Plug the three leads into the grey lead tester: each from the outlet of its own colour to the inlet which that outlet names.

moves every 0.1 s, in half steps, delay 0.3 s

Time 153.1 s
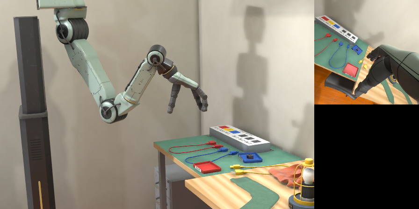C511 R522598719500600500597500525115t519487648i527625649m505626650r484626645e445602741

hold
B500500498
B500500494
B501500489
B501500483
B501500477
R500500498 B501500471
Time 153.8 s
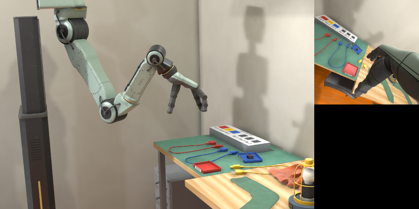C511 R522598717500600500597500524115t519487648i527625649m505626650r484626645e444602740

B501500466
B502500461
B502500457
R500500500 B502500452
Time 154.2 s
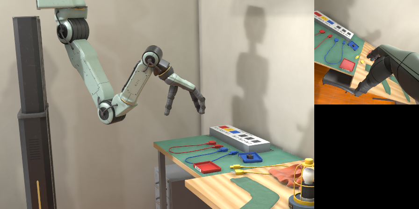C511 R517598705500600500599500515115t519487648i527625649m505626650r484626645e442602735

B502500448
R498500498 B502500445
B502500442
B503500439
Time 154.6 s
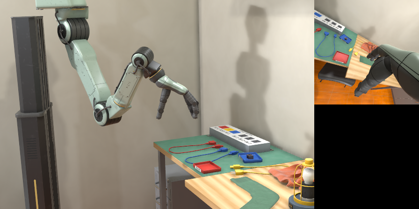C511 R508598687500600500600500501115t519487648i527625649m505626650r484626645e438602726

B503500436
B503500433
B503500432
B503500431
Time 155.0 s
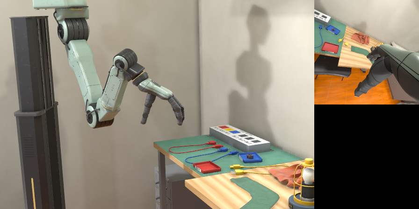C511 R492598664500600500598500483115t519487648i527625649m505626650r484626645e431602717

B503500431
B503500431
B503500431
B503500431
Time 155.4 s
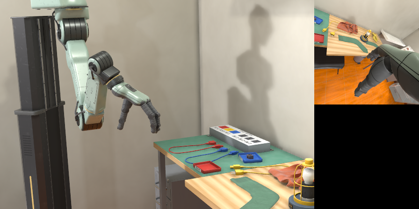C511 R469598644500600500593500462115t519487648i527625649m505626650r484626645e420602708

B503500433
B503500435
B503500437
B503500440
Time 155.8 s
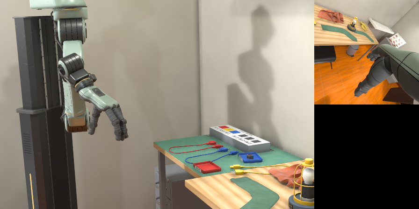C511 R443598628500600500583500444115t519487648i527625649m505626650r484626645e408602701

B502500443
B502500446
B502500450
B502500455
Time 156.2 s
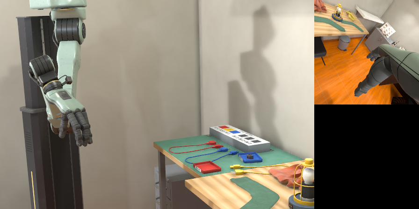C511 R417598619500600500571500429115t519487648i527625649m505626650r484626645e397602697

B502500459
B502500464
B502500469
B501500474
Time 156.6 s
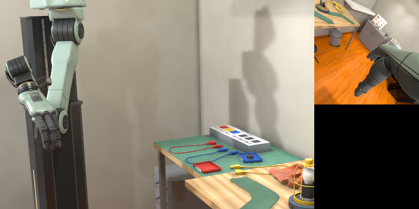C511 R397598616500600500560500420115t519487648i527625649m505626650r484626645e387602696

R502498500 B501500479
B501500485
R504500501 B500500491
B500500496
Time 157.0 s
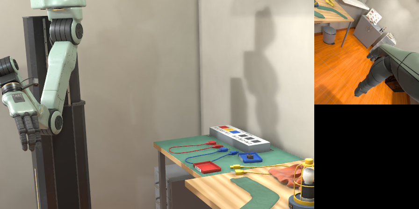C511 R385598615500600500553500415115t519487648i527625649m505626650r484626645e382602696

B505500500
B513500501
B522500501
B531500500
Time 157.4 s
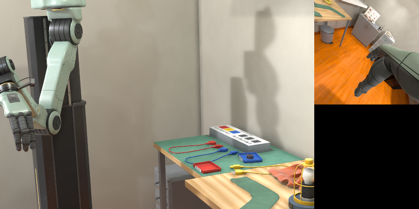C511 R383598615500600500552500414115t519487648i527625649m505626650r484626645e382602695

B540500500
B546500500
B551500500
B556500500
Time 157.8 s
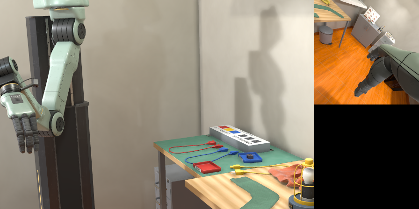C511 R390598604500600500552500415115t519487648i527625649m505626650r484626645e389602684

B559500500
B560500501
B560500501
B559500501
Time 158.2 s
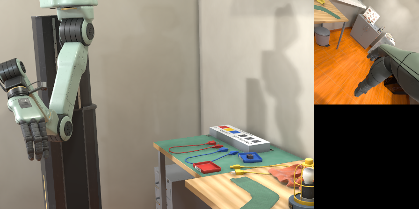C511 R403598583500600500552500415115t519487648i527625649m505626650r484626645e401602664

B556500501
B551500501
B545500501
B538500500
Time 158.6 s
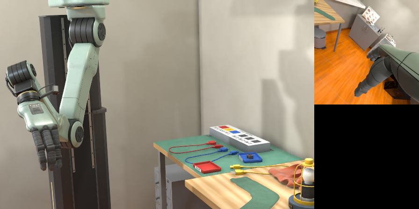C511 R417598561500600500552500415115t519487648i527625649m505626650r484626645e415602642

B531500500
B523500500
B513500500
B504500501
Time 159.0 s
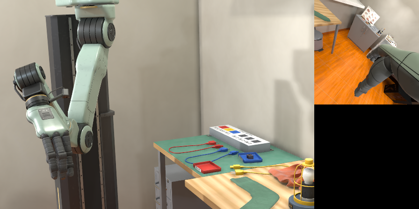C511 R426598546500600500552500415115t519487648i527625649m505626650r484626645e424602627

B500500504
B500500508
B500500513
B500500518
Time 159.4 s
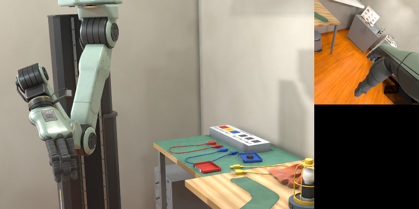C511 R428598543500600500553500415115t519487648i527625649m505626650r484626645e426602624

B501500523
B501500527
B501500530
B501500534
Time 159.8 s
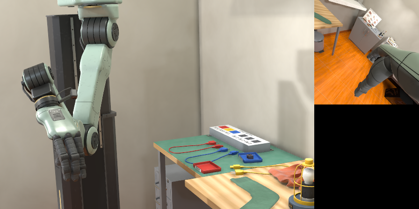C511 R436598543500600500557500418115t519487648i527625649m505626650r484626645e430602624

R502500500 B501500539
B501500543
B502500546
B502500550
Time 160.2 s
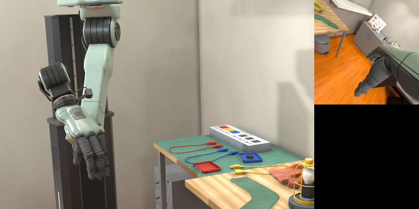C511 R452598544500600500565500424115t519487648i527625649m505626650r484626645e437602623

B502500553
R502500500 B502500556
B502500559
B502500562
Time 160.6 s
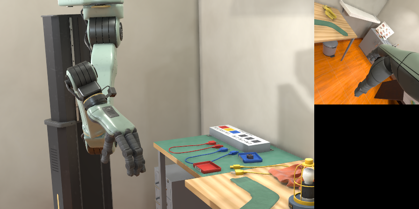C511 R474598548500600500576500435115t519487648i527625649m505626650r484626645e448602624

B502500563
B502500565
B502500567
B502500569
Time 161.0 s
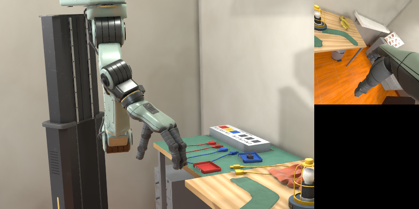C511 R501598558500600500587500450115t519487648i527625649m505626650r484626645e461602628

B502500570
B502500571
B503500571
B503500571
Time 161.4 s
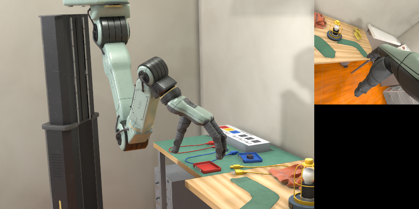C511 R528598575500600500595500469115t519487648i527625649m505626650r484626645e474602634

B502500570
B502500570
R498498502 B502500569
B502500568
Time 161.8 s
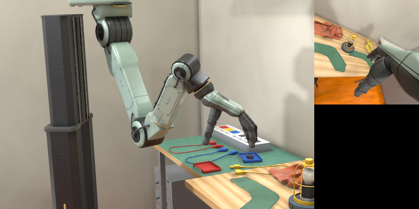C511 R552598597500600500600500491115t519487648i527625649m505626650r484626645e486602644

B502500566
B503500564
B502500562
B502500560
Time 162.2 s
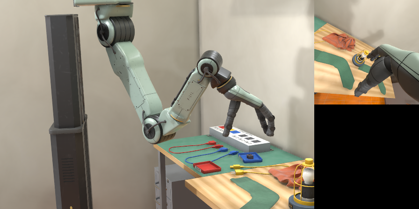C511 R570598624500600500599500511115t519487648i527625649m505626650r484626645e496602656

B502500557
B502500555
R500500498 B502500552
B502500548
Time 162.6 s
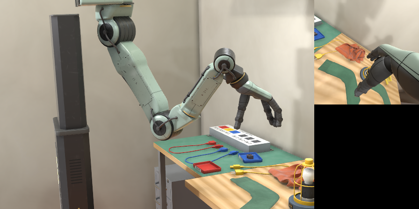C511 R580598650500600500596500530115t519487648i527625649m505626650r484626645e502602668

B501500544
B501500540
B501500536
B501500532
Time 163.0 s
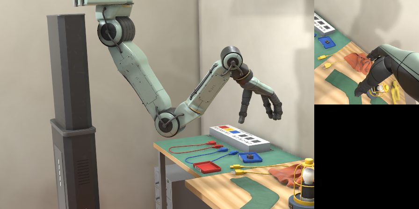C511 R586598672500600500590500544115t519487648i527625649m505626650r484626645e505602678

B501500529
B501500524
R500500498 B501500519
B501500514
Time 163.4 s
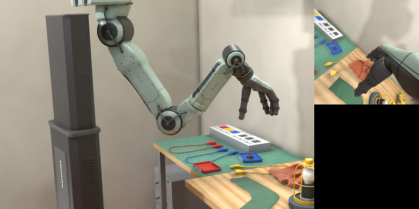C511 R587598687500600500585500552115t519487648i527625649m505626650r484626645e507602685

B500500510
B500500505
hold
hold
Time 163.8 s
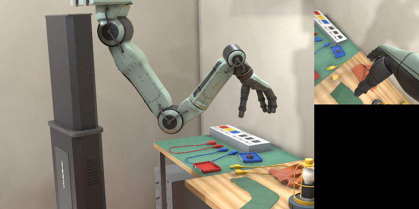C511 R587598694500600500583500556115t519487648i527625649m505626650r484626645e507602688

hold
Rm500499500
Ri498500500m500482499r500490501
Ri495500500m500452485r500456495
Ri493500499m502436458r502427464
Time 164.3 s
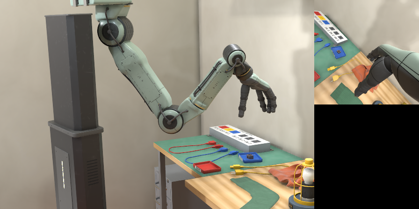C511 R587598694500600500582500557115t519487648i527625649m505626650r484626645e507602688

Rm503448444r503437441
Rm503475457r503468446
hold
Rm500499494r500498491
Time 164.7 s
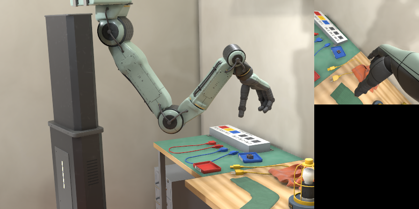C511 R587598694500600500583500557086t519487648i521625648m507559611r485554613e507602688

Rr500501494
R500500502
Rr500501497
Rt500502501i499495502
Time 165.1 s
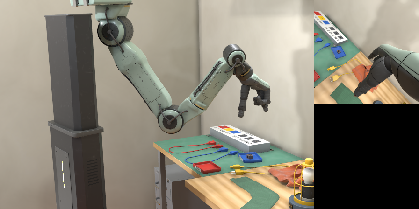C511 R587598694500600500582500557083t520487647i520625648m508552590r486547583e507602688

R500498502506496497500t500505501
R499496504511490494500t500506501i500494501
R497502510515484494500t500505501i500494501
R498512518518480498500t500505500i500494500
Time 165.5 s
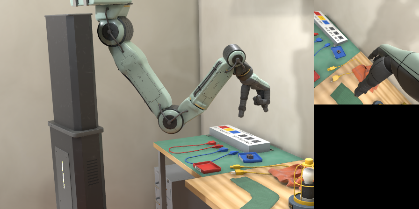C511 R587598695501600502582498557079t520488648i519622649m508553590r486548580e507602688

R496530527517476504500t500507500i500495500
R495548535513472510500t500507500i500495500
R495564541512472515500t500507499i500494500
R496572543510472517500t500505499i500491500
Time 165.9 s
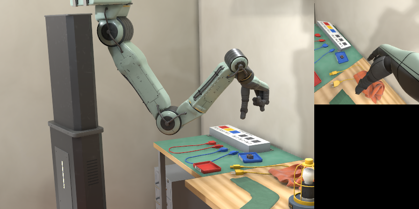C511 R587601699501599514572490568068t520496650i519614650m508553590r486548580e505602686

R496580545509470519500t500507500i500490500
R498586545509470519500t500509500i500489500
R497586541506472517500t500510500i500489500
R495582537504472518500t500509500i500490500
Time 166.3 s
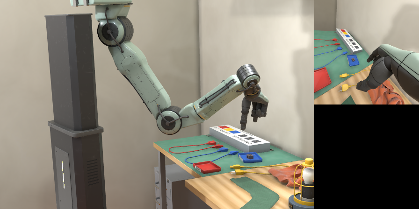C511 R585616709484597520556492582055t520504649i519604650m508553590r486548580e507602689

R492576533504472518500t500510500i500490500
R494570529502472518500t500510500i500495500
R495562523502474516500t500510500i500495500
R496552519500478514500t500508499i501488498m500500499r500500499
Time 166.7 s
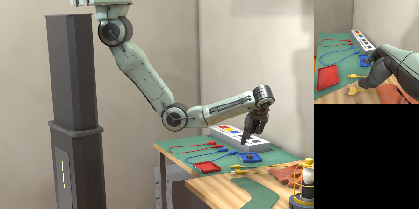C511 R583634717466592519538495592037t520516649i520591650m508552590r486548580e512599692

R496546515500480512500t500499500i500498500m500500499r500501500
R498540512499480510500t500500499m500501500r500501500
R497536510499482508500t499500500m500500501r500500501
R497532508497482506500t500502500
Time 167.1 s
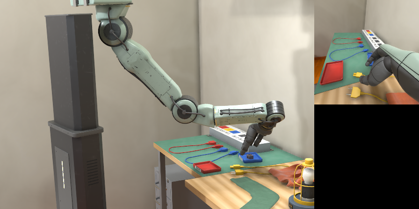C511 R582646721452587512521498598022t520526649i520582649m508552589r486548579e522591694

R495528505497484504500
R495520505498488502500
hold
R500502500500498500500
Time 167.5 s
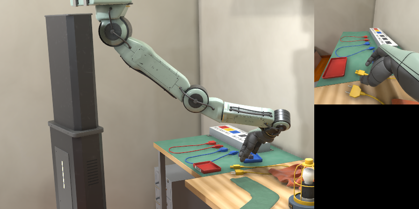C511 R581654722446584504507500600025t519526649i520586650m508552590r486549580e533581696

hold
hold
hold
R495512507
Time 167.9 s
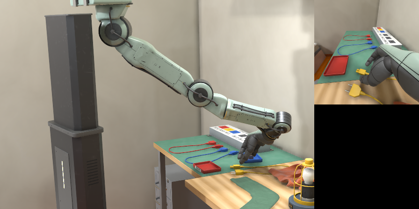C511 R580655723445584502504500600025t520526649i520586650m508552590r486548580e535578696

R491524511
R489528510498502498500
R491524507t500502500i500498500
R488524504t500503499i500496499m500500499r500500499
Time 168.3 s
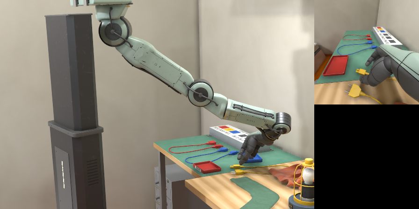C511 R579658724445584502504500600025t520526649i520586650m508552590r486548580e536577697

R492520501t501511498i501489498m500500497r500500497
R494512501t500501500i500498500m500500499r500500499
Ri499503501m500500501r500500501
Rt499495501
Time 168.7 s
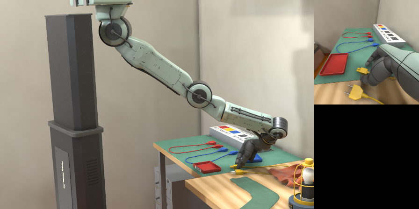C511 R577663725446584502505501600018t520530648i520582649m508552589r486549579e534579697

Rt499498501i500500501r500500501
R500502500t499504500i500495500
Rt500508500
Rt500505500i501493500
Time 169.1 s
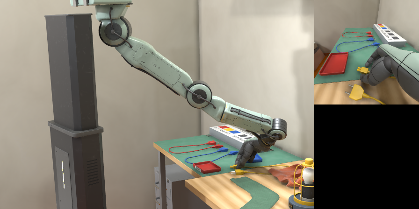C511 R577663725446584502505501600019t520529648i520583650m508552589r486549580e534580697

Rt499500500i501493500
Rt500507498i501493498r500500499
Rt500507498m500500498r500500498
hold
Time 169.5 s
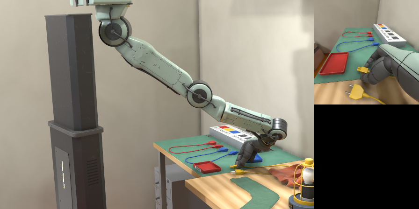C511 R577663725446584502505501600013t520532649i521576651m508552590r486548580e534579697

Rm500500497r500500498
hold
hold
Rr500500499
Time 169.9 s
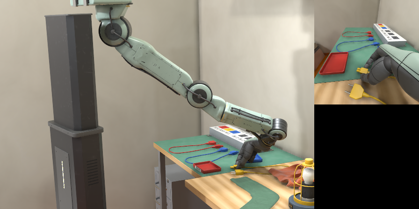C511 R577663724446584502505501600010t520533648i521572649m508552587r487549578e534579697

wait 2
R501486506504498497500
R503472508505496493500
R503464510507494489500t500505499i500497499m500500499
R504460512506494485500t500505499i500495499
R504460512508494481500t500506499i501494499r500500499
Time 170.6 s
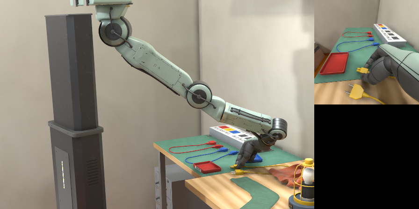C511 R578661725447585502504499600008t520535648i521573649m508552587r487549577e531583698

R503458520509494477500t501507499i501493499m500500499
R506456529509492475500t501509499i501492498
R509454539508492471500t501511498i502490497m500500499
R512458547508494467500t501512497i502488496m500500499r500501499
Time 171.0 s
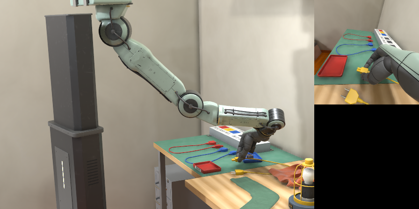C511 R579653728459591505499494600008t520536648i521573649m508552586r487549576e522592699

R515462552508494467500t501513497i502487496
R518466556506496467500t501514496i502486495m500500499
R518472558506496467500t501515496i502485495m500500498r500500499
R515476554508494469500t502516496i503484495r500500498
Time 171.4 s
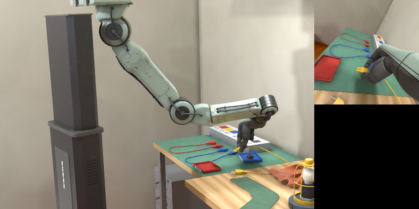C511 R582644737482598508492490599007t520536648i522572649m508553585r487549575e514598703

R512482547507494475500t502517495i503483494m500500498
R509488537504496481500t502518495m500500497r500501497
R507494523502498488500t501514496i501487495m500500496r500501497
Rt501513497i501488496r500501497
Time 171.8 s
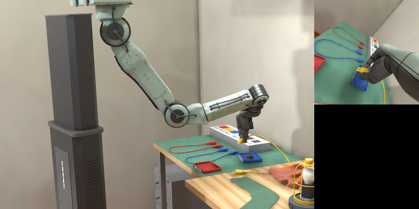C511 R587638749505599512485489598007t520536649i522572649m508553583r487549574e510601707

Rt501512497m500500497r500501497
Rm500501497r500501497
Ri502489497
hold
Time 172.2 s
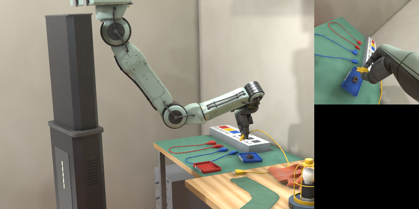C511 R589636753512598513483489598007t520536649i521572649m508553579r486551570e509601708

R500500502502500498500t502511497
R504498516503500492500t501511497
R508494531502498486500t501510498i501490497
R514494545503496477500i501491497
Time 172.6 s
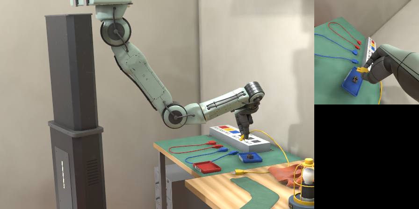C511 R589637753512598513483489598008t520536649i522572650m508554576r486551568e509602708

R518496556506496471500t501509498
R520498562508496467500t501510497
R522500562507496463500t501512497i502489497
R524504559507496463500t501513496i502488496
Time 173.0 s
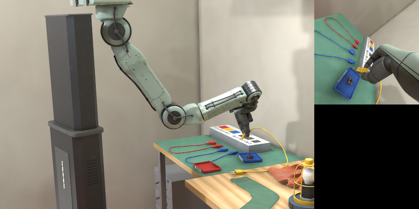C511 R592636761525595516480489597008t520536649i521572650m508554576r486551567e506603711

R524510557507496463500t502516495i503484494
R521516554505496463500t502518495i503483494
R519520548505494463500t502521494i503480493
R518526542505494463500t502524492i503478491
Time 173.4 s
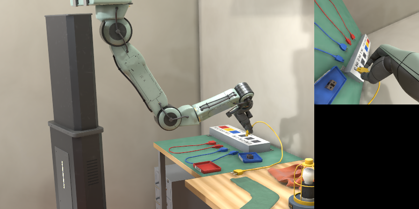C511 R598636775548585522474490596007t520536649i522572650m508554576r486551567e501605714

R515528534505496465500
R511530525504498469500t502522493i503480492
R508528517503500473500t502521494
R508522511501500478500
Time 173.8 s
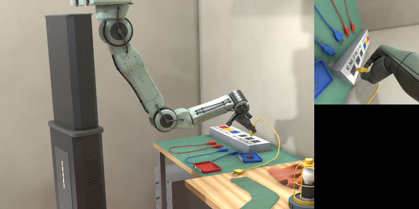C511 R604640785568568526468495595007t520537649i521572649m508554576r486551567e496607716

R505518505502500484500t502517495i503484494
R503512504501500492500t501510497i501491497m500501499
Rt501507498i501493498
R500498500
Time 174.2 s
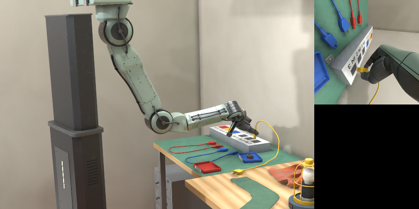C511 R606644789579554527467500595007t520536649i521571649m508554576r486551567e492609716

Rt501509498i502491497
Rt501511498i502490497
Rt501511497i502489496
R500502498t501512497i501489496
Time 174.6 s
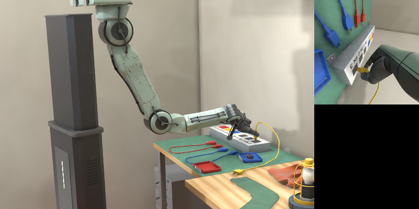C511 R606645789580553527467500595009t520536649i521572650m508555575r486551567e492609716

R501506496502498498500
R501508496504498497500
R501508496502498500500t501513496i502488496
R500510498500498500500i502487496
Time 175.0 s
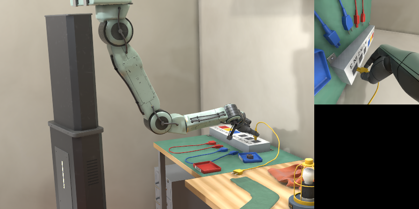C511 R606646789581552528467500594008t520536649i521572649m508555575r486551567e492609715

R500510500
Rt501514497
Rt502518495i503483494
R500506500t503521494i504479492
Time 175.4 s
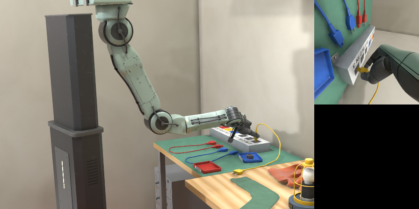C511 R607647788581551530466499594008t520536648i521572649m508555575r486551567e493609715

Rt503524492i504477491
Rt503526492i504475490
R500502500t504529490i505473488
R500492500t504528491i505474489
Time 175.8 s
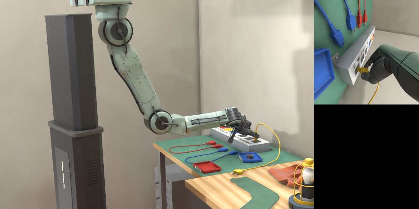C511 R607647788581551530466499594007t519536648i522571649m508555575r486551567e493609715

R500486500t504526491i504476490
Rt503519494i503482493r500501499
Rt502511497i502489497m500500499
Rt501508498i501492498
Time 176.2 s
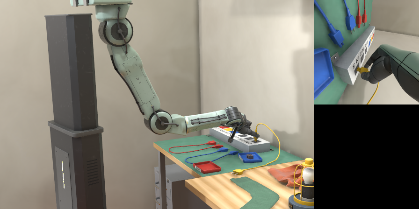C511 R607646788580551530466499594007t519537649i521571649m508555575r486551567e492609715

hold
R500502500500502500500t501507498m500500501
R500504500502504498500
R500504500r500499501
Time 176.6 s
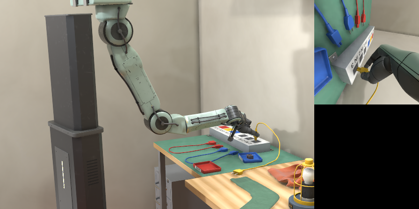C511 R607646788580551530466499594008t520536649i521573650m508555574r486552567e492609715

R502504502502502500500
R502504502502502500500t501510498i502490497
R500506500
R500506500i502489497
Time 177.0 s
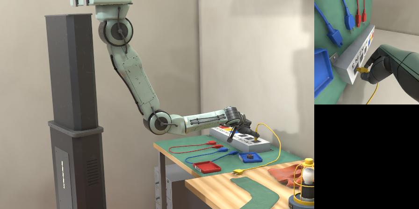C511 R607647788581551528468499595009t520536649i521572650m508555575r486552567e492609715

R500506500
R500506500i501490497
Rt500509498i501491497
R500504498t501510498i502490497
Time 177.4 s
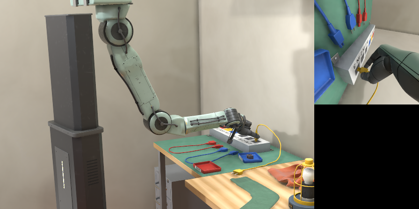C511 R607648788582550528468498595008t520536649i522572650m508555575r486551567e492609715

Rt501511497i502489496
Rt501513497i502487496
Rt503524492i504477490m500499502r500500501
R502504498502500500500t505539483i508463480r500499502
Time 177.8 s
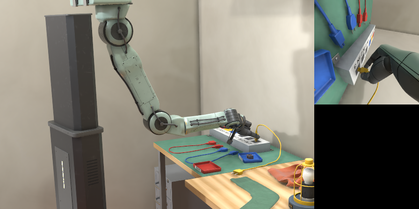C511 R607648788582550528468498595008t520536649i522572650m508555575r486551567e492609715

R502508498506500501500t507548476i510454472r500500501
R503514496511500505500
R505520493515500506500m500500499r500501499
R505526493519500508500
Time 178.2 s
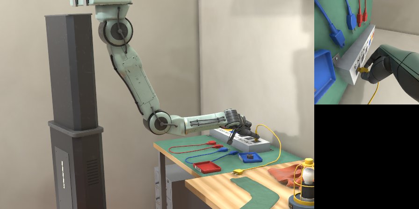C511 R607648788582549530468496595006t519537648i521571649m508554577r486551569e492609715

R509528495519500508500i510452471r500500499
R511532494515500508500
R511534492513502506500t510545476i510453473
R511534490509502505500
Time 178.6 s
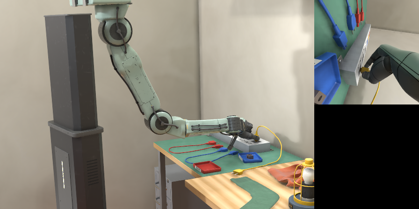C511 R607651787580548537468482593004t516541647i521574650m508554576r486552568e494608714

R507532491505502505500t512541479
R504526497503500504500
R502524502502500502500
R505524505500502502500
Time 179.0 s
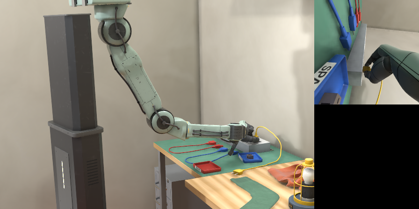C511 R607653786578547541469472591000t512548644i521580650m508554576r486552568e496608713

R509526505501502504500
R508526503
R508524501
hold
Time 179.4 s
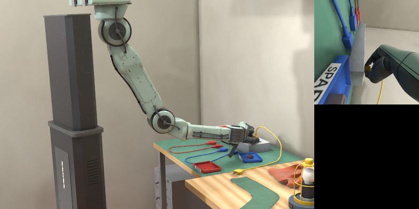C511 R607654786578546542470469590000t510549644i520581650m508554576r486552568e497607713

hold
R505514507486500498500t514532483i510447474
R502506512475500495500t511523490i507460485
R498502516469500492500t503509497i502486497
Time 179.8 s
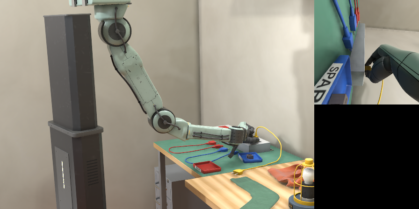C511 R608654786578546543469468590000t510550644i520581650m508554576r486552568e497607713

R498500518471502492500t498502499i500502500
R500502514481502494500t498504498
Rt498505498i500504500
R501500510t500505498i500503500
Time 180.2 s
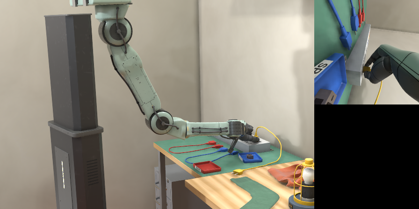C511 R607653787580550533469487594003t511543646i520578650m508554576r486552568e493609714

Rt500503498i500504500
hold
R499500506i500501500
R494496503t500506497
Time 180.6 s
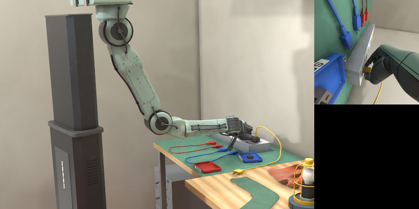C511 R607653787581550531469491595008t510542645i520583650m508554576r486552568e493609715

R490492499t500507497i500498500
R482488498t500508497i500497500
R473484496t501509497
R471484494
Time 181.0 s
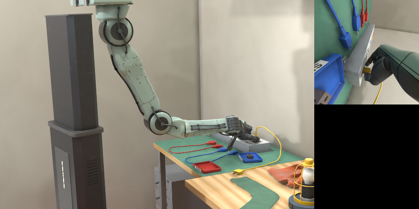C511 R606653787581550531469491595009t509541644i520584650m508554576r486552568e492609714

R475484493t502503500m500500501r500499501
R481490494t505489505i500499500m500499506r500498506
R487492496t507486506m500498509
Rt507487505m500498509r500499507
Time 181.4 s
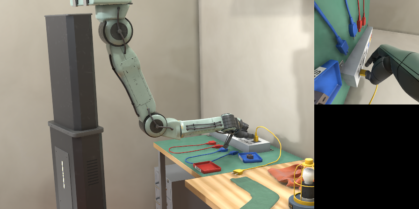C511 R601649786581550531469491595000t510549642i520582650m508554576r486551568e486612712

Rt505492502m499500506r500499506
Rm499501504r500499505
R500500500r500499504
Rm500501502
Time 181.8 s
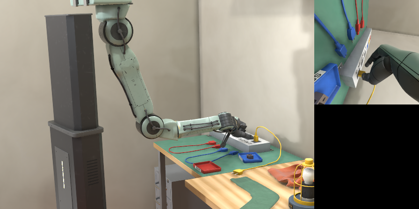C511 R599648785581550531469491595013t518534648i520581650m508551586r487549576e484612712

R496496501503506506500
R492490503503512510500t500499501
R490484503506520513500m500500501
R487482506508524517500t500498501i499501500
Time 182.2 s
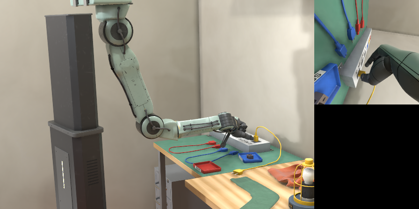C511 R599648785580551530471489595015t519532648i521581650m508553589r487548580e483613712

R483480506513526518500t500499500
R485476506514528516500
R483480506514530516500t501499500i500501500
R481482507517530518500
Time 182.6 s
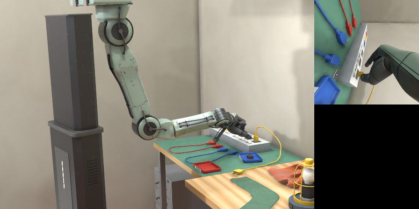C511 R596645786578559520489481598017t519531649i520582650m508552589r487548580e478614712

R479486509517528518500t501498500i500501500
R479490511516526516500t500499500
R480492513518526514500t500498500i500502500
R480496515518526516500t500500499i499500500
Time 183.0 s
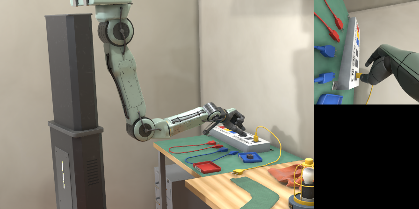C511 R592641787573567511514470594019t520530649i520583650m508553590r487548580e473615711

R478498517518526516500t500498500i500502500
R478496517518526514500t500501500i500499500
R478496517520524513500t500497500i500502500
R478498519520524513500t500498500
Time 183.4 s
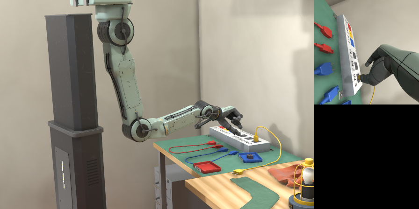C511 R587640790567574507536461585020t520529649i520584650m508553590r487548580e469616712

R478498519520526513500
R479498521520526511500t500498500i499502500
R479496521522526511500
R479496521522526511500i500502500
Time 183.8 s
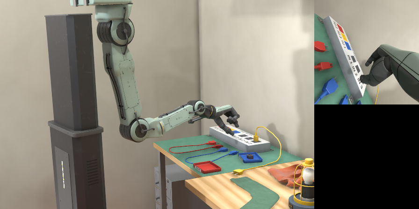C511 R582640794560580506555454570023t519526649i520585650m508553590r487548580e467616712

R481496521522528511500t500499500
R481498523522528511500t500498500i500502500
R479500523521528509500
R479502523521530509500
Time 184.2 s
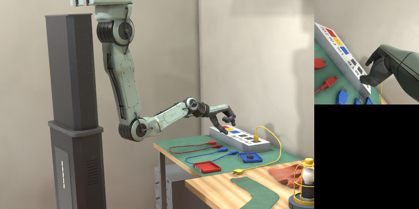C511 R577639798555583508571449549026t519525649i520587650m508553590r487548580e467616714

R479504523523530507500t500498500i499502500
R479504523523530507500i500502500
R477508523521528507500
R477508523521528505500t500499500i500501500
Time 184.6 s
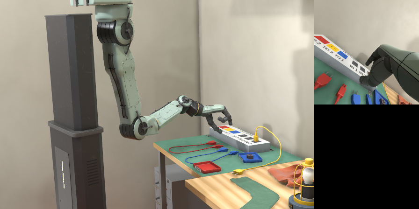C511 R573640804551585510582448523028t519523649i520589650m508553590r487548580e467615718

R477510523521530505500t501498500i500501500
R479510523521532505500
R479512521521530503500t500498500i500502500
R479512521521530503500
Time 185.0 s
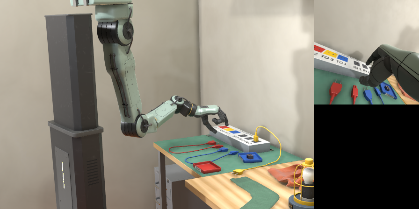C511 R567641809550585513586450495031t519522649i520590650m508553590r487548580e468614724

R476512519521530503500
R478510519521530503500
R480510519519530504500
R482510517519530506500
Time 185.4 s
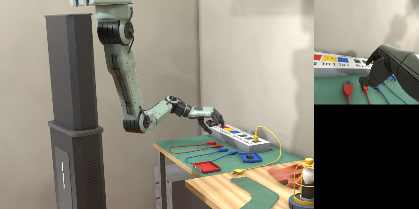C511 R563644813552584515583454468033t520520649i520592650m508553590r487548580e469611733

R484512514521530505500
R486512514521530503500
R488512514521530503500
R488514514521530505500
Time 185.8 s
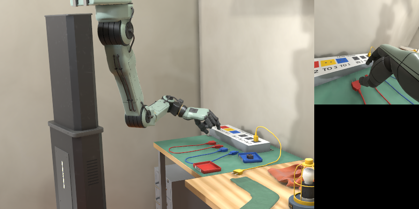C511 R559646817554583516573464443033t519520649i520592650m508553590r487548580e471608742

R490516513521530505500
R491516511521530505500
R493516509519530504500
R495516509519530504500
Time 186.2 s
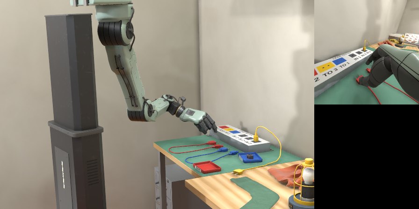C511 R556649820556581517558476422033t519520649i520592650m508553590r487548580e473602752

R495516507521530503500
R497516504519528504500
R496514503515524504500
R496510501512520502500
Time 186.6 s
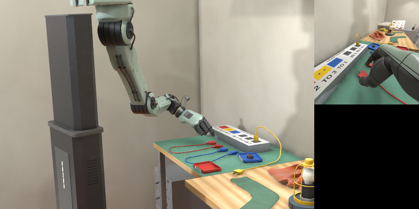C511 R555653822558579516539490408033t519520649i520592650m508553590r487548580e477596760

R498506500508514501500
hold
R500500500500502502500
hold
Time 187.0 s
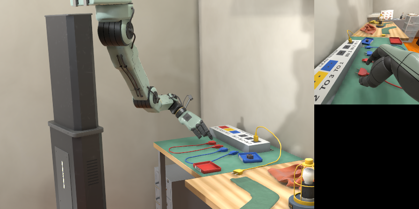C511 R554655822560579515524500403033t519520649i520592650m508553590r487548580e479592765

hold
R507510495
R515520492
R517524494
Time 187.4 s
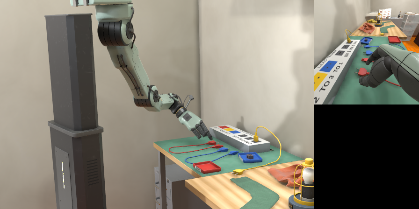C511 R554655822560579514523500403033t519520649i520592650m508553590r487548580e479591766

R514524500t500502500i500498500
R510522501t500505499i500494499m500500499r500500499
R508520501t500502500i500498500m500499500r500501500
R506510501m500500501
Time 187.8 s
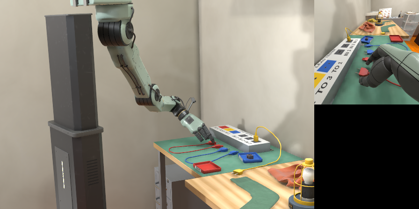C511 R558660821560579514523500403033t519520649i520592650m508553590r487548580e482589768

Rm500500501
hold
Rt500501500i500497499r500499500
Rt500504500i500494499
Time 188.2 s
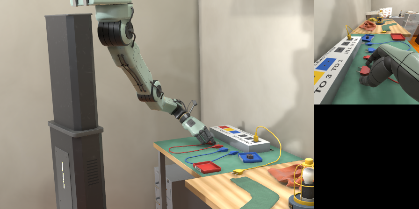C511 R559663821560579515524500403029t520523648i520590650m508552590r487549580e483586770

Rt500508500i500495500
Rt500510500
Rt499504500i500496500
Rt499503500i500495500
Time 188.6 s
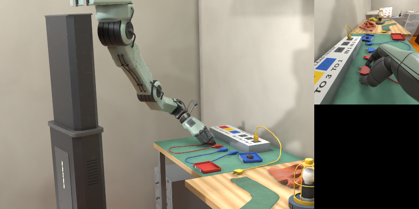C511 R559663821560579515524500403024t520526649i520586650m508552590r487548580e483586770

Rt499499500i500498500
Rt500513497i501488497m500500498r500500499
Rt502525493i504476493m500499496r500500496
Rt501521494i503480494
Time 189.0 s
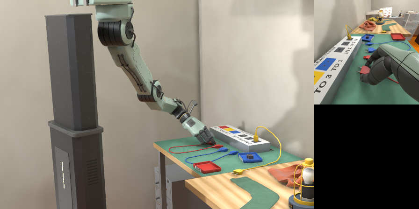C511 R559663821560579515523500403018t520530649i520582650m508552590r487548580e483586770

Rm500500496r500500496
Rt501518495i502483495m500500496r500500497
Rt501517496i502484496m500500496r500500497
Rt501516496i502485496m500500496r500500497
Rt501515496i502486496m500500496r500501497
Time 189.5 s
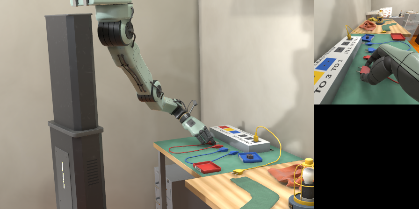C511 R559663821560579515524500403014t520533648i520580649m508552585r487548575e483586770

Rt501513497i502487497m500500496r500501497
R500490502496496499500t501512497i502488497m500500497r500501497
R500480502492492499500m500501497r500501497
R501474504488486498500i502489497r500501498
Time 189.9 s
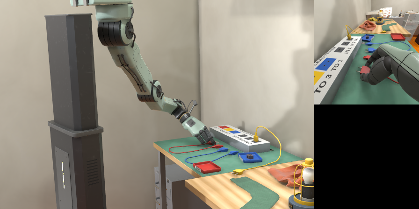C511 R559663821560579514523500403014t520533648i520580650m508552580r487549571e483586770

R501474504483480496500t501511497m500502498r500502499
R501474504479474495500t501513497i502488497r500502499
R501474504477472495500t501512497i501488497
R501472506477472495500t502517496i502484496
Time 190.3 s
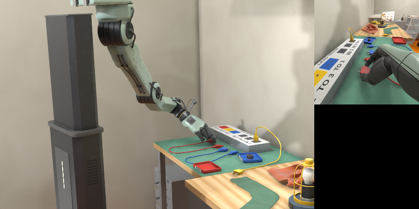C511 R559659822559579513531493405015t520533648i521581650m508553576r487550568e481590767

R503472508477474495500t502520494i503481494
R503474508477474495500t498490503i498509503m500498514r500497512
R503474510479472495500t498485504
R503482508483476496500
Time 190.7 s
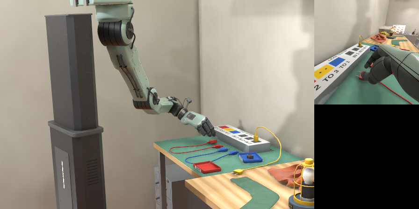C511 R559653823559580512550476417000t521546645i522568646m508554575r487552567e477595762

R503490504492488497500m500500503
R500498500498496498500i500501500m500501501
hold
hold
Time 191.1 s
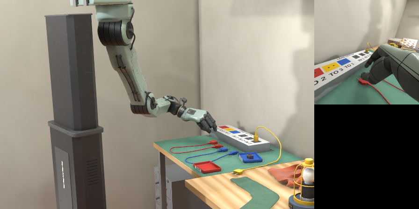C511 R560648825559580511563464431012t520534648i520579650m508552589r487549579e475598758

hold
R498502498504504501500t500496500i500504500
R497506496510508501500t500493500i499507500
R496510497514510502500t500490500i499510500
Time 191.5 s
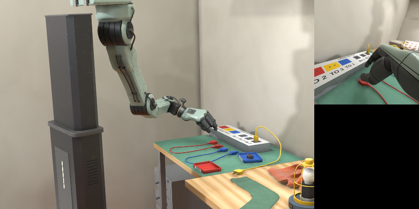C511 R560648825559580511563463432014t520533649i520580650m508552589r487549579e475599757

R496512497516512502500t500490500i499509500
R496510497518512502500
R496510497518512502500i500503500
R495512495516514502500t500499500
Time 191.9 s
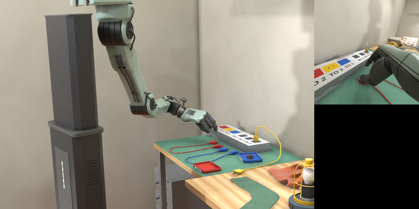C511 R559649824559580514559470425026t520525649i520588650m508553590r487549579e475598757

R495512495516514502500
R496510497518512502500
R494512497519512504500
R494512497516512502500
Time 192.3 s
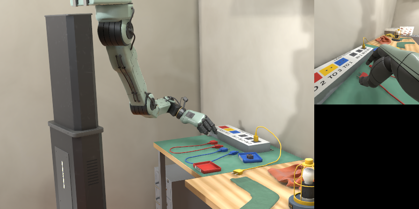C511 R558652824560578519551481416033t519520649i520592650m508553590r487549579e476598758

R496510497516512502500
R496508499514510502500
R498506498510508503500
R498504498506506501500
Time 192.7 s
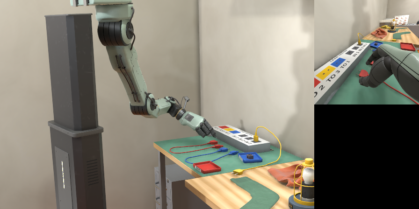C511 R557654823561575524543493410033t519520649i520592650m508553590r487549579e476599757

R500502498502502500500
hold
R500500500
R502500500
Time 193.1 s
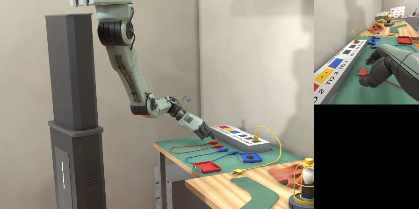C511 R556656823562574526538500408033t519520649i520592650m508553590r487549579e476599757

R508510499
R514520498
R516524498
R514524500t500502500i500498500
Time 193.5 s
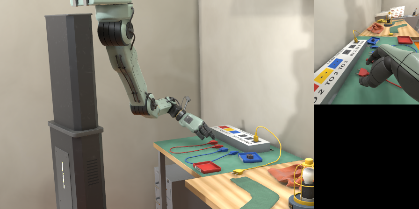C511 R557657823562574526539500408033t519520649i520592650m508553590r487549579e476598757

R510522501t500506499i500494499m500500499
R506518503t500502500i500499500m499500500
R504510501t500507499i500494499m500500499
R502504500t500498500i500502500m500500501
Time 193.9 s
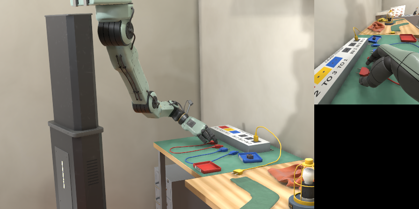C511 R560662823562574526539500408030t520522648i520590650m508553589r487549579e478596760

hold
Rt500499501i500500501m500500501
Rt499503501i500495501
Rt499507500i500491500
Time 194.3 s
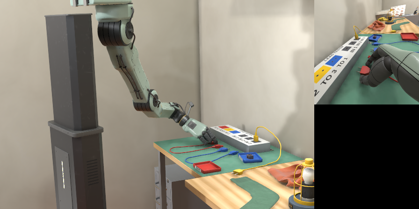C511 R560663823562574526539500408027t520524648i520589649m508553590r487549579e479595761

Rt499505500i500494500
Rt499505500i500494500
Rt499504500
Rt499505500
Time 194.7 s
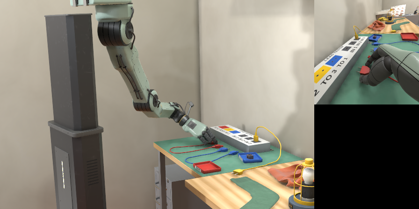C511 R560663823562574526539500408021t520527649i520583650m508553590r487549579e479595761

Rt499506499i501493499m500500499
Rt500516496i502484495m500500497r500500497
Rt501522494i504478493m500499496
Rt500516496i502485496m500500496r500500496
Rt500514497i502488497m500500496r500500497
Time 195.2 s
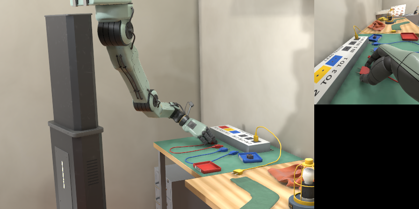C511 R560663823562574526539500408017t520529649i520579650m508553589r487549579e479595761

Rt500513497m500500496r500500497
Rt500511497i502490497m500500496r500500497
Rt499509498i501492498m500500496r500501497
R500498500500498500500t499508498i500493498m500500496r500501497
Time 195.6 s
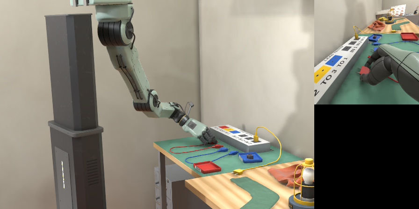C511 R560663823562574526539500408016t521530649i521578650m508553584r487549575e479595761

R500488502496494501500t500511498i501491498m500500496r500501497
R500478502492490499500t500512497i501490497r500501497
R499472504487484496500t501508498i501493498m500501498r500501497
R496470503483478494500t501506499i501494499
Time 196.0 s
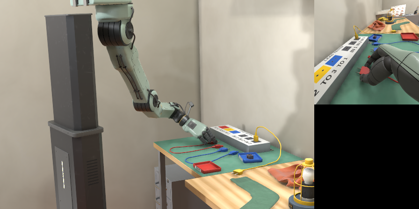C511 R560663823561575526540500408016t520530649i520578650m508552579r487550571e479596759

R496470503481474494500t500507499i501493499r500501500
R497468504479472495500t501511498i502489498
R499470504477470493500
R501470506477470493500t501508499i501492498r500500499
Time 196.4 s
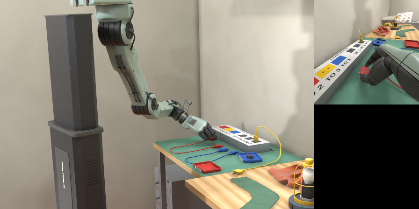C511 R560657824559576526552489415017t520530648i520579650m508553577r487551568e476600754

R501470508479472493500m500501499
R504472512479472493500
R506474513477470493500t500508498i501493498
R508476515479470495500t500507498i501494498
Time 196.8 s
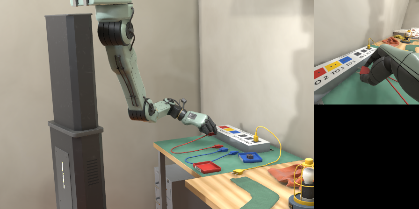C511 R560650825556578526568473432017t520530649i521578650m508553576r487552568e473604748

R508476517479470495500t500504499i500497499m500499502r500500502
R511478519479470495500m500499504r500499503
R511480521479470493500t501508499i501493499
R511480523481470492500t501512497i502489497m500500501
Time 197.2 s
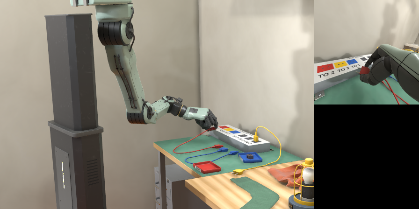C511 R561645828554581525580461455017t520530649i520578650m508554576r487551567e472606744

R511482523481470494500i502488497m500500498r500501499
R511482523479470495500t500509498i501490498m500501497r500501498
R511482523479470493500t500510498i501490498
R511482525479470493500t500511498i501489497r500500498
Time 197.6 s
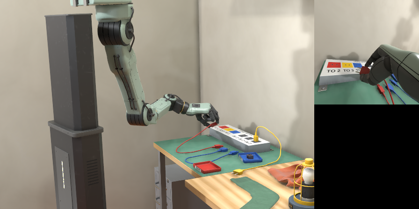C511 R563640833552582524585451481016t521530648i521579650m508553579r487550570e473607742

R511484525479470493500t501513498i502488497
R511486523479470493500t501513497i502487496
R511488523479470493500t501514497
R509488523481470490500
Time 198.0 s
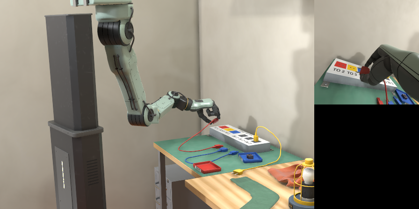C511 R566637838551584521584447509017t520530648i520578650m508554576r487551568e474607742

R509490523481472490500
R509494523479472491500t501515497i502487497
R509496525479470491500t501514497
R507498525479470491500t501515496i502486496
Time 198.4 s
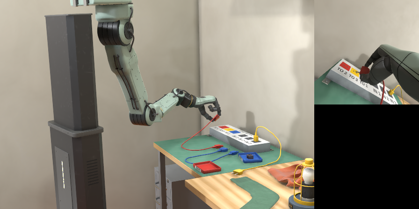C511 R568634843552584519575445536017t521530649i520578650m508554576r487551567e477606742

R507498525481470490500t501513497i502486496
R509498525480470489500t501511497i502489497
R509500525480472489500t500510498
R509502525480472489500
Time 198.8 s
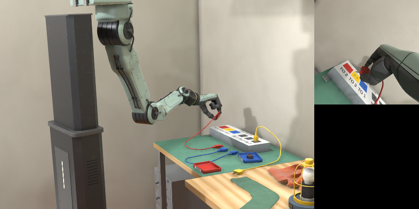C511 R570633849554583516561449560016t521531649i520578650m508554576r487551567e480605744

R507502525480470489500t500513497i501487497
R507504523480470489500t501515496i502486496
R509506521480472489500
R509506521480472489500t501514497i502487497
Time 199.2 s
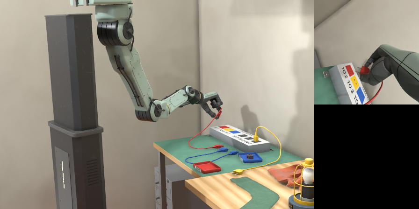C511 R572633854558580516541455579017t521530649i521578650m508554576r487551567e484602747

R509508519480470487500
R508512517480470487500
R508516513478472487500t500512497
R508514513480472489500t500510498i501489497
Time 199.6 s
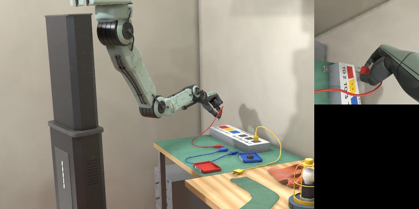C511 R574635859561577516519465592016t521531648i521578650m508554576r487551567e489599750

R508518511480470489500t500508498i501491497
R509518509482472488500i501492498
R509518505484474488500t500507499
R506516503487476490500t500513498i502488497r500500501
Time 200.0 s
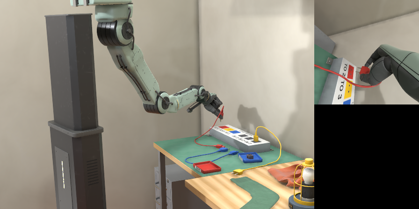C511 R576638863565574518496480598017t521531648i520578650m508554576r487551567e493594753

R504514503489480491500t500519495i503481494
R504510503491484493500t500517496i503483495
R502508502493486495500t500510498i502489498m500500499r500501499
R502506502495488495500t500506499i501493499r500500499
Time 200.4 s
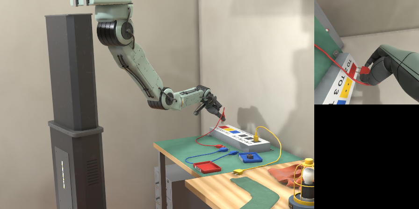C511 R578642864568570523476492597017t521530649i520578650m508554576r487551568e497591756

Rm500500501r499500500
R500502500498498500500t500506499i501493499m500499502r500499502
Rt500505499i501494499m500499504r500499503
Rm500499504r500499504
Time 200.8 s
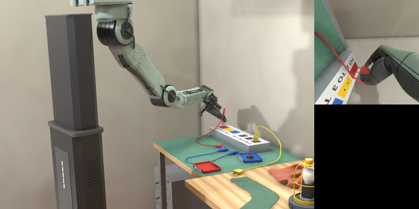C511 R579643865568568526466498594017t520530649i521579650m508554575r487552567e499589756

Rm500500504r500499503
R500506498502500500500
R501512496502500498500t499504500i500495499m500500503r500499502
R501512496502500498500r500499502
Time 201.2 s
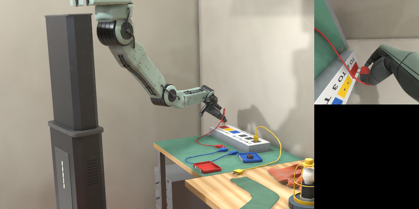C511 R579644865568569526466499594017t520530649i521579651m509553580r486550571e499589757

R500508500m499499503r500499503
R498508500
R498508500m500500502r500500502
Rm500500502r500500502
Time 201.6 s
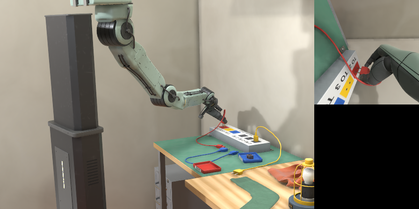C511 R579645864569568527466498594017t519529649i520579651m509553583r486549573e499589756

hold
Rt500504499m500500502
Rr500500501
hold
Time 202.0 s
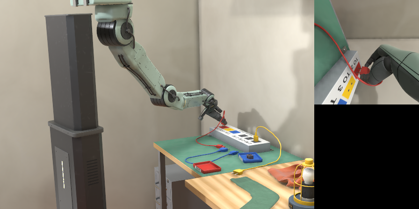C511 R579647864569568527466498594017t519529649i520579651m508552585r486549576e499589756

Rt500506499i501494499
R500502500t501513497i502487497m500500499r500500499
R502504498502500500500t502522495i504479494m500500497r500500497
R502510498506498501500t502527492i504473491m500500496
R501518496509498505500m500500496r500500497
R503526494511500505500t503532490i505468488m500500496r500501497
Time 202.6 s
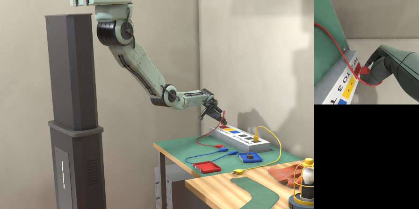C511 R579647864569567527466497594015t520531649i521578651m508552586r486549576e499589756

R505534493511500505500t505536487i507464485m500500496r500501497
R505540495509500507500t506540484i508459481m500500496r500501497
R511536494509500505500t507545481i509454478m500500497r500501497
R509540491504500503500t509548478i510451474m500501497r500501497
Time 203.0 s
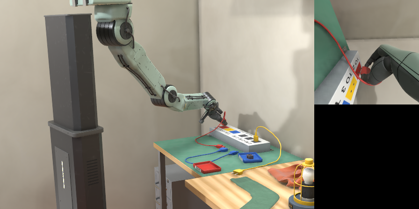C511 R579650864567566533466489593014t517532648i520578651m508552580r486550572e501590755

R507540489503500504500t510549477i511448472r500501497
R503540494501498504500t511546478m500502498r500501498
R500540498499498504500m500501499
R501538504499498504500
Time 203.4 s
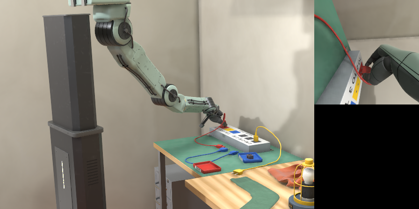C511 R579651863566565537467482592010t513539646i520584651m508553577r486551568e501589754

R503538508
R505538505
R506536501497498504500
hold
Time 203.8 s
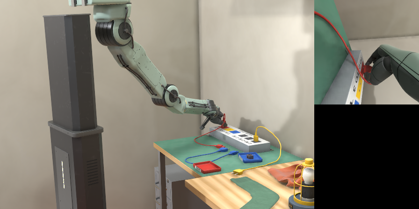C511 R579652862566565539466479592009t510542645i519586651m508554576r486552567e502589755

Rt515540481i512441472
R504534501
hold
R503532504t515539482i511444474
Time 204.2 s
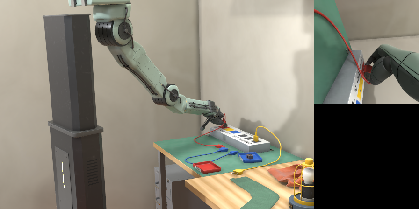C511 R580653862565565539466478592009t509542644i519586651m508554576r486552567e503589754

R501524506490500501500t514529489i509452481m500499503r500499503
R499516508486498500500t512508499i504474494m500498509r500499506
R497508510484498498500t510491504i501494499m500499508r501496509
R497504510481498496500t510490503i500498499m500499508r500497508
R497502506483500496500t509493502m500500503r500499506
R498498502t508491501i500503500m499500503
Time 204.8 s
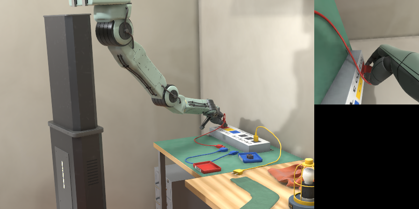C511 R579652863566566536466484593011t511537646i520583651m508552581r486550572e501590755

R498500500496500501500t507492501i499504500m499500503
Rt506492500r500500501
Rm500500502
Ri500501500
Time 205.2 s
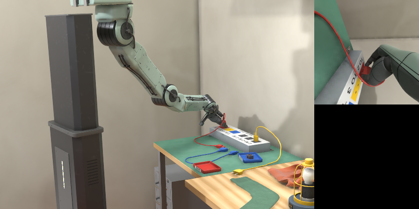C511 R579652864568567530466493594021t519528649i520583650m508552586r486548579e501589756

R497504496
R493500495t504497501
R489498493
R481492492t503499501
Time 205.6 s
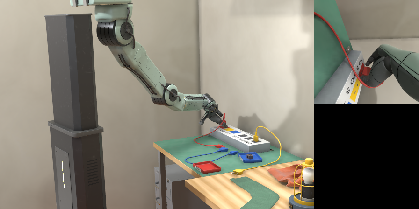C511 R579652864568567529466494594026t520524648i520586650m508552589r486548580e500589756

R475488491t502501501
R472484490
R477486491t498503500
R483490494t497503499
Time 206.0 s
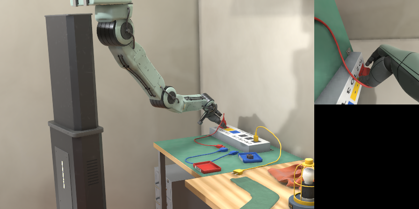C511 R576650863568568529466494594028t523522649i520586650m508552589r486548580e497593753

R492494497t497502499
R498498498
hold
hold
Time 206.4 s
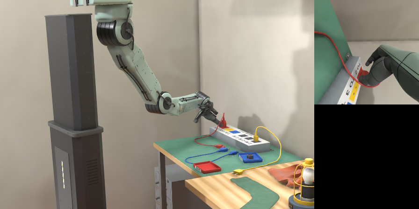C511 R571648861568568530466493594025t521525649i520586650m508552589r486548580e493597750

R511498505t499501500
R521496509498500498500t499505499i500496499
R530494510496500499500t501520496i503480496m500500498r500500497
R530496510496500499500t500502500i500498500m500500501r501500500
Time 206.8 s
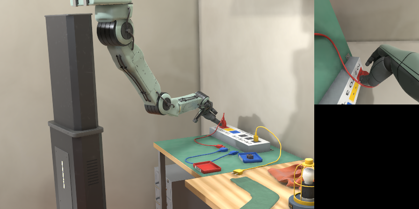C511 R572648861568568530466493594025t520525649i520586650m508552589r486548580e494596750

R526494511496500499500t500502500i500499500m500500501r501500500
R519496510t499492502i498508502r500500502
R513498504t499495501
Rt500497501
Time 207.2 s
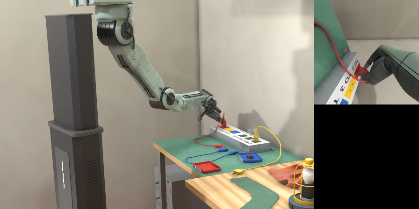C511 R578646864569568527466497594013t520533648i521579649m508552589r487548579e499591755

hold
Rt500503500i500499500
Rt500505499i500497499r500500499
Rt501513497i502489497m500500497r500500497
Rt500503500i500498500m500501500r499500500
Rt500497501i500500502r500500501
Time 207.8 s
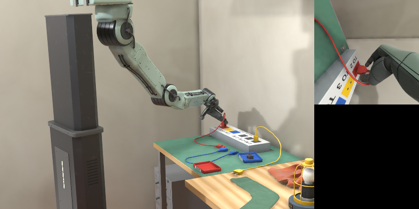C511 R580646864569568527466497594017t520531649i520581650m508552590r487548580e500589756

Rt501514496i502488497m500501500r500501500
Rt504535487i506467487m500500496r500500497
Rt505543481i508460480
Rt506541481m500500496r500500496
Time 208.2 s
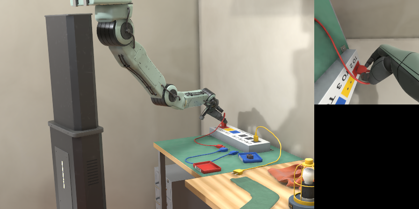C511 R580646864569568527466497594013t520534649i521578650m508553589r486548579e500589756

Rt508537481i507464480m500500496r500500497
Rt506533484i507468483m500500496r500500497
Rt505528487i505472486m500500496r500501497
Rt504523491i504476491m500500496r500501497
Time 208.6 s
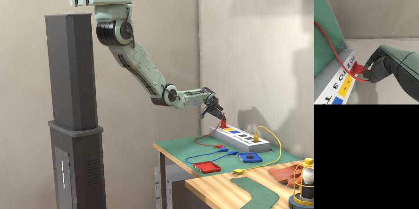C511 R580644864569567528466496594000t519547645i522568647m508553584r486549575e500589756

Rt505525490i505475490r500501497
Rt506537480i506462479m500500497r500501497
R500526498498498502500t506541477i506459475m500501497r500501497
R501532496503498504500t508542477i509459476
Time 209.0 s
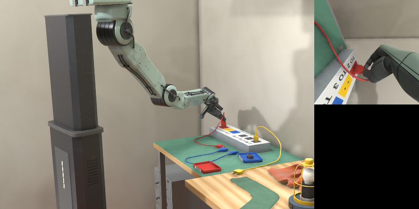C511 R580643864569567528466496594000t520547646i525568648m508553579r486550571e500589756

R503540494507500505500r500501498
R503550494507500505500
R505556493505500505500
R507560493503498508500t509541477i509458475
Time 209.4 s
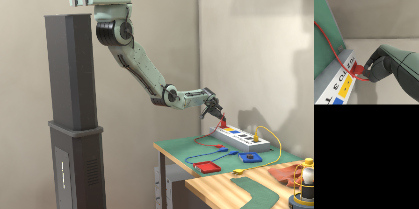C511 R580644864568566531465492593000t518548646i522568648m508554576r486551568e500589755

R509564495501498506500
R509566493497500504500
R507568489495500505500
R503570494
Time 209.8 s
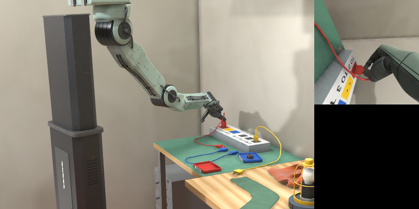C511 R580644864567564537465482592000t516550645i522569648m508554576r486551567e501589754

R501572496493500505500
R504572497
R506574501491500505500
R506574499
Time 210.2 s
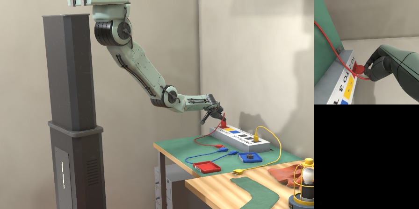C511 R580645863567563539466479592000t515552645i521571649m508554576r486551567e501590753

R508574497
R508574497
hold
hold
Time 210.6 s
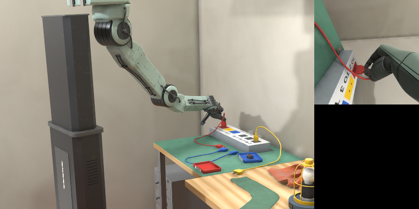C511 R580645863566563540466477591000t515553645i521572649m508554576r486551567e502590753

R504558499484500504500t510532482i509458478m500500501r500500501
R502542502480500501500t507513494i504476491m500500502r500498505
R505520507480500499500t505494502i501494499m500500507r500497508
R501508510480500499500t503483504i499506501m500499508r500499507
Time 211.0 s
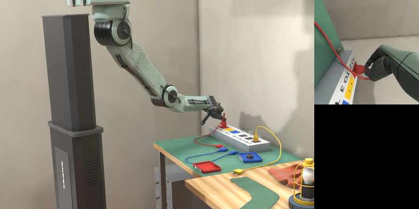C511 R580645863566564539466479592000t516554644i521572649m508554576r486551567e501590753

R499498510481500496500t503486504i499504502r500499507
R501498508488500498500t504484503i499509502m500500503r500500505
Rt503485501i499508500m500500503
Rt501488500i499509500r500500502
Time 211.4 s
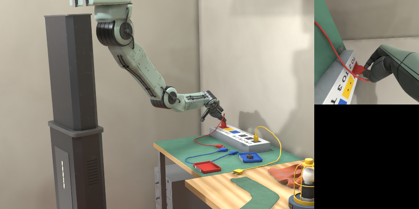C511 R579645864567567532466491593005t518540648i521574650m508553584r486549576e500591754

Rt499491499i499508499m500500503
R500500498t498494499i499505500m499500502
Rm499500502
hold
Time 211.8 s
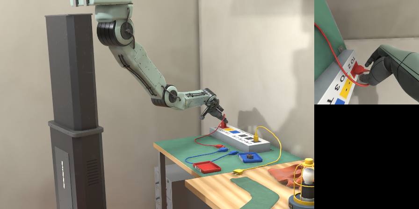C511 R580645864567568530466493594024t521526649i520584650m508553587r486549580e500590755

Rt499499500m500499501
R496496497t500500501
R489494495t500501501
R483492492
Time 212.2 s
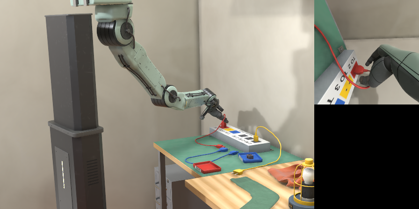C511 R580645864567568530466493594028t519523648i520586650m508553589r486549580e500590755

R477486491t500502500
R475486491
R475486491t500502500
R481490492
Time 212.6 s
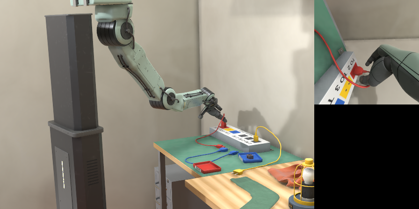C511 R576643863567568530466493594026t519524649i520586650m508552589r486549580e497593752

R487494496
R494498499
hold
hold
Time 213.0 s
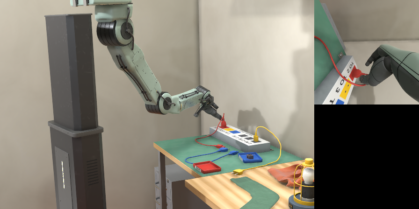C511 R572640861567567530466493594024t520526649i520586650m508552589r486549580e493597750

R493490491500508500500
R483482482498514502500
R478480469499520504500
R478478457499526506500
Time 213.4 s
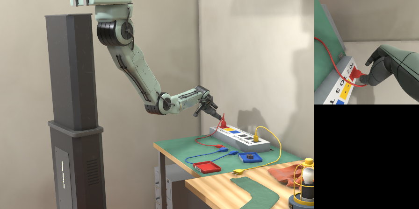C511 R571639861568568529468493594024t520526649i520586650m508552589r486549580e492598749

R480486440499532506500
R485494429499534506500
R488504423497534504500
R493510418497534504500
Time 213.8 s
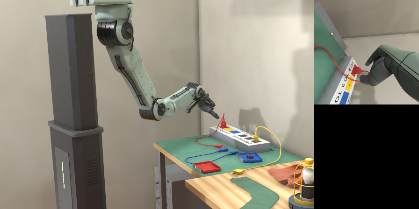C511 R566635851569571515486492599024t520526649i520586650m508552589r486549580e485604743

R497518416497534504500
R499524415497534504500
R501530417495534505500
R504534423495534505500
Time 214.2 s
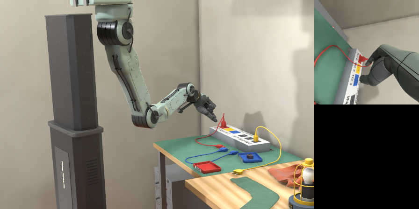C511 R564637832568574497511493599024t520526649i520586650m508552589r486549580e477609734

R505540431497534504500
R506544441497534504500
R506546455495532505500
R504544469497528504500
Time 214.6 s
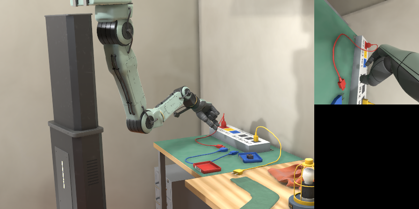C511 R564644815562576479536496593024t520526649i520586650m508552589r486549580e473612728

R502538482498522502500
R501528490498516502500
R501514496
R500506500500502500500
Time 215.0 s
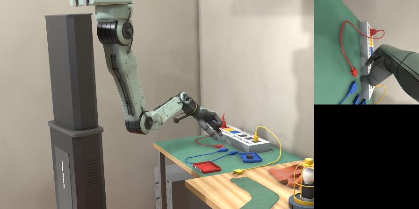C511 R565653807553577466555499584024t520526649i520586650m508552589r486549580e472612728

hold
hold
R502510500498502500500
R504522499498504502500
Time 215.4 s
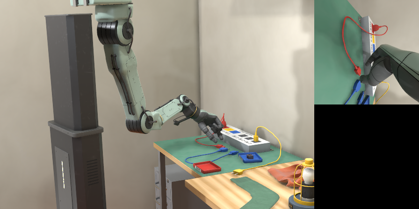C511 R565655806552578464558499581024t520526649i520586650m508552589r486549580e473612729

R504526499
R502524498t500502500i500498500
R502522498
R502520498
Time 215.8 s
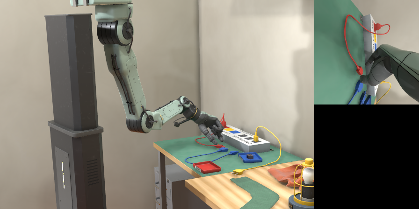C511 R566659806550578462559501580024t520526649i520586650m508552589r486549580e474611730

hold
R500504500
hold
R500500500t500504500i500495500
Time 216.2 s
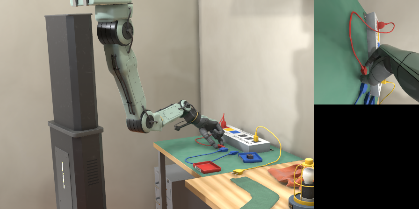C511 R566663805550578462559501580022t520528649i520585650m508552589r486549580e474611730

Rt500508500i501492500
Rt500510500i501493500
Rt500506500i501493500
Rt500505500i501493500
Rt501518494i503479493m500500499r500500498
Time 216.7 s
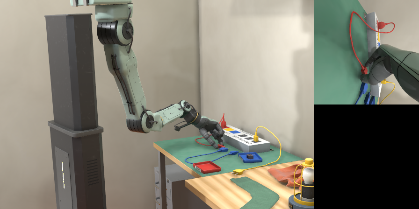C511 R566663806550578462559500580014t520533649i520581651m508552589r486549580e474611730

Rt504535485i507463484m500500496r500500496
Rt503529489i505470488
Rt503521493i504479493m500500496r500500496
Rt502513496i502486496m500500496r500500497
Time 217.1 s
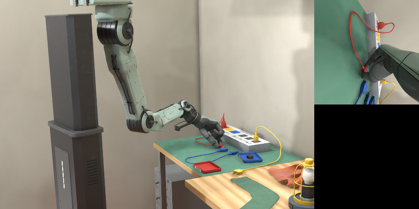C511 R566663806551578462559500581005t519539649i521574650m508552589r486549579e474611730

Rt502510497i502489497m500500496r500500497
Rt501509497i501490497m500500496r500501497
Rt501507498i501492498m500500496r500501497
R500494500502502500500t501510498i501491498m500500496r500501497
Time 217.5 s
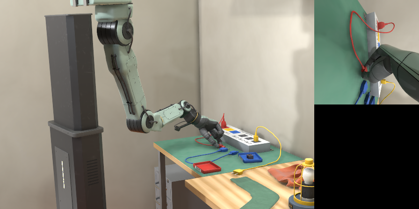C511 R566663805550578462559500580005t519539648i521574650m508552583r486549574e474611730

R500482500506506499500t502510498m500500497r500501497
R502470500512512498500t502508498i501492498m500501497r500501497
R504464499516516496500t501506498i501493498r500501498
R504462497520520495500t501505499i501495499m500501500r500501500
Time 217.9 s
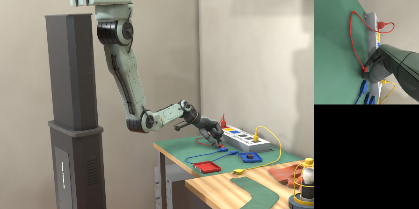C511 R566662805550578463560499580006t519538649i521575650m508552578r486550570e473612729

R504462497524524495500t501504499i501496499m500500503r500500502
R507462495526524495500t501505499m500500504r500499503
R509464495526524495500t501506499i501495499
R512468496526524497500t501505499i500495499m500500502
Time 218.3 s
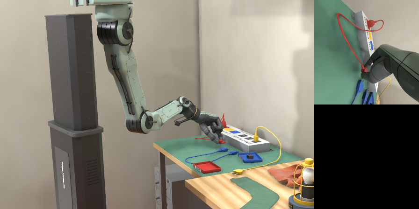C511 R566654805548581467570487570007t520538649i521575651m508553576r486551568e473612729

R514470496526524497500r500500501
R518472496526524495500t501504499m500500501r500500501
R520474495524524495500m500500501
R522476495524524497500
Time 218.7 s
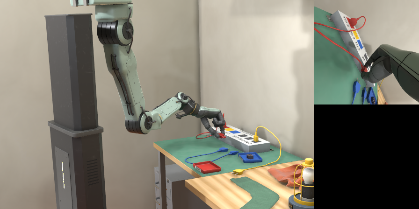C511 R568647805545586476581473552007t520538649i521575651m508553580r486550571e472612728

R522478495526524497500
R522480497526524495500i501496499m500500501r500500501
R524480497526524495500t500504499
R524482495526524495500t500503499m500500502r500499502
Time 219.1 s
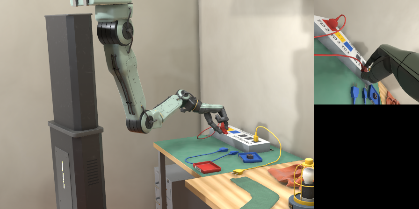C511 R573642804544589484588462530007t520538649i521575651m508553581r486550572e474611730

R523486493526524495500
R524488495526524495500t501505499
R524488495526524497500i500496499
R524492495524524497500t501506499m500500499r500500499
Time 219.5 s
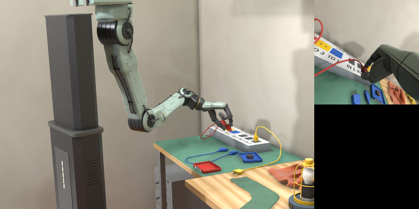C511 R578638804545589494589455505007t520537649i521575651m508553582r486549573e476610732

R524494495524524497500
R526496495526524495500
R526498495526524495500
R524500495526524497500
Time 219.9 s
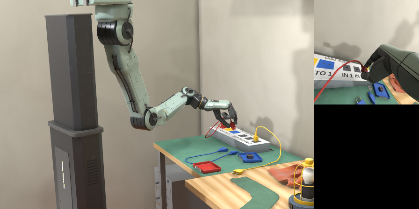C511 R583636803548588503586454480007t520538649i521575651m508553583r486549574e479609735

R524498497526524495500
R522502497526524495500
R520504497526524497500
R518506500526524497500
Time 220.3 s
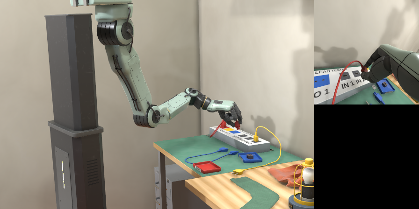C511 R589635802552585511579457456007t520538649i521575651m508553582r486549573e482607738

R518508500526522495500
R518510502526522495500t501504499
R516514500526524497500
R514514502528524496500
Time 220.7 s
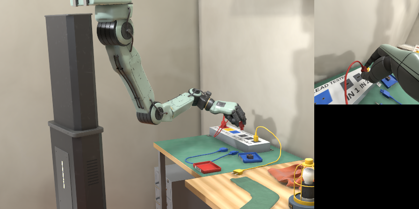C511 R594636802558580517567466435007t520538649i521575651m508553582r486549573e486604741

R514518500526522497500
R514520500524520497500
R512522498524520497500
R512518498522518497500
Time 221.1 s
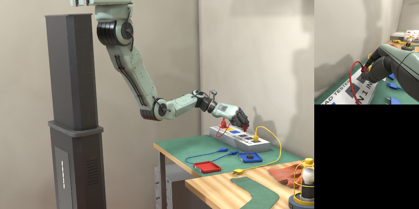C511 R598639802564574522553478418007t520538649i521575651m508553582r486549573e489601746

R510518497516514498500
R508514497512510498500
R504512497512510500500
R502508498508508501500
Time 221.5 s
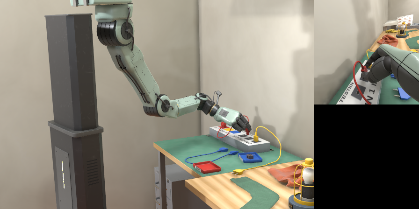C511 R601643802569568525540492409007t520538649i521575651m508553582r486549573e493598749

hold
hold
hold
hold
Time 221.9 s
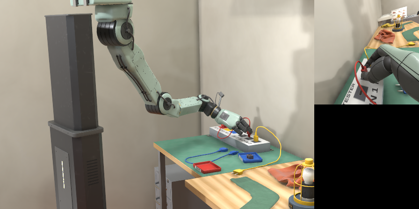C511 R602645802571566525534498406007t520538649i521575651m508553582r486549573e494596750

R502502500502498498500
R502506502503498496500
R500508500
R498506500502500498500
R500506500
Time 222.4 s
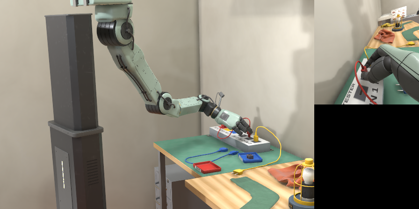C511 R602646802572565526535499406007t520538649i521575651m508553582r486549573e494597749

R500506500
R500506500t502505499
R500506500
R500504500
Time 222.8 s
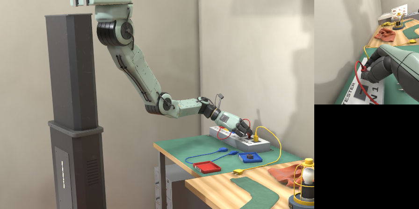C511 R602647802573563527535499406007t520538649i521575651m508553582r486549573e494597750

hold
hold
Rt501513496i502488496
R500504502t502526491i504475491
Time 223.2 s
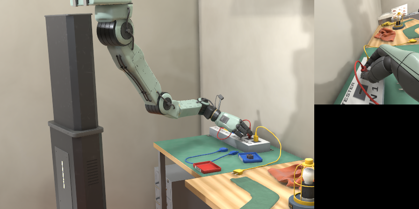C511 R602648802573563527535499406007t521538649i521575651m508553582r486549573e494597750

R500510502498500500500t504540482i507462482m500500498r500501498
R500514502t506549474i510453473m500500496r500501497
R498520502498500500500r500501497
R498526502498500500500i510452473m500500497r500501497
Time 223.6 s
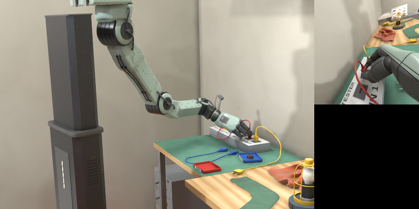C511 R602649802573563526535498406005t521540648i521574650m508553582r486549573e494596750

R503530504496500501500t506546475i510451472m500501497
R504530503r500501498
R504532499498500502500
R501532496
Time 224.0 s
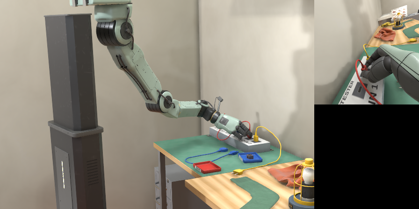C511 R602650802574563525535496406003t522543647i521576650m508553577r486551569e495594752

R498534498
R496534501
R498532502499500504500
R503532504
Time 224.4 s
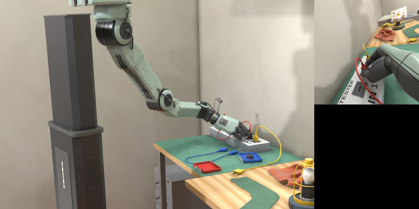C511 R601651803575562525535496406002t525545646i521578650m508554576r486551568e495594753

R504534501499500504500t501540478
R504532497
R505532495
hold
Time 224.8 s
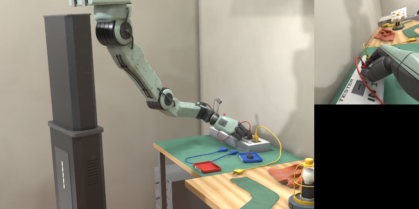C511 R601652803575562524534494406000t526548646i521581651m508554576r486551568e496592755

hold
R506536497
R508540499499500506500
R507540495
R505538493
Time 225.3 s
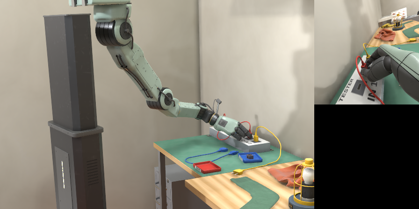C511 R601652803575561524535494406000t527548646i521581651m508554576r486551568e496592755

R505538493
R503538496
hold
R505538495
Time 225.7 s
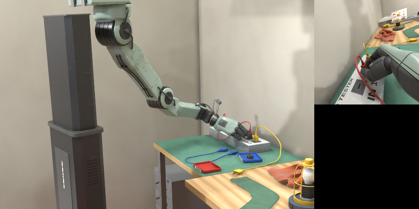C511 R601652803575562524535494407000t528549645i521582651m508554576r486551568e496592755

hold
hold
R505526493t498534481i510446473
R507516491503500508500t497524489i506460485
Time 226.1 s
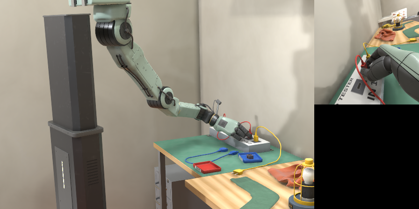C511 R601653803575561524535493407000t528549645i521582651m508554576r486551568e497592755

R507508489505500507500t499509497i502486497
R507504489507500505500t500501500i500501500
R507504491t500502499
Rt500502499i499503500
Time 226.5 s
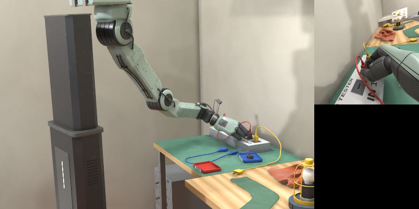C511 R601652803574563525536496407001t528547646i522580651m508554576r486551568e495595752

hold
Rt500501499i499504500
Ri500504500
Rt500501498i500504500
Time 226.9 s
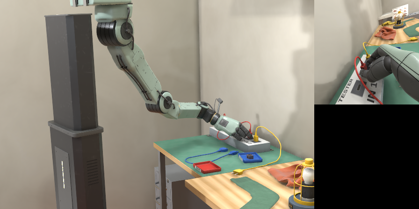C511 R601652803573563527536498407006t528544647i521583651m508554576r486551568e494596751

Rt500503498i500503500
hold
R497500494t500504498i499502500
R493498491500502500500
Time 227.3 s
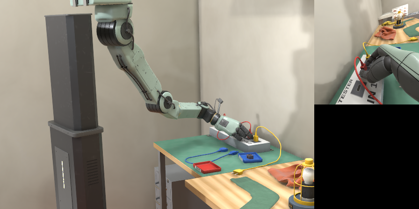C511 R602652802573563527536498407009t528542646i521586651m508554576r486551568e495595751

R484492488t500505498
R478486487t500506498i500499500
R474484485i500497500
R474486489t500502500i501496500m500500501r500500501
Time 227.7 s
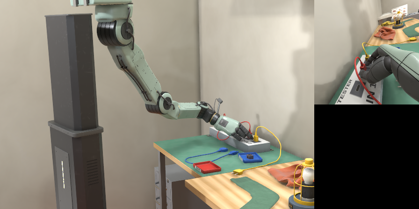C511 R600652801573563526535498406011t528541645i520588651m508554576r486551568e493597749

R481490492t496491504i501495500m500499506r500498505
R490492497t493488504m500498509r500499506
Rt493488503i500497499m500498509r500499506
R498500498m500500503r500499506
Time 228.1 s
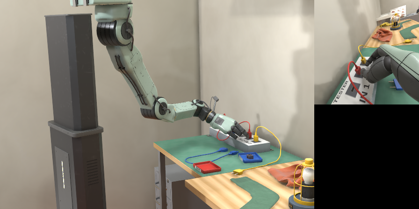C511 R595648799573563526535498406005t528545645i520584651m508554578r486551569e488602745

Rt497496501m500500503r500499505
R500500500m500500503r500499504
R502498502t499500500m499500504
R511496505i499501500
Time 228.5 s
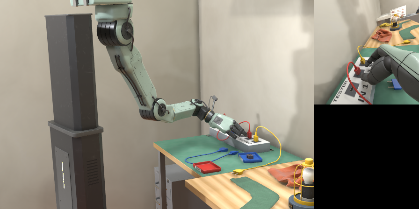C511 R594648799573563526535498406014t521533648i521581650m508552585r486549577e487602744

R521492507t501510498i501491498m500501500r500500499
R528488510t499500500i499500500m500500501r500500501
R530488510500500502500t499502501i500498501m500500501
R528488510t499500501i500500501m500500501
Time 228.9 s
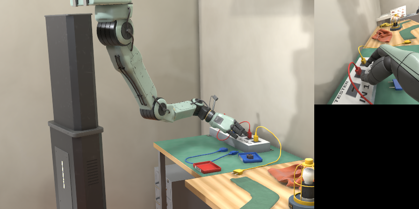C511 R596647800573563526535498406013t520534648i520580649m508552589r486549579e489601746

R521490507i500497500
R513494504t501505499i501494499
Rt502517495i503483495m500500497r500500497
Rt500500501i500500501m500501500r501500500
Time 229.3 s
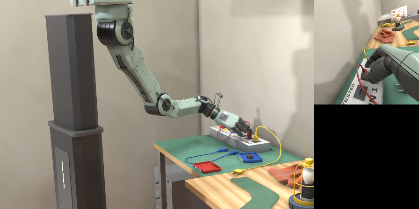C511 R602645802573564526535498406009t519537649i521578650m508552589r486549580e494597749

Rt499498501i499501501m500500501
Rt500506498i500494498m500500501r500500501
Rt503530488i505471487m500500496r499500497
Rt505538482i507464482m500500496
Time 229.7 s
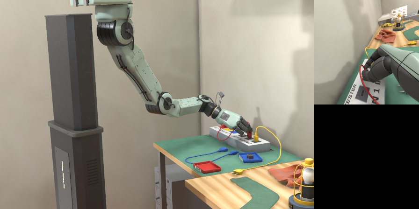C511 R603645802573564526535498406002t520541648i521573650m508553589r487548579e494596750

R500500500t504531486i506471486m500500496r500500496
R500506500t503527488i504474488m500500496r500500497
R500516500t503523490i504477490r500500497
R500524500t502518493i503483493m500500496r500500497
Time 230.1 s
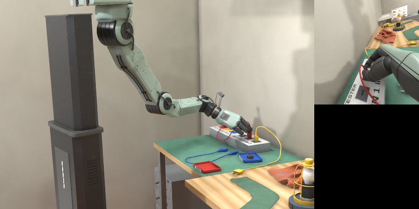C511 R602645802573564526535498406000t520547647i522567648m508553585r486549576e494596750

R500532498t501512496i502489496m500500496r500501497
R500538498t500508498i501493498r500501497
R500542500t499505499i500496500m500500497r500501497
R500538500t499504499i499498500m500501497r500501497
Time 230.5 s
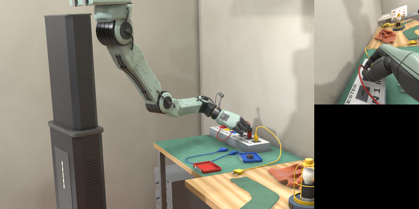C511 R603645802574562526535498406000t521546647i523567648m508553580r486549572e495596751

R500538500t499503499
Rt499502500i499500500m500501500r500501499
Rt499501500i499501501m500500502r500500501
Rt499501500i499502501m500499504r500500503
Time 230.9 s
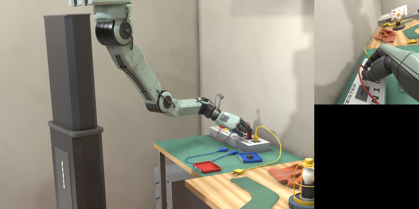C511 R603646802574561526535498406000t521544648i523567649m508554577r486550569e495595751

Rt499500500m500499504r500499504
Ri498503501m500499504r500499504
R500542500m500500504r500499503
R498544500t498500500m500500504r500499503
R500546500
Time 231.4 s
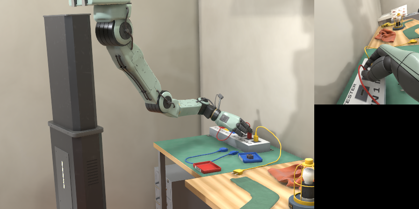C511 R602646802574561526535498406000t521544648i523567649m508553581r486550572e495595751

R504548501t498499500m500500502r500500502
R502548502r500500502
Rt498501499i498503501r500500501
Rt499504499i499500501m500500499r500500499
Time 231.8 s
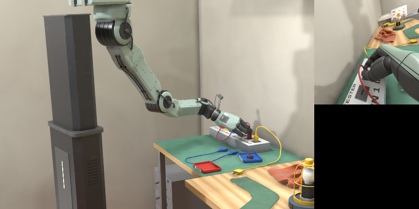C511 R603646802575561526535498406000t521543648i523567648m508553585r486549575e495595751

R500548502t499507498i499498500m500500496r500500497
Rt500510498i500494499r500500497
Rt500511497i500493498m500500496r500500497
R502546502t500508498i500495499
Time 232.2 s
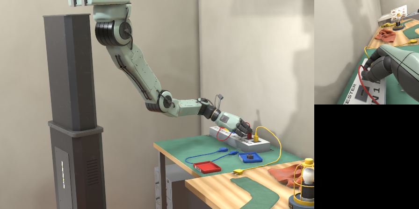C511 R603646802575561526534498406000t521543648i524566648m508553585r486549576e495595751

R502534502t500502499i500498499m500500501r500500501
R502520502t499500500i500499500
R503508504t499499500i499500500m500500502
R500496502
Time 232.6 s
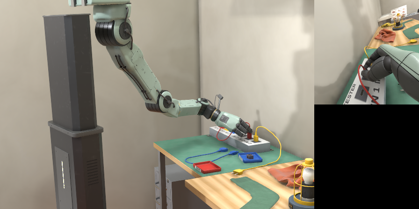C511 R602646802575561526534498406000t522544648i524567648m508553581r486549572e495595751

R494492499i500499499
R485496494t499499500
R472500490t500495500i500503499
R464504487t500497500i500502500m500500501r500500501
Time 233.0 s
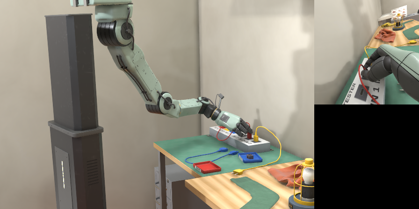C511 R602646802573564526535498406000t522543648i523569649m508553583r486549574e494597750

R462504487t499494500i498507501m500500504r500500503
R466504486t499492501i498510502m500500505r500500504
R479504493t499489500i497513501m500500505r500500504
R494502497t499490500i498511501
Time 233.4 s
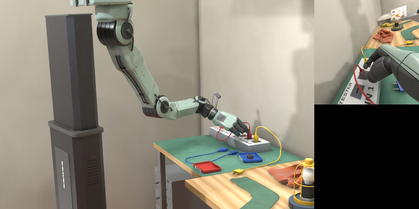C511 R596646800572564526535498406003t521540648i523570648m508553583r486549575e488602745

hold
hold
Ri499501500
hold
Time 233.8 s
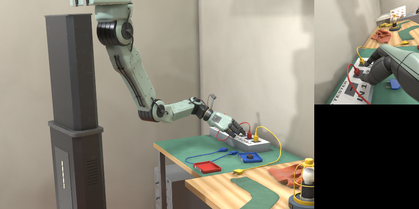C511 R592646798573564526535498406021t520528648i520584650m508553589r486549579e486603743

R492498497
R477494491500498502500
R460494485499496504500t500498500i500502500
R445500479499494506500
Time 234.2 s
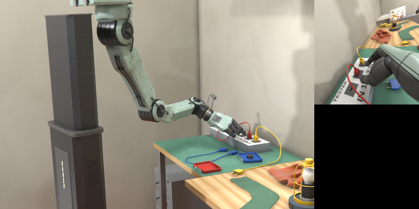C511 R592646798573564526535498406023t519526648i520586650m508553589r486549579e485603743

R432508477497492506500t500497500i500503500
R426518476497492508500t500497500i500503500
R430526475497492508500t500497500i500503500
R439532478497490508500t500496500i500503500
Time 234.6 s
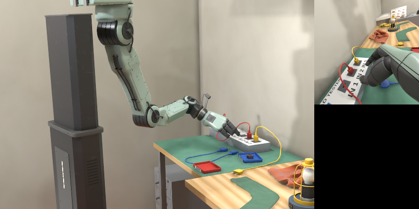C511 R580646794568567528539499408026t519525648i520588650m508553589r486549579e477609734

R453532484497490508500
R470530490497492508500
R485522494497494506500i500501500
R496512497
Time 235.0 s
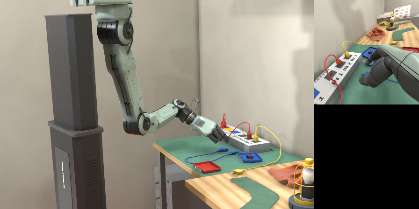C511 R566653790562572531546500411032t519521648i520591650m508553589r486549579e469614725

R500502500
hold
hold
R508508497500494500500
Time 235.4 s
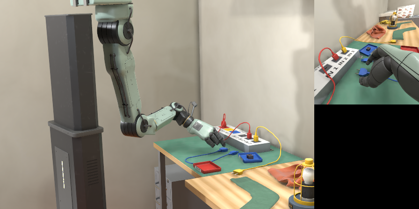C511 R564656789559574532548500412033t519520648i520592650m508553589r486549579e468614723

R515518494500488500500
R517524494500488502500
R516524498500492502500t500502500i500498500
R512524500500496500500t500504500i500496500
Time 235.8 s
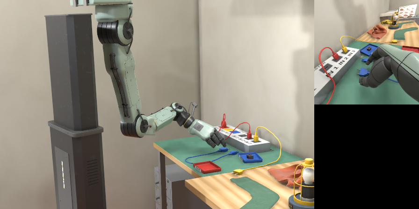C511 R566657788558574534552500414033t519520648i520592650m508553589r486549579e467614721

R509522505t501513498i501487498m500500498r500500498
R504514503t500502500i500497500m500500501r500499500
Rt500497500i500503500
Rt499493501i499507501
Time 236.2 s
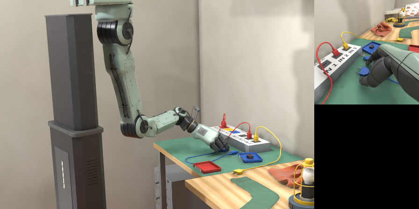C511 R568663789556575537555500417026t519525648i520587650m508553589r486549579e468614721

Rt500500501i500497500r500500501
Rt499506501i500494500
Rt500505500i500495500
Rt499506500i500496500
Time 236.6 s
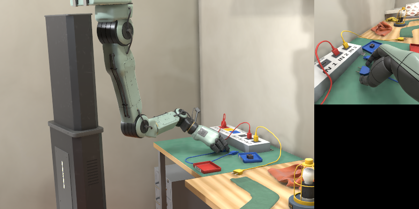C511 R568663789556574537555500417028t520524648i520589650m508553590r486548579e468614721

R502502500500500500500t499506499i500495500
Rt499505500
Rt499501500i500499500
Rt501517496i503484496m500500498r500501498
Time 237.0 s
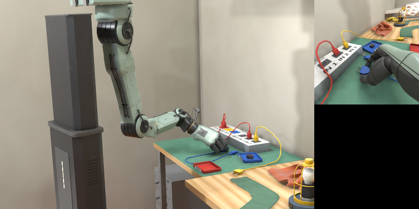C511 R568663789555574537555501417020t520528649i520582650m508553590r486548580e468614721

Rt502533489i505469489m500499496r500500496
Rt503537486i506465486
Rt502532488i505470488m500500496r500500496
Rt502528491i505473490m500500496r500500497
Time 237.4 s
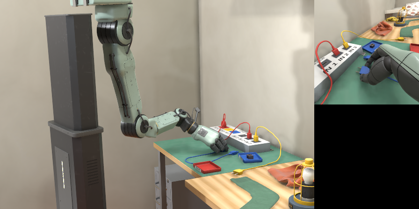C511 R568663789555574537555501417015t521532649i520579650m508552588r486549578e468614721

Rt501520495i503480494m500500496r500500497
Rt500513497i502487497m500500496r500501497
Rt499507499i500493499m500500496r500501497
R500494500500498500500t499504499i500495499m500500496r500501497
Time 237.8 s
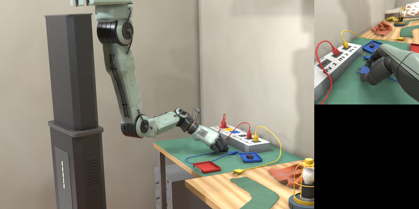C511 R568663789556574537555500417014t521532648i521579650m508552583r486548574e468614721

R500484502498496498500m500501497r500501498
R502480502496494499500t501504499i501496499m500501500r500501500
R500482502494490499500m500501502r500500501
R500488500494492497500t501506499i501494499
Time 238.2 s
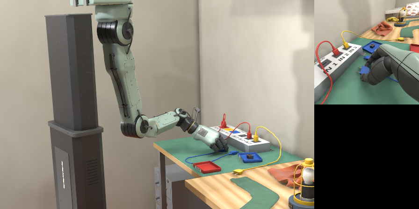C511 R569662789555574537556500417016t519531649i520580650m509552578r486550570e468614721

Rt501508499i501492498m499500500
Rt501509499i501491498m500500498r500501498
Rt501509498m500501497
Rr500501498
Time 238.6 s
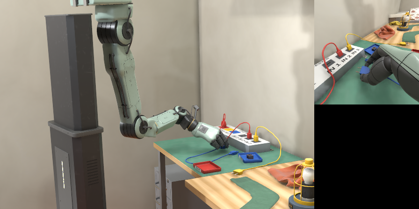C511 R569659789555575537560496420016t520531649i521580650m508553580r486550571e467615720

R500496502498496500500t501507498i501493498
R502488502494490499500
R502480502489484495500
R503474504485480494500t501510498i501490498
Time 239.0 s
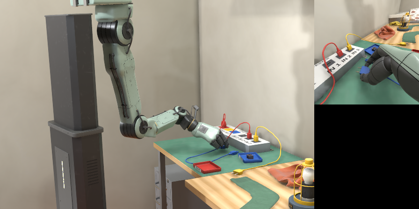C511 R569659789554575537561495421016t520531648i520580650m508554577r486551569e467615720

R503470506481476492500t501513497i502488497r500501499
R503468508479472493500t501514497i502487497m500500499
R503470510479472491500t501513497
R506470511481472490500i501488497
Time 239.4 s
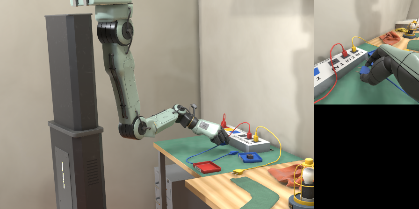C511 R569654790551578536572484432016t520531648i520579650m508554577r486551568e466615717

R506472513481472490500
R506472517479472491500
R507474519479472491500t501511498i502489498
R509474521479472491500
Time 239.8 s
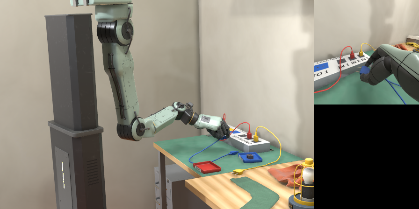C511 R570647793549580535583470453016t520532648i520579650m508554576r486552568e464616715

R509478521479472491500t501512497i502488497
R509478523481472490500t501510498i501490497
R509478525481472490500t501508499i501492498
R509480525481472490500t501507499i501493499
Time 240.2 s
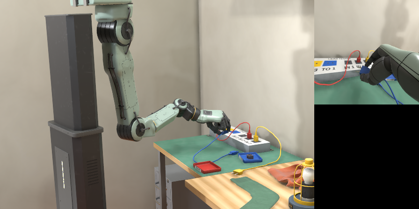C511 R572642797547583531588458478016t520531649i521579650m508554576r486552568e465616715

R510482527479472491500t501508498
R510482529479472491500i501492498
R510484529480472489500t500506499i500494499
R508486527480474489500t500505499m500499502r500499501
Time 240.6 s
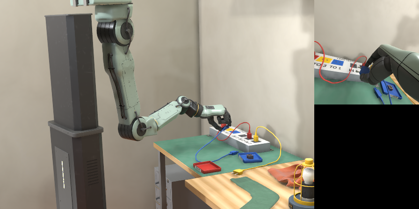C511 R574638802547584527587451504017t521531649i520580650m508554576r486552568e467615716

R508488527478474489500t500508499i501493498
R510488527478472489500t500505499i501495498r500499502
R510492529480472489500i501496499m500500502r500499502
R510494529480474487500t500506499i501495499m500500502r500499502
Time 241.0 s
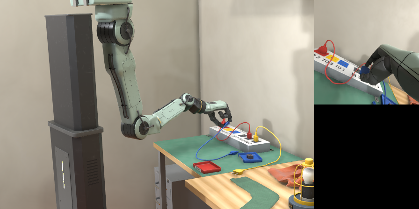C511 R576634809548584523579447530016t521531649i520580650m508553577r486551568e470615719

R510496529478474487500t500510498i501491498r500500501
R508496529478474487500t500512497i501488497m500500499r500501500
R510498529480472487500t500513497i502486497r500501498
R510500529480472487500t500515496i502485496m500501498
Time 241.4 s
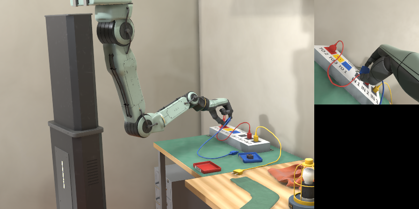C511 R578633815552583519565447553016t521531649i520580650m508553579r486550570e473613722

R510502529480474487500t500516496i502484496m500501498r500501498
R510502529480474487500
R510504529480474487500t501516496
R510504527480472487500t501514497i502485496m500500499r500500499
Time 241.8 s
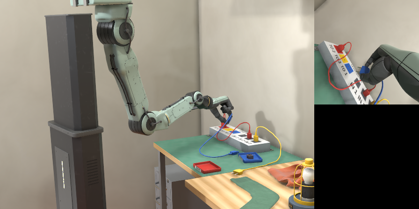C511 R581633821557580517547451573016t521532649i520579650m508554577r486551569e478612725

R509506525478472487500t501513497i502486496
R509506525480474487500t501512497i502487497
R509510521480474487500i502488497
R509512519480472487500t500511497
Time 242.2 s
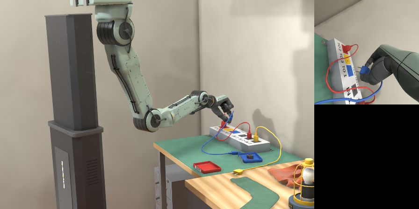C511 R583634827562577517526460588016t521532649i520579650m508554576r486552567e483609729

R510514517480472487500i502489497
R510514515480472487500
R508518513480472487500t501514497i502486496
R510518511482474486500t501518496i502482495
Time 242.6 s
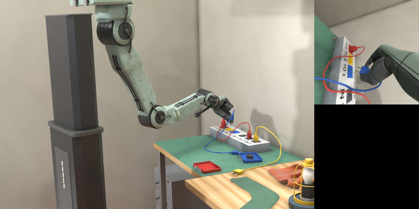C511 R586636832566573518504473596016t521531648i521579650m508554576r486552567e488607733

R509518507484476486500t501521495i503480494
R507516505484478488500t501518495i503483495
R504514503487480492500t500519495i503482495
R504512503491482493500t500515496i502485496
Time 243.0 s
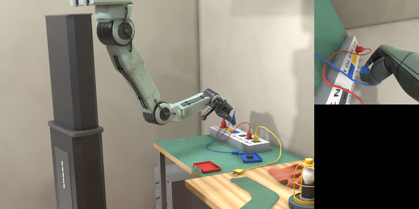C511 R588640835570568522482487598016t521532649i520579650m508554576r486552567e493604736

R504512501493486493500t499509498i501491498
R504508501493488495500t500507499i501493499
R502504502496492497500t500506499m500500501r500500501
R500502500498496498500i501493499
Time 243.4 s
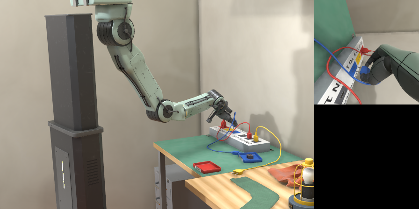C511 R589643836571565526469497595016t520532649i520579650m508554576r486552567e496602737

Ri501494499m500499502r500499502
Rt500505499m500499503r500499503
Rm500499504r500499503
R500502500r500499503
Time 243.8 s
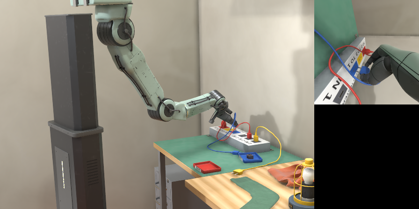C511 R589644836571565527465499594017t520531649i520580650m508554577r486552568e497601737

R500508500500498500500i501495499m500500503
R500512500i500495499r500499502
R500512500t500504499i500496499m500500503r500499502
R500508500r500499502
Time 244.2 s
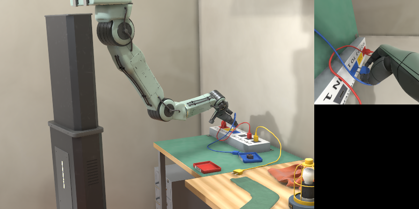C511 R589644836571565528464499593016t520531649i521580651m509553581r486550572e497601737

R500506500m499500502r500500502
R500506500t500506499i501494499r500500501
Rm500500499
Ri501493499r500500498
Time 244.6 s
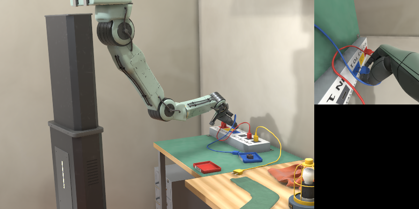C511 R589646836571565528464499593016t520531649i520580650m508553583r486549574e497601738

Rm500500498
Ri501494498r500501498
Rt500511498i501489497
R500502498t501519495i503481494m500500499
R500508498502500502500t502526493i504475492m500501497r500501498
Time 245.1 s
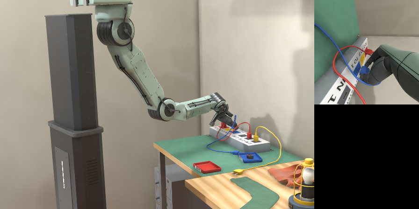C511 R589647836571565528464499593016t520531649i521580651m508553582r486549573e497601738

R502514498506500503500m500500497r500501497
R503522496511498505500t502527492i504473491m500500497
R503530494511498507500t504532489i505468488m500501497r500501497
R505538493511500507500t505537486i507463485
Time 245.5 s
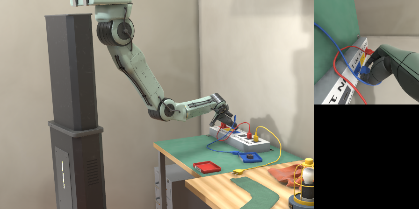C511 R589647836570565529464497593014t519533649i521579650m508553579r486551571e497601737

R512540496511500505500t506541483i508459481m500501498
R509538493507500505500t507544480i509454478
R509540491503498504500t509547477i510450474
R505540493503498504500t510545478
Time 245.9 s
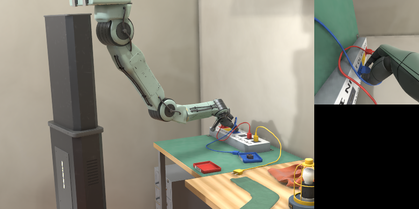C511 R590650835568564536464486592013t516535648i520581650m508554576r486552568e498601736

R501540496t511543480
R500538502499500504500t512540481i511444474
R503530508
R505532507498500502500
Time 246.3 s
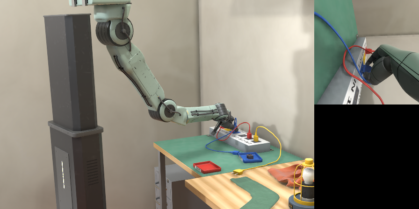C511 R590653834567563539464482592009t512542645i519587650m508554576r486552568e499601735

R506534503
R506534503496498503500
hold
R506532503
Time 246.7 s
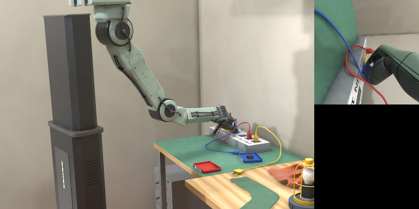C511 R590653834567562540465480591009t512543645i519587650m508554576r486552568e499601735

hold
hold
R503520508488500500500t512533486i510448479r500500499
R500510512481500496500t511530488i509451482
R498504516479498497500t509521493i506460488m500499503r500499502
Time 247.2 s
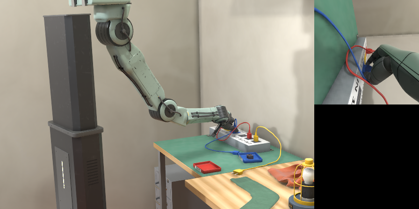C511 R590653834567563540464480591009t512543645i519587650m508554576r486552568e499601735

R496502517481498494500t507504499i503481496m500499507r500499506
R498504512487500496500t504490502i500501500m500499512r500497511
Rt504490501i500505500r500498509
Rt503491501i499507500m500500506r500499506
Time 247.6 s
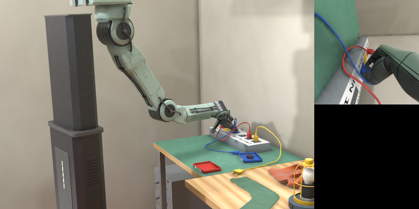C511 R589652835569564532464492593013t516535648i520581650m508553579r486551570e498601736

Rt503493501m500500503r500500503
Ri500501500
Rt503496501
R496500497t503497500i500499500
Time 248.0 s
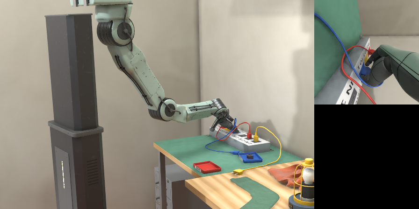C511 R589652836570565531464495593025t518526648i520587650m508553589r486549579e498601737

R491496495
R483492492t503499500
R477486491
R475482491t501501500
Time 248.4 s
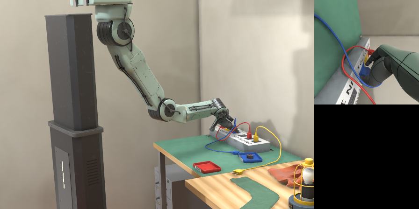C511 R588652835570565531464495593028t520523649i520587650m508552589r486549580e497602736

R477486491t500502500
R481490492t499503500
R487494496t498503500
R494496499
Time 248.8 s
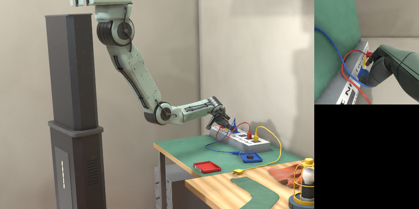C511 R583649833570565531464495593027t521523649i520587650m508552589r486549580e492605733

hold
hold
hold
R492488489500508502500
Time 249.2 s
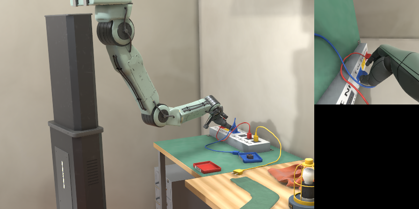C511 R581648833570565531464495593024t520526649i520587650m508552589r486549580e490606732

R483474476501516504500
R480468458501524504500
R482470444499532504500
R488478429499534504500
R495484416499536504500
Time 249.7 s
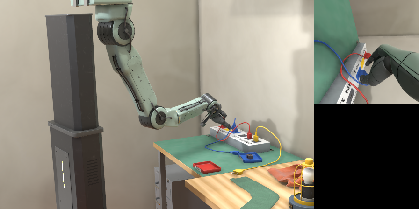C511 R579643827571567523474494596024t520526649i520587650m508552589r486549580e485609729

R502490407497538504500
R508494406496538503500
R512502406496538503500
R512510410497538504500
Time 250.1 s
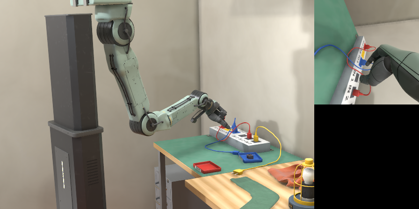C511 R577639809572569503501494600024t520526649i520587650m508552589r486549580e476613720

R513516416497538504500
R512522426496538503500
R512528442496536503500
R511534458497532504500
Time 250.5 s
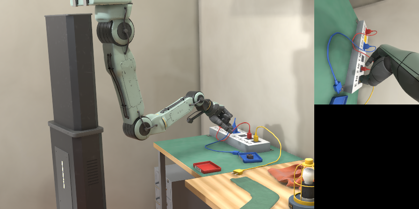C511 R579641788567572482529496596024t520526649i520587650m508552589r486549580e470615715

R509532477497526504500
R507528489496518503500
R503516496498510500500
R500506498
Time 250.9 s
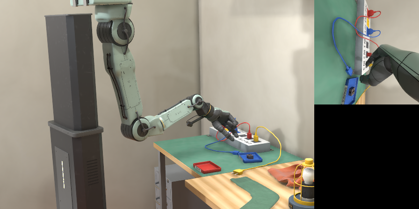C511 R581647777559573466551499586024t520526649i520587650m508552589r486549580e470615714

hold
hold
hold
R500510500e502510500
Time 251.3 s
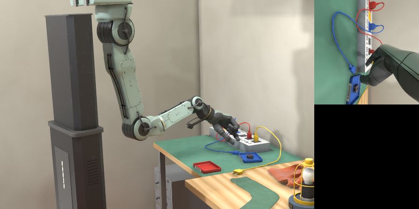C511 R581650777557573463555500584024t520526649i520587650m508552589r486549580e470615715

R500524500e502524500
R500530500e502532500
R500524500e502528500
R500512500
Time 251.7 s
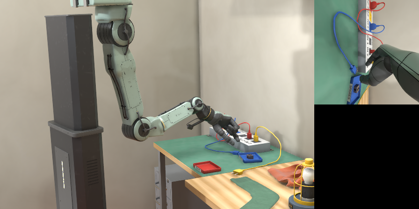C511 R581652777557573463554500584024t520526649i520587650m508552589r486549580e470617715

hold
hold
R500512500500500502500
R502522500
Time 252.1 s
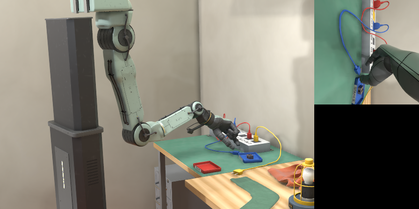C511 R581655777558573463554500584024t520526649i520587650m508552589r486549580e470621715

R502524500500502500500
R502524500t500501500i500498500
R502522500t500504499i500496499r500500499
R502520500t500511498i501489498m500500497r500500497
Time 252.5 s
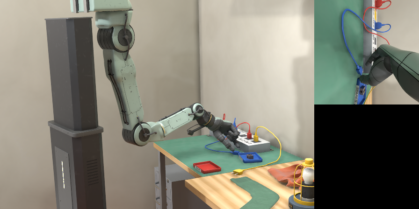C511 R581659777557573462555500583024t520526649i520587650m508552589r486549580e470621715

Rt500501500i500499500m499500500r500499500
Rt500497501m500500501r500500501
R500500498i499505501m500500502
Rt500502500i500498500
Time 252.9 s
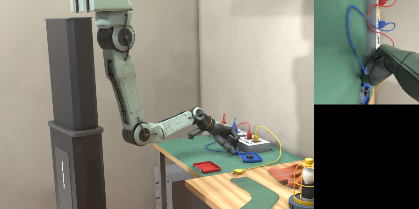C511 R582663777557573462555500583014t520533648i520580649m508552588r486549578e470621715

Rt500506500i501493500
Rt500507500i501490501
Rt500505500i500496500
Rt500505500i500495500
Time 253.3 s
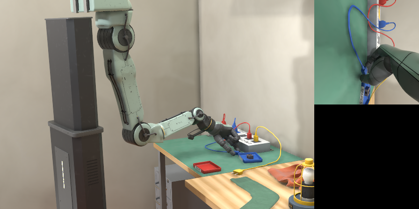C511 R582663776557573462555500583017t520531649i520581650m508552590r486549580e470621715

Rt500504500
Rt501508497i502489497m500500499r500500499
Rt502519493i504478492m500500496r500500496
Rt501513496i503484495
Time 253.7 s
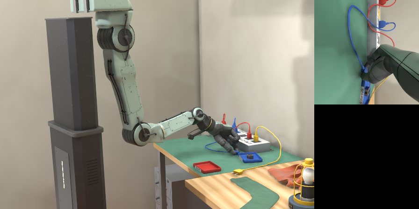C511 R582663776557573462555500583008t520537649i521576651m508552590r486549580e470621715

Rt501511497i502487496m500500496r500500496
Rt501513496i502485495m500500496r500500497
Rm500500496r500500497
Ri502486495m500500496r500501497
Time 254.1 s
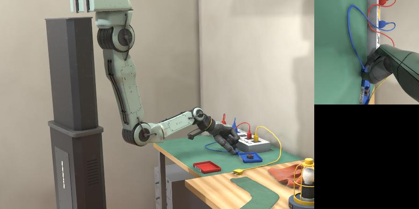C511 R582663776557573462555500583006t520538648i521573650m508553586r486549576e470621715

R498492500502502500500t501513497i502486496m500500496r500501497
R496476501506506499500
R494460503512510498500t501513496m500500497r500501497
R493450505518516498500i502487496m500500497r500501497
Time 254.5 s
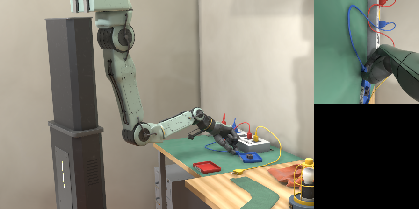C511 R581663776557573462556500583006t520537648i521573650m508553581r486550572e470621715

R493446507522520495500t501511497i502488496m500501497r500501497
R495446511526522495500t502510498i502489497r500501498
R498446514526524497500t502512497i502487496
R505448520526524497500t501510497i501490497
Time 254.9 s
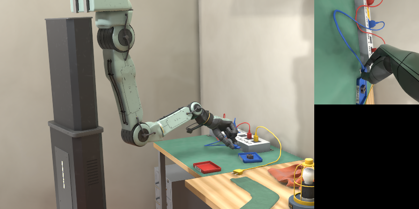C511 R580653777554577466564488576006t520537648i521573650m508553577r486551568e469621715

R510452527528524496500t501511497
R514456532528524496500t501509498i501492498
R519460536526524497500t501510497i501490497
R519464540526524499500t501512497i502488496
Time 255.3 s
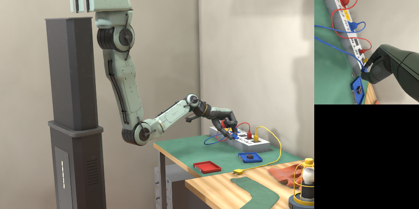C511 R580642782551582473576472559007t520537648i521573650m508554576r486551567e470621717

R522464541526524499500t501514496i502486495
R521464540526524497500t502516495i503484494
R519468538526522497500t502519494i503481493
R517470536528522496500t503524492i504477491
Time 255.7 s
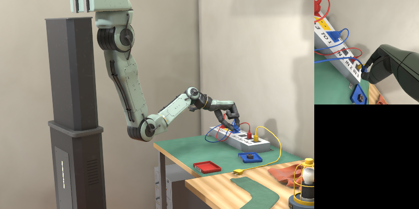C511 R585633791548586481584461537007t520537648i521573650m508554576r486551567e477618726

R515472534528524496500t503526491i504475490
R512476533526524497500
R512480531526524497500t504526491
R512484531528524496500t504525491i505476490
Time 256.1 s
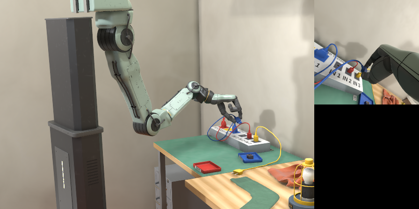C511 R589627799548587490588453512006t519537648i521572650m508554576r486551567e482614734

R512486529528524498500t503523492i504477491
R514488526526522499500
R514492526526522497500
R514496526528524496500t504522493i504478492
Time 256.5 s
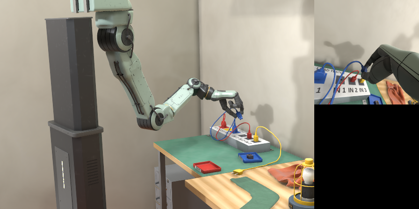C511 R591623806549587499586452486006t519538648i523572650m508554576r486551567e485610741

R513500522528524498500t504519494i503481493
R515502520526524497500t504522493i504479492
R514508516526524497500t504521493
R512512515526524497500t503518494i503482493
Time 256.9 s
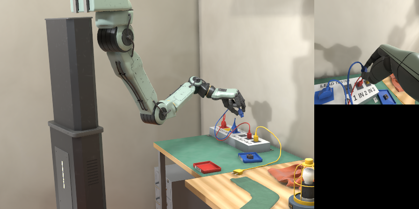C511 R595622812551585508581455461006t519538648i521573650m508554576r486551567e489606748

R510514511526526499500t504520493i503480492
R507518507528524498500t503514496i502486495
R504524503528524496500t503513496i502487496
R502530502526524497500t503518495i502482494
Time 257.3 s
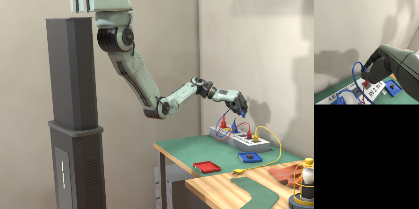C511 R598624816556582515570463439006t520537648i522572650m508554576r486551567e492601754

R500534502526524497500t502511497i501489497
R498542500526524499500
R496544499526524499500
R494544497524522499500t500511497i501487496
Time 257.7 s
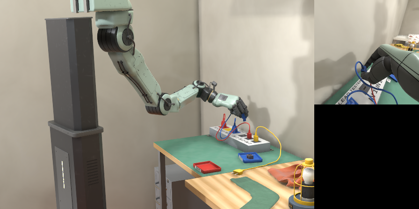C511 R599631817561576520556476421007t520537648i521573650m508554576r486551567e494598757

R494540497520518497500t500512497i502486496
R494534497516514498500t501511497i502488496
R494528497514512500500t501511497
R494524497512512500500i501489497
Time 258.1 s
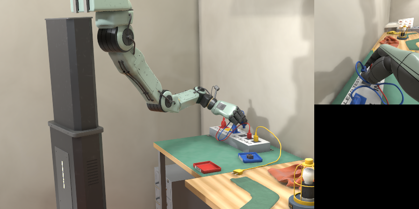C511 R598640816567571523542490410007t519537648i521573650m508554576r486551567e495595760

R496518497
R498508498502502500500
Rt502512497i502487496
Rt502513497i503486496
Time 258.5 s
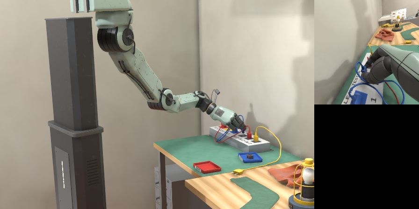C511 R597645816569569523534498406007t519537648i521573650m508554576r486551567e496594761

Rt501509498i501490497
R502500500502502502500t501508498i501491497
R502502502504504501500
R500504502504504499500t501508499i501492498
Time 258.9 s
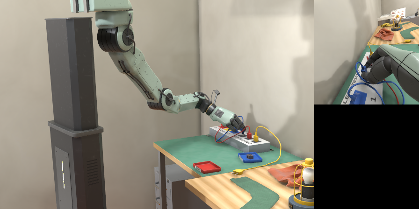C511 R596645816569568524534498406007t519537648i522572650m508554576r486551567e495594761

R498504500504504499500
R500504500504504501500t501509498
R500504500502504502500
R500506500t501507498i501493498m500500501r500500501
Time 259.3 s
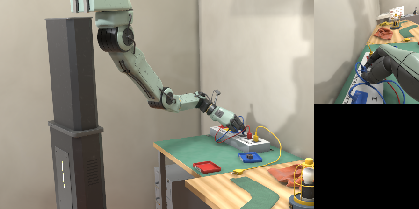C511 R597646816570568523531501405008t519536649i521573650m508554576r486551567e496593762

R500506500t501505499i501494499m500500503r500499503
R500506502m500499504r500499504
R500508500m500499504
Rr500499502
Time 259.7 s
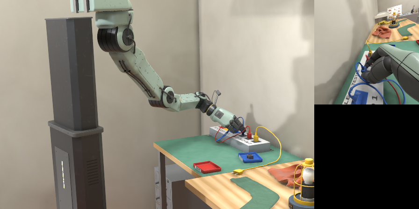C511 R597647816570568523530502405008t518536649i521573650m508554577r486551568e497592763

Rm500500502r500499502
Rt501505499i500495498m500500502r500499502
Ri500495499m500500503r500500502
R500502500t501504499i500496499r500500502
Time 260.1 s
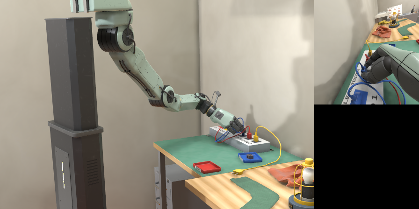C511 R597648816570568523530502405007t519536649i521573651m508553581r486550572e497591763

Rt502510498i502490497m500500502r500500502
R500504502t502519495i503481494m499500500r501500500
R500506502t503526492i504474490m500500497r500501497
R500512502t504528490i505472489
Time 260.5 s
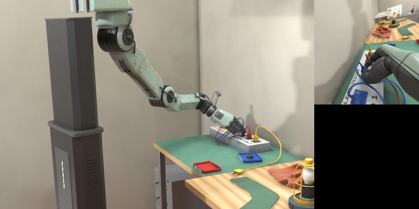C511 R597648816570568523530502405007t519536649i521573651m508552584r486549575e497591763

R498518502498500500500t504533487i506467485m500500496r500501497
R499522504t505538484i507463482m500500496r500501497
R501524506498500498500t506542481i509459478r500501497
R503528506t507546478i509454474m500501497r500501497
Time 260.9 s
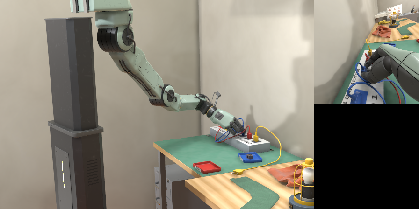C511 R597650816570568522529501404005t519538649i521572651m508553581r486551572e498590764

R504532503496498503500t507550474i510450470
R502528500m500501498
R498528498
R496530499
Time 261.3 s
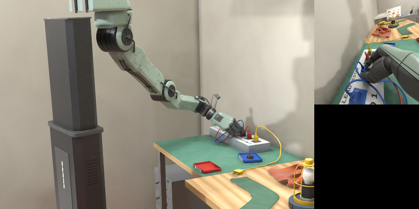C511 R597651816571567521529499404004t520540648i521574651m508553577r487552568e500585768

R496530503
R499532506
R501532504499500504500
R502532498
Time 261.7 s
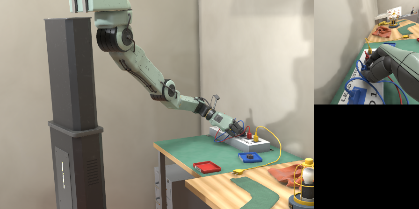C511 R596652817572566521530499404003t522543647i522576651m508554576r487552568e500585768

hold
R503530494t504541477i511443468
hold
hold
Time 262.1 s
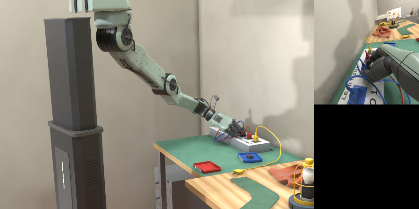C511 R596652817572566520529498404001t522546647i521579651m508554576r487552568e501580771

hold
R503522494t503538480i509449475m500500501
R505512491503500506500t500521492i505464487m500499506r500498505
R505508491505500505500t498499500i501488497m500498509r500497509
R505504491504500503500t497493502i499496499m500500508r500499508
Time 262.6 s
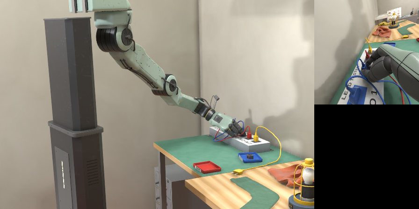C511 R596652817572567520530498404001t522546647i521579651m508554576r487552568e501582770

R505504493t496490501i498501499m500500508r500499508
Rt497489501i498505499m500500503r500499507
Rt498490500m500500503r500499506
Rt497491500i498505499m500500502r500500504
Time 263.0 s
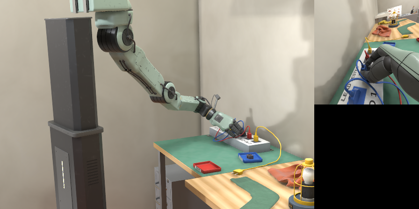C511 R597652816570568522529501404007t521538649i521576651m508553584r487549576e499588765

hold
Rr500500501
R496502499i499501500r500500499
R489498495
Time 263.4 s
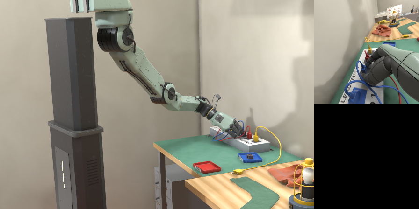C511 R597652816570568522529501404018t520530648i520581649m508553589r487548583e499588765

R481494492t498500500r500500498
R475488491i499500500
R475484491t500502500i499499501r500500498
R477486493t500502500
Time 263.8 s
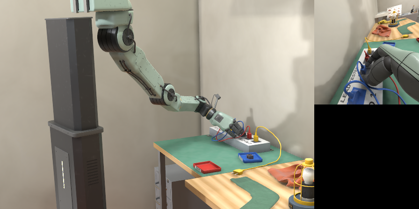C511 R595652815570568522529501404021t518527649i520582649m508552589r487548582e496592763

R481490494t500503501
R487492496t501503500i499498500
Rt501502500
Ri500499500
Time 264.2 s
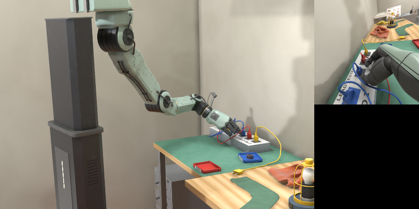C511 R590649814570568522530501405018t518530648i520582650m508552589r487548580e491598759

R500500500
hold
R498498498
R495492493497498506500
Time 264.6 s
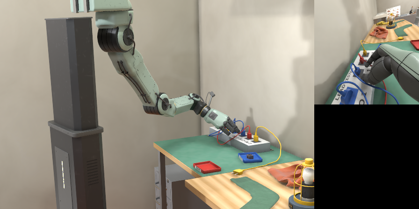C511 R589648813570568522530501404015t519532649i520580650m508552589r487548580e491599758

R490484485492496513500t500499500i500501500
R486478472486494518500t501498500i500502500
R485478460483494524500t501499500i500501500
R485482446482494529500t500497500i499502499
R485486431480494529500t500499500i500501500
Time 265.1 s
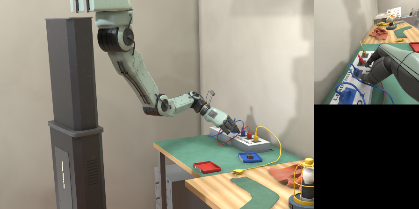C511 R587646811565573521532499405016t519532649i520581650m508552589r487548580e490601755

R487490417480494529500t500497500i500503500
R492496406480494531500t500499500i500502500
R494500398480492529500t500496500i499504500
R496502396479492527500t500499500i499501500
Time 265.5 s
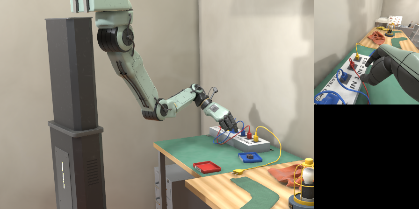C511 R582642798547588512537493408019t519529649i520583650m508552589r487548580e489606748

R496504394481494527500t500496500i499503500
R496504394481494527500t500499500i500501500
R498506395481494527500t500496500i500504500
R498510395481494527500t500499500i500501500
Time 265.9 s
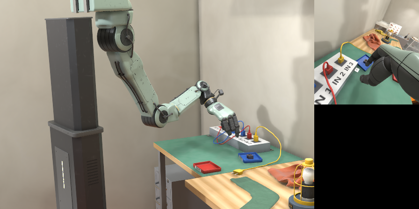C511 R580643775526597501545489411023t519527649i519585650m508552589r487548580e489610737

R498512393481494527500t500496500i500504500
R498514395481496527500t500499500i500501500
R498516397481494527500t500496500i500504500
R501518399482494529500
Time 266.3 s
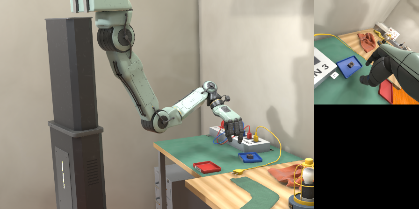C511 R578644751506599490552488415027t519524649i520588650m508552589r487548580e490613728

R501520405480494529500
R502524413480494529500
R503526429482494531500
R505524445484496532500
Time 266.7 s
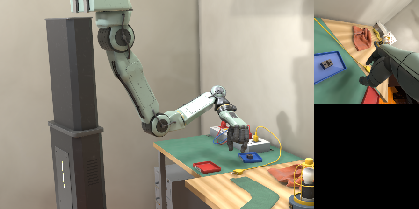C511 R577648728485596477558489419032t519521649i520592650m508552589r487548580e491614722

R505522463486498530500
R503520473488500528500
R500516484491500523500
R499510492494500517500
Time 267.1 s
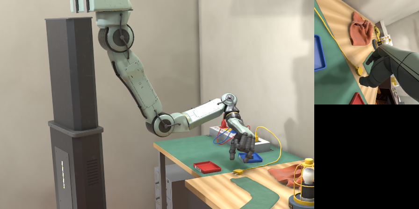C511 R576653713464586464563494423033t519520649i520592650m508552589r487548580e498612721

R499504496
hold
R500500500500500500500
hold
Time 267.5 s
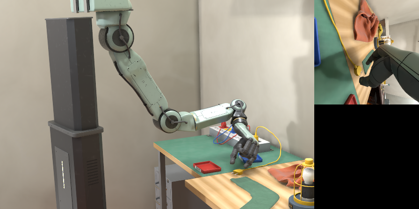C511 R576656709451577459564500423033t519520649i520592650m508552589r487548580e503609722

hold
R498510500
R496522501
R496526501500502500500
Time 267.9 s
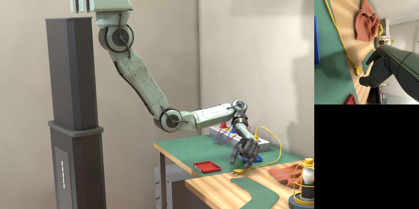C511 R576656709451577459563500423033t519520649i520592650m508552589r487548580e503609722

R498524500t500502500i500498500
R500520498t501505499i501495499r500500499
R500518498t500502500i500498500r500501500
R498510498
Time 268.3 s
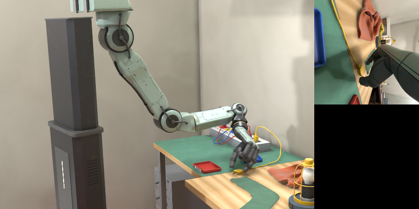C511 R575661709450577460563500422033t519520649i520592650m508552589r487548580e503609722

hold
R500500500
Rt500501500i500497500r500499500
Rt500504500i500494500
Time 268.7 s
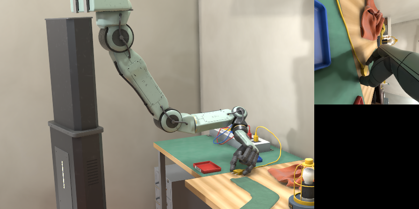C511 R575663709450577460563500422030t519522649i520590650m508552589r487549580e503609722

Rt500508500
Rt500510500i500494500
Rt500504500i500494500
Rt500503500
Rt501506499i501491498r500500499
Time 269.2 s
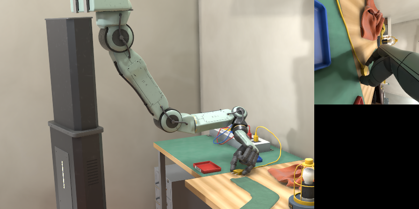C511 R575663709450577460563500422022t519527649i520585650m508552589r487548580e503609722

Rt502520495i503480494m500500496r500500497
Rt502520494r500500496
Rt502519495i503483495m500500496
Rt501517496i502484496m500500496r500500496
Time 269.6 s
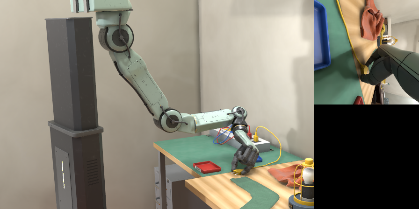C511 R575663709450577460563500422016t519531649i520580650m508552589r487548579e503609722

Rt501516496m500500496
Rt501515496i502485496m500500496r500500497
R500496502t501513497i502487497m500500496r500501497
R501480504501498496500t501511497i501489497m500500496r500501497
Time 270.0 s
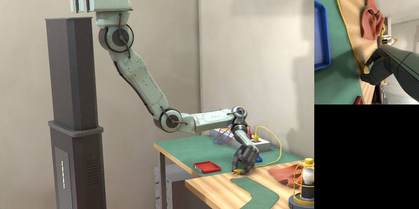C511 R575663709450577460563500422015t519532648i520580650m508553584r487548575e503609722

R503462506503496490500t501510498m500500496r500501497
R502444512504494481500i501490498m500501497r500501497
R500428516505492475500
R497420523506492471500t502512497i502489497r500501498
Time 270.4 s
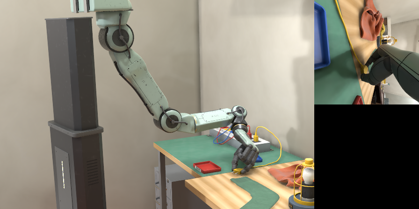C511 R576660709452578460564499423015t519532648i520580650m509553579r487549571e501610721

R496416531508492469500t502513497i502487497r500502499
R495416541510492468500t501514497i502486497
R497418551510492468500t501516496i502484496
R500426561512494470500t501517495i502483495
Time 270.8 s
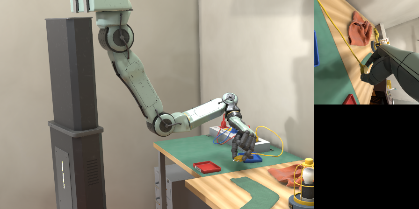C511 R576645714472588461567489426016t520532648i520580650m509554576r487550568e492614720

R506432572514496472500t501514497i502485496
R509438580515496474500t501512497i502487496
R507446586513496476500i502487497
R508450588513496478500t501512497i502488497
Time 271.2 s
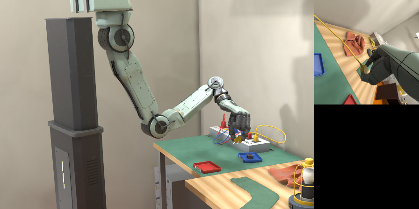C511 R577628726496595469567479429015t520533648i520580650m509554576r487552568e489615724

R508452590515498480500t501515496i502486496
R506456590516498482500i502485496
R504460592516500482500
R502462593516500482500t502517496i503483496
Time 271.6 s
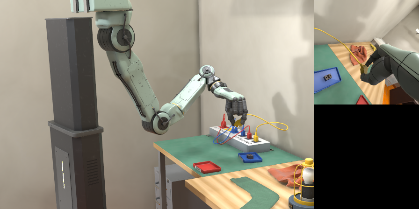C511 R580616745514597479565475428015t519532648i520580650m509554576r487552568e491612732

R503462594516500484500
R501464595514502486500
R501464595514504486500t501515497i502484496
R501468595516504486500t501512497i501487496
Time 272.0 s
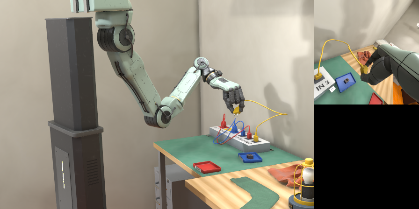C511 R582607766528596490561474425015t520533648i520580650m509554576r487552568e493607742

R501470597517504488500t501509498i501490497
R501472597517504488500t501507498i501492498
R501472599517504488500
R501474597518504487500t501512497i502489497
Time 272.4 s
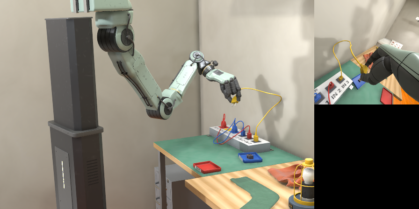C511 R582600788538593499556476421015t520532649i520580650m509554576r487552568e495599754

R501476599518504487500t502518495i503483495
R499478599518504487500t502522494i503479494
R501480599520504485500t502524493i503477493
R501482597522504485500t502525493i504476493
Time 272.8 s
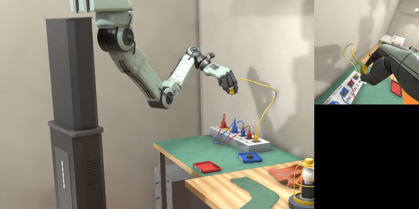C511 R583594810546588508551481416016t520532648i520580650m509554576r487552568e496589766

R501486595522506485500t502524493
R501490587524508483500t502522494i504477493
R504494576526510482500t502519495i503480494
R506498558522510485500t502515496i502484495
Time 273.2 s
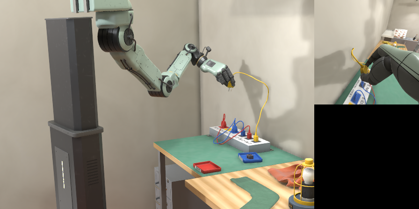C511 R584589832556581518545489412015t520533648i521580650m509554576r487552568e496577778

R505500540518510487500t501513497i501486496
R503502524515508490500t501511497i501488497
R504502516511506492500
Rt501513497i502487497
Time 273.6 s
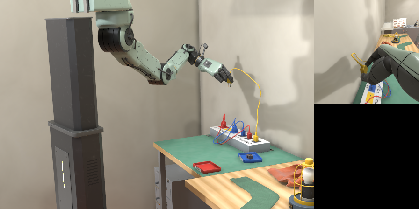C511 R585588848567569526537498407015t520533648i521580650m509554576r487552568e495565785

R500500502t501516496i502485496
R500500500502500500500t502518495i503482495
hold
hold
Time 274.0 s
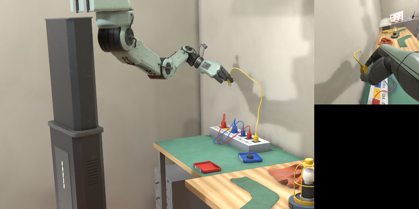C511 R586588851572564527533503406015t520532648i520580650m509554576r487552568e495563786

hold
hold
R500504500
R500514500e500516500
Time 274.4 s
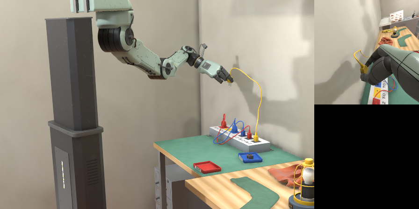C511 R586588851572564527533503406015t520533648i520580650m509554576r487552568e495563786

R500524500e500530500
R500534500e500538500
R500540500e500540500
R500550500e500544498
R500554500e500546498
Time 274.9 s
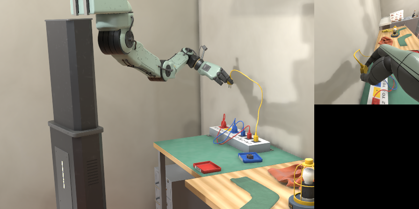C511 R586592851572564527533503406015t520533648i520580650m509554576r487552568e495568786

R500548500e500546500
R500544498e500546500
R500542498e500544500
R500538500e500540500
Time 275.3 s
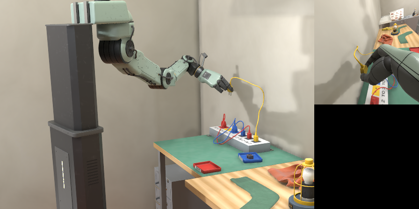C511 R586603851572564527533503406015t520533648i520580650m509554576r487552568e495578786

R500538500e500540500
R500542500e500542500
R500544500e500544500
R500544500e500544500
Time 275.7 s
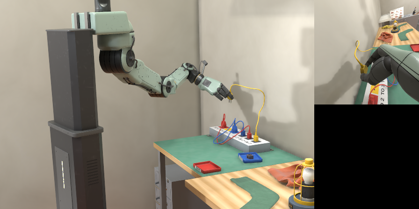C511 R586612851572564527533503406015t520533648i520580650m509554576r487552568e495587786

R500542500e500544500
R500542500e500544500
R500542500e500544500
R500544500e500544500
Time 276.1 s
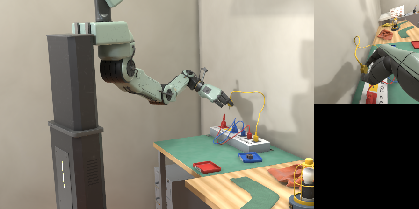C511 R586622851572564527533503406015t520533648i520580650m509554576r487552568e495597786

R500542500e500544500
R500542498e500546500
R500542498e500544500
R500542500e500542500
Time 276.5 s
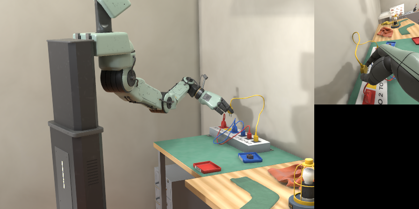C511 R586632851572564527533503406015t520533648i520580650m509554576r487552568e495607786

R500538500e500542500
R500528500e500538502
R500518500e500524502
hold
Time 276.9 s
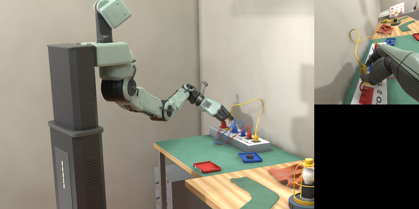C511 R586641850572564527533503406015t520533648i520580650m509554576r487552568e495616786

hold
hold
hold
R494508499
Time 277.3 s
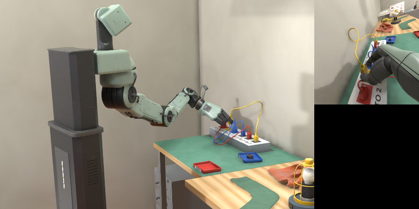C511 R586644851572564527533504406015t521533648i520580650m509554576r487552568e495619786

R488512498500498498500
R488512498
R492510497
R496508499
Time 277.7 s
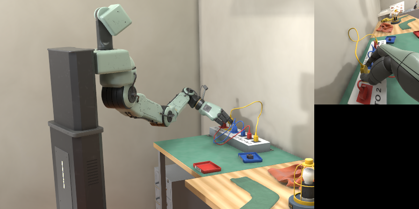C511 R585645850572564528533504406015t521533648i520580650m509554576r487552568e494622785

R498510500
R500508500
R500508500
hold
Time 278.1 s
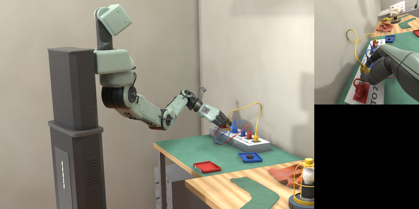C511 R584647850572563528534503406015t521533648i520580650m509554576r487552568e493623785

hold
Rt501523493i504476492
R500510502t503538485i507461483m500500501r500499501
R500516502498498500500t505548478i509452476
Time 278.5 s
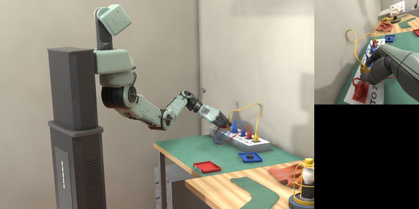C511 R584647850572563528534503406015t521533648i521580650m509554576r487552568e493624785

R498520502496498499500t505548477i509452475m499500500
R499522504494500499500m500500499r500501499
R499530506494500499500t505548477i510451475
R503534506494500501500
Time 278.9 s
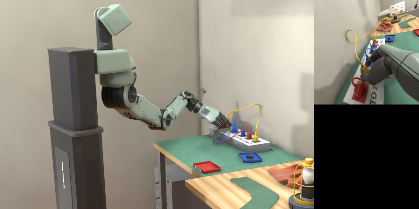C511 R584649850572563528534502406013t521534648i520580650m509554577r487551568e493624785

R503532506496500501500
R502534502496500501500
R500536498
R498536498497500504500
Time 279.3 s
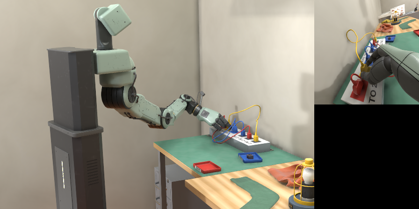C511 R584651851574562526534498406011t523538647i520584650m508554576r487552567e493621786

R496538501
R497538504497500504500
R501538506
R503540504t500541479i510444474
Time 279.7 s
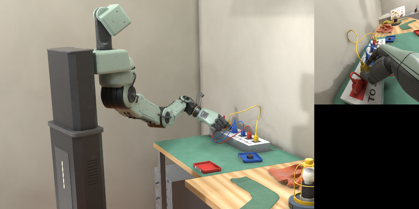C511 R583652851575562525535497406010t525539647i521585650m509554576r487552567e492621786

R504540499
R504538497
hold
hold
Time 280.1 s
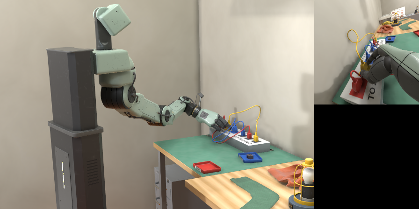C511 R583652851575561525535496406009t527542646i521588650m509554576r487552567e493619787

R506540499497502504500
R506544501
R504542499
R503540496
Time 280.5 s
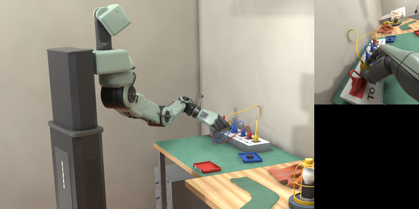C511 R583652851575561525535495406009t527542646i521587650m509554576r487552567e493619788

R504542497
R502542500
hold
hold
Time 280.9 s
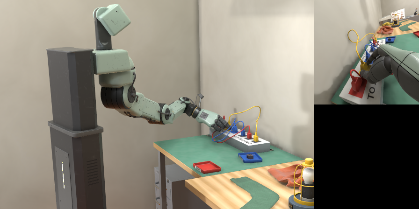C511 R583653851575562523535494406009t527542646i521587650m509554576r487552567e493617788

R504530497505502505500t499537482i509445476
R505520493507502507500t498533485i508449479
R507514489509500507500t497524490i506458486m500500503r500499502
R508508487511500507500t494505499i501479496m500498508r500499505
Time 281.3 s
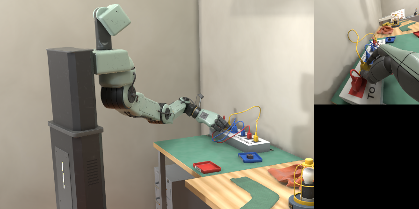C511 R583653851575562523534494406009t527542646i521587650m509554576r486552567e493618788

R507510489t494488502i499499500m499499509r500499509
Rt495489501i500504500r500499506
Rt495490500i500506500m500500503r500500505
Rt496492500i499507500m500500503r500499503
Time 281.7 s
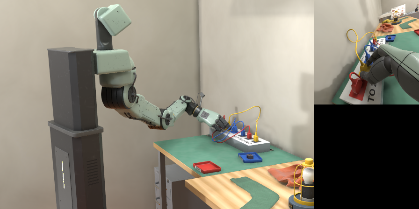C511 R584652850573563527535500406013t524535648i520582650m509552581r487551571e493625784

Rr500499504
R500510498t496495500i498505500m500500503r500499505
R496508497m500500503r500499505
R492506497r500499504
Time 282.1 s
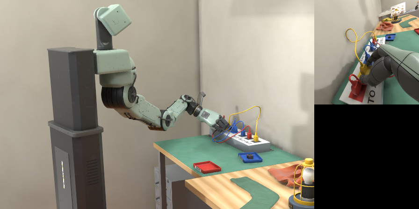C511 R584652850572563527534501406023t521526649i520586650m508552587r487549577e493624785

R483500494t499505500i500497500m500501500r500500499
R477494491t501516498i502486498m500500497r500500497
R474488489t503528494i504474494m500499496r500500496
R474484489t500497500i500502500m500500501r500500499
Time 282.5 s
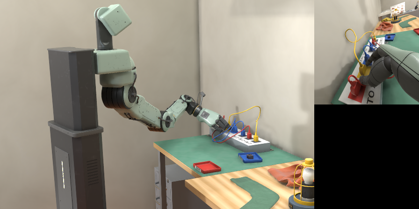C511 R583652849572563527534501406028t519523649i519589650m508552590r487548582e492627784

R481488492i498511502r500500501
R487492496
hold
hold
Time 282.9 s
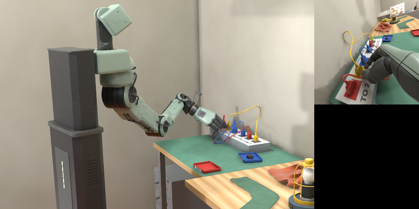C511 R577650847572564527535501406007t521538647i521576648m508552588r487548579e489632782

hold
hold
R511494505502500500500t500502500
R521488509t500505500i500497500
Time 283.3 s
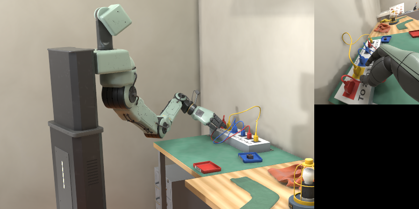C511 R576649847572563527534501406024t520526648i520586650m508552589r487548580e488632782

R530484510502500502500t501520496i502481496m500500497r500501497
R530482510502500502500t500501500i500499500m499500500r500501500
R527484508t500500501i500500501m500500501
R523486509502500500500t500499501i500501501m500500501r500500501
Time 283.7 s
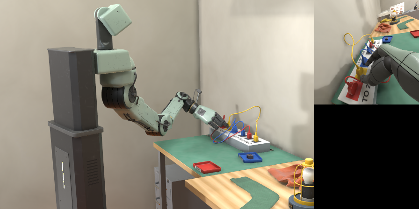C511 R580647848572563528534502406015t520533648i520581649m508552589r487548579e491628783

R513492504t501516496i502484496m500500497r500500497
Rt500499500i500499500m500500501r500499500
R500500500t500505499i500496499m500500499r500500499
Rt501510498i502491498m500500497r500500497
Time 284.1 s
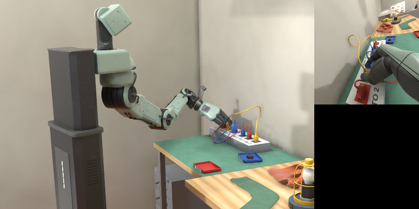C511 R585644850572563528534503406006t520538647i521575649m508552588r487549579e494623785

Rt503523492i504478492
Rt499493502i499508502m500500502r500500502
Rt499494502i498506502
Rt500502500i500497500m500500501r500500501
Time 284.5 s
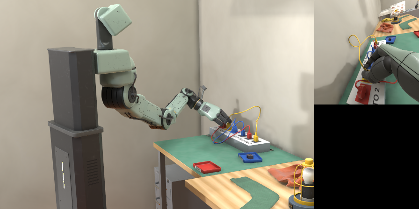C511 R585644850572563528534503406000t521546646i523568648m508552585r487549576e494623785

Rt501515495i502485495m500500496r500500496
Rt500496501i500502501m500500501r500500501
Rt499494502
Rt501505499i501494499m500500502r500500502
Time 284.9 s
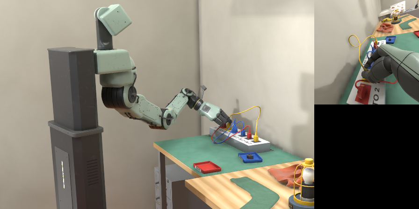C511 R585644850572563529534503406000t520546646i522569648m508552587r487549577e494623785

Rt502521493i503479492m500500497r500500497
Rt503529488i505472487
Rt502520492i504480491m500500496r500500496
R500506500t502515495i503484494m500500496r500500497
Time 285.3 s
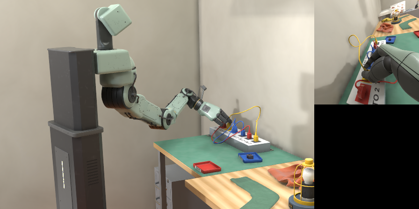C511 R585644850572563529534503406000t520546647i522569649m508552588r487549578e494623785

R500514500t501512496i502487495m500500496r500500497
R500522500t500510497i501490497m500500496r500501497
R500528502t499506498i500493498m500500496r500501497
R500534502t499503499i500496499r500501497
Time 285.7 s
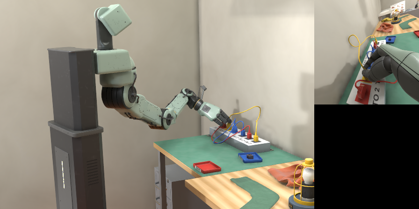C511 R585644850572563529534504406000t521547647i523568649m508552583r487549573e494623785

R502534502t498502500i500497499m500500497r500501497
R502536502499500504500t498500500i500499500m500501498r500501498
R502538502m500501500r500501500
Ri499500500m500500502r500500502
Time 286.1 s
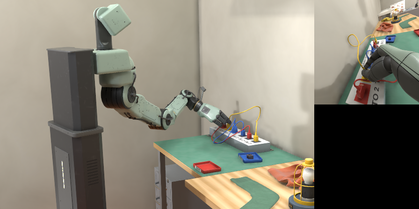C511 R584646850573561529534504406000t522545647i522569649m508553578r487550570e493623785

Rt497501500m500500503
Rt497502500i499498500
Rt497505499i499495499m500500499
R504536503t497506498i500494498m500500498r500501498
R507538505t497504499i500496499m500501497
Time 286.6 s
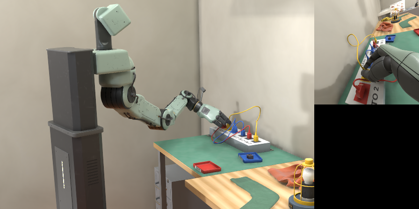C511 R584646850573561529534504406000t523545648i523569649m508553580r487550571e493624785

R509542505t497502499i499498499
Rt497501500i499499500m499500500
R508544503m500499502r500499501
Rt497504499i500496499
Rt497507498i500494498m501500500
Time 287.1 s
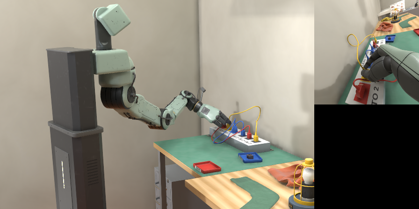C511 R584646850574561529534504406000t523545647i523569649m508554577r487551569e494623785

Rt497506498m500501498r500501499
hold
R507542505t498505499i500495499
R506530503t499502500i500498500m500500501r500499500
R506516503t500499500i500501500m500499501r500499501
R504504503
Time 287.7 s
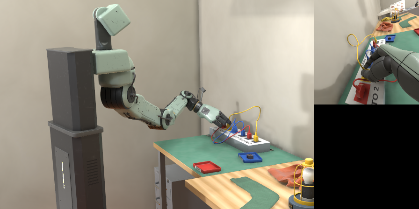C511 R584646850574561529534504406000t523544647i523569649m508554577r487551569e494623785

R502492502t500501500i499500500
R496492497t500501500
R485496494t500498500i500502500
R472502490t500493500i500506500m500500501r500500501
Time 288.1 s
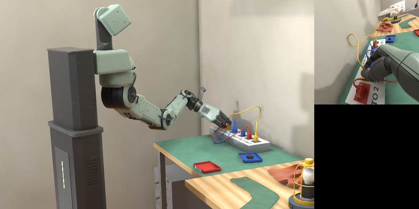C511 R584646850572563528534504406000t524543647i523570649m508553578r487550569e494623785

R466502486t498496501i500503501m500501504r500499505
R464504485t497493501i498506501m500500505r500499506
R466504486t497492501i498507501m500500505r500499506
R479502493t498489500i498511500r500499505
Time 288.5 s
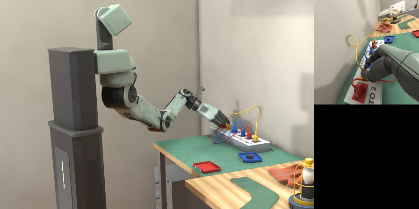C511 R580645849572563529534504406004t523540648i522574649m508553579r487550570e491629783

Rt499490500m500500503r500499504
R500500500t499494500m500500503
Ri499502500
R498498498m500500503
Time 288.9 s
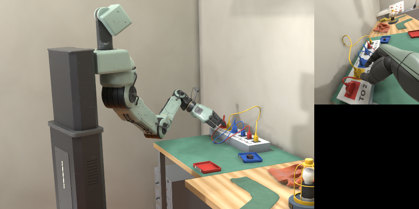C511 R574645846572563529534504406018t520530649i520583650m508553584r487549578e488633781

R489490495
R481478492t500499500i500501500
R475462491t500495500i500504500m499500502
R472450490t500498500i500501500
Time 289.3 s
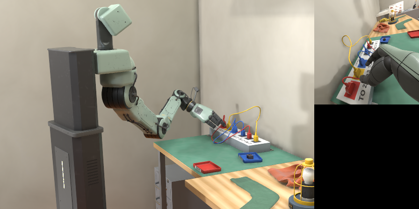C511 R574645846572563529534504406024t520526649i520586650m508553588r487548579e487633781

R475444491t500496500i500503500
R479444493t500499500i500501500
R485454494t500496500i500504500
R489468495t500493500i500507500
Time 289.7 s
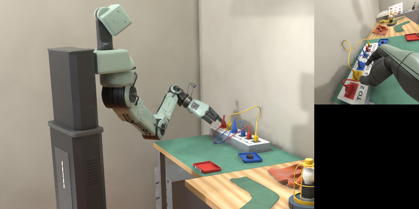C511 R568636844572563529534504406028t520523649i520589650m508553590r487548579e485634782

R494484497t500490500i500510500
R498496498t500489500i500511500
Rt500489500i500511500
Rt500491500i500508500
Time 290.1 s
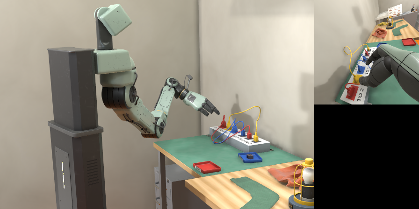C511 R565627843572563529534504406036t519518649i520594650m507553590r487548579e484632783

hold
hold
hold
hold
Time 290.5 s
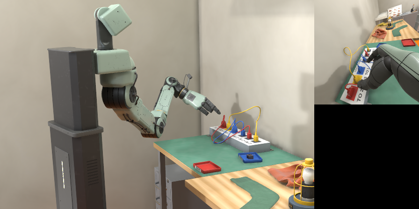C511 R565627843572563528534504406055t519506649i520607650m507553590r487548579e484632783

hold
hold
hold
hold
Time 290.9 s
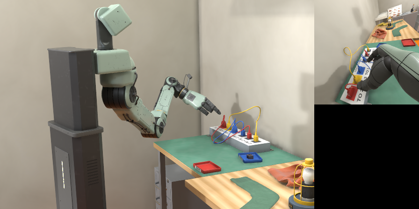C511 R565627843572563528534504406057t519504649i520608650m507553590r487548579e484632783

hold
hold
hold
hold
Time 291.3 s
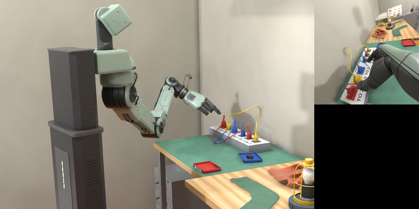C511 R565627843572563528534504406057t519504649i520608650m507553590r487548579e484632783

done
